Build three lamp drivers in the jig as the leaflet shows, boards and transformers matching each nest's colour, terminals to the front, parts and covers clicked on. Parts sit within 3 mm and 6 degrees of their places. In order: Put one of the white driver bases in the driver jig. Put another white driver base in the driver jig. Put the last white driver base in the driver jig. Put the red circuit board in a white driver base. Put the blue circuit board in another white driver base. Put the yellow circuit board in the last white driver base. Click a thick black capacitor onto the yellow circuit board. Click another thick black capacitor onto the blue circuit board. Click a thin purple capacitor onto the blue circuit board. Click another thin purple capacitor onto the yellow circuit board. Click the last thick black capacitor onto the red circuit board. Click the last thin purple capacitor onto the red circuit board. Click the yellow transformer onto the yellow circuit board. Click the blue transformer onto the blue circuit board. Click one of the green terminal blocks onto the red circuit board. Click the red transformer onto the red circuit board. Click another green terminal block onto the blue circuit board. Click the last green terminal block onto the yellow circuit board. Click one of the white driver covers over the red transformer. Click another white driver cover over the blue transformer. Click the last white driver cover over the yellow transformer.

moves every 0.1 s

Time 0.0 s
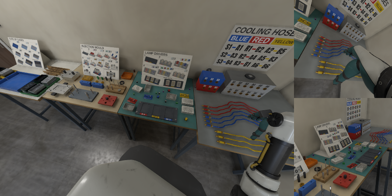C550 R624612299500600500551500586096t515488623i521606624m504606625r487607622l472604602e582620231 E531550

R498498500
B500502501
B501508505
B502517510
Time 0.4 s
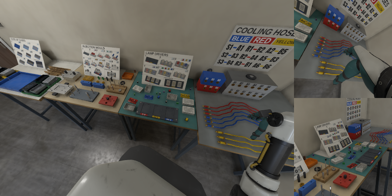C550 R624612299500600500551500586096t515488623i521606624m504606625r487607622l472604602e581620232 E531550

B503526515
B503535519
R496498503 B504542524
B504549528
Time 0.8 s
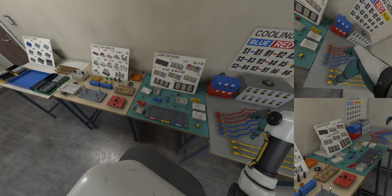C550 R623612299500600500551500586096t515488623i521606624m504606625r487607622l472604602e582620231 E531550

B505556532
B505561535
B505567538
B505570540
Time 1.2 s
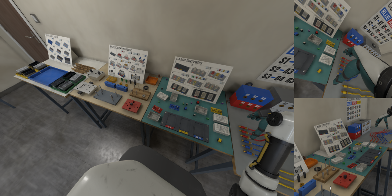C550 R623612299500600500551500586096t515488623i521606624m504606625r487607622l472604602e583620229 E531550

B506573542
B506574543
B506576543
B505574543
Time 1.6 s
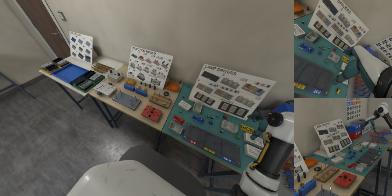C550 R624612299500600500551500586096t515488623i521606624m504606625r487607622l472604602e585620228 E531550

B505574542
B505570540
B506567538
B505561536
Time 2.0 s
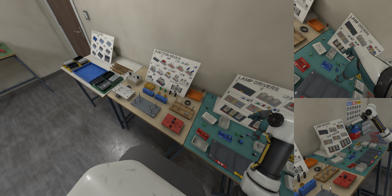C550 R624612299500600500551500586096t515488623i521606624m504606625r487607622l472604602e585620228 E531550

B504555532
B504549528
B504543525
B503535520
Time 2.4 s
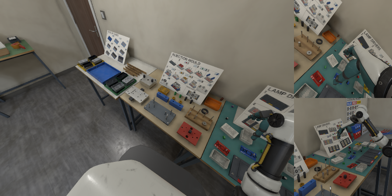C550 R625612298500600500551500586096t515488623i521606624m504606625r487607622l472604602e585620228 E531550

B502526515
B502518510
B501509505
hold
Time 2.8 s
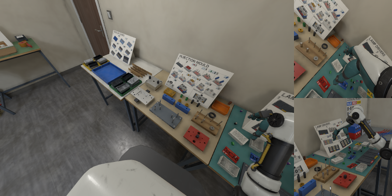C550 R625612298500600500551500586096t515488623i521606624m504606625r487607622l472604602e584620230 E531550

hold
hold
hold
hold
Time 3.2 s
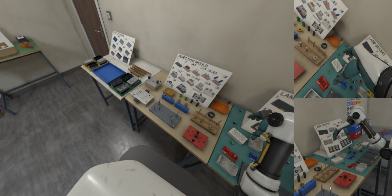C550 R624612299500600500551500586096t515488623i521606624m504606625r487607622l472604602e582620232 E531550

hold
hold
hold
hold
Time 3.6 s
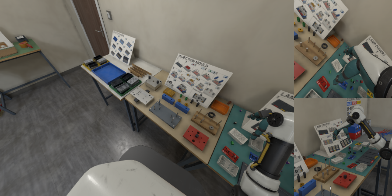C550 R624612299500600500551500586096t515488623i521606624m504606625r487607622l472604602e582620231 E531550

E490499
E466498
E433495
E399493
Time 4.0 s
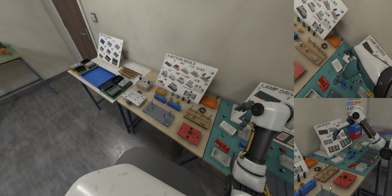C550 R612612317500600500537500593096t515488623i521606624m504606625r487607622l472604602e581620244 E522549

R498498500 E371490
E353489
E349489
E358490
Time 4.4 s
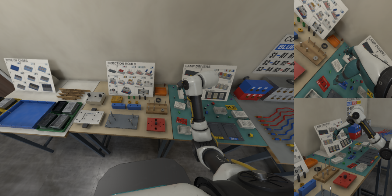C547 R545613365500600500479500598096t515488623i521606624m504606625r487607622l472604602e559621286 E488547

E380491
E411493
hold
hold
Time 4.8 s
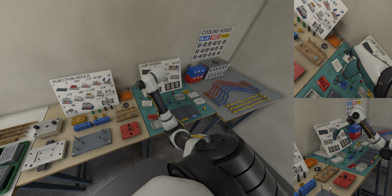C546 R493614371500600500445500584096t515488623i521606624m504606625r487607622l472604602e534622304 E467545

hold
hold
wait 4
Ri499500500m500490500r500497501
Ri497500500m500466493r500476499l501488505
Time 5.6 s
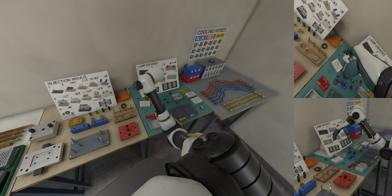C546 R491614371500600500444500583096t515488623i521606624m504604625r487606622l472604602e533622304 E466545

Ri495500500m501445471r501442481l505457504
Ri495500500m502451457r502440455l507437481
Rm502473461r502462451l505450456
Rm501492479r501489467l503477458
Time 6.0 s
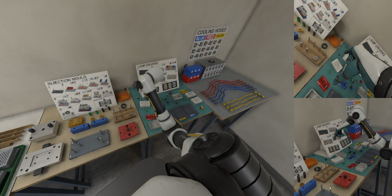C546 R491614371500600500444500583072t515488623i516605624m506545585r489541582l478541586e533622304 E466545

Rm501498493r501499488
Rm500499495l500501491
Rr501500498l500501496
Rm500500497r500500498l500501497
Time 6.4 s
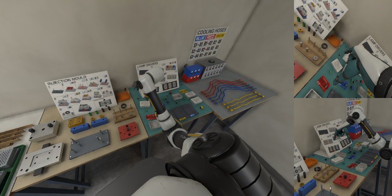C546 R491614371500600500444500583072t515488623i515605624m506543575r490540570l478538561e533622304 E466545

Rr500500496
hold
Rr500500498
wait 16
R500499500500501500500
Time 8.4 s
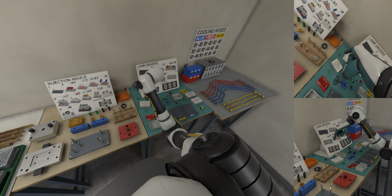C546 R491614371500600500444500583072t515488623i515605624m506544574r490540566l478539560e533622304 E466545

R500500503499504500500
R501502508497508501500
R502504512496511502500
R504507516495515502500
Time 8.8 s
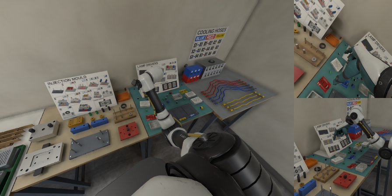C546 R491615374498600496452503588072t515488623i515605624m506544574r490540566l478539560e532621306 E466545

R505509519495518501500
R505510521494521501500
R506511523494524501500
R508513525494526501500
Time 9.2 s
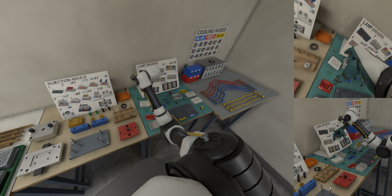C546 R493620383494599488479510597072t515488623i515605624m506544574r490540566l478539560e529619308 E466545

R510514525494528501500
R511515525495530500500
R512516525496531499500
R512516523496530498500
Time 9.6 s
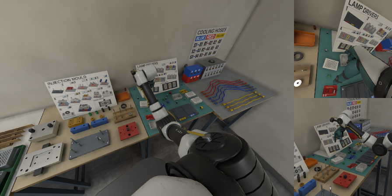C546 R498627394488598484518518597072t515488623i515605624m506544574r490540566l478539560e524615312 E466545

R513515521497530497500
R514515519499530497500
R514514517500529495500
R514512514501527495500
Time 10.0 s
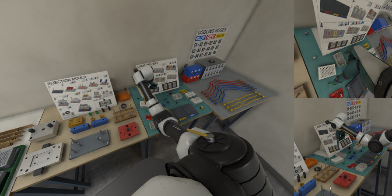C546 R503634402485598486556520580072t515488623i515605624m506544574r490540566l478539560e519610316 E466545

R513510512502525494500
R512509509502523494500
R510507507503520493500
R510506505503518493500
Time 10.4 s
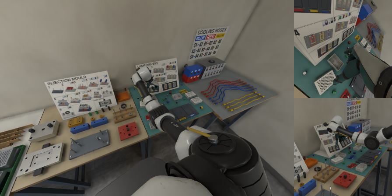C546 R508638407490599493581512558072t515488623i515605624m506544574r490540566l478539560e514605319 E466545

R509505504503515493500
R507502503503512494500
R505501502503510495500
R504500501503508496500
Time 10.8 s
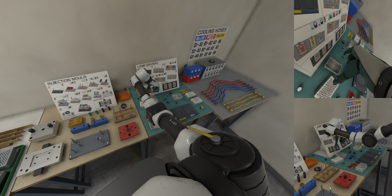C546 R512640409498600498591503542072t515488623i515605624m506544574r490540566l478539560e511601321 E466545

R503500500502505497500
R502499499501503499500
hold
hold
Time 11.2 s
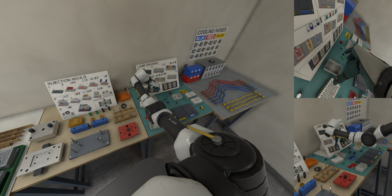C546 R513641410500600500593501537072t515488623i515605624m506544574r490540566l478539560e510599322 E466545

hold
R500498498
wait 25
R500499489502494500500t500511502i500483502
R501501478502487500500
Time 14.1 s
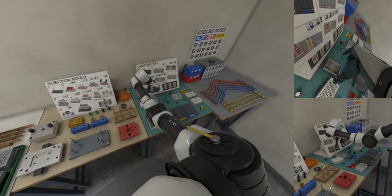C546 R513641407500600501591500542061t515493624i515596626m506544574r490540566l478539560e511602320 E466545

R501503468502481501500t500513501i500486501
R501502465503478502500t500510500i500497500
R502503462503476502500t500501500i500498500
R502504459503474502500t500512500i501484499m500500498r500501498l500500498
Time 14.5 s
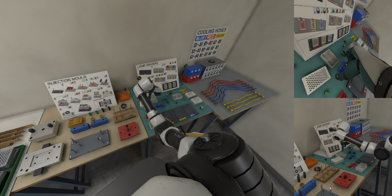C546 R514643394497600504573500568048t515503625i515588626m506544574r490540566l478539560e522620306 E466545

R502505456503471503500t500501500i500500499m499500500r500501500l501500500
R501505453502469504500t501516499i501487499m500500498r500500499l501500499
R502504452502469504500t500498499i500508500m500500501r500500501l500500501
R502504452502469504500i500506500
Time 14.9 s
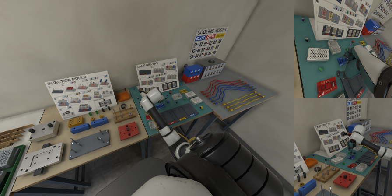C546 R514645376490599505539499592035t516512625i516581625m506543573r490540566l479539559e541630288 E466545

R502505453501469504500i499509500
R501506453501468505500
R501508453500468505500
R501511454499469505500t500499500
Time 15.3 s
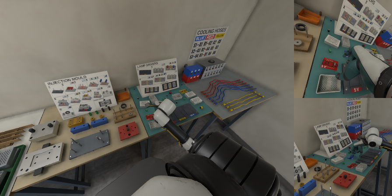C545 R515649357484599501496499600043t515507624i515587625m506544574r490540566l478539560e569626273 E466545

R500513458499471505500
R499516467499477504500
R498515478499485503500
R498510490499493502500
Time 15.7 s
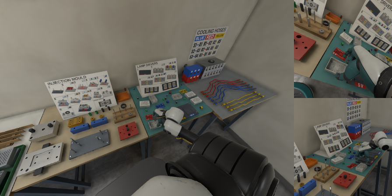C545 R515654344480598495468499595044t515506624i515587625m506544574r490540566l478539560e590612269 E466545

hold
hold
hold
hold
hold
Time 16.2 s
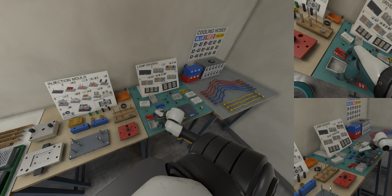C546 R515655344480598494467499595044t515506624i515587625m506544574r490540566l478539560e592610269 E466545

R498499501
R496499501
hold
hold
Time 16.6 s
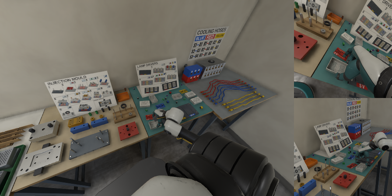C545 R514655345479598494468499595044t515506624i515587625m506544574r490540566l478539560e591612269 E466545

R499499500
hold
hold
R498504498
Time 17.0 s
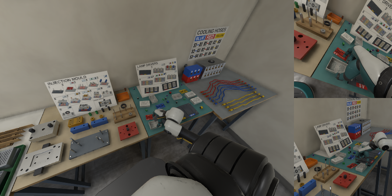C546 R514655345480598494467499595044t515506624i515587625m506544574r490540566l478539560e591611269 E466545

R497512496499501499500t500502500i500498500
R497518496t500505500i500495500
R497518497t500501500i500498500
R499513499t500505500i500494500
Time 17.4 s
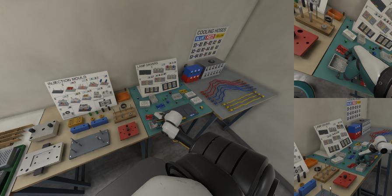C545 R514662343480598493468500595040t515509624i515584625m506544574r490540566l478539560e585618263 E466545

R499507500t500505500i500495500
Ri500495500
Rt500504500i500495500
Rt500502500i500497500
Rt500508499i501491499m500500498r500500498l501500498
Rt501515498i502486498m500500497r500500497
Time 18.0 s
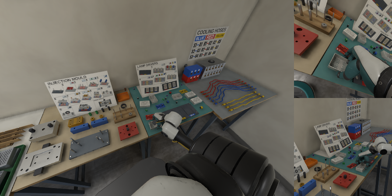C545 R514663343480598493468500595033t515513624i515579625m506544574r490540566l479539559e584619262 E466545

Rt501516498i502485498m500500497l501500497
Rt501517498i502483497m500500497r500500497l501500497
Rm500500497r500500497
R499488500m500500497l500500498
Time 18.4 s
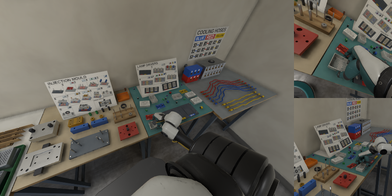C545 R514663343480598493468500595032t515514624i516578625m506544570r490540562l479539556e584619262 E466545

R500474501500501500500m500500497r500500497l500500498
R505466504500510500500
R512467508500522500500m500500497r500500497l500501498
R517476510500530500500
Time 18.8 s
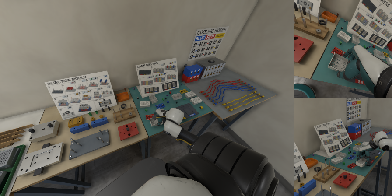C546 R517652345479598496482500598032t515514624i516578625m506544566r491540559l479539553e591612268 E466545

R519487512500533499500m500500497r499501498l500501498
R519496512500534500500
R519500512500534500500
R520500512500534499500t502517498m500501499r500501499l500501499
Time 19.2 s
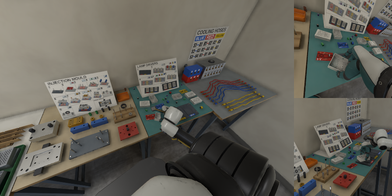C545 R525649350479598506528500596032t515514624i516578625m506544564r490541557l479540552e583619266 E466545

R520500512500534499500
R519500512500535499500
R519501512500535499500r500502499
R519504512500535499500
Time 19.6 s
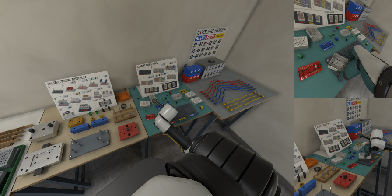C545 R534649355484598515568500573032t516514624i516578625m506545563r490542556l478541551e570627268 E466545

R519508513500534499500
R515515510500528499500
R510521507500519499500
R504518503499510500500
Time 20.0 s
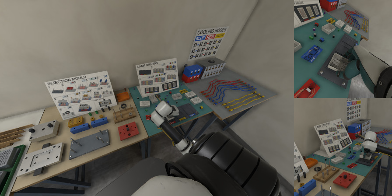C546 R541655359492598520591499542032t516514624i516578625m506545563r490543556l478541551e561630272 E466545

R501508501500504500500
R499500500500501500500
hold
hold
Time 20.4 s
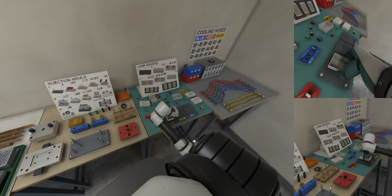C546 R541657360492598520592500538032t516514624i516578625m506545563r490543556l478541551e560630273 E466545

R499499499
hold
R500498499
R501498500
R502502500
R501506500
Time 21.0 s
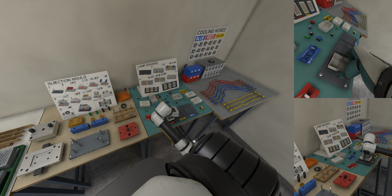C546 R542658360492598519592500538032t516514624i516578625m506545563r490543556l478541551e561630273 E466545

R500508500500500501500
R499507500
R499504500
hold
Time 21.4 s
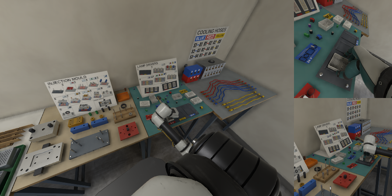C546 R542661360491598520592501538032t516514624i516578625m506545563r490543556l478541551e561630272 E466545

hold
Rt501515498i501485498
R499499499t500507499i500493499
Rt500499500i500501500
Rt500497500i500503500
Rt500496500i500504500
R499496500t500492500i500509500m500499504r500499502l500499502
R499486504500498499500t499494500m500500506r500498506l501498505
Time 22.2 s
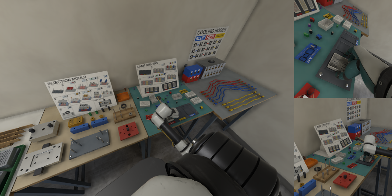C546 R542660360491598519592501538042t516507624i516585625m506544565r490543557l478541552e561630272 E466545

R500475509500495499500i499505500m500500506r500498504l500499504
R502473521499489499500m500500506r500497504
R505477532498483499500t500501500i500499500m500499505r500498504l500500502
R506485540497479498500t500501500i500499500m500499504
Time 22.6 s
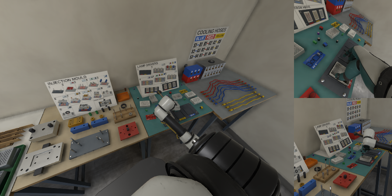C545 R544651370490598516584500554045t515506624i515588625m506543573r490539563l478540556e568625280 E466545

R506492541497478498500
R506496541498478498500m500500501r500500502l500500502
R507497540499478498500
R508498538499478498500r500501501
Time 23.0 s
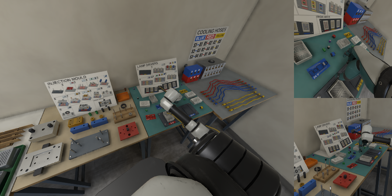C546 R547650386489599509564500577044t515506624i515587625m506543574r490539565l478540558e575616291 E466545

R509499536499477498500r500501501l501500501
R511498534499477497500l501499501
R512498531499478497500
R514499528499478497500
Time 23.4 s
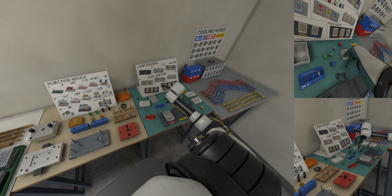C546 R551650399491600503537501593044t515506624i515587625m506543574r490540566l479539559e578610298 E466545

R516499526500478497500
R518498524500478497500
R519498522500477497500
R520499520501477497500
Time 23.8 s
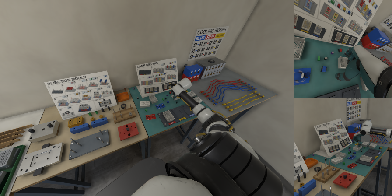C546 R559650409495600500506501600044t515506624i515587625m506543574r490540566l479539559e579604304 E466545

R521501517501478497500
R522504516501478497500
R521506516501479497500
R517513513501482497500
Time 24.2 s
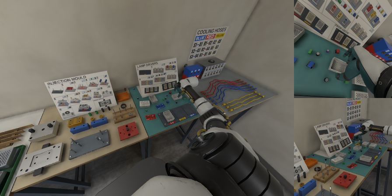C546 R568653416498600500477500597044t515506624i515587625m506543574r490540566l479539559e576599311 E466545

R511517509501487498500
R504513503501493499500
hold
R500498498
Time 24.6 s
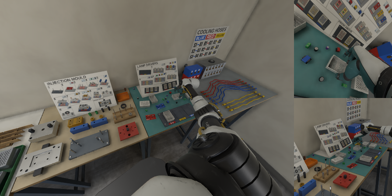C546 R570657417500600500468500595044t515506624i515587625m506543574r490540566l479539559e571599315 E466545

R500497498
hold
R499501498t500503500i500496500
R500506496500500499500t500509500i501491500m500500498r500500498l500501499
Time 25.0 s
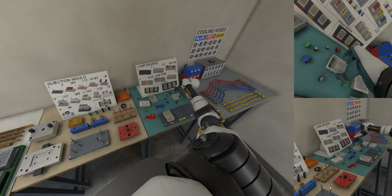C546 R570658418500600500468500595042t515507624i515585625m506543574r490540566l479539559e570599316 E466545

R500510496t500504500i500496500m500501500r499500500l500501500
R500511496t500499500i500502500m500500501l500500501
R499508498t500503500i500495500r500500501
R500504498i500495500
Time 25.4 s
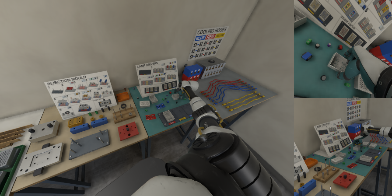C546 R570663417500600500468500595035t515512624i515580625m506543574r490540566l479539560e568600316 E466545

hold
Rt500501500i500499500
Rt500506500i500493500m500500499r500500499l500500499
Rt501513499i501487499m500500497r500500497l501500497
Rt501516498i502484498
Rt501516498m500500497r500500497l501501497
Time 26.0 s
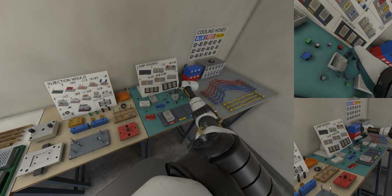C546 R571663417500600500468500595032t515514624i515578626m506543572r490540564l479539557e568600316 E466545

Rt501518498i502483497m500500497r500500497l501500497
Rm500500497r500500497
R499491498500501500500i501483497m500500497r500500497l500500498
R499479497m500500497r500500497l500500498
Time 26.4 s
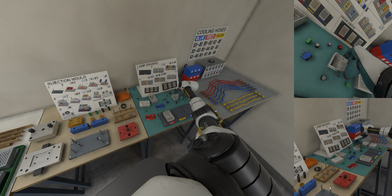C546 R571662417500600500469500595031t515514625i516578626m506543569r490540560l479539555e569600316 E466545

R502469493500506500500
R505467487500513500500m500500497r500501498l500501498
R507475480500519500500
R506484478500521500500
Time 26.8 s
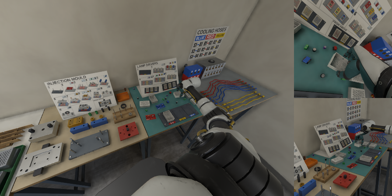C546 R572651413501600500484500599032t515514625i515578626m506543565r491540558l479540552e581597308 E466545

R506493478500522501500t501517497m500501498r499501499l500501499
R506496479500523501500
R506498479500523500500
R506498479500523500500m500501499r500501499l500501499
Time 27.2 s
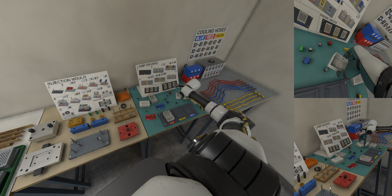C546 R575650405501600500514499599032t515514624i515578626m506544563r490541557l478541551e591593301 E466545

R507499478500523500500
R507498479500523500500
R507498479499523500500r500502499
R506498479499523501500
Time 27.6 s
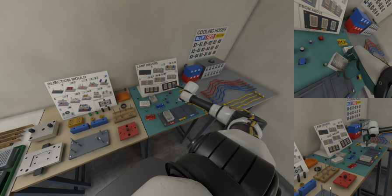C546 R578650397501600500545499589032t515514624i515578626m506545563r490542556l478542551e596588299 E466545

R507498479500523500500
R507498479500522500500
R507499478500523500500
R507500478499522500500
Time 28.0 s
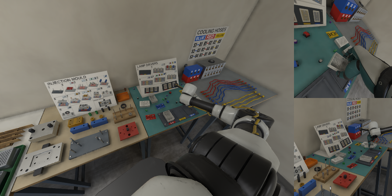C546 R581650389500600501570499571032t515514624i515578626m506545563r490543556l478542551e598585298 E466545

R506503478499523500500
R506506479499522500500
R506512481500520500500
R505517486500515500500
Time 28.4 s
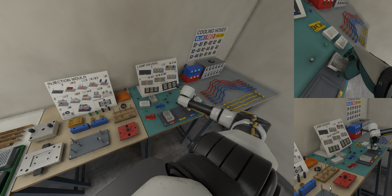C546 R584653380500600500589500546032t515514624i515578626m506545563r490543556l478542551e597590296 E466545

R502517491500510500500
R500509495
hold
R499498499499500499500
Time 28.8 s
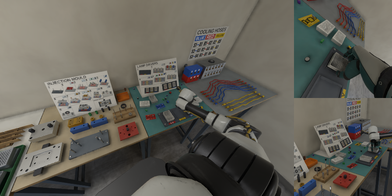C546 R585658378500600500592500538032t515514624i515578626m506545563r490543556l478542551e593597293 E466545

R499498500
hold
hold
R500498500
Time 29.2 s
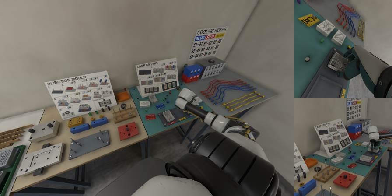C546 R585658378500600499592500538032t515514624i515578626m506545563r490543556l478542551e593598294 E466545

R501499500
R501501500
R500504499
R499505499
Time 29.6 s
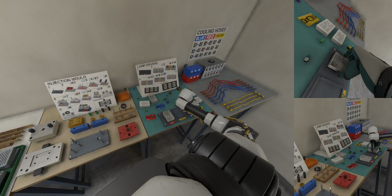C546 R585659378500600499592500538032t515514624i515578626m506545563r490543556l478542551e592599293 E466545

R499505499
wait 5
Rt500509499i501491499
Rt499500500i500499500
R499498500t500498500i500502500
Rt500496500i500504500
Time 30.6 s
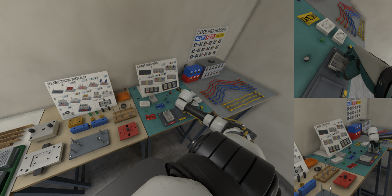C546 R585660378500600499592500538035t515512624i515579626m506545563r490543556l478542551e591601293 E466545

Rt500492500i500510500m500499503r500499502l500499501
R499497500t500492500m500499506r500496504l501497503
R496486501t500496500i500505500r500499505l500499504
R489476503t501500500m500500506r500499503l500499503
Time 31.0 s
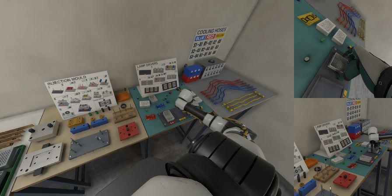C546 R585659378500600499592500538046t515505624i515588626m506544568r490541559l478540553e591600293 E466545

R474472510t500502500i500499500m500500505r500500506l500499506
R458477518m500499505
R446486523r500499505
R441493524500501500500r500500502
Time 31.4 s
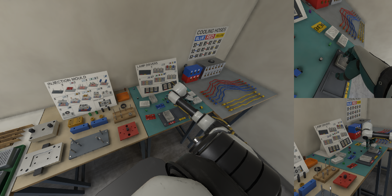C546 R571650385500600500592500538044t515506624i515587626m506543574r490540565l478539559e576610299 E466545

R439498524
R439499524
R441499523
R442499523
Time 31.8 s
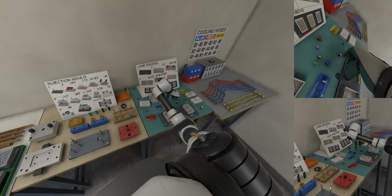C546 R548650394500600499593500537044t515506624i515587626m506543574r490540566l478539559e545618308 E466545

R442499524
R444500523
R445503522
R449508520
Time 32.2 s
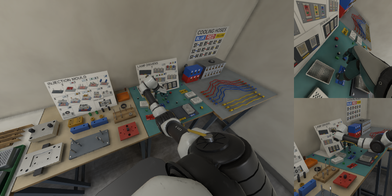C546 R525651404500600499593500537044t515506624i515587626m506543574r490540566l478539559e521610316 E466545

R461513515
R476516509
R490512503501501500500
R497504500
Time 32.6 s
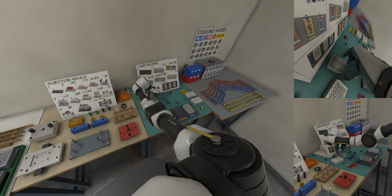C546 R514657409501600499593500537044t515506624i515587626m506543574r490540566l478539559e510600321 E466545

hold
hold
hold
hold
R500497497
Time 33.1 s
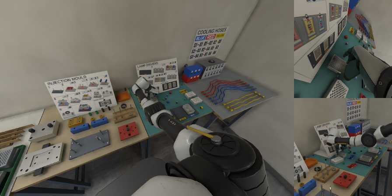C546 R513657409501600500593499537044t515506624i515587626m506543574r490540566l478539559e509600321 E466545

R501497496
R501497496
hold
hold
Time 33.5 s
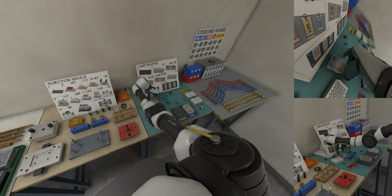C546 R514657408500600500593500537044t515506624i515587626m506543574r490540566l478539559e510602320 E466545

hold
R500504499t500502500i500498500l501500500
R501510499t500508500i500493500m500500499r500500499l501500499
R501513498t500503500i500498500m500501500r499500500l501500500
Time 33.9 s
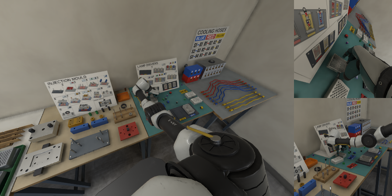C546 R514660408501600500593499537038t515511624i515583626m506543573r490540566l479539559e510601321 E466545

R500511498t501508500i501493500m500500498r500500498l500500499
R499507498t500503500i500496500m500500501r500500501l500500501
Rt500503500
Rr500500501
R500499498500500501500t501507499i501492499m500500499r500500498l500500499
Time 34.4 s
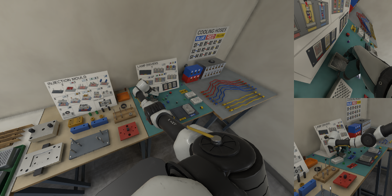C546 R514663408501600500593499537033t515513624i515581626m506543574r490540566l479539560e509600321 E466545

Rt501513498i501486498m500500497r500500497l501500497
Rt501515498i502484498r500500497
Rt501517498i502483498m500500497r500500497l501501497
Rm500500497r500500497
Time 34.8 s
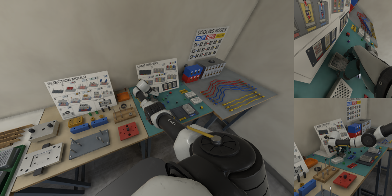C546 R514663408500600500593500537031t515515624i516579625m506543571r490540563l479539557e509600321 E466545

Rm500500497r500500497l500500498
R500496498i501483497m500500497r500500497l500500498
R501485498
R503473496m500500497r500501497l500501498
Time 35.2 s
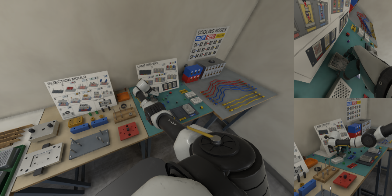C546 R514662408500600499593500537031t515515624i515578625m506543567r490540559l479540554e510601321 E466545

R512469490
R521474481m500500497l500501498
R529478475m500501498r499501498
R536485469
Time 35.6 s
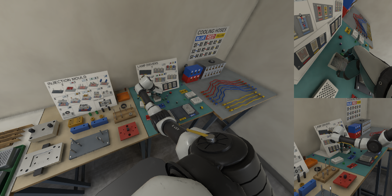C546 R521651402500600500593500537031t515515624i515578625m506544564r490541557l478541552e519611315 E466545

R544492464
R549497460m500501499r500502499l500501499
R549498459500499499500
R549499460
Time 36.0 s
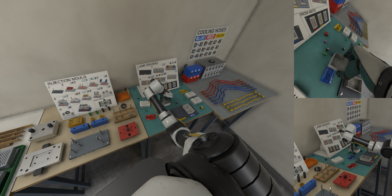C546 R539650388500600501593500537032t515515624i515578625m506545563r490543556l478542551e541622304 E466545

R549501460
R548505461
R543511464
R531516473499500500500
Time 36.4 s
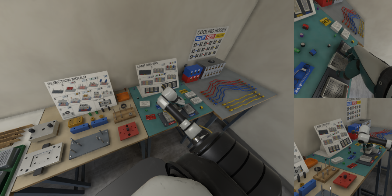C546 R558652373501600501593499538032t515515624i515578625m506545563r490543556l478542551e571619292 E466545

R518517484
R506511494
R501504499
R499500500
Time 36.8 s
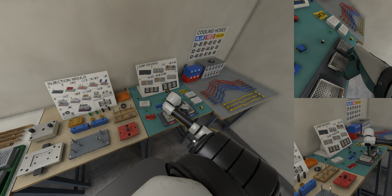C546 R563657369500600500593500538032t515515624i515578625m506545563r490543556l478542551e578616288 E466545

hold
hold
hold
hold
R498499501
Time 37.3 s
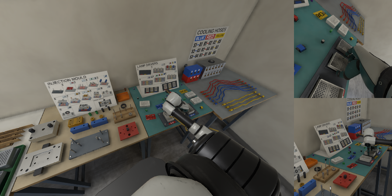C546 R563658369500600500593500538032t515515624i515578625m506545563r490543556l478542551e578616288 E466545

hold
hold
hold
R498498499
R496499499499500500500
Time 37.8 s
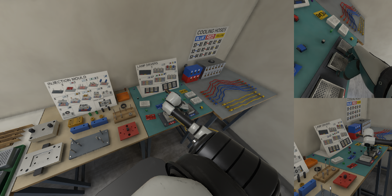C546 R563658369500600500593500538032t515515624i515578625m506545563r490543556l478542551e578616288 E466545

R496502499
R498504499
R499506499
R499506499
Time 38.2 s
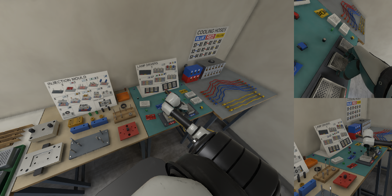C546 R562660369500600499593500538032t515515624i515578625m506545563r490543556l478542551e576618287 E466545

hold
hold
hold
R499499500500500500500
R499496499
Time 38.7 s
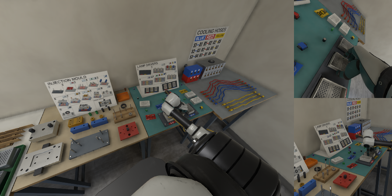C546 R562660369500600499593500538032t515515624i515579625m506545563r490543556l478542551e576618288 E466545

R499493499
R499491499
R499493500
hold
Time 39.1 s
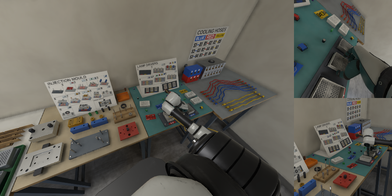C546 R562658369500600499593500538032t515515624i515578625m506545563r490543556l478542551e577617288 E466545

hold
R499498500500500499500
R498499500
R498502499501500499500
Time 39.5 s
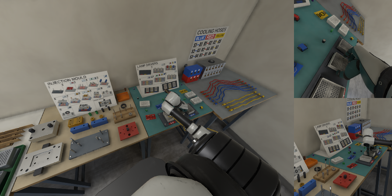C546 R562658369501600499593500538032t515515624i515578625m506545563r490543556l478542551e576617288 E466545

R499505499
R499507499
R499506500
hold
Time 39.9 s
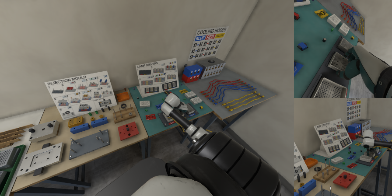C545 R562660369501600500593499538032t515515624i515579625m506545563r490543556l478542551e575619287 E466545

hold
hold
R499499499
R499495499
R499493499
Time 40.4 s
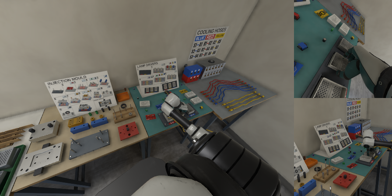C546 R562660369501600500593499538032t515515624i515578625m506545563r490543556l478542551e575618287 E466545

R499491500
hold
hold
R499498499t500517497
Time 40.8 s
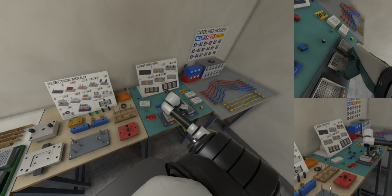C546 R562658369501600500593499538032t515515624i515578625m506545563r490543556l478542551e576617288 E466545

hold
hold
R499498500499500499500
R499499499
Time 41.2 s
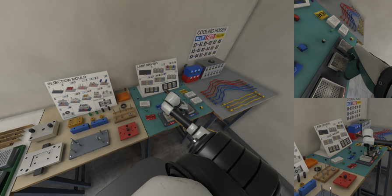C546 R562658369502600499593499538032t514515624i515578625m506545563r490543556l478542551e576618288 E466545

R499502499500501499500
R499506499
R499507500
R499506500
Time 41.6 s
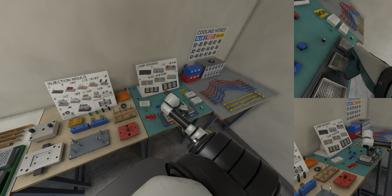C546 R562660369502600500593498537032t514515624i515578625m506545563r490543556l478542551e574619287 E466545

hold
hold
hold
R499499499
R499495499t503516498
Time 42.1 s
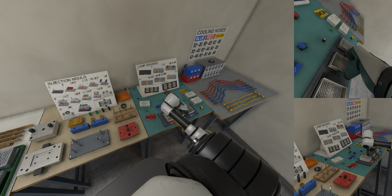C545 R562660369502600500593498537032t514515624i515579625m506545563r490543556l478542551e574619287 E466545

R499492499
R499491500
R499493499
hold
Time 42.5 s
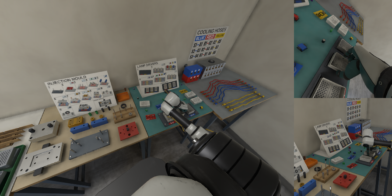C546 R562658369502600500593498537032t515515624i515578625m506545563r490543556l478542551e575618288 E466545

hold
hold
R499499500500499500500
R500499501
R500502500500499499500
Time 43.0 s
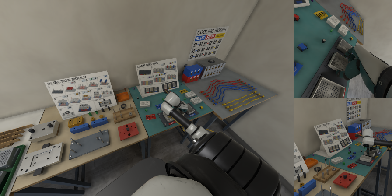C546 R562658369502600500593498538032t515515624i515578625m506545563r490543556l478542551e575618288 E466545

R499506500
R498508499
R499506500t500517498
R499503499
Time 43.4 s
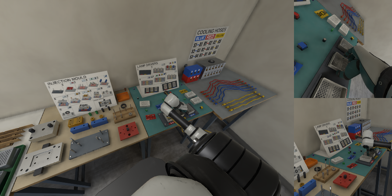C546 R562660369503600500592497538032t515515624i515579625m506545563r490543556l478542551e574619287 E466545

hold
hold
R499499499
R499495499
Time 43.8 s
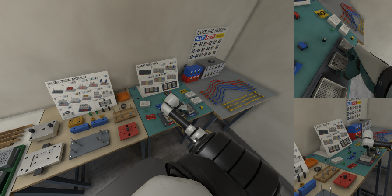C546 R562660369503600500592498538032t515515624i515579625m506545563r490543556l478542551e574619287 E466545

R499492499
R499491500
R499493499
hold
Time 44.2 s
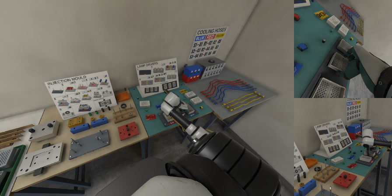C546 R562658369503600500592498538032t515515624i515578625m506545563r490543556l478542551e575618288 E466545

hold
hold
R501498501
R503499502501501500500
R503502502
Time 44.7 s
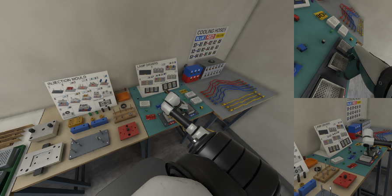C546 R563658369503600500593497538032t515515624i515579625m506545563r490543556l478542551e575618288 E466545

R501506500
R499508499
R498506499
hold
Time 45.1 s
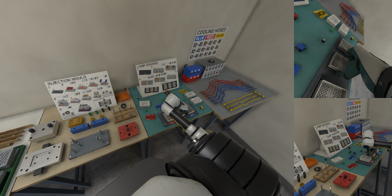C546 R563661369503600500593497537032t515515624i515578625m506545563r490543556l478542551e574619287 E466545

R499500500
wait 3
Rt501508499i501492499
R499498499t500499500i500499500
Rt500498500i500502500
Rt500496500i500504500
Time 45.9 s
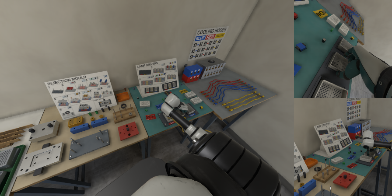C546 R563661369503600500593497537035t515513624i515580625m506545563r490543556l478542551e574619287 E466545

Rt500492500i500509500m500499503r500499502l500499501
R499496500m500499507r500496504l501498505
R497486499500499500500t500495500i500505500m500498507r500499505l500499504
R493475499500495499500t501507500i500493500m500499508r500499509l501498508
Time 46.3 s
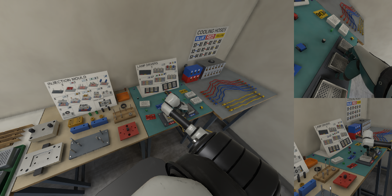C546 R563659369503600500593497538045t514505625i515588625m506544569r490540559l478540554e575618287 E466545

R481471497501486499500t501512500i500488500r500500507
R468475495500476500500i500488500l501499504
R460485493500471500500t500510500i500488500
R458493493500469500500t500509500i500489500
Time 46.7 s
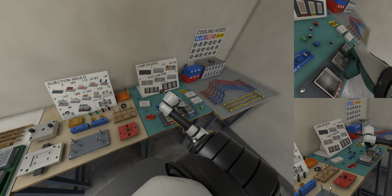C546 R552650368503600501578497562026t515517625i515575625m506543574r490540566l479539560e575619285 E466545

R458498493501469500500t500509500i500495500
R458499494501469500500t500501500i500498500
R459499494500469500500t500503499i500494499r500500499l500500499
R458499494500469500500t500503500i500497500r500499500l500501500
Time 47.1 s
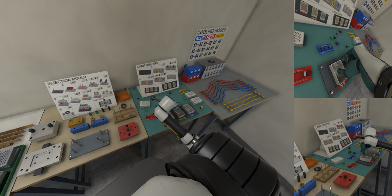C546 R536650365503600503545496589017t515524624i515568625m506543574r490540566l479539560e568626278 E466545

R458500494501469501500t500506499i500495499r500500499l500500499
R458502493501469501500t500502500i500501500r500500501l500500501
R459505493500469501500
R462510494500471501500
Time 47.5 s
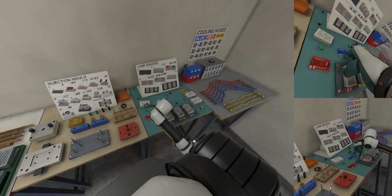C546 R520651363501600504504496600012t515528624i515566625m506543574r490540566l479539560e561630273 E466545

R471516496500478501500
R481520497500486500500
R491514498500494500500l500500499
hold
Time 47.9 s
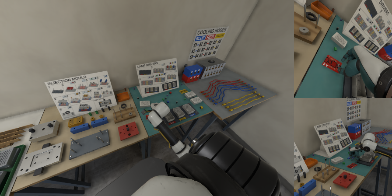C546 R511658362500600504481496598012t515527624i515566625m506543574r490540567l478539560e556632270 E466545

hold
hold
R499504499
R498508499500500501500t500504499i500497499r500500499
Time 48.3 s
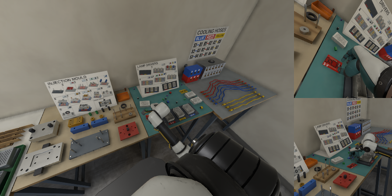C546 R511658362499600505481495598012t515527624i515566625m506543574r490540567l478539559e556632269 E466545

R498511499t500502500i500498500
R499509500t500504499i500497499
R499506500t500502501i500499501
Rt500503501i500498501
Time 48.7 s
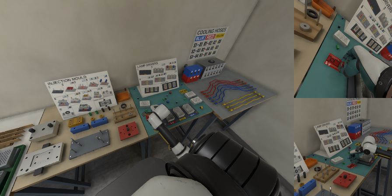C546 R511662362499600504481495598007t515531624i516564625m506543574r490540566l478539559e556632268 E466545

R499500499i500498501
Rt500505500i500495500
Rt499505500i500494500
Rt499505500i500494500
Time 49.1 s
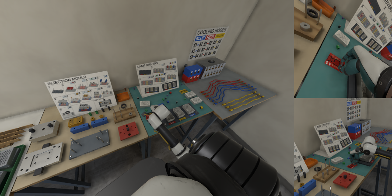C546 R511663362498600504481495598002t515534625i515560626m506543574r490540566l478539559e556632268 E466545

Rt500503499i500497499
Rt501508497i501492497m500500499r500500499l501500499
Rt502513495i502487495m500500497r500500497l501501497
R499497500t502515495i503486495
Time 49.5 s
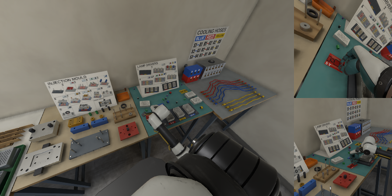C546 R511663362499600504481495598001t515535624i516559626m506543573r490540565l479539558e556632268 E466545

R500486500500499500500t502515495i503486495m500500497r500500497l501500497
R500474500500498500500m500500497r500500497l500500498
R502467500500492500500m500500497l500500498
R504469501500485501500m500500497r500500497l500500498
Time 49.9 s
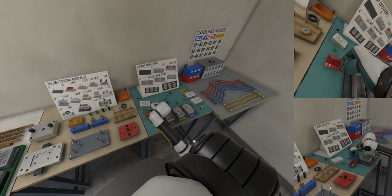C546 R512655362498600505477495597000t515536624i517559626m506543569r490540561l479540555e561630272 E466545

R506479501499480501500
R507489500499478502500m500500497r500501497l500501498
R506495500499478502500
R506497500498478502500m500500497l500501498
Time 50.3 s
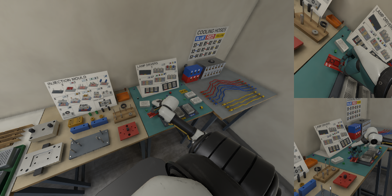C546 R514649362495600503450495587000t515536624i517559626m506544566r490541558l479540553e583615281 E466545

R506498500498478502500t503514495m500501498r500501498
R506499501499478502500
R506500501499478502500
R506500501498478502500i501485494m500501499r499502499l500501500
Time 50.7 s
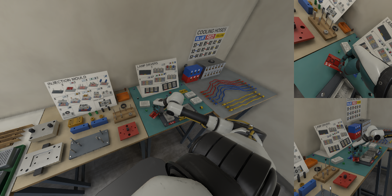C546 R517649362493600499426495568000t516536624i517559626m506544564r490542556l478541551e596594292 E466545

R507499501498478502500
R507499502498478501500
R506498502498478501500
R505498501498478501500
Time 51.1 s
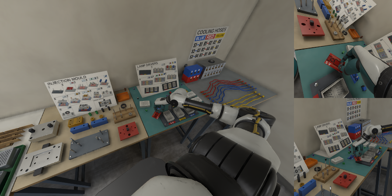C546 R520649363493600494410496542001t516536624i516558625m506545563r490543556l478542551e598583299 E466545

R506498501498478501500
R506499501498478501500
R507498501498477501500
R509498501498477500500
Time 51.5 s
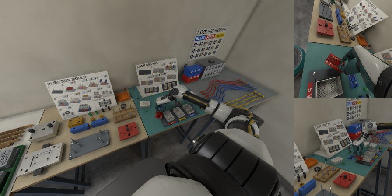C546 R523649363494599490401495513001t516536624i516558625m506545563r490543556l478542551e593589302 E466545

R512498501498478500500
R515499501498478500500
R522499502498478499500
R527500503498478499500
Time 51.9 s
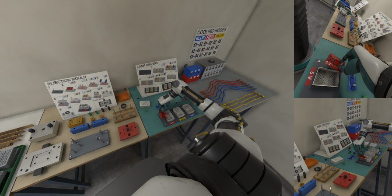C546 R530649364497599486402495482001t516536624i516558625m506545563r490543556l478542551e586595306 E466545

R527504503498482499500
R523508502499486499500
R513506500499492499500
R505502499500497499500
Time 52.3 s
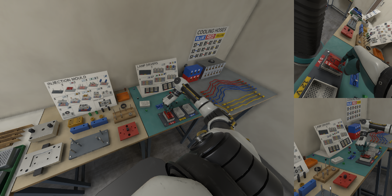C546 R539652365501599484407495463001t516536624i516558625m506545563r490543556l478542551e580598309 E466545

hold
R500498499
hold
R500499499500499500500
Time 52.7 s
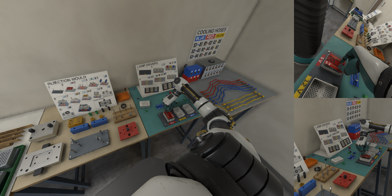C546 R539652365501599484407495463001t516536624i516558625m506545563r490543556l478542551e580598309 E466545

R501502498499498500500
R501505498499497500500
R500507498t500514495i502486495
R499506499
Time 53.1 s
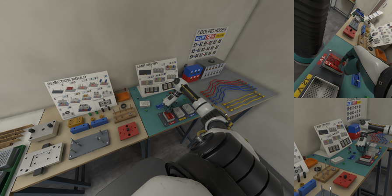C546 R540654365502598483409494460001t516536624i516558625m506545563r490543556l478542551e578600309 E466545

R499504501
R499503501502500500500
R499504498506500502500
R500506496508500503500
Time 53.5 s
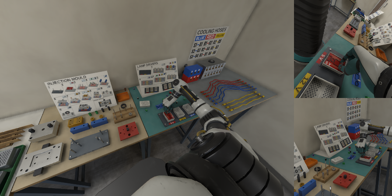C546 R540657365501599486409495460001t515536624i516558625m506545563r490543556l478542551e578601308 E466545

R501508496507500503500
R501506497
R500502498502500501500
hold
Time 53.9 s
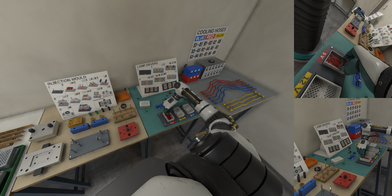C546 R540659364498600492409495459001t515536624i516558625m506545563r490543556l478542551e582600306 E466545

hold
hold
Rt501507498i501493498
Rt501500500i500499500
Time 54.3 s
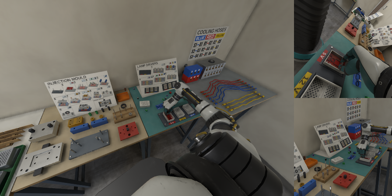C546 R540660364498600493409495459001t515536624i516559625m506545563r490543556l478542551e582600306 E466545

Rt500498500i500502500
Rt500496500i500504500
R499498499
R499496499t500497500
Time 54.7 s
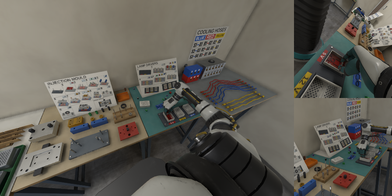C546 R540659364498600493409495459005t516534624i516561625m506545563r490543556l478542551e582600306 E466545

R499485500500501500500t499496500i499503500
R499475501500504500500t499493500i499504500m500500502r500499501l500499501
R498473507501514500500m500501504r500499502l500500503
R496480512501524500500t500497500m500499505r500498506l501498505
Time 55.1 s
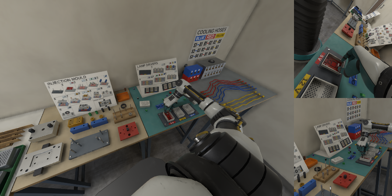C546 R540652366497600493406495467013t515527624i515566626m506545565r490542557l478541552e587593306 E466545

R496489515501530500500m500498507r500499504l501499503
R495495516501531500500r500499507l501498505
R495499517501532500500m500501504r500499505
R494499518502532501500m500500502r500499503
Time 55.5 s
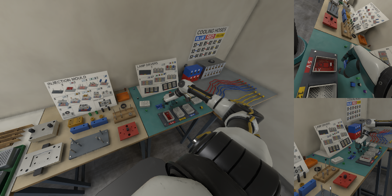C546 R538650373496600496400496508013t515527624i515567626m507544571r490540564l479539558e594584304 E466545

R495499517502532500500m500500502r500500502l500500501
R495499517502532499500l500500501
R495499517502532499500m500500502
R494499518502532500500
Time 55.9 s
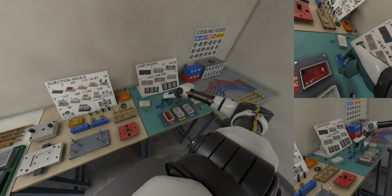C546 R536650380496600500413496550013t515527624i515567626m507543573r490540566l478539559e597581302 E466545

R494499518502532500500
R493500518502532499500
R494503517501532499500
R494508516501530499500
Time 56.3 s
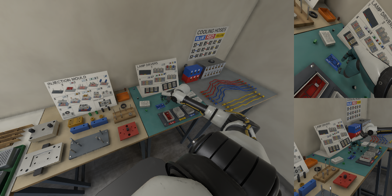C546 R534650387496600503443495582013t515527624i515567626m507543574r490540566l478539560e591597297 E466545

R496517512501521498500
R497522507501512498500
R499517502
hold
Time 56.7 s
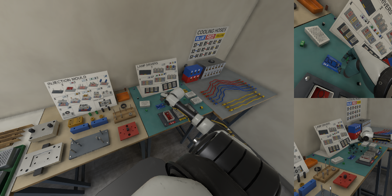C546 R534658391498600504460496592013t515527624i515567626m507543574r490540566l478539560e580610295 E466545

hold
hold
R498503498t500502500i500496499
R497507498t500506499i501492498m500500498r500500498l501500499
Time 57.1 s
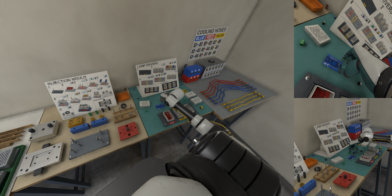C546 R533659391498600504460495592011t515528624i515565625m507543574r490540566l478539560e580611294 E466545

R497510499t500502500i500497500m499500500r500499500l501500500
R498509500t501505499i501495499m500500498r500500498l500500498
R499506499t500502501i500499501m500500501r500500501l500500501
Ri500497501m500500501
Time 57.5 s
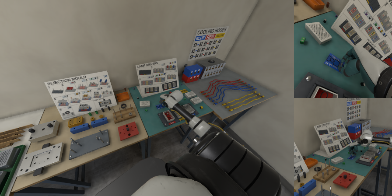C546 R533662391498600504460495591004t515532624i516560625m507543573r490540565l479539559e577614293 E466545

Rt500502501i500498501l500500501
R499499499t500504500i501495500
Rt500505500i501494500
Rt500504499i501495499
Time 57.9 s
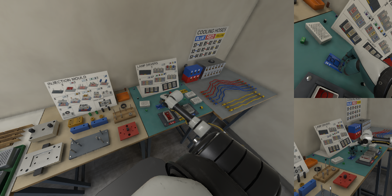C546 R533662391498600504460495591002t515533625i516558627m506543574r490540566l478539560e577614293 E466545

Rt500509497i501491496m500500498r500500498l501500498
Rt501514495i502486494m500500497r500500497
Rt501515495i502486494m500500497l501501497
R500497500t502515495i503485495m500500497r500500497
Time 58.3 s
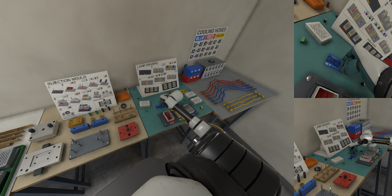C546 R533663391498600504460495592001t515534624i516557625m506544571r490540563l479540557e577614293 E466545

R499489499m500500497r500500497l501500497
R499480499m500500497l500500498
R499473499m500500497r500500497l500500498
R500470500i501485494m500500497l500500498
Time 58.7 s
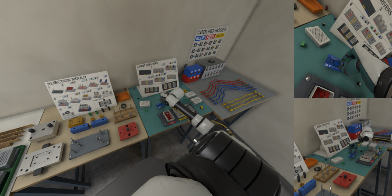C546 R533655391498600505460495592001t515535624i517557626m506544568r490540560l479540554e580610294 E466545

R500472500
R499477499t503514495m500500497r500501497l500501498
R499486499
R499493499
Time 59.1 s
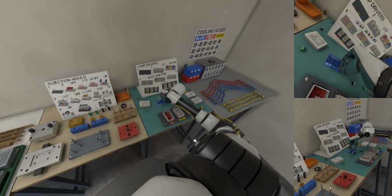C546 R533648391499600505460495592001t516534624i516557626m506544564r490541557l478541552e585604297 E466545

Rm500501498r500501499l500501499
hold
hold
Rr499501499 B500499500
B499495500
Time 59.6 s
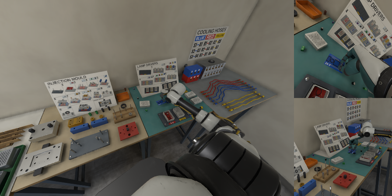C546 R533648391499600504460495592002t516534624i516557626m506545563r490542556l478541551e585604297 E466545

B499490500
B498484500
B497479500
B496474500
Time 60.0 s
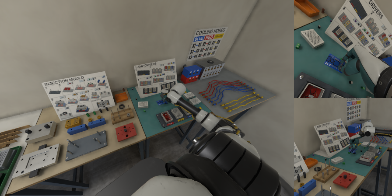C546 R534648391499600504460495592002t516534624i516557626m506545563r489542556l478542551e586604297 E466545

B496469500
B495464500
B495461500
B494458500
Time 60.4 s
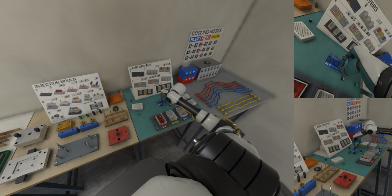C546 R533648391499600504460495592002t516534624i516557626m506545563r489542556l478542551e586604297 E466545

B494455500
B494453500
B494452500
B493451500
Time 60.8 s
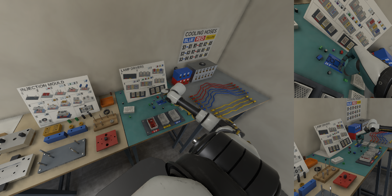C546 R533648391498600504460495592002t516534624i516557626m506545563r489542556l478542551e585604297 E466545

B493451500
B494452500
B494453500
B494455500
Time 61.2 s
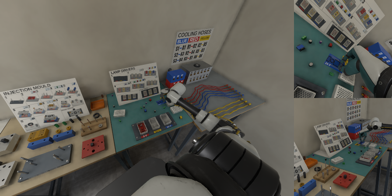C546 R533648391498600504460495592002t516534624i516557626m506545563r489542556l478542551e585604297 E466545

B494458500
B495461500
R498498499500500500500 B495464500
B495469500
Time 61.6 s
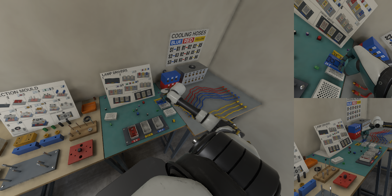C546 R532648390498600504460495592002t516534624i516557626m506545563r489542556l478542551e584604297 E466545

B496473500
B497478500
B498483500
B499489500
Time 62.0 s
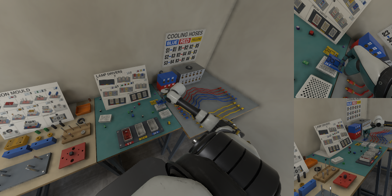C546 R532648390498600504460495592002t516534624i516557626m506545563r489542556l478542551e584604297 E466545

B499494500
hold
hold
hold
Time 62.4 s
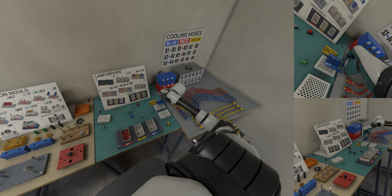C546 R533648391498600504460495592002t516534624i516557626m506545563r489542556l478542551e585604297 E466545

hold
hold
R496499493500493501500
R490499484499486501500
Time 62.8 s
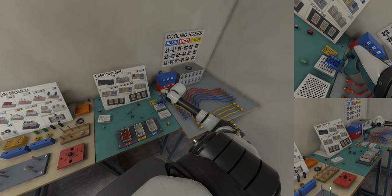C546 R533648390498600504457495590002t516534624i516557626m506545563r489542556l478542551e586603297 E466545

R485499475499478502500
R482499470498472502500
R481499467498468502500
R479499467497468503500
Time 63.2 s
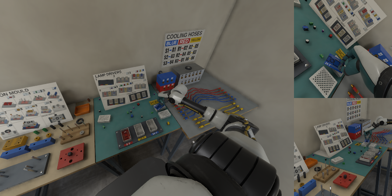C546 R526648379495600501429496570002t516534624i516557626m506545563r489542556l478542551e593594298 E466545

R479499467497468503500
R479499467497468502500
R479499467497467501500
R478499466496467501500
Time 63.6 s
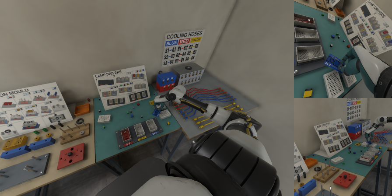C546 R518649366494600494406496533002t516534624i516557626m506545563r489542556l478542551e593593299 E466545

R478500467496467501500
R478500467496467501500
R478501468496468500500
R479503469496470499500
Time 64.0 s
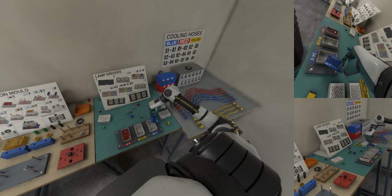C546 R510649353497599488401495489002t516534624i516557626m506545563r489542556l478542551e582605300 E466545

R483505474497475499500
R488506481498481499500
R493504489
R497501495499496500500
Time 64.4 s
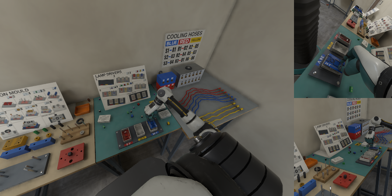C546 R506652345502599485407496463002t516534624i516557626m506545563r489542556l478542551e570615299 E466545

hold
hold
hold
R499501499500501499500
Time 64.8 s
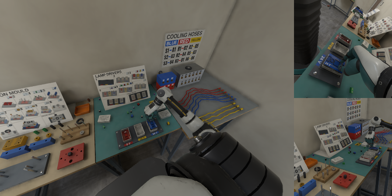C546 R505652344501599484408495462002t516534624i516557626m506545563r489542556l478542551e570615299 E466545

R499504498
R499506498
R499507499
R499506500
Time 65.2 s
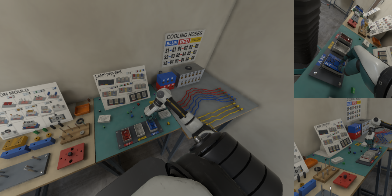C546 R505655344502599484407496463002t516534624i516557626m506545563r489542556l478542551e569616298 E466545

R499504501501500500500
R499503500504500501500
R500505498507500503500
R500508496507500503500
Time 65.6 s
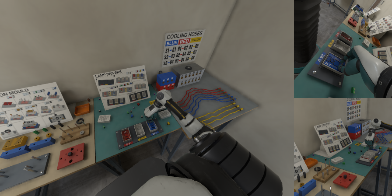C546 R505657344500599488407496463002t516534624i516557626m506545563r489542556l478542551e570617296 E466545

R500508497506500502500
R499505498
hold
hold
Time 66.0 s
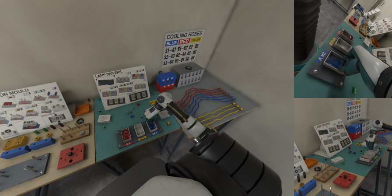C546 R505660344499600494407496463002t516534624i516556626m506545563r489542556l478542551e572617294 E466545

R499498499t501511497i502489496
Rt500504499i500496499
Rt500499500i500501500
Rt500497500i499503500
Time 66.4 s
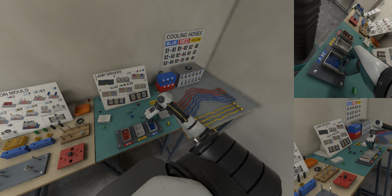C546 R505660344499600494407496463004t515532625i516558626m506545563r489542556l478542551e572617294 E466545

Rt500495500i499505500
R499496500
R500485501500501500500
R501475504500503500500t500494500i499508500m500500502r500499501l500499501
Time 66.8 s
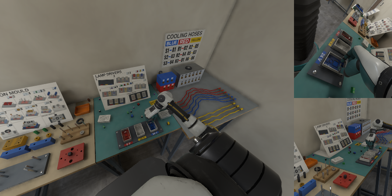C546 R506656344499600494407496463010t515528624i515562626m506545563r489542556l478542551e573616295 E466545

R504475516501513500500t500498500i500505500r501497503l500499504
R507481529501523501500m500499507r500499506l500499503
R509490538501530501500m500499504r500499505l501499505
R510496540501531500500m500499507l501499504
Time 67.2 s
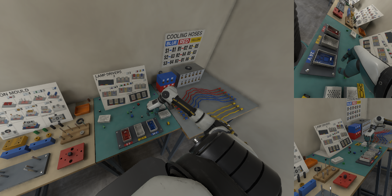C546 R508650356496600495400496494013t515527624i515567626m507544568r490540562l478540556e581607299 E466545

R509499540501532500500m500500505r500500502l501499504
R509499539502532500500m500500505r500500502
R509499539502532500500r500500502
R510499539502532499500r500500502l500500501
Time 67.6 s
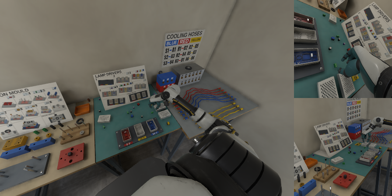C546 R513650373495600499407496537013t515527624i515567626m507543574r490540564l479539559e581606299 E466545

R510499540502532499500r500500502
R509499540502532499500
R508500540501532499500
R508501540501532499500
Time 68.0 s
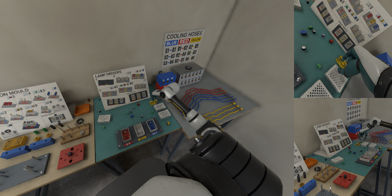C546 R517650389496600501432496573013t515527624i515567626m507543574r490540566l478539560e573612300 E466545

R509504539501532498500
R509509536501530498500
R505517525501521498500
R502521512501511499500
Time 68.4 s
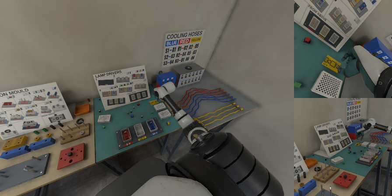C546 R520655402498600503461496592013t515527624i515567626m507543574r490540566l478539560e559617303 E466545

R500516503501504499500
hold
hold
hold
hold
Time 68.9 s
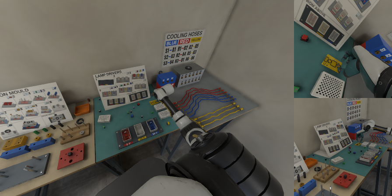C546 R520658403498600504463496593013t515527624i515567626m507543574r490540566l478539560e556619303 E466545

R498503498
R497507497t500501500i500498500
R497510496t500505499i500493498m500500499r500500499l501500499
R499508498t500505500i500494500m499500500r500501500l501500500
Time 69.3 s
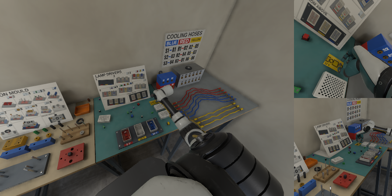C546 R519661402498600504463496593011t515528624i515564625m507543574r490540566l479539559e555620302 E466545

R500505499i500495500
R500501499t499503501i500497501m500500501r500500501
Rt500504500i501495500
Rt500505500i501494500
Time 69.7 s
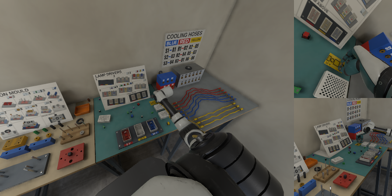C546 R519663402498600504463496593003t515533625i516559626m506543574r490540566l479539560e554620301 E466545

Rt500502499i500498499
Rt500506498i501493497m500500499r500500499l500500499
Rt501512496i502488495m500500497r500500497l500500497
Rt502516495i503485495
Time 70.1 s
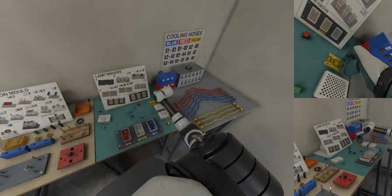C546 R519663402498600504463496593002t515534624i516557625m506543573r490540565l479539559e554620302 E466545

Rm500500497r500500497
R499496499m500500497r500500497l501501498
R499486498m500500497l501501498
R497474496500498500500m500500497r500500497l501501498
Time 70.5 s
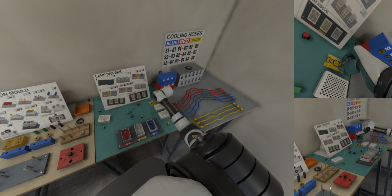C546 R519661402498600504463496593001t515534624i517557626m506544569r490540561l479540555e555620302 E466545

R492467483500489501500m500500497r500500497l500500498
R485468470499480502500
R479477459499473502500m500500497r500501497l500500498
R476488455498470502500
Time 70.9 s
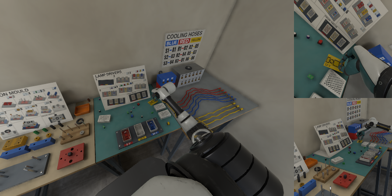C546 R514650392496600503443495582001t515534624i517557626m507544566r490540559l479540553e564617300 E466545

R475496453497468503500
R475498454497468503500m500501498r500501499l500501499
R475499455497468502500
R475499455496469502500
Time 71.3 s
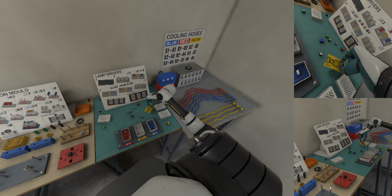C546 R504649374494600497414496551001t515534624i517557626m507545564r490541557l478541552e571615298 E466545

R474498455496468502500t503514495r499501499l500501499
R474498455496468501500
R474499454496468501500
R474499455496469501500
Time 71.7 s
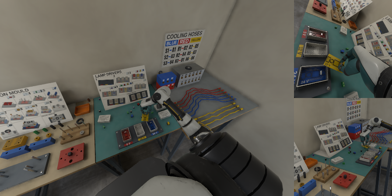C546 R495649356495599490401496510001t516535624i517557626m507545563r490542556l478542551e565619297 E466545

R474500455496469500500
R475502458497470500500
R480505466497476500500
R485506475498483500500
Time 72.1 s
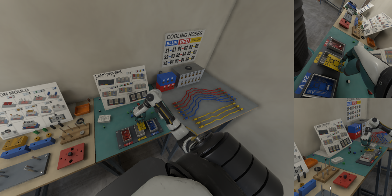C546 R486651339500599485404496471001t516535624i517557626m507545563r490542556l478542551e550626293 E466545

R492504486498491499500
R497501494499496499500
hold
hold
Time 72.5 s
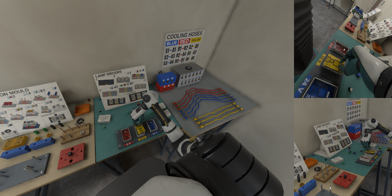C546 R484652336502599484407496463001t516535624i517557626m507545563r490542556l478542551e545628292 E466545

R498501499500504501500
R497503498500507502500
R498506498500506502500
R499507498
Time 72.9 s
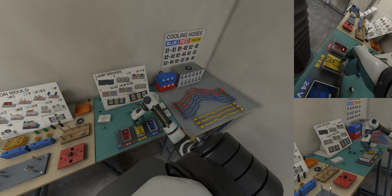C546 R484654336499599484405494469001t516535624i517557626m507545563r490542556l478542551e547629290 E466545

R499506500
R498504501501500500500
R499504501504500501500
R500506498507500502500t503514496i501486494r500501500
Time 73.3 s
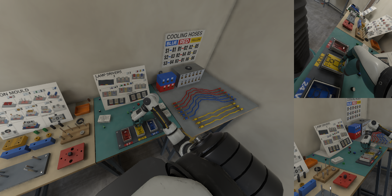C546 R483656336498599485405494469001t516535624i517557626m507545563r490542556l478542551e547629288 E466545

R501507496507500503500
R500508496506500502500
R500505498
hold
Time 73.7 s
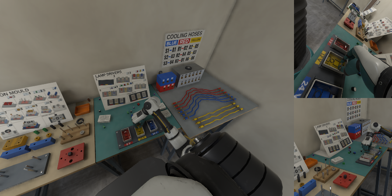C546 R484660335496600493405494469002t516534625i516556625m507545563r490543556l478542551e548630284 E466545

hold
R499499499
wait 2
R499498499t502511497i501490497
Rt501504499i501497499
Rt500499500i500501500
Rt500497500i500503500
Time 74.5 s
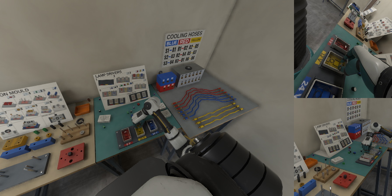C546 R484660335496600493405494469003t516533625i516558626m507545563r490543556l478542551e549630284 E466545

Rt500495500i499504500
R499496500
R499485501500501500500
R497474505501504500500t500494500i499506500m500500502r500499501l500499501
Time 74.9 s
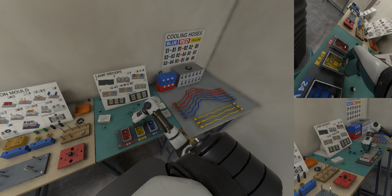C546 R484658336496600493405494469009t516529624i515561625m507545563r490543556l478542551e549630285 E466545

R491473519501515500500t500496500m500499505r500498504l500500503
R484482533501525500500t500498500i500504500m500499504r500499504l500499504
R480491542501532500500t499501500i500502500m500499507r500499507l501498506
R479496544502533499500
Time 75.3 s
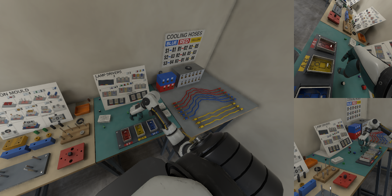C546 R478650347494600496400494497014t516526625i515566625m507543568r490541561l478541555e544629289 E466545

R479499545502534499500m500500505r500499505l500499502
R479500544502534498500r500500502l500500502
R480503544502534498500m499500502r500500502
R481507540502531498500r500500501
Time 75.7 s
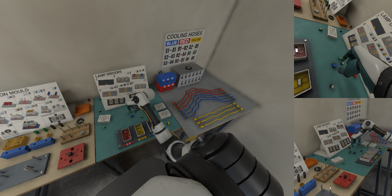C546 R471650365495600500410496543013t515527624i515567625m507543573r490540566l478540559e528629290 E466545

R486516529502522499500
R492522515502512499500l501499501
R497517505502505499500
hold
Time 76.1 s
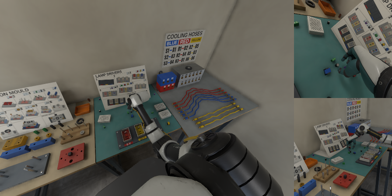C546 R467658374496600502421496561013t515527624i515567625m506543574r490540566l479539560e520629289 E466545

hold
hold
hold
R499504497500501500500t500503499i500497499l500500499
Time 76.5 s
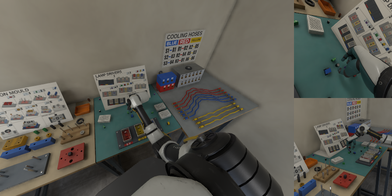C546 R467658374497600503421496561013t515527624i515567625m506543574r490540566l479539560e520629289 E466545

R498510496t501509498i501492498m500501498r500500498l500501498
R498513497t500503499i500497499m500501500r500500499l500501500
R499511498t501506499i501494499m500500498r500500498l500500499
R500506499t499500501i499500501m500500502r500500501l500500501
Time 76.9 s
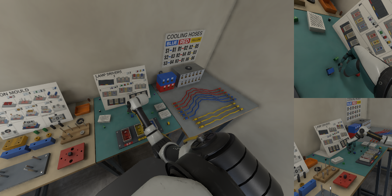C546 R466663373497600503422496562004t516533623i516561624m506543572r490540565l479539559e520629288 E466545

R500503499
R500500499t499497501i499503501
Rt501505499i501495499m500500499r500500499l500500499
Rt501512496i502488496m500500497r500500497l501500497
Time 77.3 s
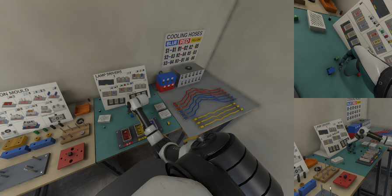C546 R466664373497600503422496562003t515534624i516560625m506543574r490540565l478539559e520630287 E466545

Rt500504500i500497500m500500501r500500501l501500500
Rt500501500m500500501r500500501
R500496499t501506498i501494498m500500499r500501500l500500501
R500484498t501512496i502487495m500500497r500500497l500500497
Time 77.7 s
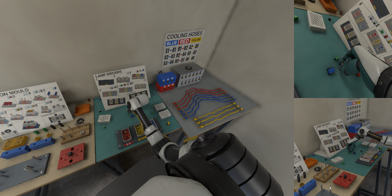C546 R466663373497600503422496562001t515535624i516559625m506544573r490541565l479539559e520630287 E466545

R501472495500497500500t501513496i502487495m500500497r500500497l500500497
R507466483500487500500t501513496i502488496m500500497r500500497
R514469471500477500500m500500497r500500497l501501498
R519479462500470500500i502488496m500500497l501501498
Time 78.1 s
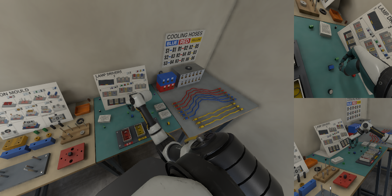C546 R470651366496600503410495544001t515536624i516559625m506544569r490540561l479540555e525630288 E466545

R520490460500467500500m500500497r500500497l501501498
R520498459499466500500m500500497l500500498
R519500459499466500500m500500497r500501497l500500498
R518501459499467500500
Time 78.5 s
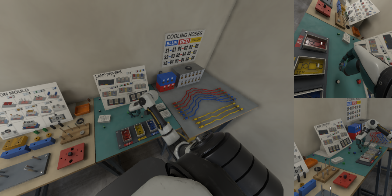C546 R478650350496600501400496500001t515536624i516559625m506544566r490541558l479540553e539630288 E466545

R518503460499468500500t502513496m500500497l500501498
R515507468499474500500
R510510477499481500500m500501498r499501499
R505507487499489500500
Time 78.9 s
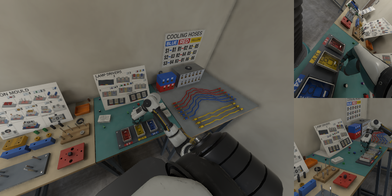C546 R483654339496600499405496468001t515536624i516559625m506545563r490542557l478541551e548630287 E466545

hold
Rr500501499
R499499500
hold
R499500498
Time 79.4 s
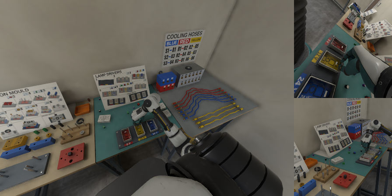C546 R484654338496600499406496466001t515536624i516559625m506545563r490542556l478541551e548630287 E466545

R499502497
R498506496
R499511497
R499512498
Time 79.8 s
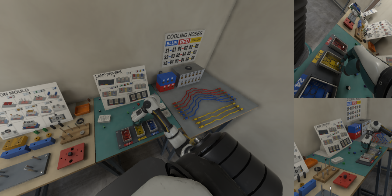C546 R483657337496600499406495466001t515536624i516559625m506545563r490542556l478541551e548630285 E466545

R500510499
R499505500
hold
hold
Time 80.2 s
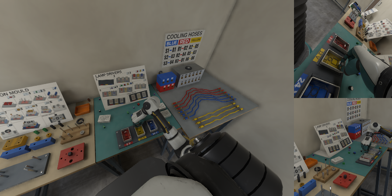C546 R483660337496600499406495466001t515536624i516559625m506545563r490542556l478541551e547631284 E466545

hold
Rt501506498i501494498
Rt500499500i500499500
R499499499t500498500i500502500
R499498499t500497500i500503500
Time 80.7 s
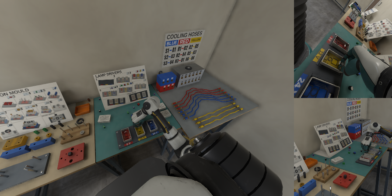C546 R483660337496600499406495466003t515534624i516560625m506545563r490542556l478541551e547631284 E466545

R500497499
R500495500
R499493499
R499492500i500499500
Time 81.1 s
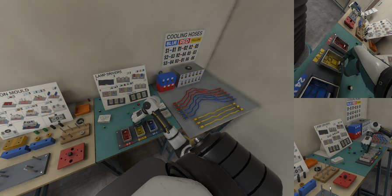C546 R483658337496600499406496466006t515533624i516562625m506545563r490542556l478541551e547631284 E466545

R499492500t500498500i499500500m500500502r500498503l500498502
R499493500t500503501i500498501m500499512r500498510l500498509
R499494500t500503501i500497501
R499496500i500496500
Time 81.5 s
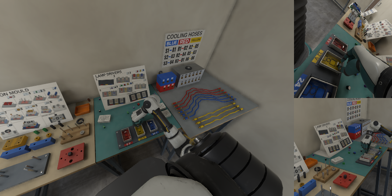C546 R483656338496600499406495466003t515534625i516561626m506543572r490540564l478539558e548630286 E466545

R499497500t500505500i500494500
Rt500505500i501494500
Rt500505500i501494500l501500500
R499500499t500505500i501494500
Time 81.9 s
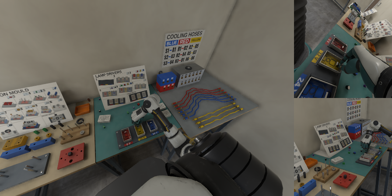C546 R483655338496600499406495466000t515539625i516555626m506544575r490540566l478539560e548630286 E466545

R499502499t500504499i500495499m500500499
R500504499t500509497i501491497m500500498r500500498l500500498
R500505499i502491497m500500497r500500497l500500497
R500505499t500505499i500496499m500500497r500500497
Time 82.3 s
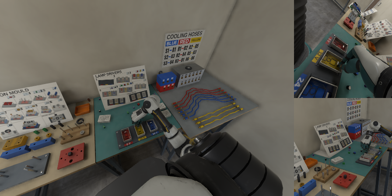C546 R483657338496600499406495466000t515540625i517550625m506544573r490540564l479539558e547630285 E466545

R499507499t501510497i501492497m500500497r500500497l500500497
R500509499t501511497m500500497
R499510499t501512497i501491497m500500497r500501497l500501498
R500512499t502514496i502490497m500500497l501501498
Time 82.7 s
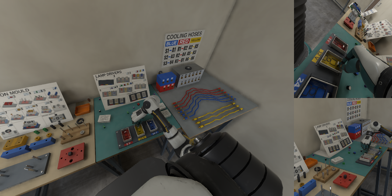C545 R483657339495600500406495466000t515540625i517550625m506544569r490541561l478540555e547631286 E466545

R500515500t502515495i502489496m500500497r500501497l501501498
R499499501i502488495m500500497l500501498
R499499500i502487495m500500497r500501497l500500498
R498500500500500500500l500501498
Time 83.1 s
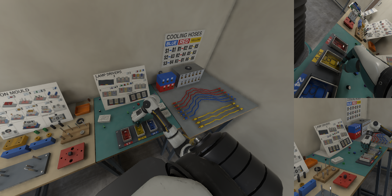C545 R483657338496600499406496466000t514541625i517551625m506544565r490542558l478541553e547630286 E466545

Rt501512496i502488496m500501498
Rm500501499
Rt501507498i501494498m500500501r500500501l500499501
R500497500t501506498i500496499m500499503r500500502l500500501
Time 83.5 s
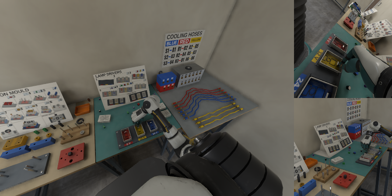C545 R483657338496600499406496466000t514541625i517551625m506545564r490542557l478542552e547630285 E466545

R502488504499502499500t501500499i499502500m500499505r500498503l500499501
R504481514499504499500t501496499i499505500m500499507r500499506l501498505
R508480530500509500500t501486500i498517501m500499507r500499504l500499504
R512488542500512500500i499514500m500500506r500500503l500499503
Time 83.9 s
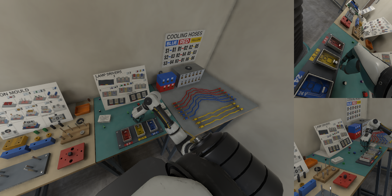C546 R485652344496600499404496472000t515537624i516557626m506543571r490541562l479539556e550627291 E466545

R513500548500513500500t500490500m500500502r500500502l500500502
R511512541500511500500m500501501
R507519526500508500500r500500502
R503517511r500500502l500500502
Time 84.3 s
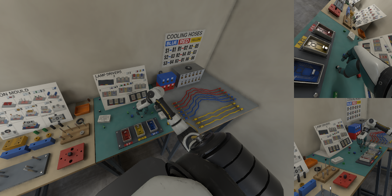C546 R489655360496600498401496487013t515527624i515567626m507544574r490541564l478539558e552623298 E466545

R500510502
hold
R499499498
Rl501500500
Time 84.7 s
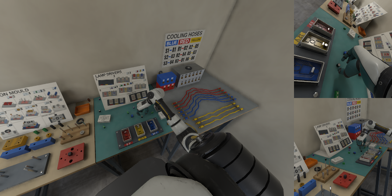C546 R490658361496600499401496488014t515527624i515567626m507544574r490541566l478539559e551623298 E466545

hold
hold
R499504499t500502500i500497499
R498509499501501500500t501507499i501492498m500500499r500500499l500500499
R498512499t500503499i500496499m500499500r499500500l500499500
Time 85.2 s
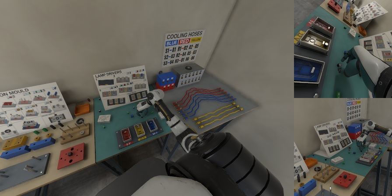C546 R489661361496600499401496489008t515530624i516562624m507544574r490541566l479539559e550624297 E466545

R499510499t501507498i501493498m500500498r500500498l500500498
R500507499t499501501i499500501m500500501r500500501l500500501
hold
Rt499497501i499503501r500500501
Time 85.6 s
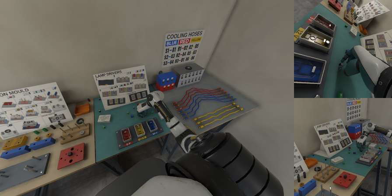C546 R489664361496600500401496489005t515532624i515562625m507544574r490540566l479539560e550625296 E466545

Rt501507498i501493498m500500498r500500498l500500499
Rt501513496i502487496m500500497r500500497l501500497
Rt500504501i500498501m499500500r500500501l501500500
Rt500501500i500501500r500500501l500500501
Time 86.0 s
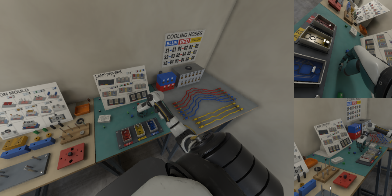C546 R489663361496600500401496489002t515534624i516560625m506544573r490540565l479539558e550625296 E466545

R499497500t501507498i501494498m500500499r500500499l500500499
R500488499t502513495i502487495m500500497r500500497
R502477497500499500500
R511468489500495500500t501513495i502486495m500500497r500500497l501501497
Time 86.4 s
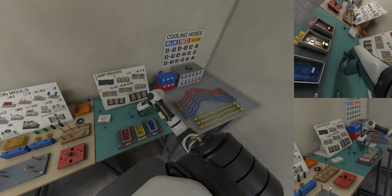C546 R490658360496600500401496488001t515536624i516559625m506544571r490540563l479539557e551624297 E466545

R521467480500490500500m500500497r500500497
R531478471499486500500m500500497
R535492467499484500500i502487496m500500497r500500497l500500498
R530505472499486500500
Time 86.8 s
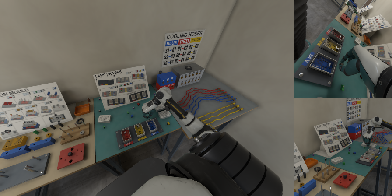C546 R502651349496600499405496469001t515535623i516558625m506544567r491540559l479540554e570616298 E466545

R518510482499491500500m500500497r500501497l500500498
R508508491499495500500
Ri502487495m500500497l500501498
Rt502513496r499501499
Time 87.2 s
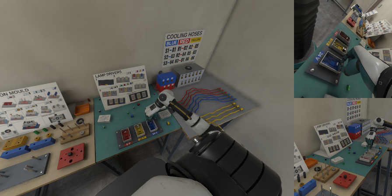C546 R505654346496600498407496463001t515535623i516558625m506544564r491541557l479541552e576613296 E466545

hold
hold
R498501500498500498500m500501499r500501499l500501500
R497504501497500497500
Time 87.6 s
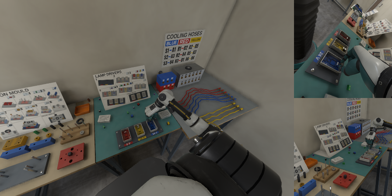C546 R505655346498600496407496463001t515535624i516558625m506545563r490542556l478542551e575614296 E466545

R496508501497500498500
R498511500
R499510499
R499507499
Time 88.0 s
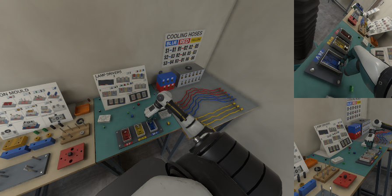C546 R505659346499600494407497463001t515535624i516558625m506545563r490542556l478542551e570617295 E466545

R500504499
R500501500
hold
hold
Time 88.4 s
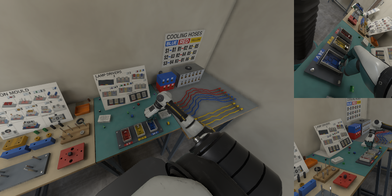C545 R505659347499600494407497463001t515535624i516558625m506545563r490542556l478542551e570618295 E466545

hold
Rt501507498i501494498
R500500500t499500500i500499500
R500499500t500498500i500502500
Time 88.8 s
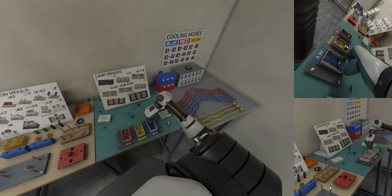C546 R505659347499600494407497463003t515534624i516559625m506545563r490542556l478542551e570618295 E466545

Rt500496500i500503500
R499497499
R499495499t500498500
R499493499
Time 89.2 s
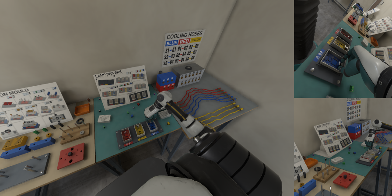C546 R505658346499600494407497463007t515531624i516561625m506545563r490542556l478542551e570617295 E466545

R499492500t500499500m500500502r500499501l500499501
R499492500i499502500m500499505r500500503l501498503
R499493500t500503501i500497501m500498511r500498510l501497509
R499495500m500499510
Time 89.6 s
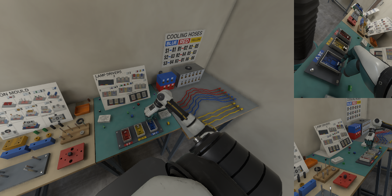C546 R505656347499600494407497463005t515532624i516562626m506543570r490541562l479539557e571616296 E466545

R499496500i500495500
Rt500505500i500493500l500500501
R499498499t500505500i501494500
R499499499t500505500i501493500
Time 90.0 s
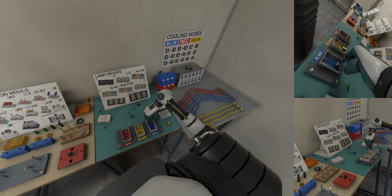C546 R505656347499600494407497463000t515537625i516554626m506544574r490540566l479539560e571616296 E466545

R499501499t500505500
R499503499
R499505499t501506498i501494498m500500499r500500499
R499505499m500500497r500500497l500501498
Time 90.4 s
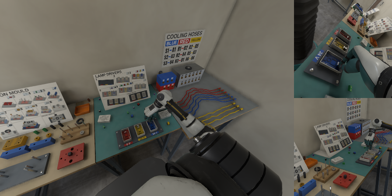C546 R505657347499600495407497463000t515539625i517550625m506544574r490540566l479539560e570617296 E466545

R499506499t501507498i501494498
R500507499t501514495i502487495m500500497r500500497l501500497
R500509500t501515495m500500497r500500497l501501498
R500511500m500500497l501501498
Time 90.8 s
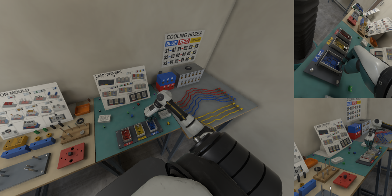C545 R504657348498600495407497463000t515539625i517549625m506544570r490540562l479540556e570617297 E466545

R500514500m500500497r500500497l500500498
R500516500m500500497l500500498
R499500501m500500497r500501497l500500498
Rm500500497l500501498
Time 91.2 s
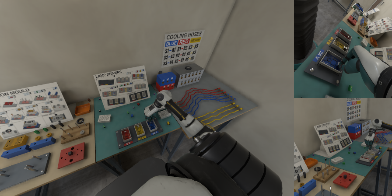C545 R505657348499600495407497463000t515539625i517549625m506544566r490541559l479540554e569617297 E466545

Rm500500497r500501498l500501498
Rt500505499i500499500m500501500r500501500l500501500
R500501498t500506499m500500504r500500503l500499502
Rt500507498i500496499m500500505r500500504l501499504
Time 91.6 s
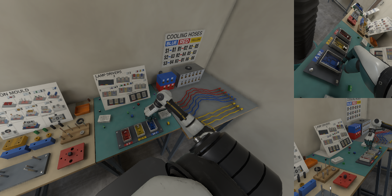C545 R505657347499600495407497463000t514540625i517551626m506544567r490541559l478540554e570617296 E466545

R500497500500502500500t501508498i501494498m500499504l501499502
R500487505500505500500t501501499i500500499m500500503r500500502l500500502
R502479513500512500500t501496499i499506500m500500504r500499503l500500502
R503479524500521500500t501488499i498517501m500500505r500498503l500500503
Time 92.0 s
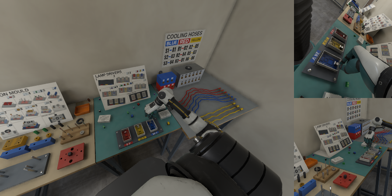C546 R506652351498600495403497474000t515537624i517551626m506544572r490541563l479540557e573614298 E466545

R505487532501528501500r500499503l500500502
R506494535501531501500t500492500i499513500
R506497537501532500500i500504499l500499501
R505498537501532500500i500500499r500500501
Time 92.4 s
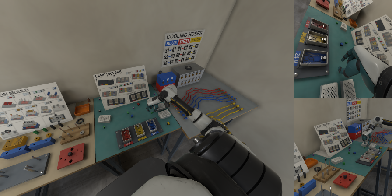C546 R508650365496600496401497516012t515528624i515566626m507544575r490540565l478539559e578609299 E466545

R505499537502532500500
R505499537502532500500
R505499537501532500500
R505499537501532499500
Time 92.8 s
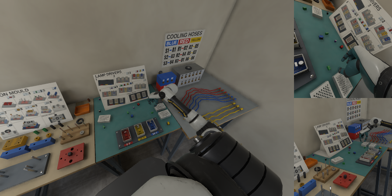C546 R510650380495600499418496556012t515528624i515565625m507544575r490540566l478539559e574612299 E466545

R505499537501532499500
R505499537502533499500
R505499537502533499500
R505499537501532499500
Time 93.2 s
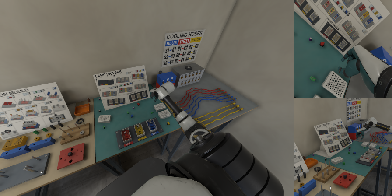C546 R513650396496600502450496587012t515528624i515565625m507544575r490540566l478539559e561618301 E466545

R505498537501532498500
R505498537501532498500
R505499536501532498500
R505500536501532498500
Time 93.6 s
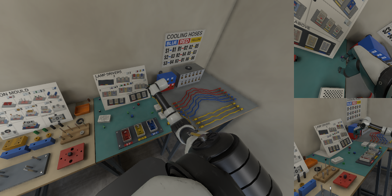C546 R516650411498600504492496600012t515528624i515566625m507544575r490540566l478539559e544618308 E466545

R505501535501531499500
R504504532501529499500
R504507528500526498500
R503512522500520498500
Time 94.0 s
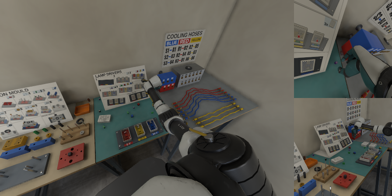C546 R518653424501600503530497595012t515528624i515566625m507544575r490540566l478539559e528610318 E466545

R501516516501515499500
R500515507501508499500
hold
hold
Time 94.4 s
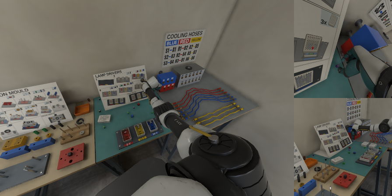C546 R518658427502600504539496592012t515528624i515566625m507544575r490540566l478539559e521602323 E466545

hold
R500498498
R499500498i500499500
R498505497t500505499i500494499m500500498r500501499
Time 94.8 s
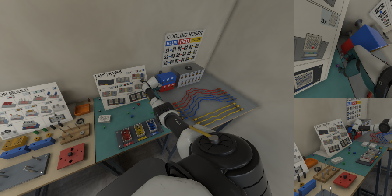C546 R518659427502600504539496592011t515528624i515565625m507544575r490540566l478539559e521603323 E466545

R497509496t500501500i500499500m500500499r500501500
R498511497t501506499i501494499m500500499r500500499l500500499
R499510498t500502501i500497501m500500501r500500501l501500500
R500505498t500502501
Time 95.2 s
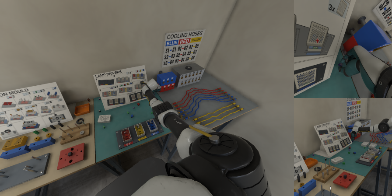C546 R517664427502600504539496592004t515533624i516560625m507544574r491540566l479539559e519602323 E466545

R500502497t499502501i500497501l500500501
Rt500504500i501494500
Rt500505500i501493500
R500498498t500503499i501496498
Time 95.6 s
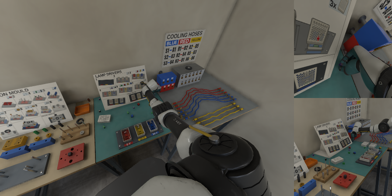C546 R517664427502600504539495592002t515534625i516557627m507544574r491540566l478539560e519602323 E466545

Rt501509497i502490496m500500498r499500498l501500498
Rt501515495i502485494m500500497r500500497
R500494498t502517494i503484494m500500497l501500497
R500481497t502517494m500500497r500500497l501500497
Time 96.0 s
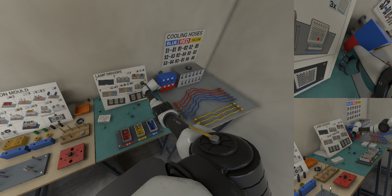C546 R517663426502600504539496592000t515535624i517556626m507544571r491540564l479539557e519602323 E466545

R500471494500498500500i503484493m500500497r500500497
R499470488500492500500i501483493m500500497l500500498
R499474481500487500500m500500497r500500497l500500498
R499481475500483500500
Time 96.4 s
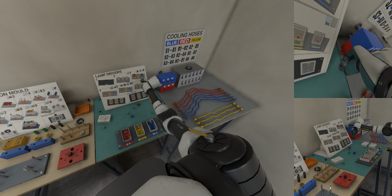C546 R517652422502600505527495596000t514535624i516556626m507544568r491540560l479539554e526610318 E466545

R497487471500480500500t504516495m500500497r500500497l500501498
R497494468499477500500
R497496468499476500500
R498498468500476501500i503484494m500500497r499501498l500501498
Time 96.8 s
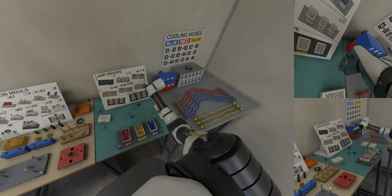C546 R516650410501600505497495600000t515535624i516556626m507544565r491540558l479540553e539618309 E466545

R497498468500477501500
R497498468500477500500
R497498468499477500500m500501499r500502499l500501499
R497499468499476501500
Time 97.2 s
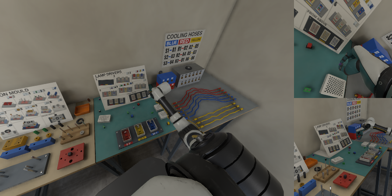C546 R515650397499600504465496594000t515535624i517556626m507545563r490542556l478541551e553621301 E466545

R497499468499477501500
R497499468500477501500
R497498469500477500500
R497498469500476500500
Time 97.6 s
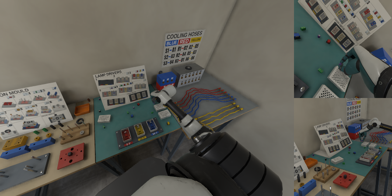C546 R513650384498600504437496578000t515535624i517556626m507545562r490543556l478542551e568618296 E466545

R497499469499477501500
R498499469499477501500
R498499469499477501500
R497498469500477500500
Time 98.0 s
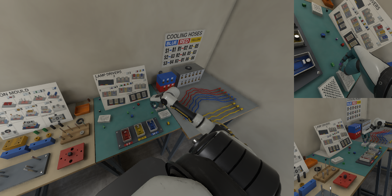C546 R513650372497600503416496554000t515535624i517556626m507545562r490543556l478542551e581610294 E466545

R497499470500477501500
R497499470499477501500
R497499470499477500500
R497498470499477500500
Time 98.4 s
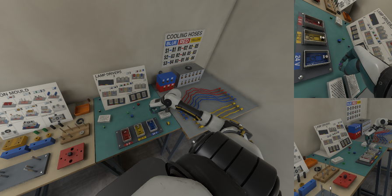C546 R511650359496600502403496524000t515535624i517556626m507545562r490543556l478542551e589602295 E466545

R497498470500477500500
R497499470500477500500
R496500469499477500500
R496501470499477500500
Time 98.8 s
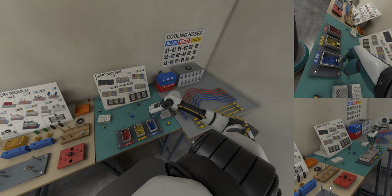C546 R510651347496600500400496492000t515535624i517556626m507545562r490543556l478542551e592597295 E466545

R496501470499477500500t504516494
R497504472499479500500
R497508476499483501500
R497508484500489500500
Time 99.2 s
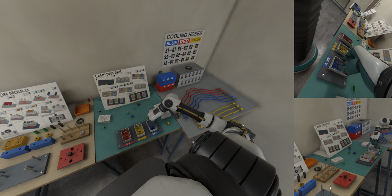C546 R510653336495600499406495466000t516536624i517557626m507545562r490543556l478542551e591601294 E466545

R498504492500495500500
hold
hold
hold
R498501502
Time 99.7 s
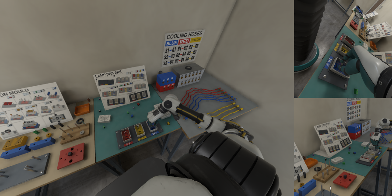C546 R510654335496600499407495463000t516536624i517557626m507545562r490543556l478542551e590603293 E466545

R498504504501500500500
R498509503
R499513501
R499512499
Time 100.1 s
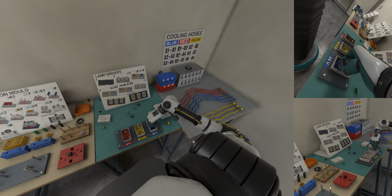C546 R509658336495600499407495463000t516536624i517557626m507545562r490543556l478542551e587607291 E466545

R499508499
R499503500
R499501500
hold
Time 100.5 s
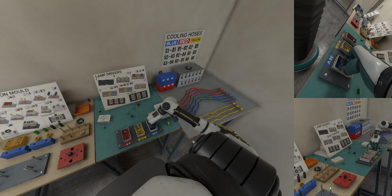C546 R509660337495600499407495463000t516536624i517557626m507545562r490543556l478542551e585609290 E466545

hold
Rt502512496i502487495
R499499500t500504499i500495499
Rt500499500i500501500
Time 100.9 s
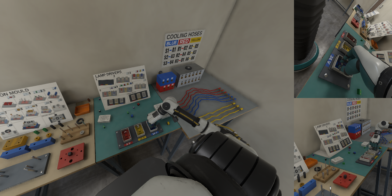C546 R509660337495600499407495463001t516535624i517557626m507545562r490543556l478542551e585609290 E466545

Rt500497500i499503500
R499498500t500495500i500505500
R499496500t500493500i499507499m500499505r500500503l500499504
R499494500t499493500i499505499m500499504r500499504l500499503
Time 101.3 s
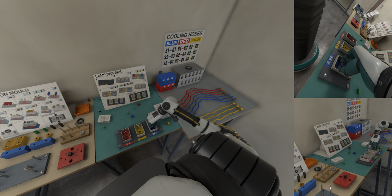C546 R509659337496600499407496463006t516532624i516562625m507544565r490542557l478541553e586609290 E466545

R499493499t499493501i499505499m500499508r500498507l501498506
R500493499t498493501m499500505r500499504l500500503
R500493499t499497501m499500507r500499506l501499505
R499493500t500504500i500497500m500500503r500500503
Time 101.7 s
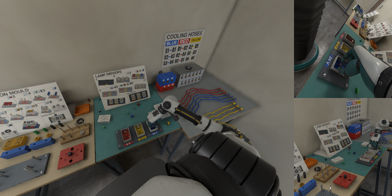C546 R509657336496600499407496464011t515528624i516565625m506543572r490540564l478540558e587606291 E466545

Rt501510498i501492498m500500499r500500499l501500500
R499496500t501512497i501489497m500500497l501500497
Rm500500497r500500497
Rt499498502i499503503m500500503r500499503l500499502
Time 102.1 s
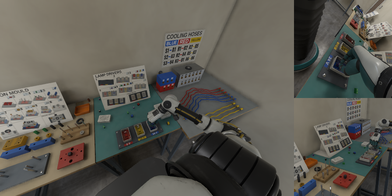C546 R509656336496600499407496463000t516540622i517555622m506543570r490541562l479539556e588605292 E466545

Ri499505503m500500504
Rt499497502i499503502l500500503
Rt500503500i501496500
Rt500505500i500496500
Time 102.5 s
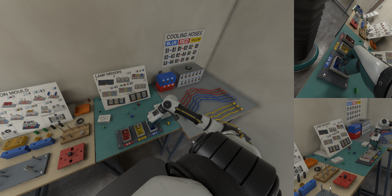C546 R509656336495600499407496463000t515537624i516557625m506543574r490540566l479539559e588605292 E466545

R499501500t500505500i501496500
R499503500t500504500i500496500
R499505499t500504500i501496500
R499505499t500502500i500496500
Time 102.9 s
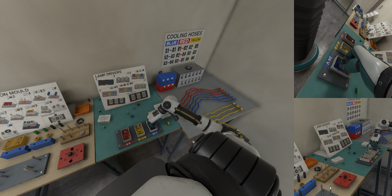C546 R509657336495600499407495464000t515541625i516554626m506543574r490540566l479539559e587606291 E466545

R499505499t500508497i501492497m500500499r500501499l500500499
R500507500t502518493i503483493m500500497r500500497l500500498
R500509500t503528488i505475487l500500497
R500510500t503527488m500500497r500500497
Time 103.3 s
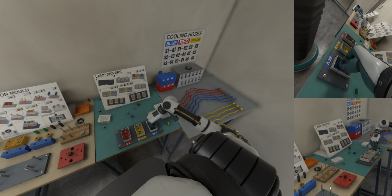C545 R509658337495600500407495463000t515543624i517552625m506543571r490540563l479539557e586608291 E466545

Rm500500497r500500497l501501497
R500510500m500500497r500500497
Rm500500497r500500497l501501498
Rm500500497r500500497l500500498
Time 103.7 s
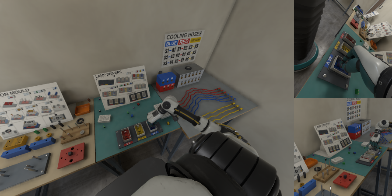C545 R509658337495600500407495463000t514544624i517552625m506544568r490540560l479540554e586608292 E466545

Rm500500497l500500498
R500504500t503522490i504478489
R500493501t502510496i502490495m500500503r500500502l501500502
R494482508499501499500t501494500i499505499m500500506r499501505l500499505
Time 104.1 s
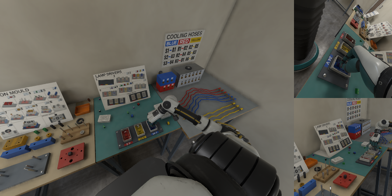C546 R509656337496600499407496464000t514543624i517553625m506543567r491540560l479540554e587607291 E466545

R481476523500504500500t501487500i498511500m500499507r500500505l500499505
R468479537500506500500t501488501m500500506
R461489545500507500500t500489501i499510501m500500502r500500502l500500502
R460496547500507500500m500501501r500500502l500500502
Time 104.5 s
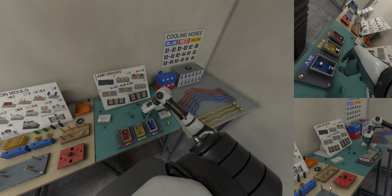C546 R497650352495600499404495471008t515530625i515564625m506543574r490540564l479539558e569616297 E466545

R460498548500507499500
R461498548500507499500
R460498548501508499500r500500501
R461501548501508500500
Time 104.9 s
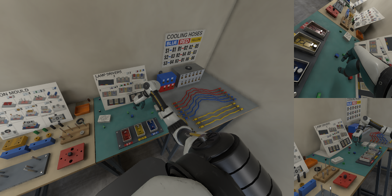C546 R482650371496600498402495481011t515528625i515566625m506544574r490540566l479539560e540620307 E466545

R463506546501507500500
R470512538501506500500
R481519523
R493519510
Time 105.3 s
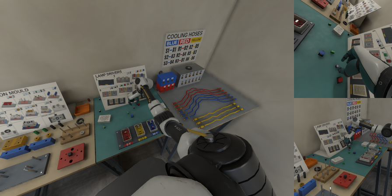C546 R471656384496600498401495487012t515528625i515566625m506544574r490540566l479539560e522611315 E466545

R500511502
R501502500
R501499499501501500500
hold
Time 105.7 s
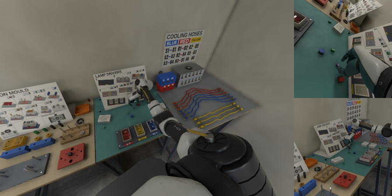C546 R471658384495600499401495488012t515528625i515566625m506544574r490540566l479539560e521611316 E466545

hold
R500498499
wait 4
R500503497t500504499i500497499
R500509496501500499500t501509498i501493498m500500499r500501498l500500499
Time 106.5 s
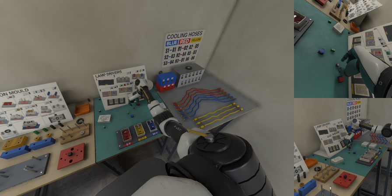C546 R471658384495600499401495488011t515529625i515565625m506544574r490540566l479539560e521611315 E466545

R500513496t500504499i500497499m500499500r500501500
R500511497t501506499i501495499m500500498r500500498l500500498
R500507498t500501501i500500501m500500501r500500501l501500501
hold
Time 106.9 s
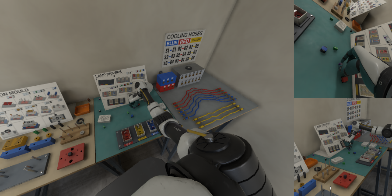C546 R471663384496600500401496488001t516535623i516560624m507544573r490540565l479539558e521612314 E466545

R499500499t499498501i499503501
Rt500507498i500494498m500500499r500500499l500500499
Rt501513496i502487496m500500497r500500497l500500497
Rt500504501i500498501m499500500r499500500l499500500
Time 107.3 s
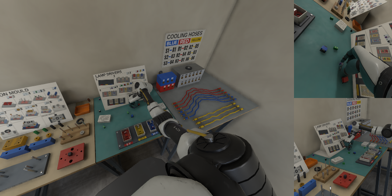C546 R471664384496600500401496488000t515537624i516559624m507544573r490540565l479539558e520612315 E466545

Rt500502499i500499500m500500501l500500501
R500496498t501508497i501493497m500500499r500500499l500500499
R501487498t501514494i502487494m500500497r500500497
R501475495l501501497
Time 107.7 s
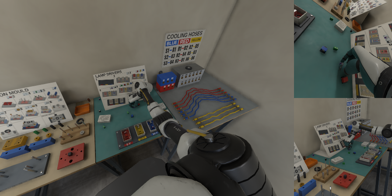C546 R471662384496600500401496488000t515538624i516559624m506544572r490540564l478539558e521612314 E466545

R505468482500498500500i502487496m500500497r500500497l501501497
R509468466500496500500t502513495i502488496m500500497r500500497
R514478453499494500500m500500497l500500498
R515487446499493500500m500500497r500501497l500500498
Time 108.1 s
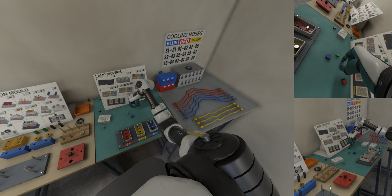C546 R474651373496600500401496484000t515538623i516559625m506544568r490540560l479540555e529619308 E466545

R516496443499492500500
R516499442499492500500m500500497r500501497l500501498
R516500443499493500500
R516500442499493500500m500500497r500501498l500501498
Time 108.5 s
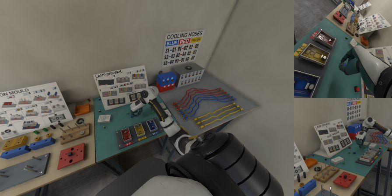C546 R481650350496600500404496474000t515538623i516559625m506544565r490541557l478541552e543627295 E466545

R515502444499492500500
R514504447499493500500
R511507459499495500500
R507509471499496500500
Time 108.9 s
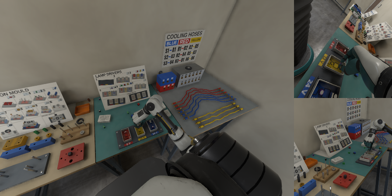C545 R487652331496600499406496465000t515538623i516559625m507544563r490542556l478541551e555630282 E466545

R503507486
hold
hold
hold
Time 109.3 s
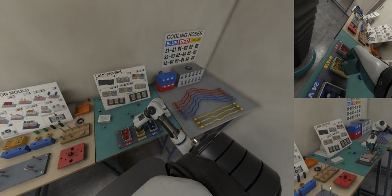C546 R488654327496600499407496463000t515538623i516559625m507544563r490542556l478541551e556630280 E466545

hold
hold
R498500499
hold
hold
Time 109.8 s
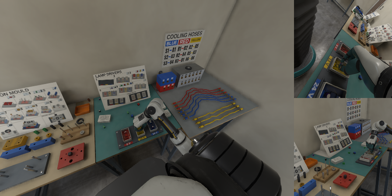C546 R487654327496600498407496463000t515538623i516559625m507544563r490542556l478541551e556630279 E466545

R499499500
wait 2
R500501499
R501504498
R501509498
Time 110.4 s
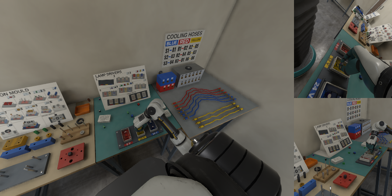C546 R488656327496600499407496463000t515538623i516559625m507544563r490542556l478541551e556630279 E466545

R500511499
R499511500
R499507500
R499504499
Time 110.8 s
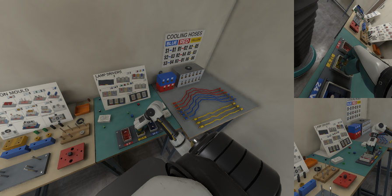C546 R488660327496600498407496463000t515538623i516559624m507544563r490542556l478541551e555631277 E466545

hold
hold
hold
Rt501506498i501493498
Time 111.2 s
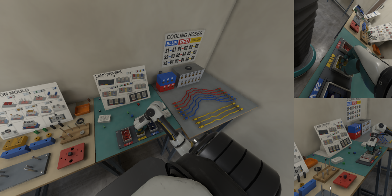C545 R488660327496600499407496463000t515538623i516559624m507544563r490542556l478541551e555631277 E466545

R499499500t500499500i500499500
Rt500498500i500502500
R500498500500500500500i500502500
R500497500
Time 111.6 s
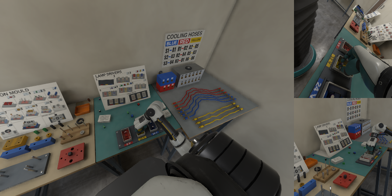C546 R488660327496600498407495463002t515536623i516561625m506544563r490542556l478541551e555631277 E466545

R499494499
R499493499t500499500
R499492499
R499493500
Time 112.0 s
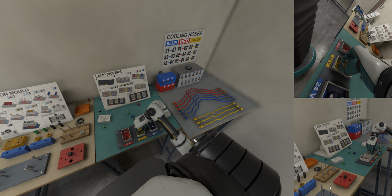C546 R488657327496600499407495463003t515535623i516561625m506544563r490542556l478541551e556630278 E466545

R498493500t500502501i500498501m500500511r500498510l501498509
R498495501
R499496500i500497501
R499497500t500504500i500495500
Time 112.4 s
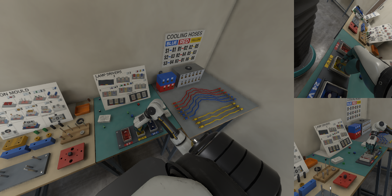C546 R488656327496600499407495463000t515537624i516559626m507544574r490540566l479539560e556630279 E466545

Rt500504500i501494500
R499500500t500504500i501493500
R499502499t500504500i501494499
R499503499t500504499i500494498l500500499
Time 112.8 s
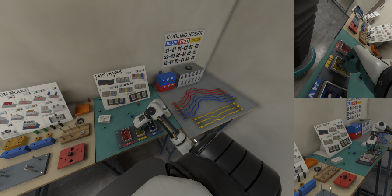C546 R488656327496600498407495463000t515541625i517553626m506544574r490540566l479539560e556630279 E466545

R499504499t501509497i502490497m500500497r500500498l500500497
R499505500t500507498i501493498r500500497
R499505499m500500497
R499507499t501510497i501491497m500500497r500500497l500500498
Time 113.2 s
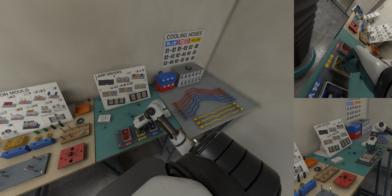C545 R488658327495600499407495463000t515540625i517550625m507544571r490540563l479539557e556631278 E466545

R500509499t500506499i500497499m500500497l500501498
R500510500m500500499r500501499l500500499
R500512500t501509497i501494498
R500514500t501508498i501495499l501500501
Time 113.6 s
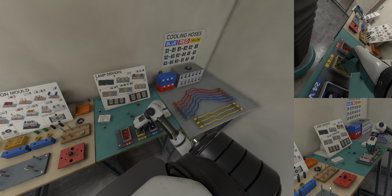C545 R487658328495600500407495463000t514541625i517551625m507544569r490541562l478540556e555631279 E466545

R498499501500500500500t501515495i502487495r500501499l501500500
R499499500499500499500m500500497r500500497l500501498
hold
Rt502509497i502491497m500500497r499500497l500500498
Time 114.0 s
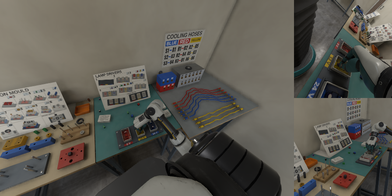C546 R488657327496600499407495463000t514542625i517551626m507544567r490541559l478541554e556631278 E466545

Rt502510497m500500498r499501498l500501498
hold
R500500499r500501500
R500493499t501505498i500495498m500500502r500500502l501500501
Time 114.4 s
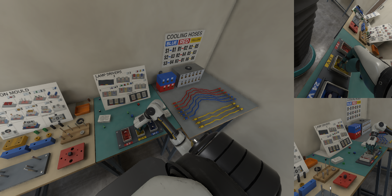C545 R488657327496600499407495463000t514542625i517552626m507544565r490542558l478541552e556631278 E466545

R500484498t501501499i500499499m500499506r500499504l500499502
R499477499t501486500i498513500m500500506l500499503
R499476499t500485500i498515500m500500506
R499483500t500487500i498512500m500500504r500500502l500500502
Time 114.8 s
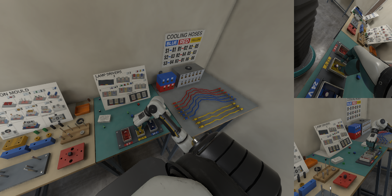C546 R488649327496600499407496463009t515530625i515564626m507544573r490541562l478540555e558629282 E466545

Rr500500502
Rr500500502l500500502
Ri500501500r500500502
Rr500500502l500500502
Rr500500502l501500501 B501503503
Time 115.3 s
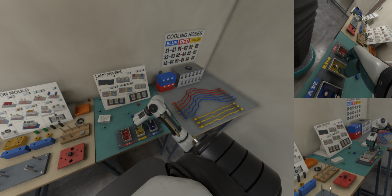C546 R488649327496600499407495463013t515527625i515566626m507543574r490541565l478540558e559628283 E466545

R499499499 B504513512
Rl501499501 B509529525
B513543537
B515552545
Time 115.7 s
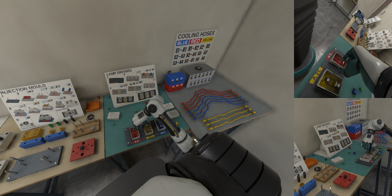C546 R486648326495600499407495463013t515527625i515567626m507543574r490541566l479539559e558629281 E466545

B515555547
B514551544
B512541536
B508526523
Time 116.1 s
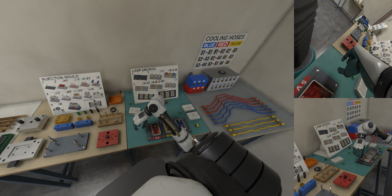C545 R490648327496600499407496463013t515527625i515567626m507543574r490541566l479539559e564628283 E466545

hold
hold
hold
hold
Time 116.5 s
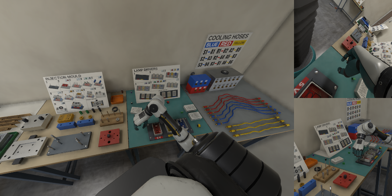C546 R488649327495600498407495463013t515527625i515567626m507543574r490541566l479539559e558628283 E466545

hold
hold
hold
hold
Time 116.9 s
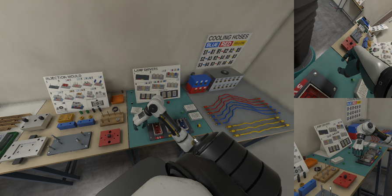C545 R488648327496600499407495463013t515527625i515567626m507543574r490541566l479539559e559628283 E466545

hold
R496499512500502500500
R490499526500505500500
R483499542500508500500
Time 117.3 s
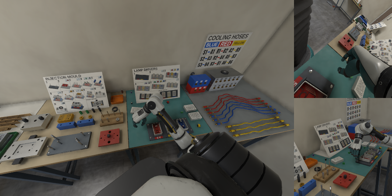C545 R486649334495600499406495467013t515527625i515567626m507543574r490541566l479539559e555628285 E466545

R480500553500510500500
R479500560500511500500
R480500560501511500500
R480500559501512500500
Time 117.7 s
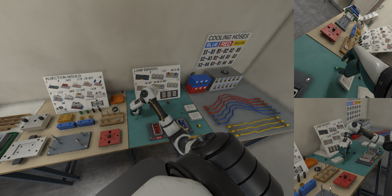C546 R478649357495600499402495481013t515527625i515567626m507543574r490541566l479539559e541626297 E466545

R480500559501512500500
R480502559501512500500
R480503559501511500500
R482506554501510499500
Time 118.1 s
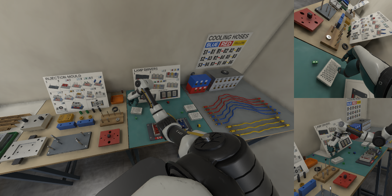C546 R470651381495600498400495497013t515527625i515567626m507543574r490541566l479539559e526617310 E466545

R483507548502509500500
R486511539502508500500
R490514530502507500500
R494514518
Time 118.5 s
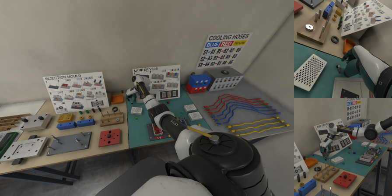C546 R465657396495600499400495507013t515527625i515567626m507543574r490541566l479539559e514603321 E466545

R498508507
R500501501501501500500
hold
hold
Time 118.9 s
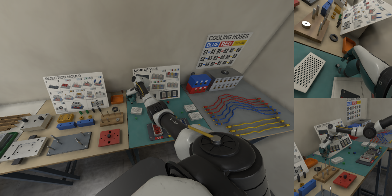C546 R465658397495600500400495508013t515527625i515567626m507543574r490541566l479539559e512600322 E466545

hold
hold
hold
R500497498
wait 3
R501503497t500504499i500496499
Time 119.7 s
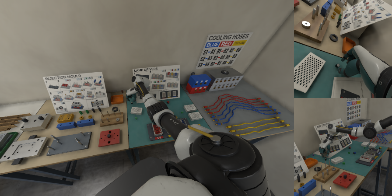C546 R465658397495600500400495508013t515527625i515567626m507543574r490541566l479539559e513600322 E466545

R502509496t501508498i501492498m500500498r500500498l500500499
R502513496501501500500t500504499i500497499m499500500r500499500l500499500
R501511497t501505499i501495499m500500498r500500498l500500499
R500507497t500500501i500499501m500500501r500500501l500500501
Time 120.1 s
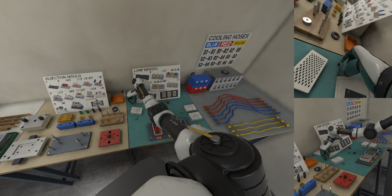C546 R466663396495600501400495509005t515532623i516561624m506543573r490540565l478539559e513602321 E466545

Ri500499501
R499499499t499497501i499503501
Rt500506499i501495499m500500499r500500499l501500499
Rt501513496i502488496m500500497r500500497l501500497
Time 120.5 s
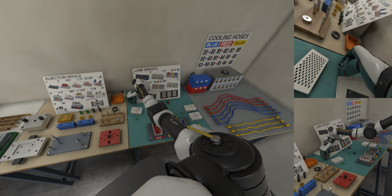C546 R465664396495600501400495509005t515532624i516561625m506543574r490540566l478539559e512601322 E466545

Rt500504500i500496500m500500501r500500501l501500500
Rt500502499i500498499m500500501r500500501l500500501
R500496498t501508498i501492497m500500499r500500499l500500499
R501485497t501514495i502486494m500500497r500500497
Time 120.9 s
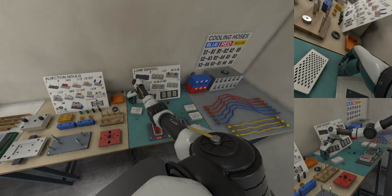C546 R465663396495600501400495509002t515534624i516559625m507543573r490540565l479539559e512601322 E466545

R503474495i502487495m500500497
R510470487500498500500m500500497r500500497l501501498
R518473478500497500500m500500497r500500497l501501498
R526478470499496500500t502513496m500500497l501501498
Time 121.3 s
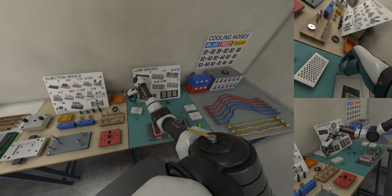C546 R469654392495600501400495507001t515535624i516558624m507544569r490540561l479540555e519609317 E466545

R533485462499495500500m500500497r500500497l500500498
R538493456499493500500
R540498452499493500500m500500497r500501497l500500498
R541498452499493500500
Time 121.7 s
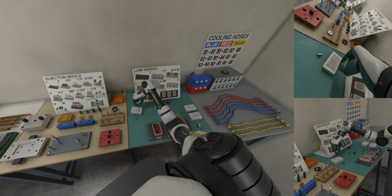C546 R483650377495600501400495499001t515535624i516558624m507544566r490540559l479540553e539619308 E466545

R541499452499493500500m500500497l500501498
R541499453499493500500
R541500453499493500500m500501498r500501499
R539500453499493500500
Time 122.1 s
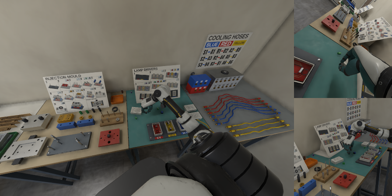C546 R500650358496600501401496490001t515535624i516558624m507544563r490541557l478541551e569616298 E466545

R536502456499493500500
R533503461499494500500i502488496r499501499l500501499
R526507469498495500500
R518509477
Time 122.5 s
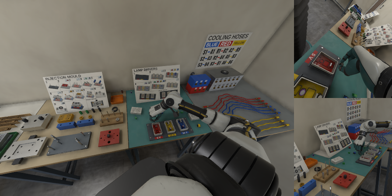C546 R513652343496600500402496481001t515535624i516558625m507545563r490542556l478542551e594593296 E466545

R508507488499499501500
hold
R499499500
hold
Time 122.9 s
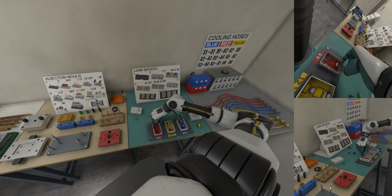C546 R515654339495600499402495480001t515535624i516558625m507545563r490542556l478542550e598587296 E466545

hold
R499502500
R499505501501500499500
R499509500
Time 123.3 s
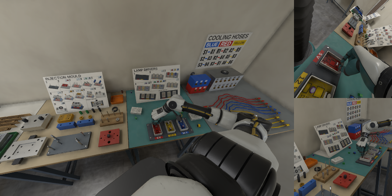C546 R515655340496600499402496480001t515535624i516558625m507545563r490542556l478542550e598589296 E466545

R499512500
R499511500
R499508500
hold
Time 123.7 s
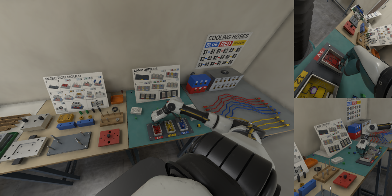C546 R515659340496600500402496480001t515535624i516558625m507545563r490542556l478542550e595596292 E466545

R499501499
hold
hold
hold
R499500500t501507498i501494498
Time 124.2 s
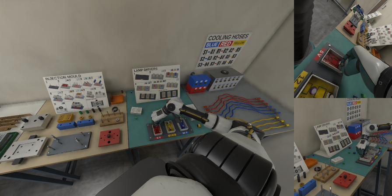C546 R515659340496600500402496480001t515535624i516558625m507545563r490542556l478542550e595596292 E466545

R499499500t499500500i500499500
Rt500498500i500502500
Rt500497500i500503500
R499497500
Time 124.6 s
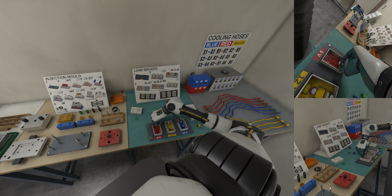C546 R515659340496600500402496480004t515533624i516560625m507545563r490542556l478542550e595596292 E466545

R499495500
R499493499
R499493499
R499492500t500499500i499501500m500499504r500500503l500498503
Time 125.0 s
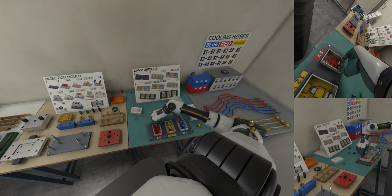C546 R515657340496600500402496480006t515532624i516562625m507545563r490542556l478542550e596593293 E466545

R498492500t500498500i499502500r500499504l500499503
R498493500t500503501i500497501m499499511r500498510l501497509
Ri500497501
R499497501i500496500l501499505
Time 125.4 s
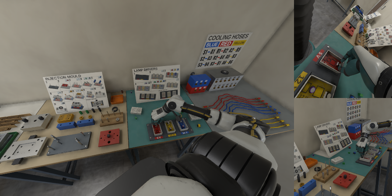C546 R515655340496600500402496480004t515533625i515561626m506543572r490540565l478539558e597590295 E466545

Rt500505500i501494500
Rt500506500i501494500
R499500500i501494500
R499502499t500506499i501494499
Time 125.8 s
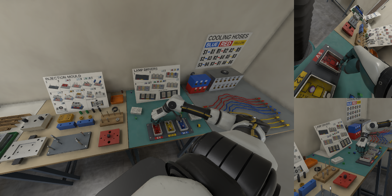C546 R515655340496600500402496480000t515539625i516555626m506543574r490540566l479539560e597590295 E466545

R499504499t500503499
R498504499t501507497i501492497m500500498r500500498l500500499
R498505500t501506498i501493498m500500497r500500497l501500497
R499505500
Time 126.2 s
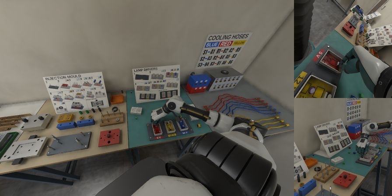C546 R515657340496600500402496480000t515541624i517552625m506544573r490540565l479539558e596593294 E466545

R500507500t500507498i501493498m500500497r500500497l501500497
R500509500t500509498i501492497m500500497r500500497l500500498
R500510500t501510497i502491496m500500497l500500498
R500512500t501511497i502490496m500500497r500500497l500501498
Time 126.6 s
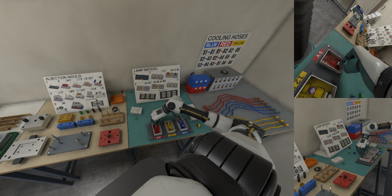C545 R515657341496600501402496480000t515542624i517552626m506544569r490540561l479539555e595595294 E466545

R498500501t501511496i502488495m501500497l501501498
R499499500m501500497r500501497l501501498
Rm500500497l500501498
R499501499r500501498
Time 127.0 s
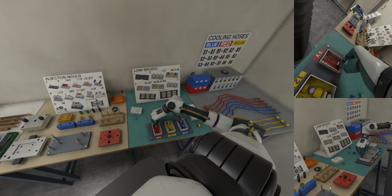C546 R515657340496600500402496480000t515542624i517552625m507544565r490541558l479540553e596594294 E466545

Rm500501498r500501498l500501499
Rl500501499
R500500500i502489496r500501499
R501491504501503500500t501506497i501494497m500500501r500500501l500500501
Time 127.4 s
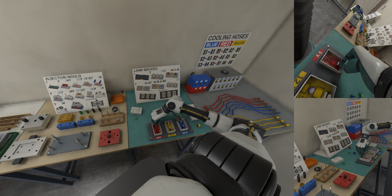C545 R515657341496600500402496480000t515542624i517552625m507545563r490542557l478542551e596594294 E466545

R502482510502507500500t501496499i500504499m500500506l500500503
R505479522505515500500t500489500i498511500r500499505l500498504
R507484534508522500500t500488501i498512501m500499508l501498506
R508490541511526500500l501498505
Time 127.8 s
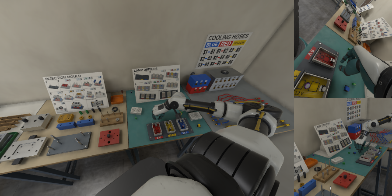C546 R518651349497600507400497499004t515533624i516560625m507544570r490541561l478540556e600574301 E466545

R508494543511528500500m500499504r500500502l501499504
R512497546511529499500i500501500r500500502l500500502
R518498548511529497500r500500502l500500501
R526498547510526496500r500500502
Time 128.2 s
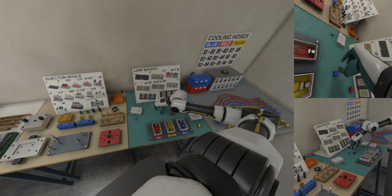C546 R523649368504598521407496536009t515529624i515564626m507543574r490541563l479539559e600584296 E466545

R533498545509524495500r500500502
R539498540507519496500
R542499535505515497500
R538498526504510497500
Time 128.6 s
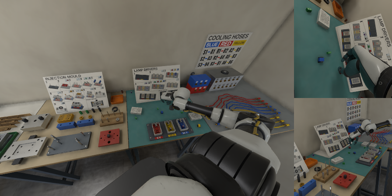C546 R539649384515595527420496559010t515529624i515564626m507543574r490541565l479539560e599585296 E466545

R529498518502507498500r500499501
R516498509
R505498503501501499500
hold
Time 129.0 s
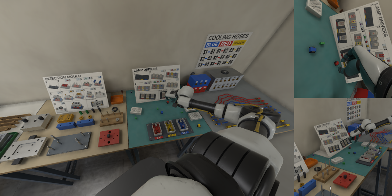C546 R546648390518594528423496564010t515529624i515564626m507543574r490540566l479539560e600580298 E466545

hold
hold
B501502501
B506510507
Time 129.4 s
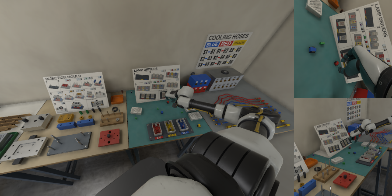C546 R546648390519594529423496564010t515529624i515564626m507543574r490540566l479539560e600580298 E466545

B513523515
B520536523
B525546530
B529553535
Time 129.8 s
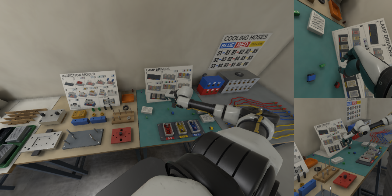C546 R545648389519594529423496564010t515529624i515564626m507543574r490540566l479539560e603581296 E466545

B531556537
B531556537
B528552535
B524545530
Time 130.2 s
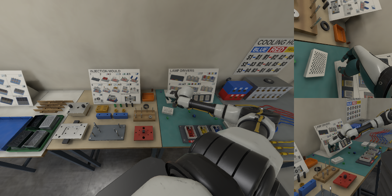C546 R547648389519594528423496564010t515529624i515564626m507543574r490540566l479539560e605580296 E466545

B519535523
B513523515
B506510507
hold
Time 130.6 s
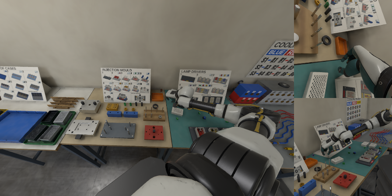C546 R548648390519594529423496564010t515529624i515564626m507543574r490540566l479539560e603580298 E466545

hold
hold
hold
hold
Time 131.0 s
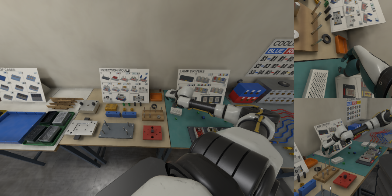C546 R546648389519594528423496564010t515529624i515564626m507543574r490540566l479539560e599580298 E466545

hold
hold
hold
R503499512501503499500
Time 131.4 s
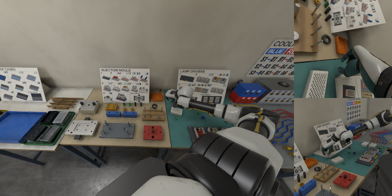C546 R547648390519594529423496564010t515529624i515564626m507543574r490540566l479539560e600580298 E466545

R505499526502507498500
R505500538503510498500
R506500545503511497500
R508501552504513496500
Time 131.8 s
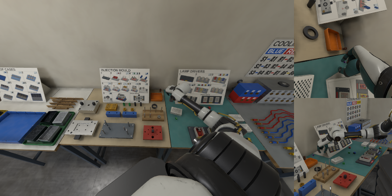C546 R550649406525592529433496574010t515529624i515564626m507543574r490540566l479539560e586601299 E466545

R509503557504514496500
R508505554504514496500
R507507547503512496500
R507509539503510496500
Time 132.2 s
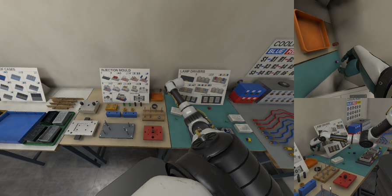C546 R554652426534590526446496584010t515529624i515564626m507543574r490540566l479539560e561609312 E466545

R506512531503508496500
R504516522502506497500
R502514512502504498500
hold
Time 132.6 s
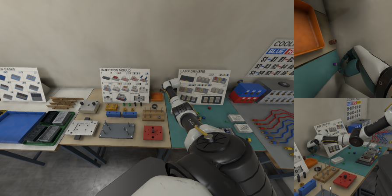C546 R555658434539589525452496588010t515529624i515564626m507543574r490540566l479539560e545603322 E466545

R501500499501501499500
hold
hold
R499503496t500502500i500498500
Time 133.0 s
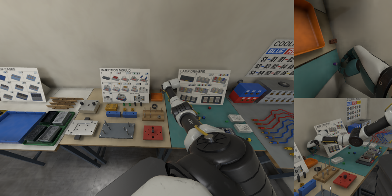C546 R555658435539588526453496588010t515529624i515564626m507543574r490540566l479539560e544603323 E466545

R499508495t501506498i501493498m499500499r500501499l500500499
R499512495t500501500i500499500m499500500r500501500l501500500
R500510497t500504500i500496500
R500505498t500501501i500498501m500500501l500500501
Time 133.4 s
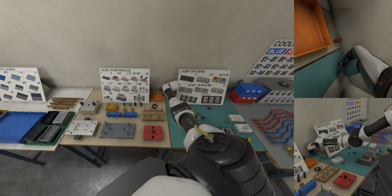C546 R555663434539588526453496588004t515533624i516560626m506543574r490541566l479539559e542603323 E466545

R500501498t500503500i501495500
Rt500504500i501495500
R499498497t500504499i500496499
Rt501509497i501491496m500500498r500500498l501500498
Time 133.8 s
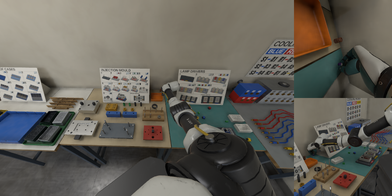C546 R555664434539588526453496588001t515534625i516557626m506543574r490541566l478539560e542602324 E466545

Rt502515495i503486494m500500497r500500497
Rt502515495i503485494m500500497l501500497
R500496498t502515495m500500497r500500497l501500497
R500486497m500500497r500500497
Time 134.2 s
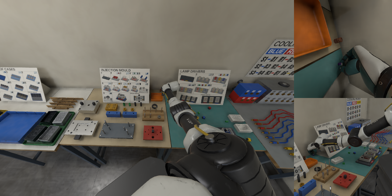C546 R555664434539588526453496588000t515535624i517556625m506543570r490541563l479539556e542602323 E466545

R500476495t502515495m500500497l500500498
R500472487m500500497r500500497l500500498
R500474478
R499477472m500500497r500500497l500501498
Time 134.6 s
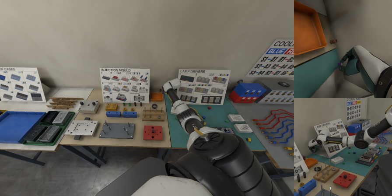C546 R555654428540588526453495588000t515535624i517556625m506544567r491540559l479539554e551608317 E466545

R499481463500501500500
R498487453m500500497r499501498l500501498
R498493447
R498495447
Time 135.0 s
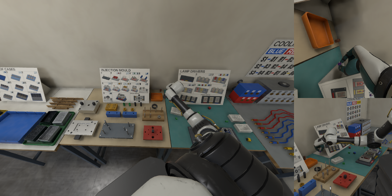C546 R554649410540588526453495588000t515535624i517556625m506544564r490541557l479540552e569612303 E466545

R499496455t503515495m500501499r500501499l500501499
R499497466
R499498481
R499499492m500501499r500501499
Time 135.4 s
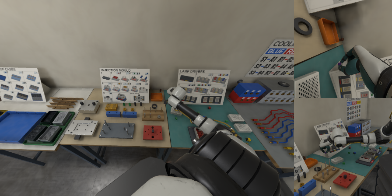C546 R554649399540588526454495588000t516535624i517556625m506545563r490542557l478541551e583608294 E466545

hold
hold
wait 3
R499498500
hold
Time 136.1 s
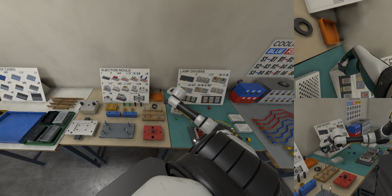C546 R554649399540588525454495588001t516535624i517556625m506545563r490543556l478541551e583608294 E466545

R499499500
hold
hold
hold
B499500499
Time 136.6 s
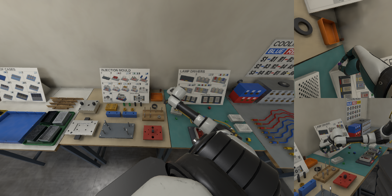C546 R554649399540588525454495588001t516535624i517556625m506545563r490543556l478541551e583608294 E466545

B494498494
R499498499 B487494486
Rt504515495 B478491477
B470488469
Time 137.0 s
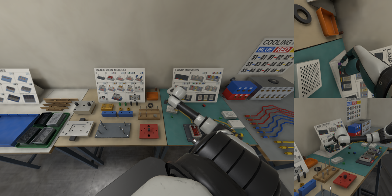C546 R555649398540588525454496589001t516535624i517556625m506545563r490543556l478541551e583608295 E466545

B463486462
B458484457
B454483452
B451482450
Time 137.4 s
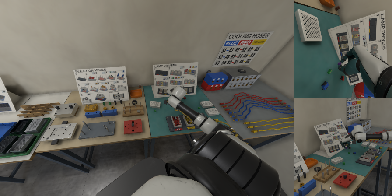C546 R554649399540588525454496588001t517535624i517556625m506545563r490543556l478541551e580608297 E466545

B450482448
B450482448
B453482451
B456483455
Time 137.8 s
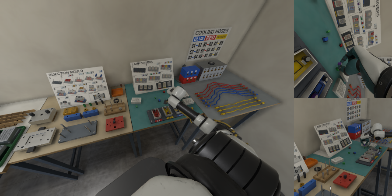C546 R554649399540588526454495588001t517535624i517556625m506545563r490543556l478541551e579608297 E466545

B461485460
B468488467
B475490473
B483493481
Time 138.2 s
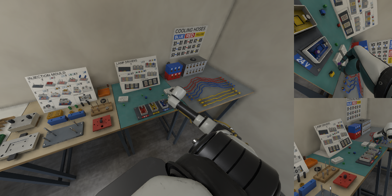C545 R553649399540588526453495588001t517535624i517556625m506545563r490543556l478541551e580608296 E466545

B492497491
hold
R497499501500500499500
hold
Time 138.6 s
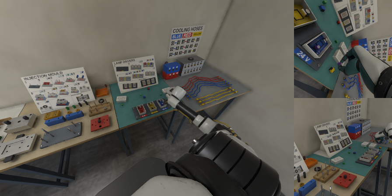C546 R554649399540588526453496588001t517535624i517556625m506545563r490543556l478541551e583609294 E466545

R501499499
hold
Rt501515495i501486495
hold
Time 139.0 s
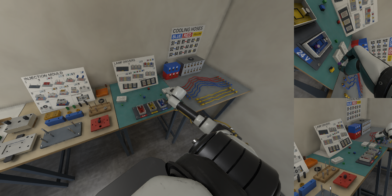C546 R554649399540588526453495588001t517535624i516557625m506545562r490543556l478541551e583608294 E466545

hold
hold
hold
R490499495500494500500
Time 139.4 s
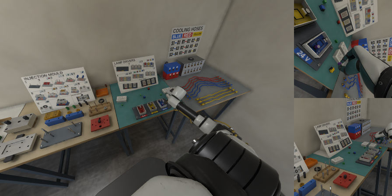C546 R554649399540588526453496588001t517535624i516557625m506545562r490543556l478541551e583608294 E466545

R479499490500486500500
R467499484500478500500
R460499480500473500500
R455499478500470500500
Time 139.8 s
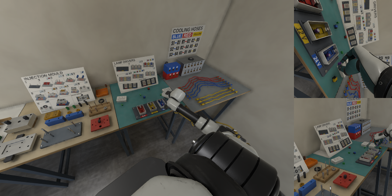C546 R540649393531588537428496569001t517535624i516557625m506545562r490543556l478541551e585608292 E466545

R454499479500469500500
R453500479499469501500
R453500479499469501500
R453499479499468501500
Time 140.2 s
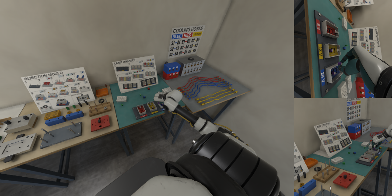C546 R521650385513588546406496533001t517535624i516557625m506545562r490543556l478541551e584610291 E466545

R454500479500468500500t500515495i503485494
R453500480500469501500
R453501480499468501500
R454502481499469500500
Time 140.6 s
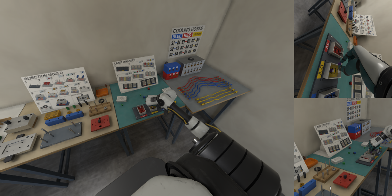C546 R503651377492588547401496490001t515535624i517556625m506545562r490543556l478541551e575616293 E466545

R457504482499470500500
R465507485499476500500
R475508489500483500500
R486505494500491500500
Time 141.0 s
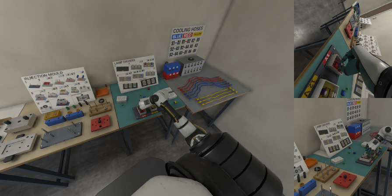C546 R490654371479588543408496461001t515535624i517556625m506545562r490543556l478541551e561622295 E466545

hold
hold
hold
hold
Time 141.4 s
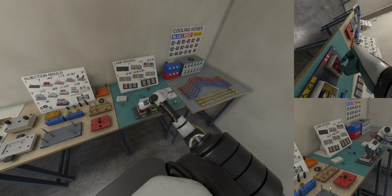C546 R489654371478588542408496460001t515535624i517556625m506545562r490543556l478541551e559622296 E466545

R500501499499500501500
R501504500499500502500
R501508500
R500511499t503515495
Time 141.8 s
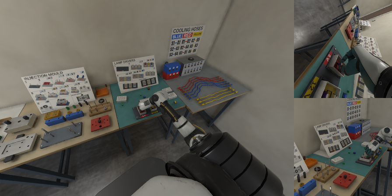C546 R489657372476588541408494460001t515535624i517556625m506545562r490543556l478541551e560622295 E466545

R499510498
R500507499
R500503499
hold
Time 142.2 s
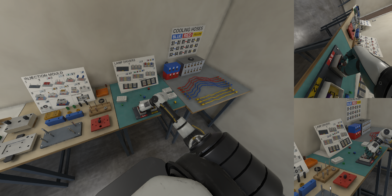C546 R489659372476588541408494460001t515535624i517556625m506545562r490543556l478541551e559623295 E466545

hold
R500500499503500501500
R500498498505500503500
R500495498505500502500
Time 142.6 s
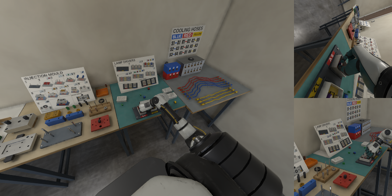C546 R490659371474586545409493460001t516535624i517556625m506545562r490543556l478541551e561623293 E466545

R499492499
hold
hold
hold
R499495499
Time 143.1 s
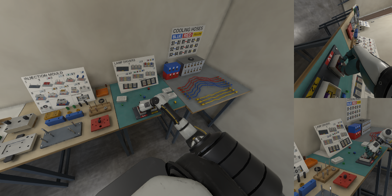C546 R489657371474585546409494460001t516535624i517556625m506545562r490543556l478541551e562623293 E466545

R500492499
R500490499
R499491499
hold
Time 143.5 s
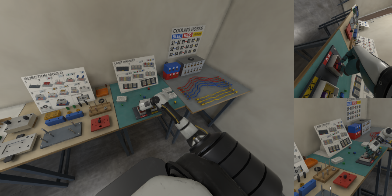C546 R489655371474585546409494460001t516535624i517556625m506545562r490543556l478541551e563622294 E466545

hold
hold
R500501500498500499500
R499503501497500499500
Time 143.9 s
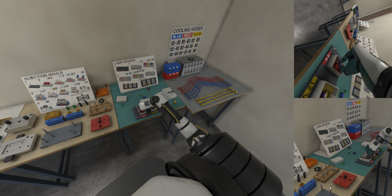C546 R489655372475586545409494460001t516535624i517556625m506545562r490543556l478541551e563622294 E466545

R499508501497500499500
R499511500
R499510499
R499507499
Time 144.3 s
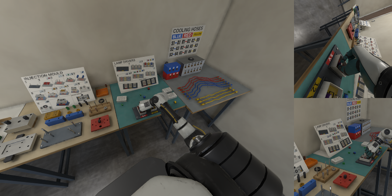C546 R489659372475587543409494460001t516535624i517556625m506545562r490543556l478541551e560623294 E466545

hold
hold
hold
Rt503511496i501489496
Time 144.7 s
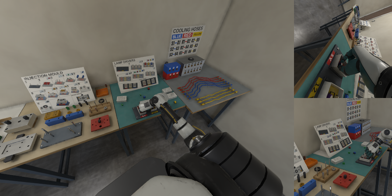C546 R489660372475587543409494460001t516535624i517556625m506545562r490543556l478541551e560623294 E466545

Rt501504499i500496499
R499498500t500499500i500501500
Rt500497500i500503500
Rt500496500i500504500
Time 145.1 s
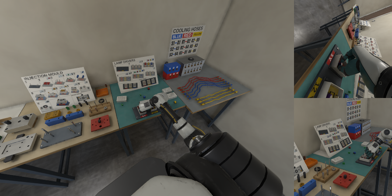C546 R489659372475587543408494460004t516534624i517559626m506545562r490543556l478541551e560623294 E466545

R500498499499500499500t500496500
R499494500492499497500i500502500
R499491502485499493500t500495501i500502500
R498489504478499490500
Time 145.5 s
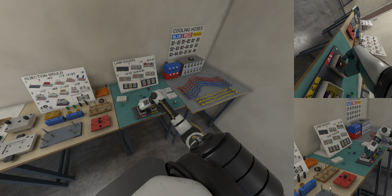C546 R489658372480593531408494460008t516530624i517562626m506545562r490543556l478541551e556622298 E466545

R497490504475499489500
R497490503476498490500
R498493502479498491500t500500499i500501500m500500501r500500501l500500501
R499495500487499494500t500501500i499501500m500499505r500500503l500500503
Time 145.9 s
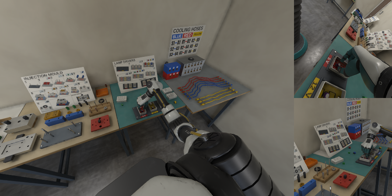C546 R489656372493600499409493460010t516529624i517563626m506545563r490542557l478541552e542617310 E466545

Rm500498507r500499503l500499503
Rm500499508r500498507l501498505
Rt499501500i499500500m500500504l500499503
R500498499m500501503r500500504l500500503
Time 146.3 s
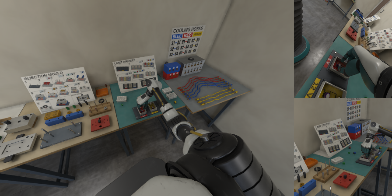C546 R489655372494600497408493460008t515530624i516563626m506544571r490540564l478540556e539616312 E466545

Rt499505500i500495500m500500504r500500503l500499503
R500499499t500505500l501499503
R500500498t500505500i501494500
R501501498t500505500i501494500
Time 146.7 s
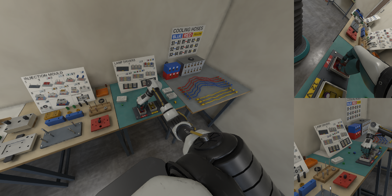C546 R489656372494600497408493460001t515535624i516558626m506544575r490540566l479539559e539616312 E466545

R500501498t500504500i501494500
R500502499t500505500i501494500
R499504499t500505500
R500504499t500505500i500497499
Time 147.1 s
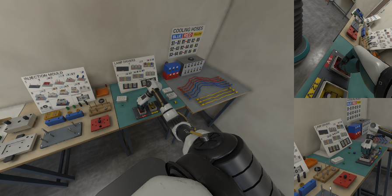C546 R489657372494600498408493460000t515540625i517552626m506544575r490540566l479539560e539616312 E466545

R500505498t500505498i500494498m500500499
R500507498t501509497i501491497m500500497r500500498l500500498
R500508499i501493498r500500497
R500510499m500500497l500500498
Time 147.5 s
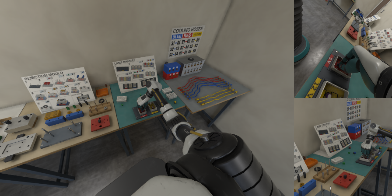C545 R489658373493600498409493460000t515540625i517550625m506544572r490540564l479539558e538616312 E466545

R500511499t501511497i502491497m500500497r500500497l500500498
R500514499t501512497m500500497r500500497l501501497
R500516499t501514495i502486494m500500497
R499500501500500500500m500500497r500500497l501501498
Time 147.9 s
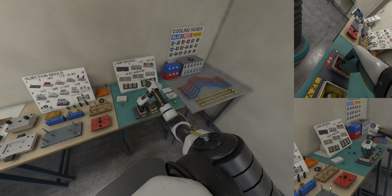C545 R489658374493600499409493460000t515540625i517551625m506544568r490540561l479540555e538616313 E466545

Rt501511496i502488496m500500497l500500498
Rt501512496i502487495m500500497r500501497l500500498
Rm500500497l500501498
Rt501513496m500501498
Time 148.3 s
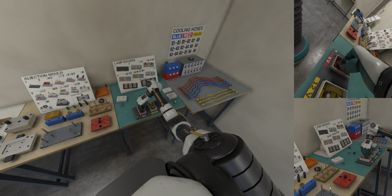C546 R489658373493600498409493460000t515541624i517551625m506544564r490541558l479541552e539616312 E466545

Ri502486495m500501498r499501499l500501499
R499500499i502488496
R499490499t501508497i501493497m500500501r500500501l500500501
R501477500500501500500t501504498i501498499m500500506l501498503
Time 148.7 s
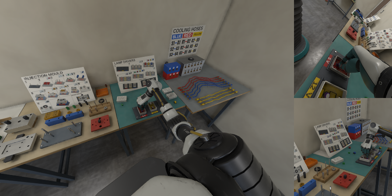C546 R489655373493600499409493460000t514541625i517551625m506545564r490542558l478541552e539616312 E466545

R513473504500510499500t500488500i498514501m500497509r500499507l500499504
R527477508500520499500t501483500i498521501m500499508r500499505l500499503
R538487510500528500500i498516500m500500506l500499502
R543493512500531500500m500500502r500500502l500500502
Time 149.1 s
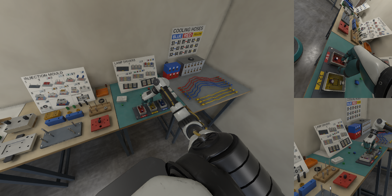C546 R500648377494600500401494488015t515526624i515569626m506543574r490540563l478539556e553614311 E466545

R544498513500533500500t500497500i500501499m500500501r500500502l500500502
R543499514500533500500r500500502
R542499514500533500500r500500502l500500502
R542498514500532499500
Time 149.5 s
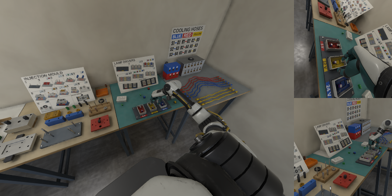C546 R518648383495600502406494533017t515524625i515569625m507543574r490540566l478539559e576606305 E466545

R542499514500532499500l501500501
R542499515499533500500
R543499515499533500500
R542498515500532500500
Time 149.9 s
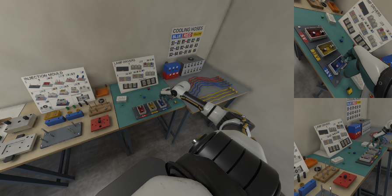C546 R535648389497600503430496571017t515524625i515569625m507543574r490540566l479539559e590594301 E466545

R542499514500533499500
R543499514500533499500
R543499514499533499500
R542499515499533500500
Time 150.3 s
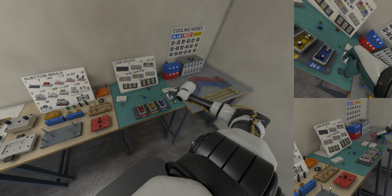C546 R553648396499600503468497595017t515524625i515569625m507543574r490540566l479539559e596586300 E466545

R538506513500530500500
R531515511500524500500
R519522506500515500500
R506524502
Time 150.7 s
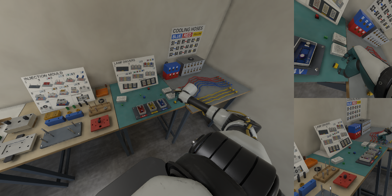C546 R564655400499600503496497600017t515524625i515569625m507543574r490540566l479539559e593593298 E466545

R499517499
R498507498500500499500
hold
hold
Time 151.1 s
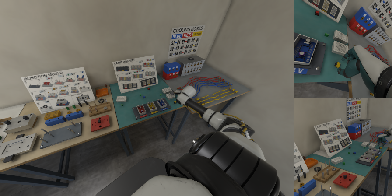C546 R564658399500600503496497600017t515524625i515569625m507543574r490540566l479539559e590598297 E466545

R499499499
hold
R499501500t500503500i500498500
R498506500t500508499i501493499m500500498r500500498l500500499
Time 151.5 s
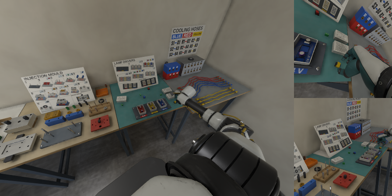C546 R564659400500600503496497600015t515526625i515568625m507543574r490540566l479539559e590599297 E466545

R497510501t500503500i500498500m499500500r500499500l500499500
R498511500t500499500m500500501
R499509500t500503500i500497500r500500501l500500501
R499504499i500496500
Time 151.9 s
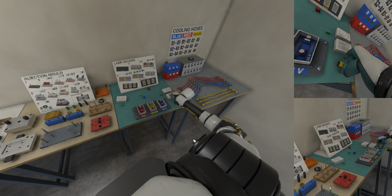C546 R563663400500600503496497600010t515529624i516565625m507543574r490540566l479539559e586604296 E466545

R499500499i500496500
Rt500499500
Rt500503499i500496499m500500499r500500499
Rt500508498i501492498m500500497r500500497l500500498
Rt501512497i502490497l501500497
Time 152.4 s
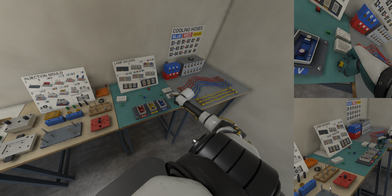C546 R563664400500600503496497600007t515531624i515562625m507543573r490540565l479539559e586604296 E466545

Rm500500497r500500497
R499492499500501500500t501511497i502490497m500500497r500500497l501501497
R497480499i501490497m500500497r500500497
R489469497500506500500m500500497r500500497l500500498
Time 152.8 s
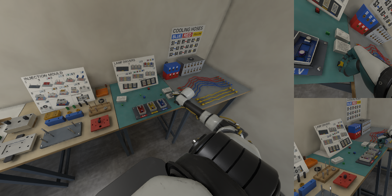C546 R563661400500600503497497600006t515532624i516562625m507543569r490540561l479540555e588602296 E466545

R473466492500517500500m500500497r500500497l500500498
R460473488500526500500
R451484487500531500500m500500497r500501497l500501498
R449493487500533500500
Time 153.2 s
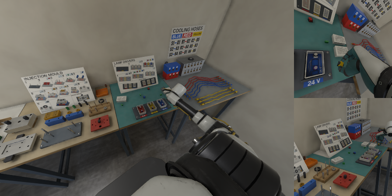C546 R550651396500600504527496596006t515532624i516562625m507543566r491540558l479540553e577611297 E466545

R447498487499534500500m500500497l500501498
R448499486499533499500m500501498r499501499
R447499486499533499500
R447500485499533499500
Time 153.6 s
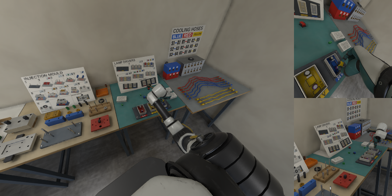C546 R530650391502600503567497574006t515532624i516562625m507544563r490541557l478541551e542625298 E466545

R448502485499533500500m500501499r500502499l500501499
R453504486500529500500
R463507490500523499500
R477508493500514499500
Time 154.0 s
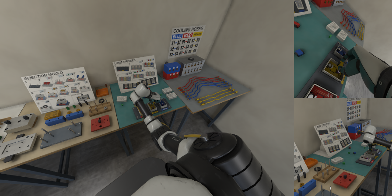C546 R512652386503600502591497542007t515532624i516562625m507545562r490543556l478542550e517622301 E466545

R490504496500507500500
hold
hold
hold
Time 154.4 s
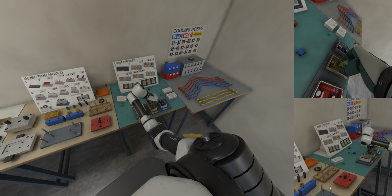C546 R510654385503600502593497536007t515532624i516562625m507545562r490543556l478542550e514621301 E466545

R498501499500499500500
R497504500500499501500
R498508500
R499510499
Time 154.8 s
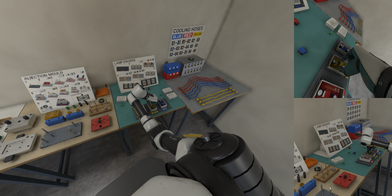C546 R509656385502600501593498537007t515532624i516562625m507545562r490543556l478542550e514621301 E466545

R500510498
R500507498
R500503499
hold
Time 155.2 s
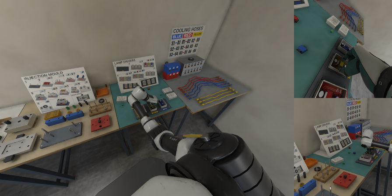C546 R509659386502600502593498537006t515532624i516562625m507545562r490543556l478542550e514621301 E466545

hold
Rt501508498i501492498
Rt500503499i500497499
R499499499t500499500i500501500
Rt500498500i500502500
R499498499
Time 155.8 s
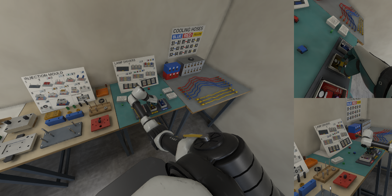C546 R509659386502600502593497537007t515532624i515562625m507545562r490543556l478542550e514621301 E466545

R500496498
R500494498
R500492498t500498500i500501500
R499491499
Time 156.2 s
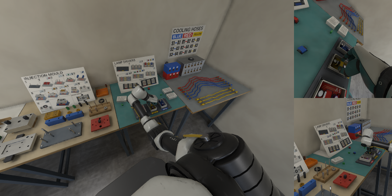C546 R509657385502600501593498537010t515530624i515564625m507545562r490543556l478542550e514621301 E466545

R499492499
R500494499m500499502r500499501l500499501
R500496498t500504500i500497500m499498512r500497510l501497509
R500496499r500497510
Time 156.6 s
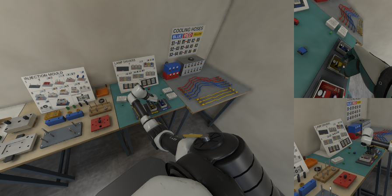C546 R509656385502600501593498537007t515531624i515563625m506543569r490541561l479540555e514621301 E466545

Ri500496500
R500499499t500503500i500496500
R500501498i500496500
R500503498t500503500
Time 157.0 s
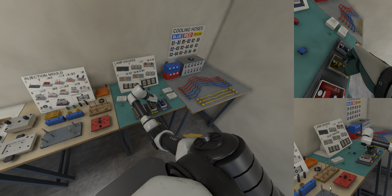C546 R509656385502600501593498537001t515535624i516558625m506543574r490540566l479539559e514621301 E466545

R499503499i501496499
R499504499t500499500i500499500
R499505499t501504499i501495499m500500499
R499507498t501513495i502487495m500500497r500500498l500500498
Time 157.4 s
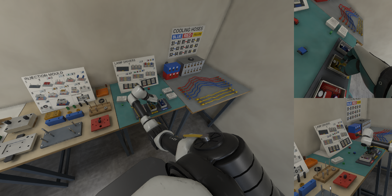C545 R509657386502600502593497537000t515536624i516556625m506543574r490540566l479539559e514621302 E466545

R499510498t503522491i504479490r500500497
R499512498t502519492i504480491m500500497l501500497
R499513498t502519493m500500497r500500497
R499516498t502518493i503482492m500500497r500500497l501501498
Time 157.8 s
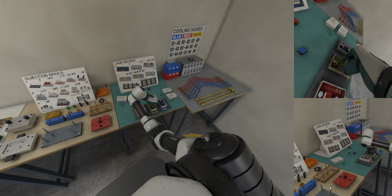C545 R509658387502600503593497536000t515537623i516555625m506544570r490540562l479539556e514621302 E466545

R499500501500500500500t502516494i503484493m500500497l500500498
Rt502515495i503485494m500500497r500500497l500500498
Rm500500497l500500498
Rm500500497r500501497l500501498
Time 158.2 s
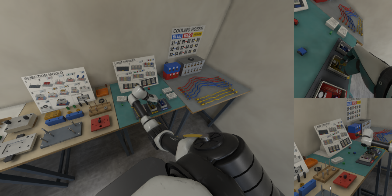C546 R510657386502600503593497536000t515537624i517555625m506544566r490540559l479540554e514621301 E466545

Rm500500497l500501498
hold
Rt502515494m500500498r500501499
R498493502500497500500t502512495i502489495m500501500r500501500
R496483505500493500500t501505498i500496498m500500502r500500503l501499502
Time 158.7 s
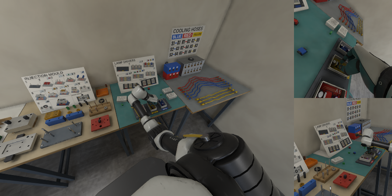C545 R509657386502600503593497537000t515537624i517555625m506544564r490541557l479541552e514621301 E466545

R493478512500485500500t500490501i498511501m500500506r500499504l500499506
R490481517500477500500t500487501i498514501r500499508l500499505
R488488520500472500500t500486501i498515501
R488494521500470499500t500493500i499507500m500500502l500500502
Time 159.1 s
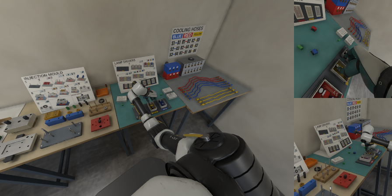C546 R506650393501600503579497561015t515526624i515568626m506544569r491540565l478539557e515620302 E466545

R488497522500470499500t500498500m500500502
R488499522500470500500i500499500m500500502l500500502
R487499522501470500500i500499500m500500502
R488498522501469500500m500500502
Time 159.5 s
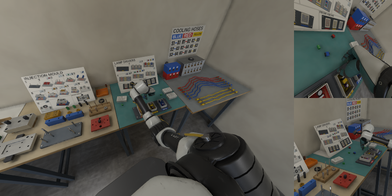C546 R501650402501600503547497588018t515524624i515570625m506544572r490540566l478539559e517619305 E466545

R487498521500469500500m500500502
R488499522500470500500m500500502
R487503521501471500500
R488508521501471501500
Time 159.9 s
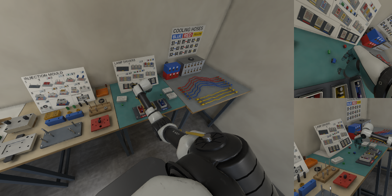C546 R496651411501600503507497600017t515524624i515570625m506544574r490540566l478539560e519616310 E466545

R490514516501476501500
R494518511501484500500
R497516504500492500500
hold
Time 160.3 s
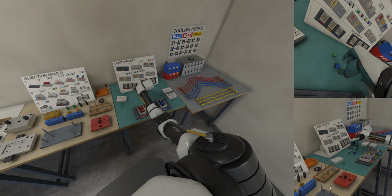C546 R493658416500600503482497598017t515524624i515569625m506544574r490540566l478539560e520612314 E466545

hold
hold
hold
hold
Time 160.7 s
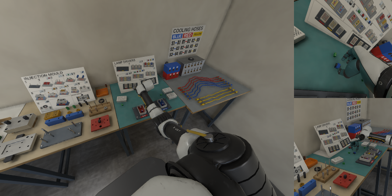C546 R493658417500600503482497598017t515524624i515569625m506544574r490540566l478539560e520612314 E466545

R500504498t500502500i500498500
R500509497t500504499i500496499
R500512496501501501500t499500500i500499500
R500510497t500504499i500496499l501500499
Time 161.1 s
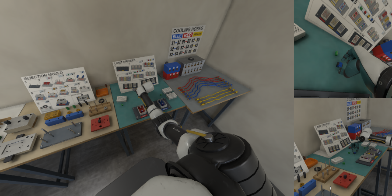C546 R493662416499600504482496598014t515526624i515567625m506544574r490540566l478539560e520613313 E466545

R500506498t500502501i500497501l501500500
Rt500503500i500496500
Rt500503500i500497500
R500498499t500504500i500494500
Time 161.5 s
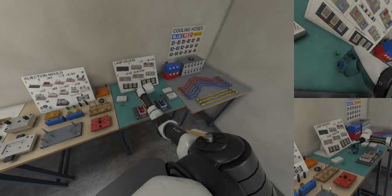C546 R493664416499600504483496598009t515529624i515563625m506544574r490540566l479539559e520613313 E466545

hold
Rt500499500i500499500
Rt501504499i501496498m500500499r500500499l500500499
R500497498t501509497i502492496m500500497r500500497l500500497
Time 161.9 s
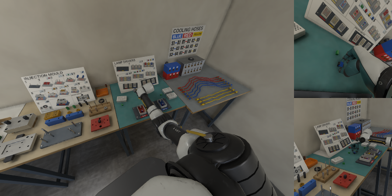C546 R493664416499600504483496598008t515530624i516561625m506544574r490540565l479539559e520613313 E466545

R500486498t501512497i502490497
R502473497500502500500i501491497m500500497r500500497
R511465493500511499500m500500497r500500497l501501498
R520468487499521499500i501490497m500500497l501501498
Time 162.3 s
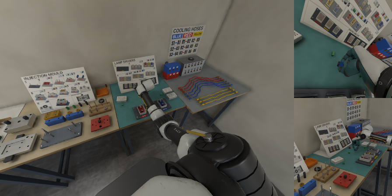C546 R496654414500600504492496600007t515531624i516561625m506544570r491540561l479540556e521614312 E466545

R526478483499528500500m500500497r500500497l500501498
R529488483500531500500
R530497482500532500500m500500497r499500497l500500498
R530499482500532500500
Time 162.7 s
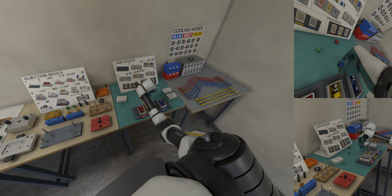C546 R507650408500600504533496594007t515531624i516561625m507544566r490540559l479540553e524618308 E466545

R530499482499532499500m500500497r500501498l500501498
R530498482499531499500
R530498482500532499500m500501498l500501498
R530499482500532500500m500501498r499501499
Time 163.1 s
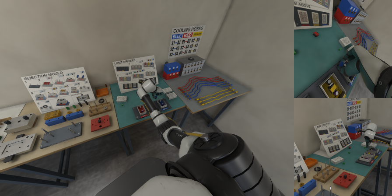C546 R519650401502600503570496572007t515531624i516561625m507545564r491541557l478542551e526619307 E466545

R530501483499531500500
R529503484499530499500
R523507486499524499500r500502499
R516509490500517499500
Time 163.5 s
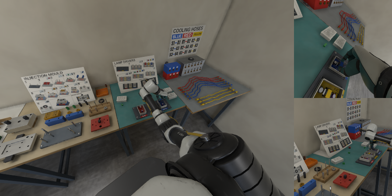C546 R530653396503600501591497542007t515531624i516561625m507545563r490543556l478542551e528619308 E466545

R508506494500509500500
R503501497
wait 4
R500498498
hold
hold
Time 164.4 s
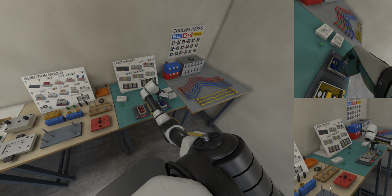C546 R531654395503600501593497537007t515531624i516561625m507545563r490543556l478542551e529619308 E466545

hold
R500500498500499500500
R501503497500498501500
R501508497
R500510498
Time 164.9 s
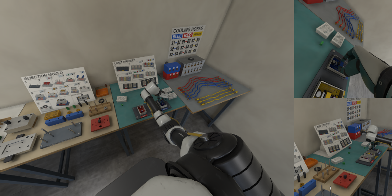C546 R532657395502600501592498538007t515531624i516561625m507545563r490543556l478542551e530620307 E466545

R499509499
R499506499
hold
hold
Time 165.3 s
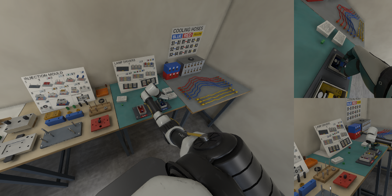C546 R531659395502600501592497538007t515531624i516561625m507545563r490543556l478542551e529620307 E466545

hold
Rt501505499i501495499
Rt500499500i500499500
R500498499t500498500i500502500
hold
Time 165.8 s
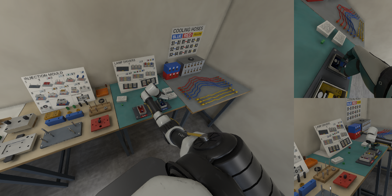C546 R531659395502600501592498538007t515531624i516561625m507545563r490543556l478542551e529620307 E466545

R500496499
R499495498
R500493498t500498500
R500492499
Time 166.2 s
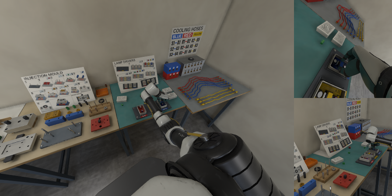C546 R531658394502600501592498538010t515529624i516563625m507545563r490543556l478542551e530620307 E466545

R500491499
R499493499i500501500m500500502r500499501l500499501
R499495498t500504500i500497500m499498512r500497510l501497509
Ri500496500r500497510
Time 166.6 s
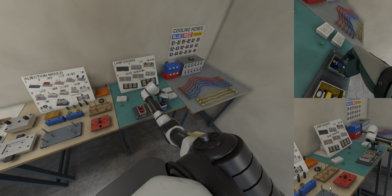C546 R531656395502600501592498538010t515529624i516564625m507544566r490542558l478540553e530620307 E466545

R500497499
R500498499t500503500i500496500
R500499499t500503500
R500502498
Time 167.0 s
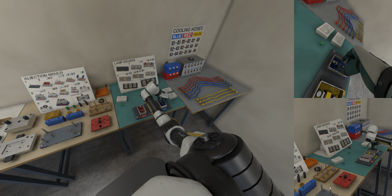C546 R531656395502600501592498538002t515534624i516558625m506543574r490540566l479539560e530619307 E466545

R500504498t500501500i500498500
R499504499t501508498i502490497m500500498r500500499l500501499
R499504499t500502499i500497499m500501500r500501500l500501500
R499507498t501511497i502489496m500500498r500500498l500501498
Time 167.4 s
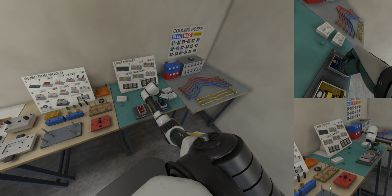C546 R531657395502600502592497538000t515537623i516555625m506543573r490540565l479539559e529620307 E466545

R500509498t502517494i503483493m501500497r500500497l500500497
R500511498t502518493i503482492r500500497
R500514498m500500497r500500497l501501498
R499515498t502515495i503485494m500500497r500500497l501501498
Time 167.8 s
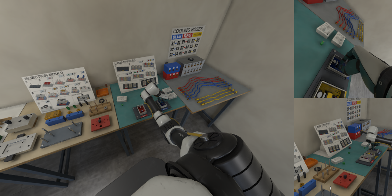C545 R532657396502600503592497538000t515537623i516555625m507543570r490540562l479540556e530620308 E466545

R499517498t502513496i503487495m500500497l501501498
R499500500499500500500t501511496i502488495m500500497r500500497l500500498
Rm500500497l500500498
Rm500500497r500501497l500500498
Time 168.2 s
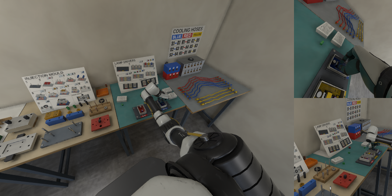C545 R532657396502600502592497538000t515537623i516555625m507544567r490540559l479540553e530619308 E466545

R499500499m500500497l500501498
hold
hold
R492489497499495500500t502511497i502490496m500501499r500501500
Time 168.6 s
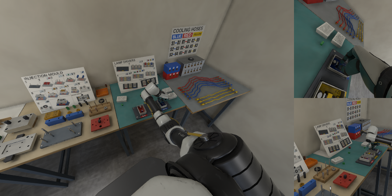C546 R532657395502600502592497538000t514536623i516555625m507544564r490541557l478541552e530620307 E466545

R483479497499490500500t501504499i500497499m500500502r500500503l500500501
R469477497500481500500t500493500i499509500m500500507r500499504l500499503
R457484497500473500500t500485502i498516502m500499506r500499508l501498507
R450492496500468499500
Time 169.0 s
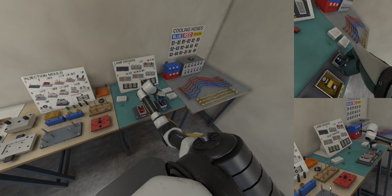C546 R520651394502600501581498559005t515532623i516561625m507544569r490540561l478540555e526621304 E466545

R449496496500466500500t500493501m500500502l500499504
R451499496500467500500m500500502r500500502l500500502
R450499497501467500500
R449498498501467500500m499500502
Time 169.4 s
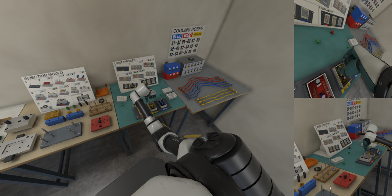C546 R500650393502600502546497589015t515525624i515568626m507543571r490540566l479539559e518624298 E466545

R449498497501466501500m499500502
R450498497500467501500m500500502
R449498497500467501500
R450498498500467500500
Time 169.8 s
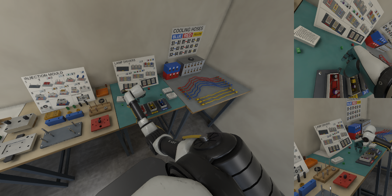C546 R480650393501600503501497600015t515525624i515568626m506543573r490540566l479539560e511623296 E466545

R450498497501467500500
R450499497501467501500
R450500497500467501500
R450504497500467501500
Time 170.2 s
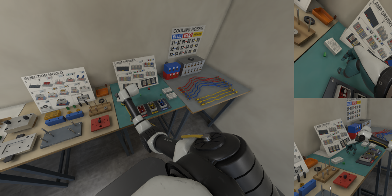C546 R460651392500600503456497590015t515525624i515568626m507543574r490540566l479539560e504619298 E466545

R452509497500468501500
R464516497500476501500
R477519498500485501500
R490514498500493500500
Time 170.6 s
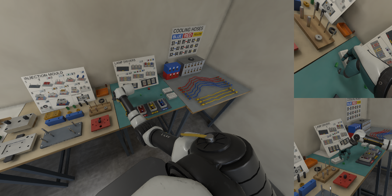C546 R445657391498600503428497570015t515525624i515568626m507543574r490540566l479539560e499613303 E466545

hold
hold
hold
R501504499500500501500t500503499i500496499
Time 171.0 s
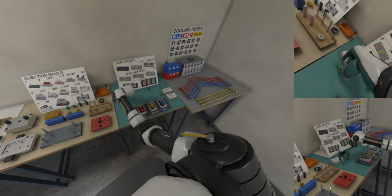C546 R444658391498600503427497568015t515525624i515568626m507543574r490540566l479539560e498612303 E466545

R502510500t501508498i501492498m500500499r500500498l500500498
R502513500t500503500i500497500m500500501r499500500l500499500
R501510500t500504499i500496499m500500499r500500498l500500499
R500506499t500500501i500499501m500500501r500500501l500500501
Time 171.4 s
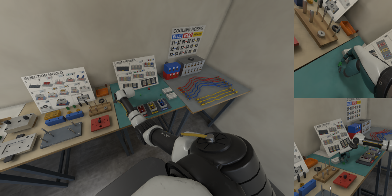C546 R444663392497600502427497568008t515530624i515563625m507543574r490540565l479539559e499613304 E466545

Rt500502501i500497501
Rt500498501i500502501
R499499498t500502499i500497498m500501499r500500499
Rt500507498i501493497m500500497r500500497l501500497
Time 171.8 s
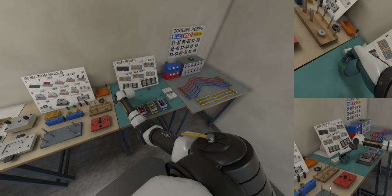C546 R445664392497600503427496568008t515530624i515562625m507543574r490540566l478539559e499613304 E466545

Rt501513497i502487497
Rm500500497r500500497
R500495499m500500497r500500497l501500498
R501485498m500500497l501500498
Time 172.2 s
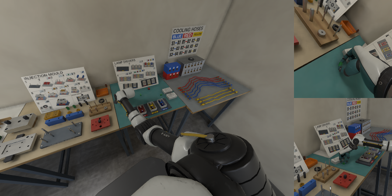C546 R444664392497600502427496568005t515532624i516560626m507544570r490540562l479539556e499613304 E466545

R504474497500498500500m500500497r500500497l500500498
R516467491500489500500m500500497r500500497l500500498
R529468484500479500500
R539478479500472500500m500500497r500501498l500501498
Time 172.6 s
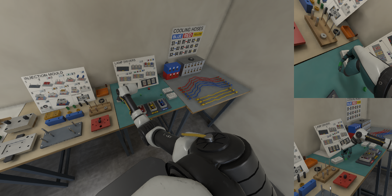C546 R450653389497600502418496557005t515532624i516560626m507544566r491540559l479539554e505616304 E466545

R543489477500469500500
R544497477499469500500
R543498477499469500500m500501498r499501498l500501499
R544499476499468500500
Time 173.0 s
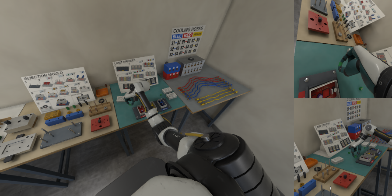C546 R467650380496600502402496519005t515532624i516560626m507544564r490541557l479540552e522620306 E466545

R544500476500468500500
R544501477500468500500r500502499l500501499
R541503478499470500500
R533507482499476500500
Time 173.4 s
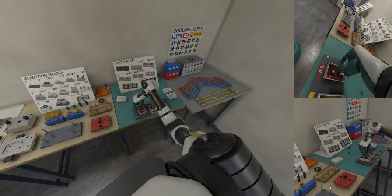C546 R484651371496600501403497476005t515532624i516560626m507545563r490543556l478542551e538619308 E466545

R523509487499483500500
R512506493
R504501497
hold
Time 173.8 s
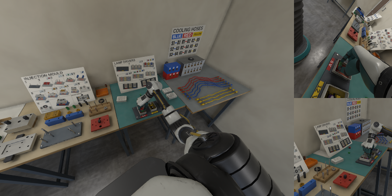C546 R490654368496600499408496462005t515532624i516560626m507545563r490543556l478542551e542618308 E466545

hold
R500501500499502498500
R500503501498504498500
R500507501
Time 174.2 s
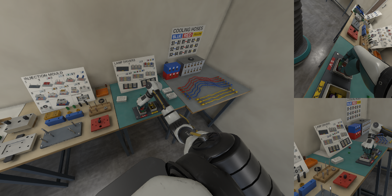C546 R490655369498600497406497465005t515532624i516560626m507545563r490543556l478542551e542618309 E466545

R500510500500502499500
R499510499
R499507498
R500503499
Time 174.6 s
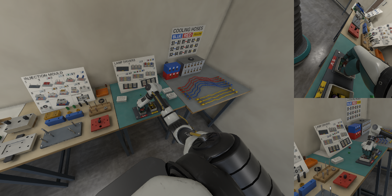C546 R490659369499600498406498466005t515532624i516560626m507545563r490543556l478542551e541619308 E466545

R500500499
hold
hold
Rt501506498i501494498
R500499499t499500500i500499500
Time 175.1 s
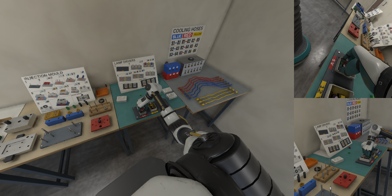C546 R490659369499600498406498466005t515532624i516561626m507545563r490543556l478542551e541619308 E466545

Rt500498500i500502500
R500498499t500496500i500503500
R500496499
R500494499
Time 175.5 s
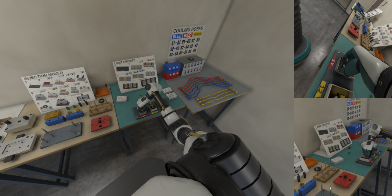C546 R490659369499600498406498466007t515531624i516562625m507545563r490543556l478542551e541619308 E466545

R500493498t500496500i499503500
R500493498t500496501i499503500
R500492498i500501500
R500493499t500497501i500501500
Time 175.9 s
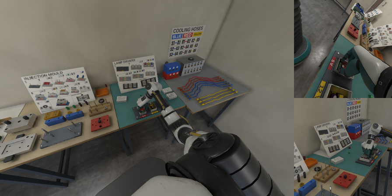C546 R490656369499600498406498466013t515527624i516565626m507545563r490543556l478542551e541618308 E466545

R500495499t500502500i500498500m500499506r500498505l501498505
R500497498t500506500i500495500m499499511r500497510l501497509
R500497498t500506500
Rt500505500i501495500
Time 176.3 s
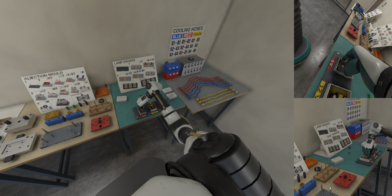C546 R491656369499600498406498466005t515532625i516560626m506543573r490540565l479539559e542618308 E466545

R499499499t500505500i501495500m500500502r500500502
R499502499t500503500i500498500m500500501
R499504499t500508498i500492498m500500499r500500499l500500499
R500504498t500502499i500498499m500501500r500500501l500501500
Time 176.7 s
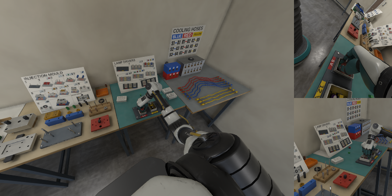C546 R490657369499600498406498466000t515537624i516555625m506544574r490540565l479539559e541618308 E466545

R500504498t500508497i501491497m500500499r500500499l500500499
R500506498t501511496i502488495m500500497r500500497l501500497
R500508499t502515495i503484494r500500497l501500497
R501510499t502517494i503483493m500500497r500500497
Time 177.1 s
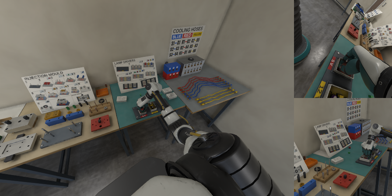C545 R490658369498600498406498466000t516538624i517554625m506544571r490540563l479539557e541619309 E466545

R501512499t502516494i503484493m500500497r500500497l500500498
R501514498t501514495i502486494m500500497l500500498
R499500501500500500500t501511497i502489496m500500497r500500497l500500498
Rt500510497i501491496m500500497r500500497l500501498
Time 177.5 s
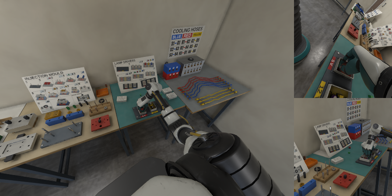C545 R490657370498600499406498466000t515538624i516554625m506544567r490540560l479539554e541618309 E466545

Rm500500497l500501498
Rm500500497r500501498l500501498
Rt500508497i501492497m500500497l500501498
Rt500504498i501496498m500501499r500502499l500501499
Rt500505498i501495498r499501500
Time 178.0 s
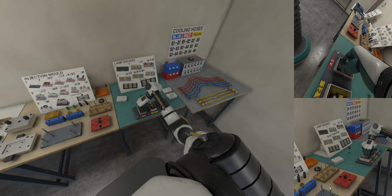C546 R490657369498600499406498466000t516538624i516554624m506544564r490541557l478541552e541618309 E466545

R499494499t499503499i500497499m500500502r499501501l500500501
R499484499t499500500i500501500m500498504r500499502
R500477499t499488501i498515501m500499508r500499506l500499504
R500474499t499485501i498517501m500500505r500499505
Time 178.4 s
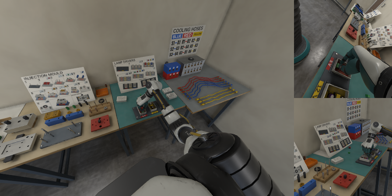C546 R490653369498600499406498466000t515537624i516556624m506543568r490541560l478541553e542618309 E466545

R500482498m500500503
Rm500500502r500500502l500500502
R499497498r500500502
Rm500500502r500500502l500500502
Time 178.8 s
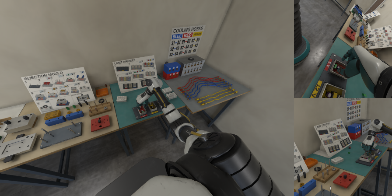C546 R490648369498600499406498466017t515524624i515570625m506543573r490540564l478540557e543617310 E466545

Rm500500502r500500502
R500499499 B500499501
Rl501500501 B500494504
B499485510
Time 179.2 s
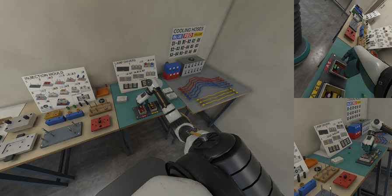C545 R491648369498600499406498466017t515524624i515570625m506543574r490540566l478540558e543617310 E466545

Rl501499501 B499474517
B498466522
B498458527
B498454530
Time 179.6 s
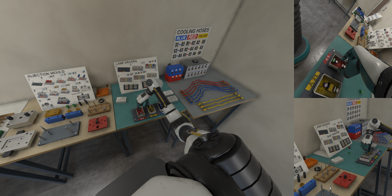C545 R491649370498600499406498466017t515524624i515570625m506543574r490540566l479539559e542617309 E466545

B499451532
B499452531
B498454530
B498459527
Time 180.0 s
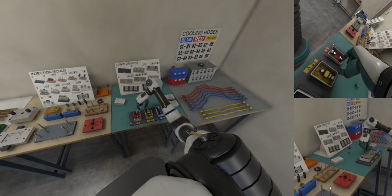C546 R490649369498600498406497466017t515524624i515570625m506543574r490540566l479539559e541617308 E466545

B498466523
B499473518
B499483511
hold
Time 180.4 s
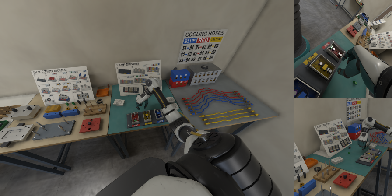C546 R489649368498600498406497466017t515524624i515570625m506543574r490540566l479539559e541617309 E466545

hold
hold
hold
hold
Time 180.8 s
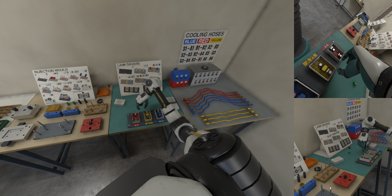C546 R490648369498600499406498466017t515524624i515570625m506543574r490540566l479539559e543617310 E466545

hold
hold
hold
hold
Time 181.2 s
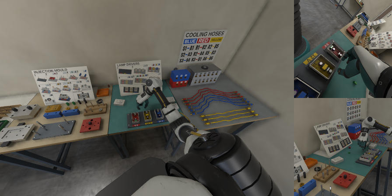C546 R490649369498600499406498466017t515524624i515570625m506543574r490540566l479539559e543617310 E466545

R502498506500506500500
R506499516500513500500
R510499527500521500500
R512499533501526500500
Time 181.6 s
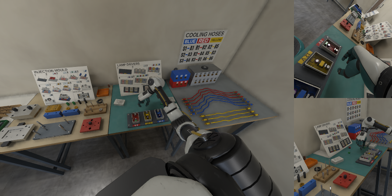C546 R493649377498600498401498486017t515524624i515570625m506543574r490540566l479539559e545615311 E466545

R513499537501529500500
R512499538501530500500
R512498539501530500500
R512498538501530500500
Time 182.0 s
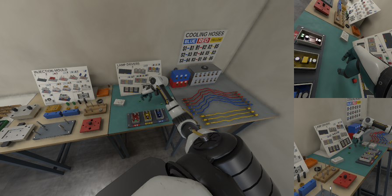C546 R498649393497600500403498526017t515524624i515570625m506543574r490540566l479539559e546613314 E466545

R513499538501530500500
R513500538501530500500
R512501538501530500500
R512502538502530500500
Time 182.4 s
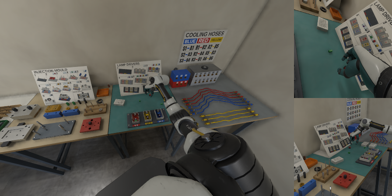C546 R503650409497600501422497563017t515524624i515570625m506543574r490540566l479539559e542610317 E466545

R512506537502530499500
R511511535501528499500
R508515526501522500500
R505516516501514500500
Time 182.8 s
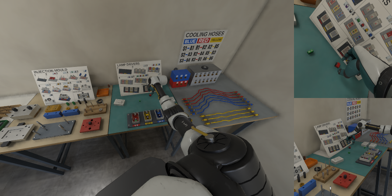C546 R508655421497600502448497585017t515524624i515570625m506543574r490540566l479539559e534606321 E466545

R502511507501507499500
hold
R499499498
hold
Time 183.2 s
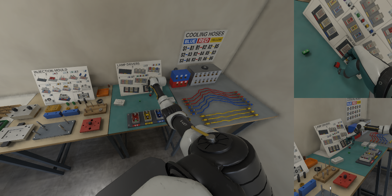C546 R508658423499600503451497587017t515524624i515570625m506543574r490540566l479539559e531605322 E466545

hold
hold
R498503499
R497508498501500500500t501505499i501496499m500500499r500500499
R497511498t500502500i500497500m499500500r501500500
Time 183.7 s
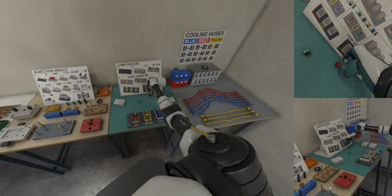C546 R507660423498600503451497587016t515525624i515569625m507543574r490540566l479539559e530605322 E466545

R499510498t500503500i500497500r500500499
R500505498t500502501m500500501r500500501
R500501498t500503500i500497500r499500500
Rt500504500i500497500
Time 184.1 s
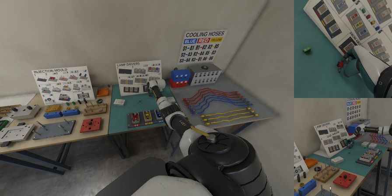C546 R507663423499600503451496587011t515528624i515567625m506543574r490540566l479539559e530605322 E466545

Rt500505500i500497501
Ri500497500
Rt500504500i500495500
Rt500502499i500497499
R500496498t501506498i501493498m500500498r500500499l500500499
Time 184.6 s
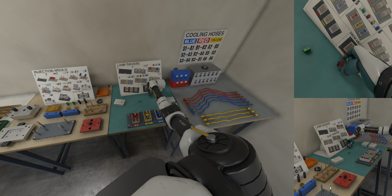C546 R507663423499600503451496587007t515532625i515564626m506543574r490540566l479539559e530605322 E466545

R499487497500499500500t501510497i502489497m500500497r500500497l500500497
R498475495500498500500t501512497i502489497m500500497l501500497
R493467483500491500500m500500497r500500497
R486467467500483500500i501489497m500500497r500500497l501501498
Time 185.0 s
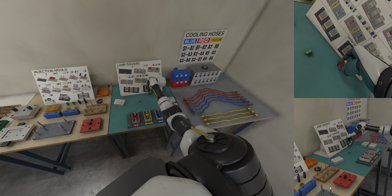C546 R506656420498600503447496585005t515532624i516563625m506543571r490540563l479539556e533607320 E466545

R480477453500476500500m500500497l501500498
R476488447500473500500m500500497r500500497l500500498
R475496445499471500500m500500497r500501497l500500498
R474498445499470501500
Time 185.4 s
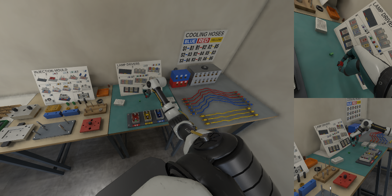C546 R497650401498600503421496561005t515532624i515563626m507544567r490540560l479540554e542615312 E466545

R474498445499470501500t501512496m500500497r500501497l500501498
R474499445499470500500
R475499445499471500500
R474500445499470500500t501511497m500501498r500501499l500501499
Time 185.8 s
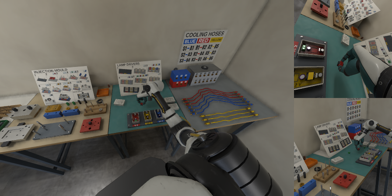C546 R487650380497600502403497525005t515533624i515563626m507544565r490541557l478541552e544621305 E466545

R475502446499471500500
R476503449499472500500
R481506460499478500500m500501499r500502499
R486508472499485501500
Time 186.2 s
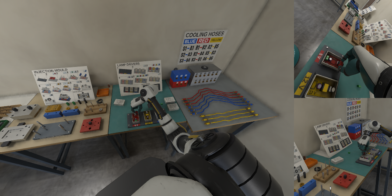C546 R479652361497600501401497489006t515533624i515563626m507545563r490542556l478542551e538625298 E466545

R493507486499493501500
R497502494499497500500
hold
R499498499
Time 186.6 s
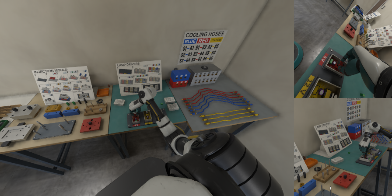C546 R477654357497600500402497482006t515533624i515563626m507545562r490543556l478542551e536626297 E466545

hold
hold
R500501499499501500500
R500505500
R500509500
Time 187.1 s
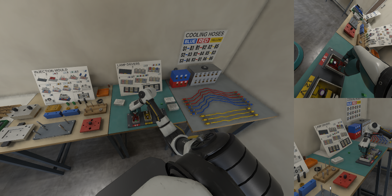C546 R477655357497600499402497483006t515533624i515563626m507545562r490543556l478542551e536626297 E466545

R500511499
R500510498
R500507499
R499502499
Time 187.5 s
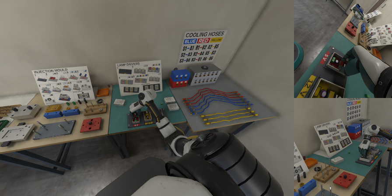C546 R477659357497600499402496483006t515533624i515563626m507545562r490543556l478542551e536627296 E466545

hold
hold
Rt500505498i501494498
Rt501500500i500499500
R500499499t500498500i500502500
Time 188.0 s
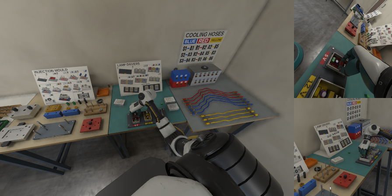C546 R477659357497600499402496483007t515533624i515563626m507545562r490543556l478542551e536627296 E466545

Rt500497500i500503500
R500497499t500497500
R500495499
R500493499t500496501
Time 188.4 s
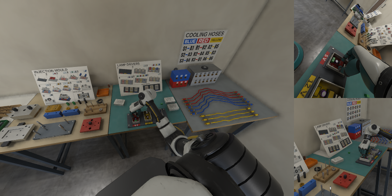C546 R477658357497600499402497483009t515532624i515566625m507545562r490543556l478542551e536627296 E466545

R500492499t500496501i499502500
R500492499
R500493499t500497500i500501500
R499494499t500499500i500499500m500499502r500499502l500499501
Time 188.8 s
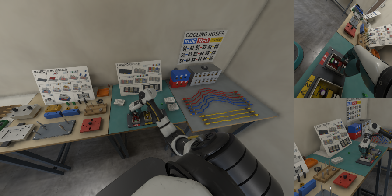C546 R477656357497600499402497483013t515528624i515567625m507545562r490543556l478542551e536626296 E466545

Rt500506500i501495500m499498512r500497510l501497509
R499497498t500505500r500497510
Rt500505500i501494500
R500499498t500504500i500495500
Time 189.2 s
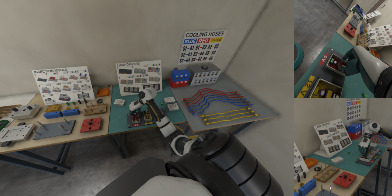C546 R477655357497600499402497483004t515533624i516561626m506543574r490540566l479539560e536626297 E466545

R500501499t500501500i500498500
R500503499t500509497i501491497m500500499r500500499l500501499
R500504499t500503499i500496499m501500500r499500500
R499505499t501511496i502489496m500500498r500500498l500501498
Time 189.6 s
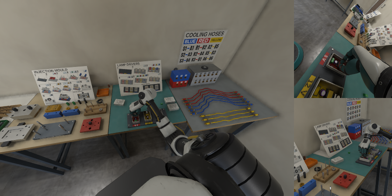C546 R477657357497600499402496483000t515539623i517554624m506543574r490540565l479539559e536627296 E466545

R499505499t502516494i503484494m500500497r500500497l501500497
R500507499t502518493i503484493l501500497
R500509499t501511496i501492497m500500497r500500497
R500511499t501505498i500498499m500500497r500500497l500500498
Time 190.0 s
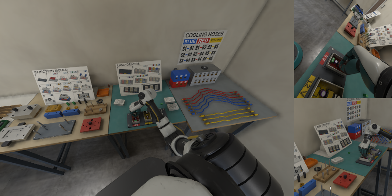C545 R477657358496600499402496483000t515540623i518550622m506543570r490540562l479540556e536627297 E466545

R500512499i500499500m500500497l500500498
R500514499t501506498i500498499m500500497r500501498l500501498
R499500501500500500500t501508498m500500497
R500500500499500499500t501509497i500497499m500501498r500501499l500501499
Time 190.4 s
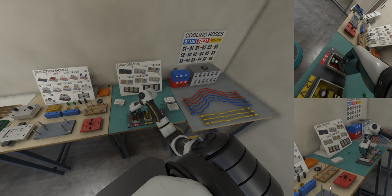C545 R477657358496600499402496483000t515540623i517551623m506544566r490541560l479541554e536627297 E466545

Rt502510497i501495498r500501499
Rt501508497i501495498m500501499l500500499
Rt501502500i500500501
Rt500502500m500499501r500500501l500500501
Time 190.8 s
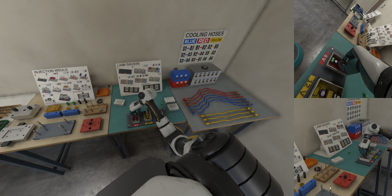C546 R477657358497600499402496483000t515540623i517551623m506545565r490541559l478541553e536627297 E466545

Rm500500502
R503495500t500501499i499502500m500499503r500500502
R509485504t500499500i499505501m500499505r500499503l500500502
R521479513t500488501i498515502m500499505r500498504l501498503
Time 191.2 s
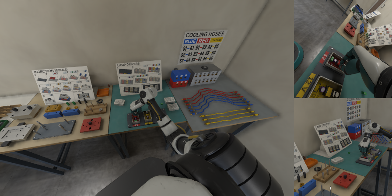C546 R479654359497600499402497483000t515539623i517554624m506543570r490541562l478541555e538626297 E466545

R535481523t500486501i498515501m500500505l501498504
R546488529i499512501m500500502r500500502
R551493532500499500500m500500502r500500502
R550497533l500500501
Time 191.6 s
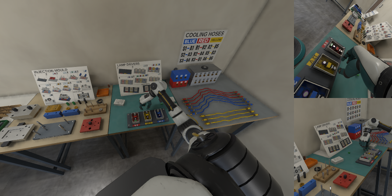C546 R497650371497600499402497482015t515526624i515568625m506543574r491540565l479539558e552617307 E466545

R550498533r500500502l500500501
R550499533
R550499533500499500500
R548503531
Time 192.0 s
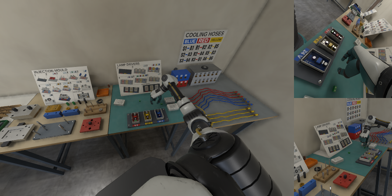C546 R518650385496600498402496481016t515525624i515568626m506543574r491540566l479539559e559607315 E466545

R544507529
R537512524
R526515516
R514516508
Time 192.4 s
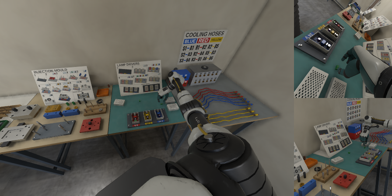C546 R531656394496600498402496481016t515525624i515568626m506543574r491540566l479539559e554598323 E466545

R505510502
hold
hold
hold
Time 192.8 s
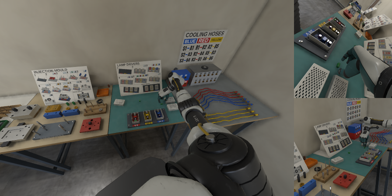C546 R532658395497600498402496481016t515525624i515568626m506543574r491540566l479539559e551597326 E466545

hold
hold
R499497497
hold
R499497497
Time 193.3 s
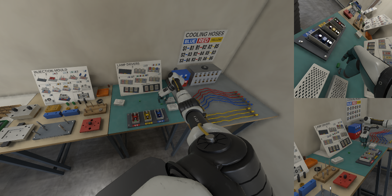C546 R532658394497600498402497481016t515525624i515568626m506543574r491540566l479539559e552597325 E466545

hold
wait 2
R500504498501499500500t500501500i500498500
R499509498502498500500t500506499i500494498m500500499r500501498l500500499
R499511498t500502500i500497499m500501500r500501500l500501500
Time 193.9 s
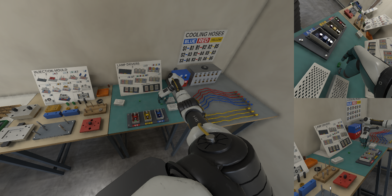C546 R532660394497600499402497480013t515526624i515566625m506543574r491540566l479539559e550597326 E466545

R499509498501499500500t500505499i500495499m500500498r500500498l500501499
R499506497t500502501i500499501m500500501r500500501l500500501
hold
Rt500502501i500498501
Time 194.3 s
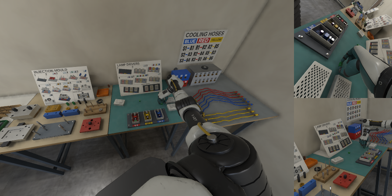C546 R532664394497600500402497479008t515530624i516563625m506543574r491540566l479539559e548596327 E466545

Rt500504500i500496500
Rt500505500i500495500
Rt500502499i500498499
R500498498t500506498i501494498m500500499r499500499l500500499
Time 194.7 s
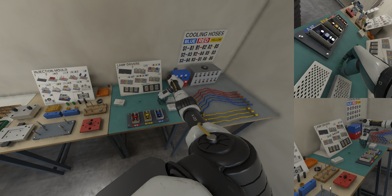C546 R532664394497600500402497479006t515532625i515562626m506543575r491540566l479539560e548596327 E466545

R500496498t501510496i502490496m500500497r500500497l501500497
R499485497t501512496i502489496
R499474494m500500497r500500497
R499471487i501490497m500500497r500500497l501500497
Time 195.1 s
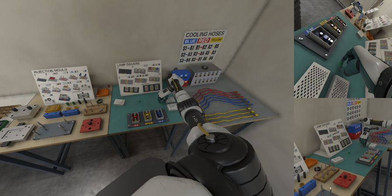C546 R532659394497600500402497479004t515533624i516561625m506544572r490540563l479539557e552598324 E466545

R497475479t501511497m500500497
R495479472m500500497r500500497
R493485466499501501500i502489497m500500497r500500497l500500498
R492490459
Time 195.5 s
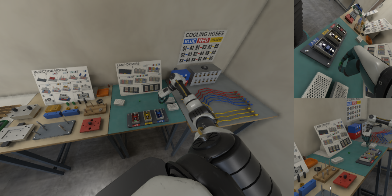C546 R530651385497600500402497479004t515533624i515561625m507544568r491540560l479539554e568602315 E466545

R491495455499502501500m500500497r499501497l500501498
R491498454
R491501455m500500497l500501499
R492503458499501500500
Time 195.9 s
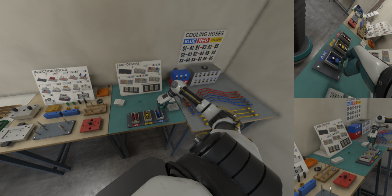C546 R527651367497600500402497481005t515533624i516561625m507544565r490541557l479540552e586596304 E466545

R493507466m500501498r500501499l500501499
R494509475
R496506487
Rr500502499l500501499
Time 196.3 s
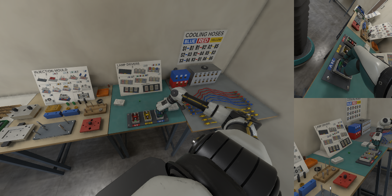C546 R525654356497600499402497482005t515533624i516561625m507545563r490541557l478541551e593591300 E466545

R500499500
hold
R499499499
R498500500500502500500
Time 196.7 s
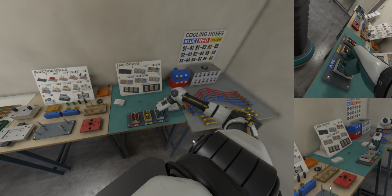C546 R525654356497600499402497482005t515533624i516561625m507545563r490543556l478542550e594590300 E466545

R497502502501504500500
R497507503
R498512501
R498512500
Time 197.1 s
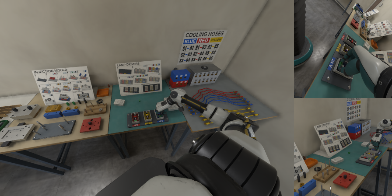C546 R524657357497600500401497485005t515533624i516561625m507545563r490543556l478542550e592594299 E466545

R499509499
R499504500
hold
hold
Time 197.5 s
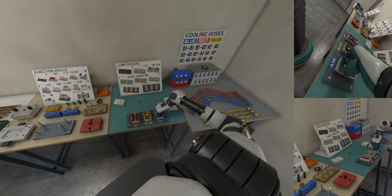C546 R524659357497600500401497485005t515533624i516560625m507545563r490543556l478542550e590597298 E466545

Rt501507498i501493498
Rt500502500i500498500
R499499500t500498500i500502500
R499498500t500497500i500503500
hold
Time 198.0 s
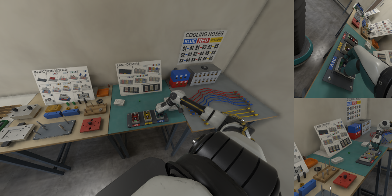C546 R524659357497600500401497485006t515532624i516561625m507545563r490543556l478542550e590597298 E466545

R500496499
R500494499
R499492499t500497500i499503500
R498492499t500498500
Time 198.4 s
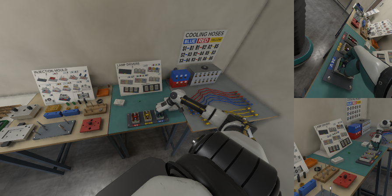C546 R524658357497600500401497485009t515530624i516564625m507545563r490543556l478542550e592595298 E466545

R499492499t500499500m500500502r500499502l500499501
Rm500500504r500497504l501498505
R499496500t500504500i500496500m499499511r500497510l501497509
R499497500
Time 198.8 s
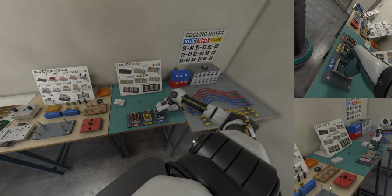C546 R524656357497600500401497485010t515529624i515565625m507544568r490540560l479540555e593593299 E466545

Ri500496500
Rt500503500i501496500m500500502
R499501499i501496500
R499503500t499502500i500496500
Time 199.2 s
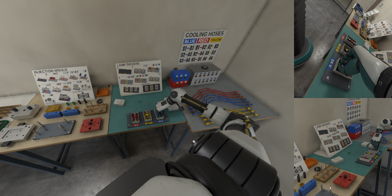C546 R524656357497600500401497485002t515534624i516559625m506544574r490540566l479539560e593593299 E466545

R499504500t500503500
R499504499
R499505499t501504499i501494498m500500499
R500506499t502513495i503485494m500500497r500500498l500500498
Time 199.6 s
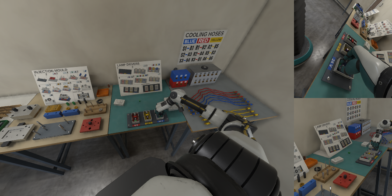C546 R524657358497600500401497485000t515536624i516557625m506544574r490540566l479539560e591595299 E466545

R500507499t503522491i505477489r500500497l501500497
R500509499t502522491i504477489m500500497
R500511499m500500497r500500497l501501497
R501514499m500500497r500500497
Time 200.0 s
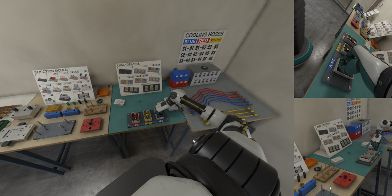C545 R524658358496600501401497485000t516538623i517553624m506544570r490540563l479539556e591597299 E466545

R500500500i503480490m500500497l500500498
Rm500500497r500500497l500500498
R499500500
Ri502480490m500500497r500501497l500501498
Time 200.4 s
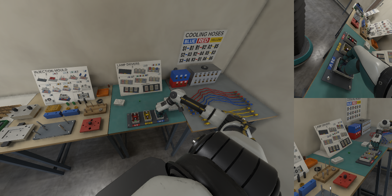C546 R524658358497600500401497486000t517538623i518553624m506544567r490540559l479540554e591596299 E466545

hold
Rm500500497l500501498
R498494500500501500500t501519492i502482491m500500499l500500499
R496482503500504500500t501509496i501492496m500500502r500500502l500500502
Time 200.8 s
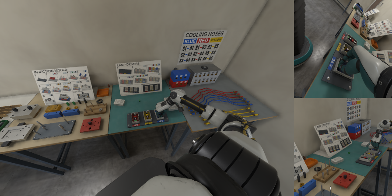C546 R524657358497600500401497486000t516538623i518553624m506544564r490541557l479541552e591595299 E466545

R489475511500511500500t499494500i498508500m500500504r500500506l500499504
R479479522500521500500t499487501i497515501m500500509r500499506l500499507
R470488532500530500500t499486502i497517502m500500508
R466495536501533500500i498510501m500500506r500500502
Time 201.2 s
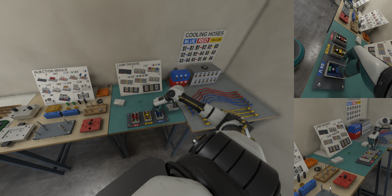C546 R517650366497600500401497512011t515528624i516566625m506544572r491540563l478539558e588598300 E466545

R465498537501534500500t500497500i499503500r500500502
R466499537501534500500
R466499538501535500500r500500502
R466499537501535499500
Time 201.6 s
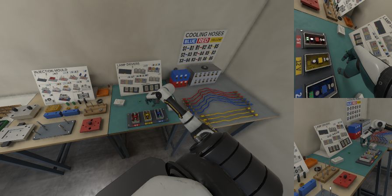C546 R504650381497600501417496555016t515525624i515569625m506544574r491540565l478539559e564618299 E466545

R466499536501535499500
R466498536501534499500
R467500536500534499500
R467504536500534499500
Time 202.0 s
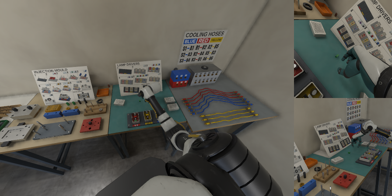C546 R491650396498600502451497587016t515525624i515569625m506544574r491540566l478539559e533623302 E466545

R472511530501529499500
R481519518502519499500
R491520507502509499500
R498513501501503499500
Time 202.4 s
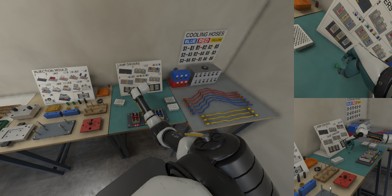C546 R483657404499600503478497598016t515525624i515569625m506544574r491540566l478539559e518619305 E466545

hold
R500499499
hold
Rt500502500i500498500
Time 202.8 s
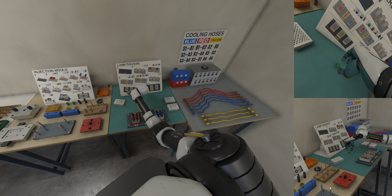C546 R483658405500600503479497598016t515525624i515569625m506544574r491540566l478539559e517619305 E466545

R498503498t500503500i501496500m500500499r500500499
R498509497500498500500t500502500i500498500m499500500r499500500
R498512497t500502500i500497500m500500499
R500511498i500497500m500500501
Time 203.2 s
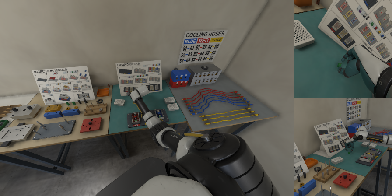C546 R482661404500600503477497597012t515528624i515566625m506544574r490540566l478539559e517619304 E466545

R500507499t500503500i500496500
R500503499t500503500i500496500m500500501
Rt499503500i500496500
Rt499503500i500495500
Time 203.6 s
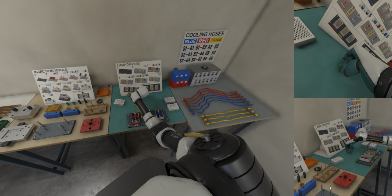C546 R482664404500600503477497597007t515530624i515562626m506543574r490540566l478539559e516620304 E466545

Rt500499500i500499500
Rt501504499i501495498m500500499r500501499
Rt501509498i501491497m500500497r500500497l501500498
R500497498t501512497i501490497
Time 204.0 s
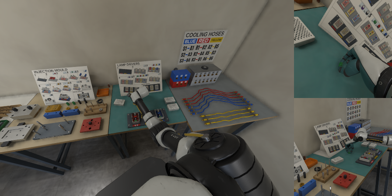C546 R482664404499600503477497597006t515530624i516560625m506544573r490540565l478539559e516620304 E466545

R500485497m500500497r500500497l501501497
R501472495501497500500t501512497i502489497m500500497r500500497
R506465485500488500500m500500497l501500498
R511468471500477500500m500500497r500500497l500500498
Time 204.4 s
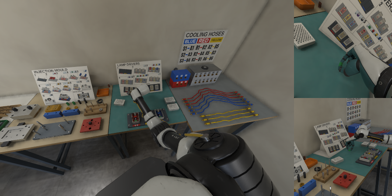C546 R483655402499600504471496596005t515532624i516560626m506544570r490540562l479540556e519621303 E466545

R514478462500469500500
R515489458500466500500m500500497r500501497l500500498
R515497458499465500500
R515499459499465500500m500500497r500501498l500501498
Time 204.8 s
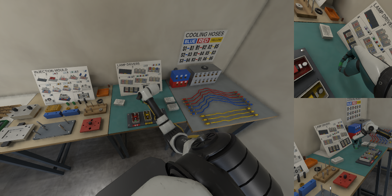C546 R489650387498600504433496574005t515532624i516560626m506544567r490540558l478540553e538625299 E466545

R514499459499465500500
R515499459499466500500m500500497r500501498l500501498
R515499459499466500500
R515499459499465501500
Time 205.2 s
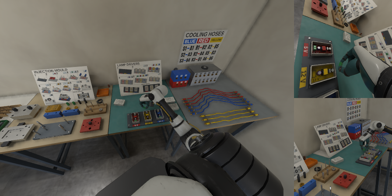C546 R495650371498600503407497535005t515532624i516560626m507544563r490541556l478541551e558622297 E466545

R514500459499466501500t502511497m500501499r500502499
R514503460499467500500
R512507467499473500500
R508509476499480500500
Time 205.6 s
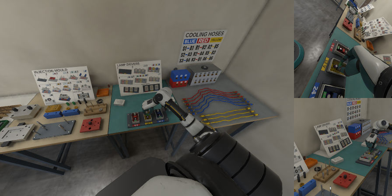C546 R500652356497600501400497492006t516532624i516560626m507545562r490543556l478541551e570616296 E466545

R505507487499488500500
R501503495
R500500499499499500500
hold
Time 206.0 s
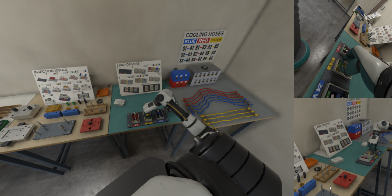C546 R501654353497600500402497482006t516532624i516560626m507545562r490543556l478541551e572616296 E466545

hold
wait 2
R499499501
hold
hold
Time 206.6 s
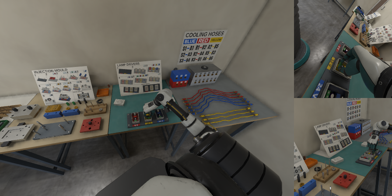C546 R502654353497600500402497482006t516532624i516560626m507545562r490543556l478541551e571616296 E466545

hold
R497501499499501499500
R496504499499502498500
R496508500
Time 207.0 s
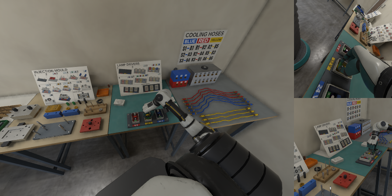C546 R501655353498600499401498483006t516532624i516560626m507545562r490543556l478541551e569618296 E466545

R499512500
R499511499
R500508499
hold
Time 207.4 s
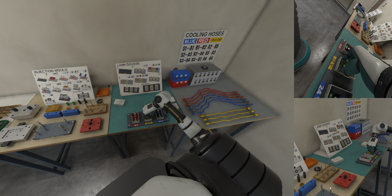C546 R501659353498600499401498484006t516532624i516560626m507545562r490543556l478541551e567620294 E466545

hold
hold
Rt501508497i501492497
Rt500503499i500497499
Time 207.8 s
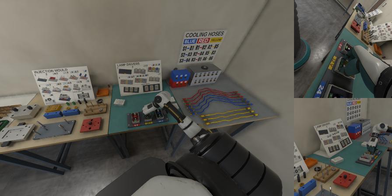C546 R501659353498600499401498484006t516532624i516560625m507545562r490543556l478541551e567620294 E466545

Rt500499500i500501500
R499499499t500497500i500503500
R499498499t500496500i500504500
R499496499
R499494499
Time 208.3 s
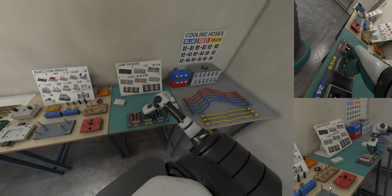C546 R501659353498600499401498484008t516530624i516561625m507545562r490543556l478541551e567620294 E466545

R499493499t500496501i499504501
R499492499
R500492499
R500494500
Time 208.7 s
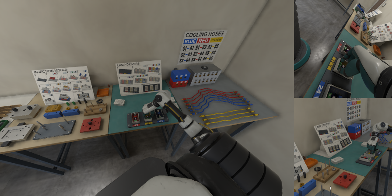C546 R501656353498600499401498484010t516529624i516563626m507545562r490543556l478541551e568619295 E466545

Rt499504500i500496500m500499512r500497511l501498509
R499497499i500495500
Rt499504500i500494500
R499499499t500504500i501496500r500500502
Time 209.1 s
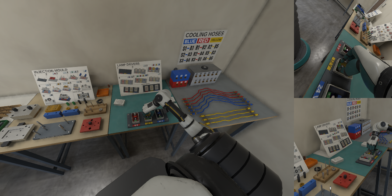C546 R501656353498600499401498484004t515532624i516559626m507544574r490540566l479539559e569618295 E466545

R499501499t500504500
R499503499t500504500
R499504499t500503499i500495498
R500505500t501512496i502486495m500500497r500500498l500500498
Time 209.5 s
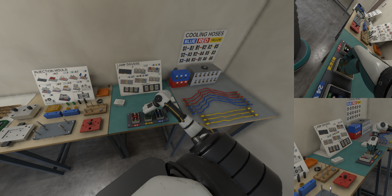C546 R501657353498600499401498484000t515536624i516556625m507544574r490540566l479539560e568619295 E466545

R500505500t500502499i500498499m499500500r499500500l500500499
R500506499t501506498i501494498m500500499r500500499l500500499
R500509499t501513496i502488495m500500497r500500497l500500498
R500511499t502519493i503482492l501500497
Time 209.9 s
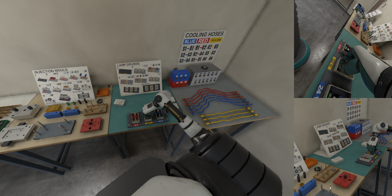C545 R500658354498600499401498483000t515537623i517553625m506544572r490540564l479539558e567619295 E466545

R500512500t502520493i503481492m500500497r500500497
R500515499t502519493i503482492m500500497r500500497l501501498
R499500500499500500500t500517494i501484493m500500497l500501498
R500500500t500516494i501485493m500500497r500500497l500500498
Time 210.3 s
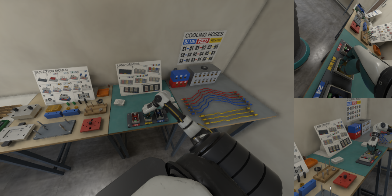C545 R500658354498600500401498484000t515538623i517553625m506544568r490540560l479540555e567619296 E466545

Rm500500497r500501497l500500498
R499501499m500500497l500501498
Rm500500497r500501498l500501498
hold
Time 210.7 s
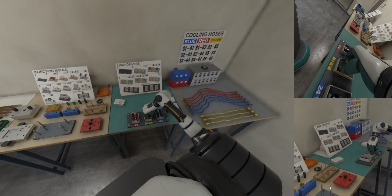C545 R500657353498600499401497484000t515538624i516553625m506544564r490541557l478541552e568619295 E466545

R500498500500500499500t502515495i503485494m500501499r500501499
R497487501499502499500t501509497i501492496m500500502r500500501l500500501
R492477505499507499500t501499499i500503499m500500504r500499506l501499505
R480478514498517500500t500479501i498524501m500499509l500499504
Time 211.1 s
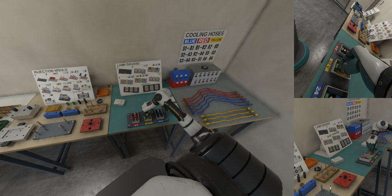C546 R499652355499600498401498490000t515539623i517553624m507544567r491540560l479540555e567618296 E466545

R469486522497526500500t500466501i498532502
R461493526497531500500t500468501i499533501m500501504r500500502l500500502
R461496527497531499500t500481500m500500502r500500502
R461498527497532500500m500500502
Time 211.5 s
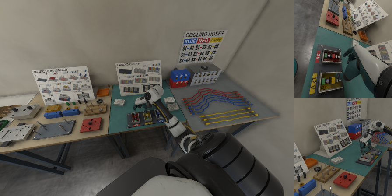C546 R484650365497600493405499531046t515505624i515589625m507544573r491540564l479540557e549625296 E466545

R462499527497532501500i500502500r500500502l500500502
R463499527498532501500
R463498527498532501500
R462498526498533501500l500499501
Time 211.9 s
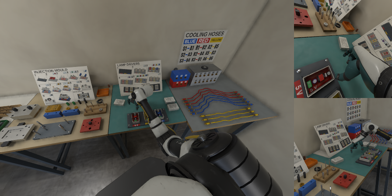C546 R469650376491599491428500569048t515504624i515590625m506544574r491540565l478540559e526627296 E466545

R462498526498533502500
R463499526499532502500
R463499526499532502500
R463499526499532502500
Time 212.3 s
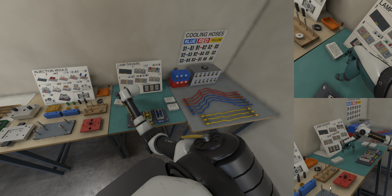C546 R454650387485599493465501594048t515504624i515590625m506544574r491540565l478539560e506621297 E466545

R463499525500532503500
R467502523501529503500
R469505521501527502500
R476511516501521502500
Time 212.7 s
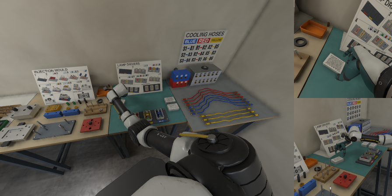C546 R441652397480598499503501600048t515504624i515590625m506544574r491540565l478539560e492610302 E466545

R485519509501513501500
R494519503500507500500
R498509500
R500500499
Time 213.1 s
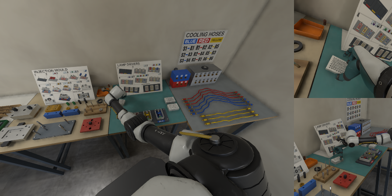C546 R438658398479598501512501599048t515504624i515590625m506544574r491540565l478539560e488603305 E466545

hold
hold
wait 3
R501498498
hold
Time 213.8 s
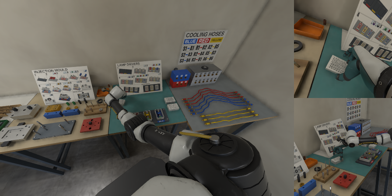C546 R439658398479598501512501599048t515504624i515590625m506544574r491540565l478539560e488604305 E466545

hold
hold
R498503498501499500500
R496509497502499500500t500501500i500498500
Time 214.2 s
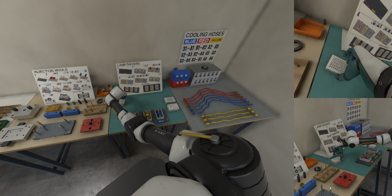C546 R438659398479598502511501599048t515504624i515590625m506544574r491540565l478539560e488604304 E466545

R497512496t500506500i500494500m500500499l501500499
R499510498t500505500i500495500m500499500l501500500
R500506499t500505500i500494500
R500502499t500504500i500495500m500500501
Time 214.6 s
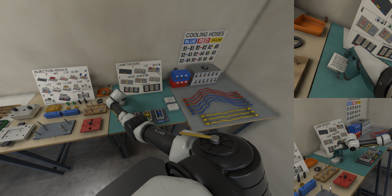C546 R438663398479598503511500599039t515509624i515583625m506543574r491540565l479539559e488603305 E466545

Rt500504500i500495500
Rt500499500i500499500
Rt500506500i500493500m500500499l500500499
Rt500515499i501485499m500500497r499500497l500500498
Rt501522497i502480497l500500497
Rm500500497r500500497
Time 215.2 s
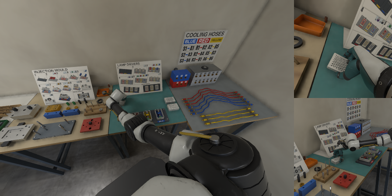C546 R438663398479598503511500599035t515511624i515580626m506544572r490540563l479539558e488604305 E466545

Rt502522497i502479496m500500497r500500497l501501497
R500496499m500500497
R500485498m500500497r500500497l501501498
R502473497500498500500t501522497m500500497r500501497l500500498
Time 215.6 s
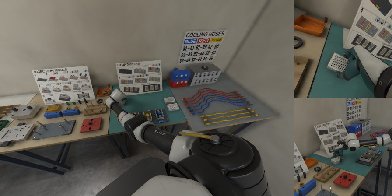C546 R438662398479598503511500599035t516512624i515580625m507544569r490540560l479540555e488604304 E466545

R507469492500491500500
R513472486500483500500m500500497r500501498l500500498
R517478481500477500500
R520486478500472500500m500500497r500501498l500501498
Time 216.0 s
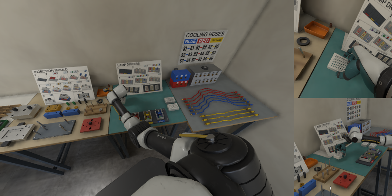C546 R442651393479598499491499600035t515512624i515580625m507544565r490541558l479540552e493612299 E466545

R522494476499469500500
R523498475499467500500
R523498475500467500500m500501499r499502499l500501500
R523498475500467500500
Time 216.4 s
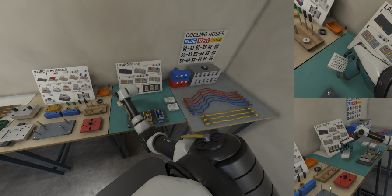C546 R451650384482598490450500587035t515512624i515580625m507544563r490542556l478541551e505620297 E466545

R523498475499467500500
R523498475499468500500
R523499475499468500500
R523499475499467500500
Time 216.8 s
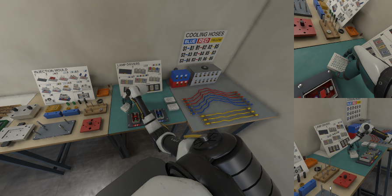C546 R461650374488598483418500557036t515512624i515580625m507545563r490543556l478542551e518623300 E466545

R523499475499467500500
R523499475499468500500
R522499475499469500500
R522501475499469500500
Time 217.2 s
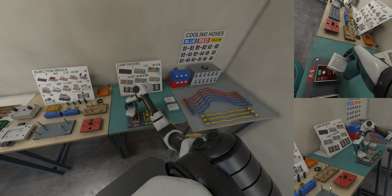C546 R470650364497598480401500516036t515512624i515580625m507545563r490543556l478542551e528623303 E466545

R520504477499471500500
R516507482499478499500
R510507488499486499500
R505503494499493500500
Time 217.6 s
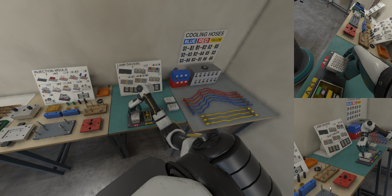C546 R477653357504598480401501484036t515512624i515580625m507545563r490543556l478542551e531622303 E466545

hold
hold
hold
R499499500496501505500
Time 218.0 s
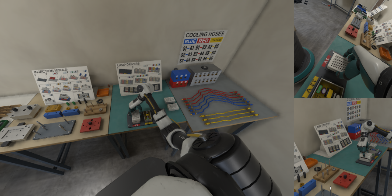C546 R477653356504598479402500481036t515512624i515580625m507545563r490543556l478542551e531622304 E466545

R499500502493501510500
R500502502494501509500
R500504500
R498504496
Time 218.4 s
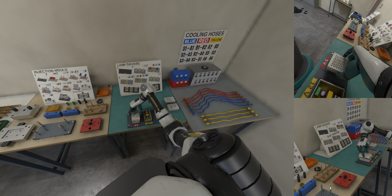C546 R477654357494596472402489483036t515512624i515580625m507545563r490543556l478542551e534621306 E466545

R497502495
R496502495503500498500
R497504495505500495500
R498505497505500495500
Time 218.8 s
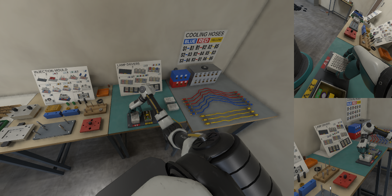C546 R476656356497597475402493482036t515511624i515579625m507545563r490543556l478542551e533622304 E466545

R499506498504500496500
R499506498
R499506499501500499500
hold
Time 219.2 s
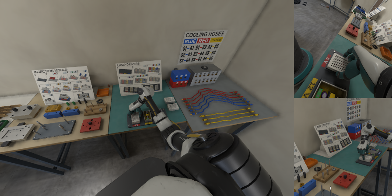C546 R476659356501598479402497482036t515511624i515579625m507545563r490543556l478542551e531623302 E466545

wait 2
Rt502527495i502475495
R500500499t503539490i504464489
R500501498t503541489i504462488
R499503498t503542488i504460487
R499505498
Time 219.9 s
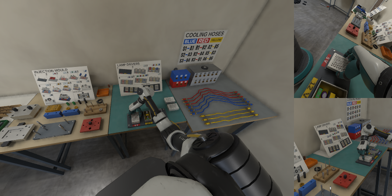C546 R476660356501598479402497482035t515512624i514579625m507545563r490543556l478542551e531623302 E466545

R499508499
R499510499
R499511499
R499513499
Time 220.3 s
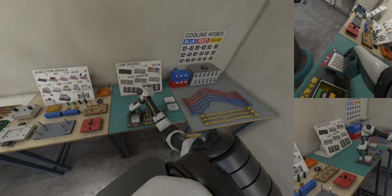C545 R476660357501598480402497482035t516512624i515579625m507545563r490543556l478542551e530623303 E466545

R499514499
R500515498
R499499501500500500500
hold
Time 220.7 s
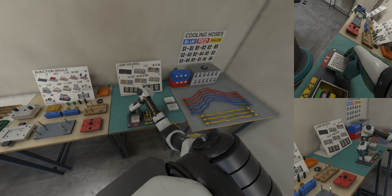C545 R476661357501598480402497481035t516512624i515579625m507545563r490543556l478542551e530623303 E466545

hold
hold
hold
hold
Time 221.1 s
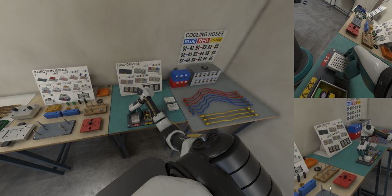C546 R476661357501598480402497481035t517511624i515578625m507545563r490543556l478542551e530623302 E466545

Rt500523497i502479497
R499498500t501500500i500499500
Rt500498500i500502500
R499498500t500496500i500504500
Rt499491499i500510500m500499503r500499502l500499501
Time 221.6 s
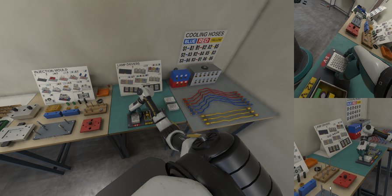C546 R476660357501598480402497482041t517507624i515582625m507545563r490543556l478542551e530623302 E466545

R500496499t498491499i500512500m500499506r501497503l500500503
R503486501500502500500t498496500i500507500r500499505l500499504
R509476504501505500500t499501500i500501500m500500506r500499503
R524472514502514499500m500500506r500501505l501498505
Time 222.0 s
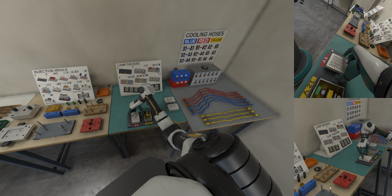C546 R478655358500598481401497486050t515502624i515591625m507544570r490541561l478541555e533623303 E466545

R539477522503523499500t500502500r500499505l501498503
R549485529503528499500r500499505l501499503
R552493531504530500500r500500502
R552497531504531499500r500500501l500500501
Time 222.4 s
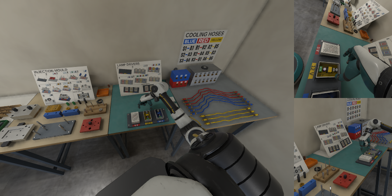C546 R497650371495599486403498525048t515503624i515590625m507544574r490541566l479539559e556618304 E466545

R551499531504531498500
R551499532504532497500
R551499532504532497500
R551498532503531497500
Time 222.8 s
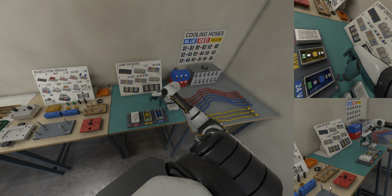C546 R518650384494600493423499564048t515503624i515590625m507544574r490540566l478539559e575609302 E466545

R552499532503531497500
R552500533503531496500
R551502532502531496500
R550506532502531496500
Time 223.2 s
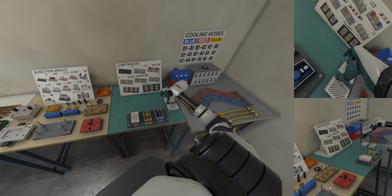C546 R539650398496600498457500590048t515503624i515590625m507544574r490540566l478539559e582603302 E466545

R546511530501529496500
R534516522501522496500
R521519513500513497500
R508514504500506498500
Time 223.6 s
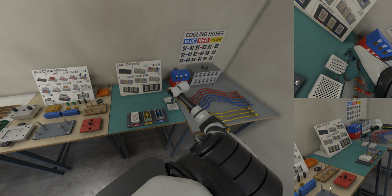C546 R552657406499600499482500598048t515503624i515590625m507544574r490540566l478539559e577606304 E466545

R502505500
hold
hold
hold
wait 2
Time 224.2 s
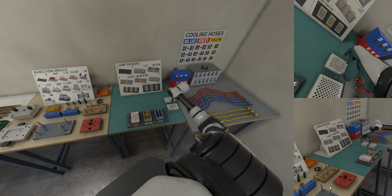C546 R552658406500600500483500598048t515503624i515590625m507544574r490540566l478539559e575608304 E466545

R498498499
hold
hold
hold
R498504498t500505500i501497500
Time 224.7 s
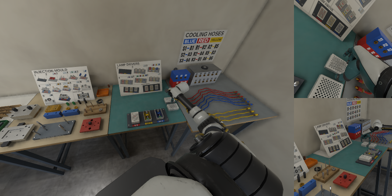C546 R551658406500600500483500598048t515503624i515590625m507544574r490540566l478539559e575608304 E466545

R497509497501499500500t500511500i501490500m500500498r500500498l501500499
R497513497t500506500i500496500m499500500r499500500l501500500
R499511498t500505500i500496500m500500501r500500501
R499507499t500499500r500500501l500500501
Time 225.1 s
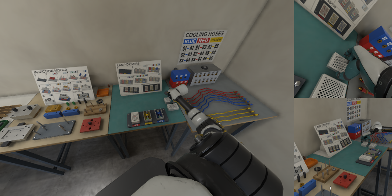C546 R551662405500600500482500598038t515511624i515584625m506544573r490540566l479539559e573610303 E466545

R500502499t500507500i500491500m500500499
Rt501515499i501484499m500500497r500500497l500500498
Rt501521497i502479497
Ri502481497m500500497r500500497l501500497
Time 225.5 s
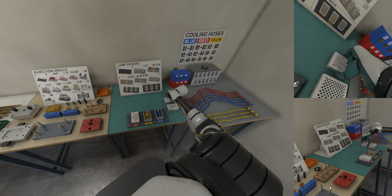C546 R551663406500600500482500598035t515512624i515581626m506544572r490540564l479539558e573610303 E466545

Rt501522497i502479497m500500497r500500497l501501497
Rm500500497r500500497
Rm500500497r500500497l501501498
Rt502521497m500500497r500500497l500500498
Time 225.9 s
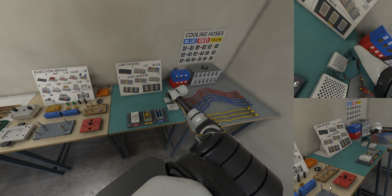C546 R551663406500600500482500598034t515513624i515581626m506544568r490540561l479540555e573610303 E466545

R499496499
R499486499m500500497r500501497l500500498
R498474497500497500500
R493466489500489500500
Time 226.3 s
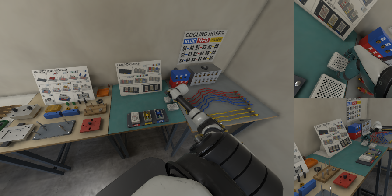C546 R551659405500600501481499598035t515513624i515581626m506544565r490541557l479540552e576608303 E466545

R487467480500480500500m500501498r500501499l500501499
R483477474500473500500
R481488471500469500500
R480497471499469500500r499501499l500501499
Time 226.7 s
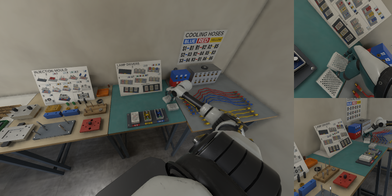C546 R545650396500600501449499586035t515513624i515581626m506545563r490542557l478541551e588597301 E466545

R479498471499469500500
R479498471499469501500
R480498471500468501500
R480498472500469501500
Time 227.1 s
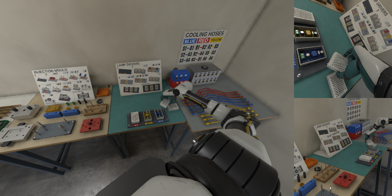C546 R537650385500600501418500558035t515513624i515581626m506545563r490542556l478542551e593589301 E466545

R480499471500469500500
R479498471499468500500
R480499471499469501500
R480500472500469501500
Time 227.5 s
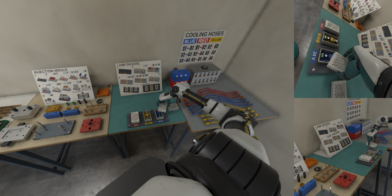C546 R529650374500600500402500518035t515513624i515581626m506545563r490542556l478542551e591591303 E466545

R481502474500471500500
R484505479499477500500
R489506484499483500500
R494505491
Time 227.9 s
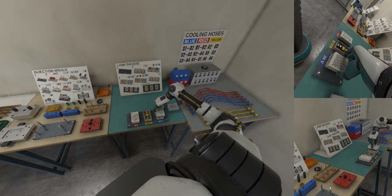C546 R523652365500600500401500484035t515513624i515581626m506545563r490542556l478542551e585599303 E466545

R498501497500497500500
hold
hold
hold
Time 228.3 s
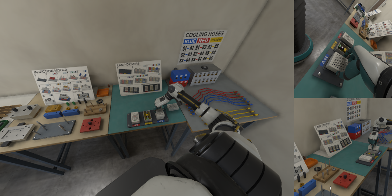C546 R523653365500600500402500482035t515513624i515581626m506545563r490542556l478542551e584600302 E466545

R497499501497501496500
R495499503495501492500
R494502502496501493500
R497504500
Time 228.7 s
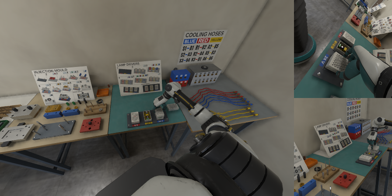C546 R522653365507600496402506483035t515513624i515581626m506545563r490542556l478542551e578605304 E466545

R501503498
R503501497
R504501497502499503500
R503503497503499506500
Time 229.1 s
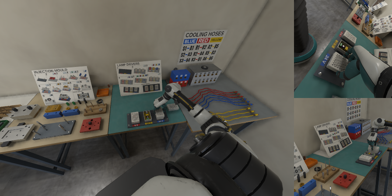C546 R523655365506600496402505482035t515513624i515581626m506545563r490542556l478542551e579605303 E466545

R502505498503500507500
R501507499502501505500
R500507499501500503500
R499506499
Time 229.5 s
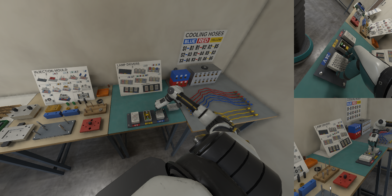C546 R523658365499600499402499483035t515513624i515581626m506545563r490542556l478542551e582603301 E466545

R498503499
hold
hold
hold
R500499499t503532493i503469492l500500501
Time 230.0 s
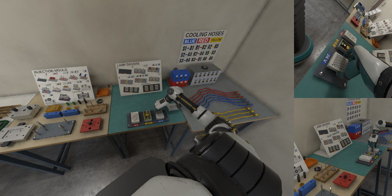C546 R523659365498600499402498482035t515513624i515581626m506545563r490542556l478542551e582604301 E466545

R500500499t504540489i504461488
R500501500r500501500
R499503500t504541488i505460488l501500500
R500505500t504541488
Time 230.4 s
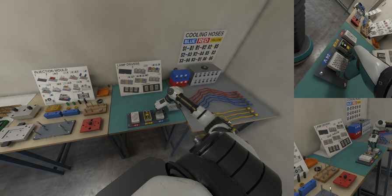C546 R523659365499600499402498482034t515513624i513580625m506545563r490543556l478542551e581605301 E466545

R500507500
R500509500
R499511500
R499512500
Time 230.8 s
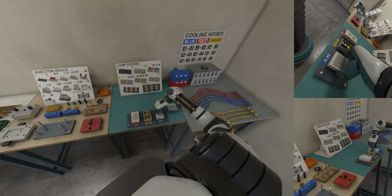C545 R523660366499600500402499482034t515514624i513580625m506545563r490543556l478542551e580606302 E466545

R500513500
R499499501
R499499500
hold
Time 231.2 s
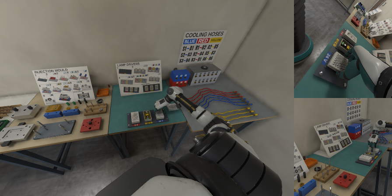C545 R523660365499600499402498482034t516513624i513580625m506545563r490543556l478542551e581605302 E466545

R499500500
hold
hold
R500500499t501528494i504473494
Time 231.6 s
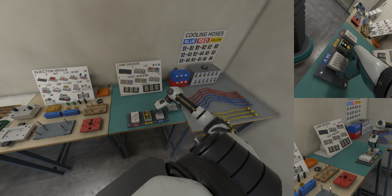C545 R523660365498600499402498482034t516513624i513580625m506545563r490543556l478542551e581605302 E466545

R500499499t500507500i501493500
Rt500498500i500501500
Rt501496500i500503500
Rt501492500i500506500m500500501r500499501l500500501
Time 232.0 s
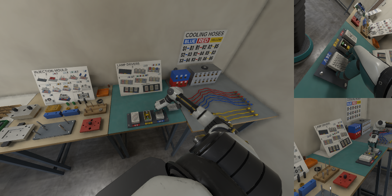C546 R523660365498600499402498482038t515511624i513583625m506545563r490543556l478542551e581605301 E466545

R499497500t500488500i501511500m500499505r500498503l500498503
R500487502501503500500t500493500i502509500m500498507r500499503l501497504
R501476505501506500500t499498500i501502500m500498508r500499506l500499504
R505473513502515500500t500502500i501498500m500500506r500499505l500500503
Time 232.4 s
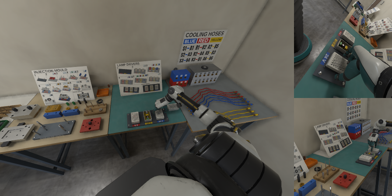C546 R524656366499600500401499486051t516502624i514592625m506543570r490541560l478540555e584601302 E466545

R508477521504524500500m500501504r500500504l500500503
R510486525505529499500t500501500r500500502
R510494526505530499500r500500502
R511498524505530499500m500500501l501500501
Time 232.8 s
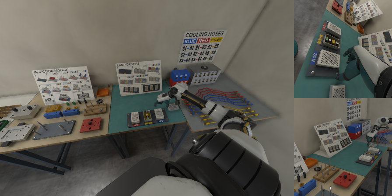C546 R527650375500600506403499522049t515503624i515590625m506544573r490541564l478540558e591592302 E466545

R513499522505530498500l501500501
R515499518505530497500r500500501
R518499515504531497500l500500501
R521499510504531496500
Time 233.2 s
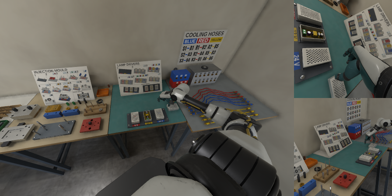C546 R534650384507599510420499560049t515503624i515590625m506544574r490541566l479539559e594592298 E466545

R524500507504531496500
R527500502504531495500
R529501500503531495500
R529504499502530495500
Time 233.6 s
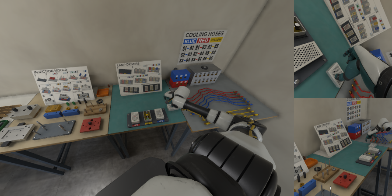C546 R545650386517598509452500588049t515503624i515590625m506544574r490541566l478539559e596592295 E466545

R528510499501528495500
R521517499501522496500
R513520499501514497500
R505514499500506498500
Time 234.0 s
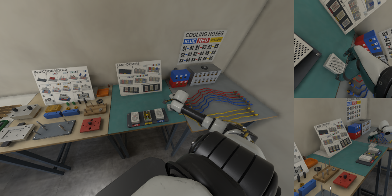C546 R554656385523597505481500598049t515503624i515590625m506544574r490541566l478539559e591603290 E466545

R501505499500502499500
hold
hold
hold
R498504500500499500500t500502500i500497500
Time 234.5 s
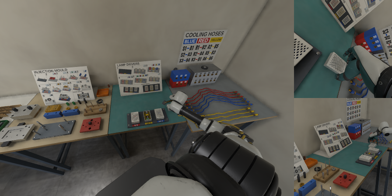C546 R555658385524597504483500598049t515503624i515590625m506544574r490541566l478539559e589605290 E466545

R497509500t500509500i500490500m500500498r500500498l501500499
R498512500t500504500i500496500m499500500r500499500l501500500
R498511499t500510500i501490500m500500498r500500498l500500498
R499507499t500503500i500495500m500500501r500500501l500500501
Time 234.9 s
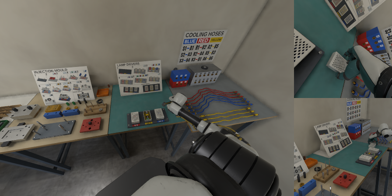C546 R554662385524597504482500598039t515509625i515583625m506544573r490540565l479539559e586609288 E466545

R499503499t500503500i500495500r500500501
Rt500504500i500495500r500500501l500500501
Rt501512499i501488499m500500498r500500498l500500498
Rt502520497i502481497m500500497r500500497
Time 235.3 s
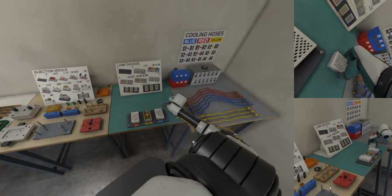C546 R554663385524597505482500598036t515511624i515580625m506544573r490540565l478539558e585610288 E466545

Ri502480497m500500497r500500497l501500497
Rt501522497i502478496m500500497r500500497
Rm500500497r500500497l501501498
Rm500500497r500500497l501501498
R499497500m500500497r500500497l500500498
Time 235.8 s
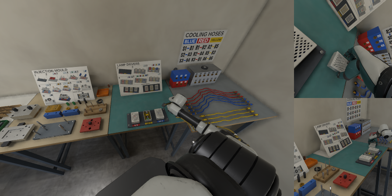C546 R554663385524597505482500598035t515512624i515580625m506544568r490540561l479540555e585610288 E466545

R499487500500499500500m500500497l500500498
R496474499500497500500m500500497r500501497l500500498
R486466494500489499500
R475467487500480500500m500501498l500501498
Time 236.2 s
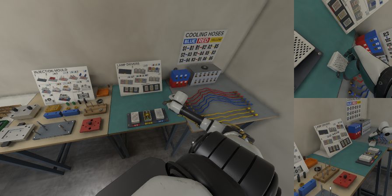C546 R552655384524597506476500597035t515512624i515580625m506544565r490541558l479540553e591602290 E466545

R466478483500473500500
R462489481499470500500m500501498r499501499
R461497481499470500500
R462498482500470500500
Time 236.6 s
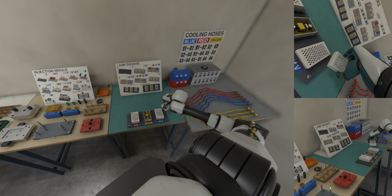C546 R539650378520597514441501581036t515512624i515580625m506545563r490542556l478541551e596594292 E466545

R462499483500469501500r500502499l500501499
R463499483500469501500
R462499482499469501500
R462498482500469500500
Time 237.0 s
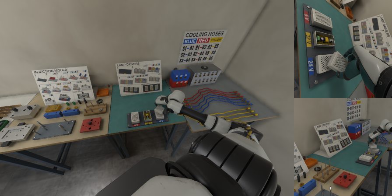C546 R524650371512597521413500549036t515512624i515580625m506545563r490543556l478542550e593599291 E466545

R461498483500469500500
R463499483500469500500
R463501483499470500500
R465503484499471500500
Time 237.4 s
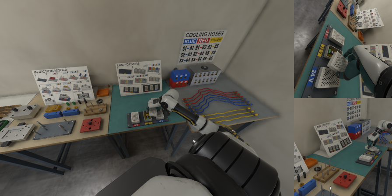C546 R509650364503597525400501508036t515512624i515580625m506545563r490544556l478542550e582611292 E466545

R472505488500477501500
R479506491500483501500
R489505495500491500500
R495501497
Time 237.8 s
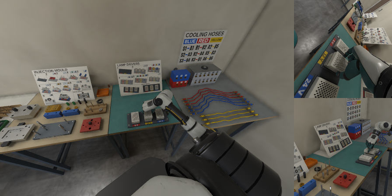C546 R500653360496597524401500483036t515512624i515580625m506545563r490544556l478542550e571618292 E466545

hold
R500498499
hold
hold
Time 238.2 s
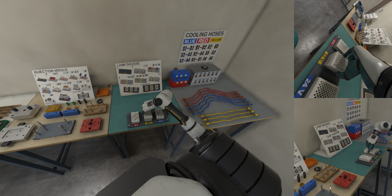C546 R500653360496597524401500483036t515512624i515580625m506545563r490544556l478542550e571618293 E466545

R496499501498500495500
R494499501496500491500
R493501501497500492500
R497504500
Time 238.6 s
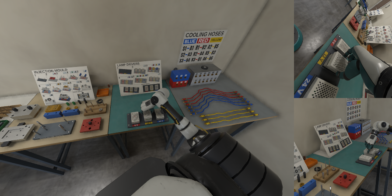C546 R499653361504598521402507483036t515512624i515580625m506545563r490544556l478542550e562622294 E466545

R501503498
R504501497
R504501497501500503500
R502504497502500506500
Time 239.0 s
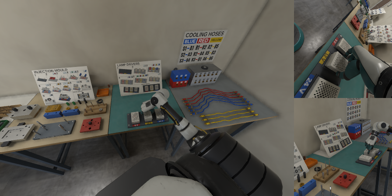C546 R500655360503598521402507483035t515512624i515580625m506545563r490544556l478542550e564622293 E466545

R502506498503500507500
R501507499502500505500
R500506499501500503500
R499506499
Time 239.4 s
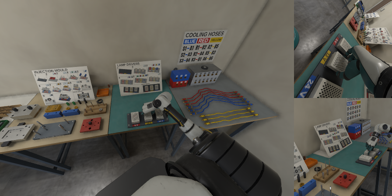C546 R500658360496597523402500483035t515512624i515580625m506545563r490544556l478542550e569620291 E466545

hold
R498501499
hold
hold
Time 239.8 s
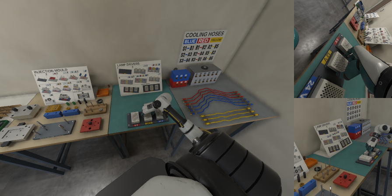C546 R500659360496597523402500483035t515512624i515580625m506545563r490544556l478542550e568621290 E466545

hold
Rt503532493i504469492m500500501r500499501l501500501
R500499500t504540489i505461488
R500501500t504541489
R499503500t504541488i505460487r500500499
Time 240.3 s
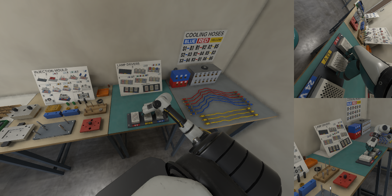C546 R500659360496597524402500483035t515513624i515580625m506545563r490543557l478542551e568621290 E466545

R499505499i505459487m500500499
R500508498
R500510497
R499511498
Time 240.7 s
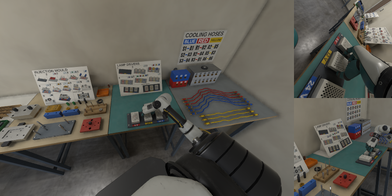C545 R500660361495597524401500483034t513513624i521580626m506545563r490543556l478542551e568621290 E466545

R499513500
R499513500
R499500501500500500500
hold
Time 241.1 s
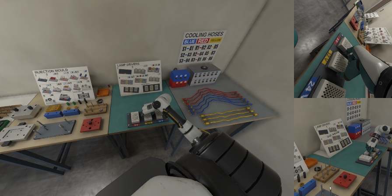C545 R499660361495597525401499483034t513512624i521579625m506545562r490543556l478542551e568622291 E466545

hold
hold
R499501499500499499500
hold
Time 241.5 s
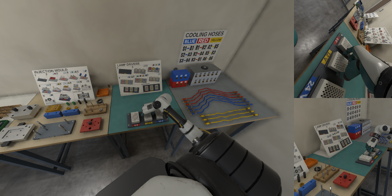C545 R500660360495597525401499483035t514512624i521579626m506545562r490543556l478542551e568621290 E466545

Rt503534493i498465490
R500500499t501513499i498487498
Rt500499500i501501500
R499499500t501497500i503503501
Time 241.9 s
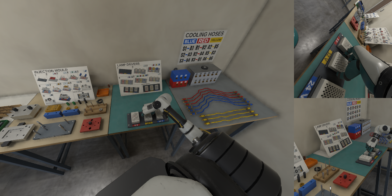C546 R500660360496597524402500483037t513511624i519580625m506545562r490543556l478542551e568621290 E466545

R499499500t501496500i503505501
Rt501489500i499511500m500499505r500498503l500500502
R499497499t502492500i496509499m500498507r500498506l501498505
R499488497t501496500i495504499m500499509r500498506l500499503
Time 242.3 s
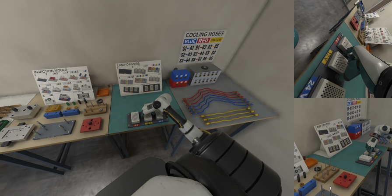C546 R500660360496597524402500483050t514502624i520590626m506544567r490541559l479541553e568621290 E466545

R500477495t501501500i496499499m500500506r500500503l501498505
R502465488t500502500m500501504r500500502l500499504
R504457479m500500502r500500502l500498503
R505456472i499500500m500500502r500500502l500500502
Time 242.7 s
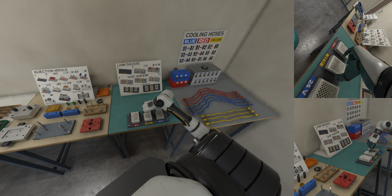C546 R501648356496597525401500483049t515503624i516589625m506544573r490540563l479539558e578614292 E466545

R505460469r500500502l500500501
R503469471499500500500r500500502
R502476477r500500502
R500484484t500501500
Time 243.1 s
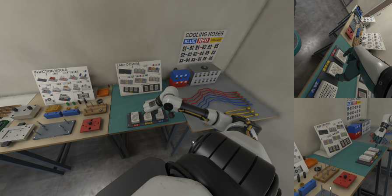C546 R503635345496597524401500483048t515503624i515589625m506544574r490540565l478539559e595590298 E466545

R499492492
hold
hold
hold
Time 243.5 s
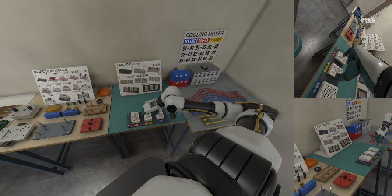C546 R503633343496597524402500483048t515504624i515589625m506544574r490540566l478539559e599578301 E466545

hold
hold
R497500501
hold
hold
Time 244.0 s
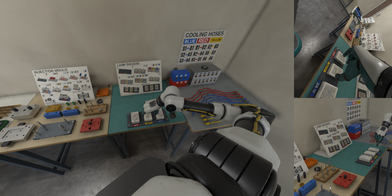C546 R503633343495597524401500483048t515504624i515589625m506544574r490540566l478539559e598582300 E466545

hold
hold
hold
hold
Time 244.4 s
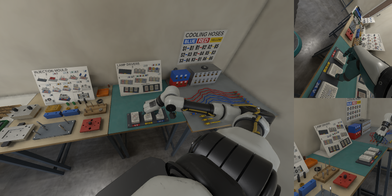C546 R503633343496597524402500483048t515504624i515589625m506544574r490540566l478539559e598582300 E466545

hold
hold
hold
hold
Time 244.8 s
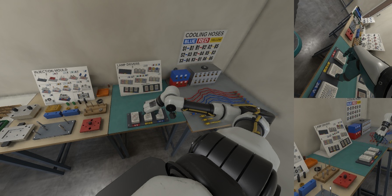C546 R503633343496597524402500483048t515504624i515589625m506544574r490540566l478539559e598582300 E466545

done
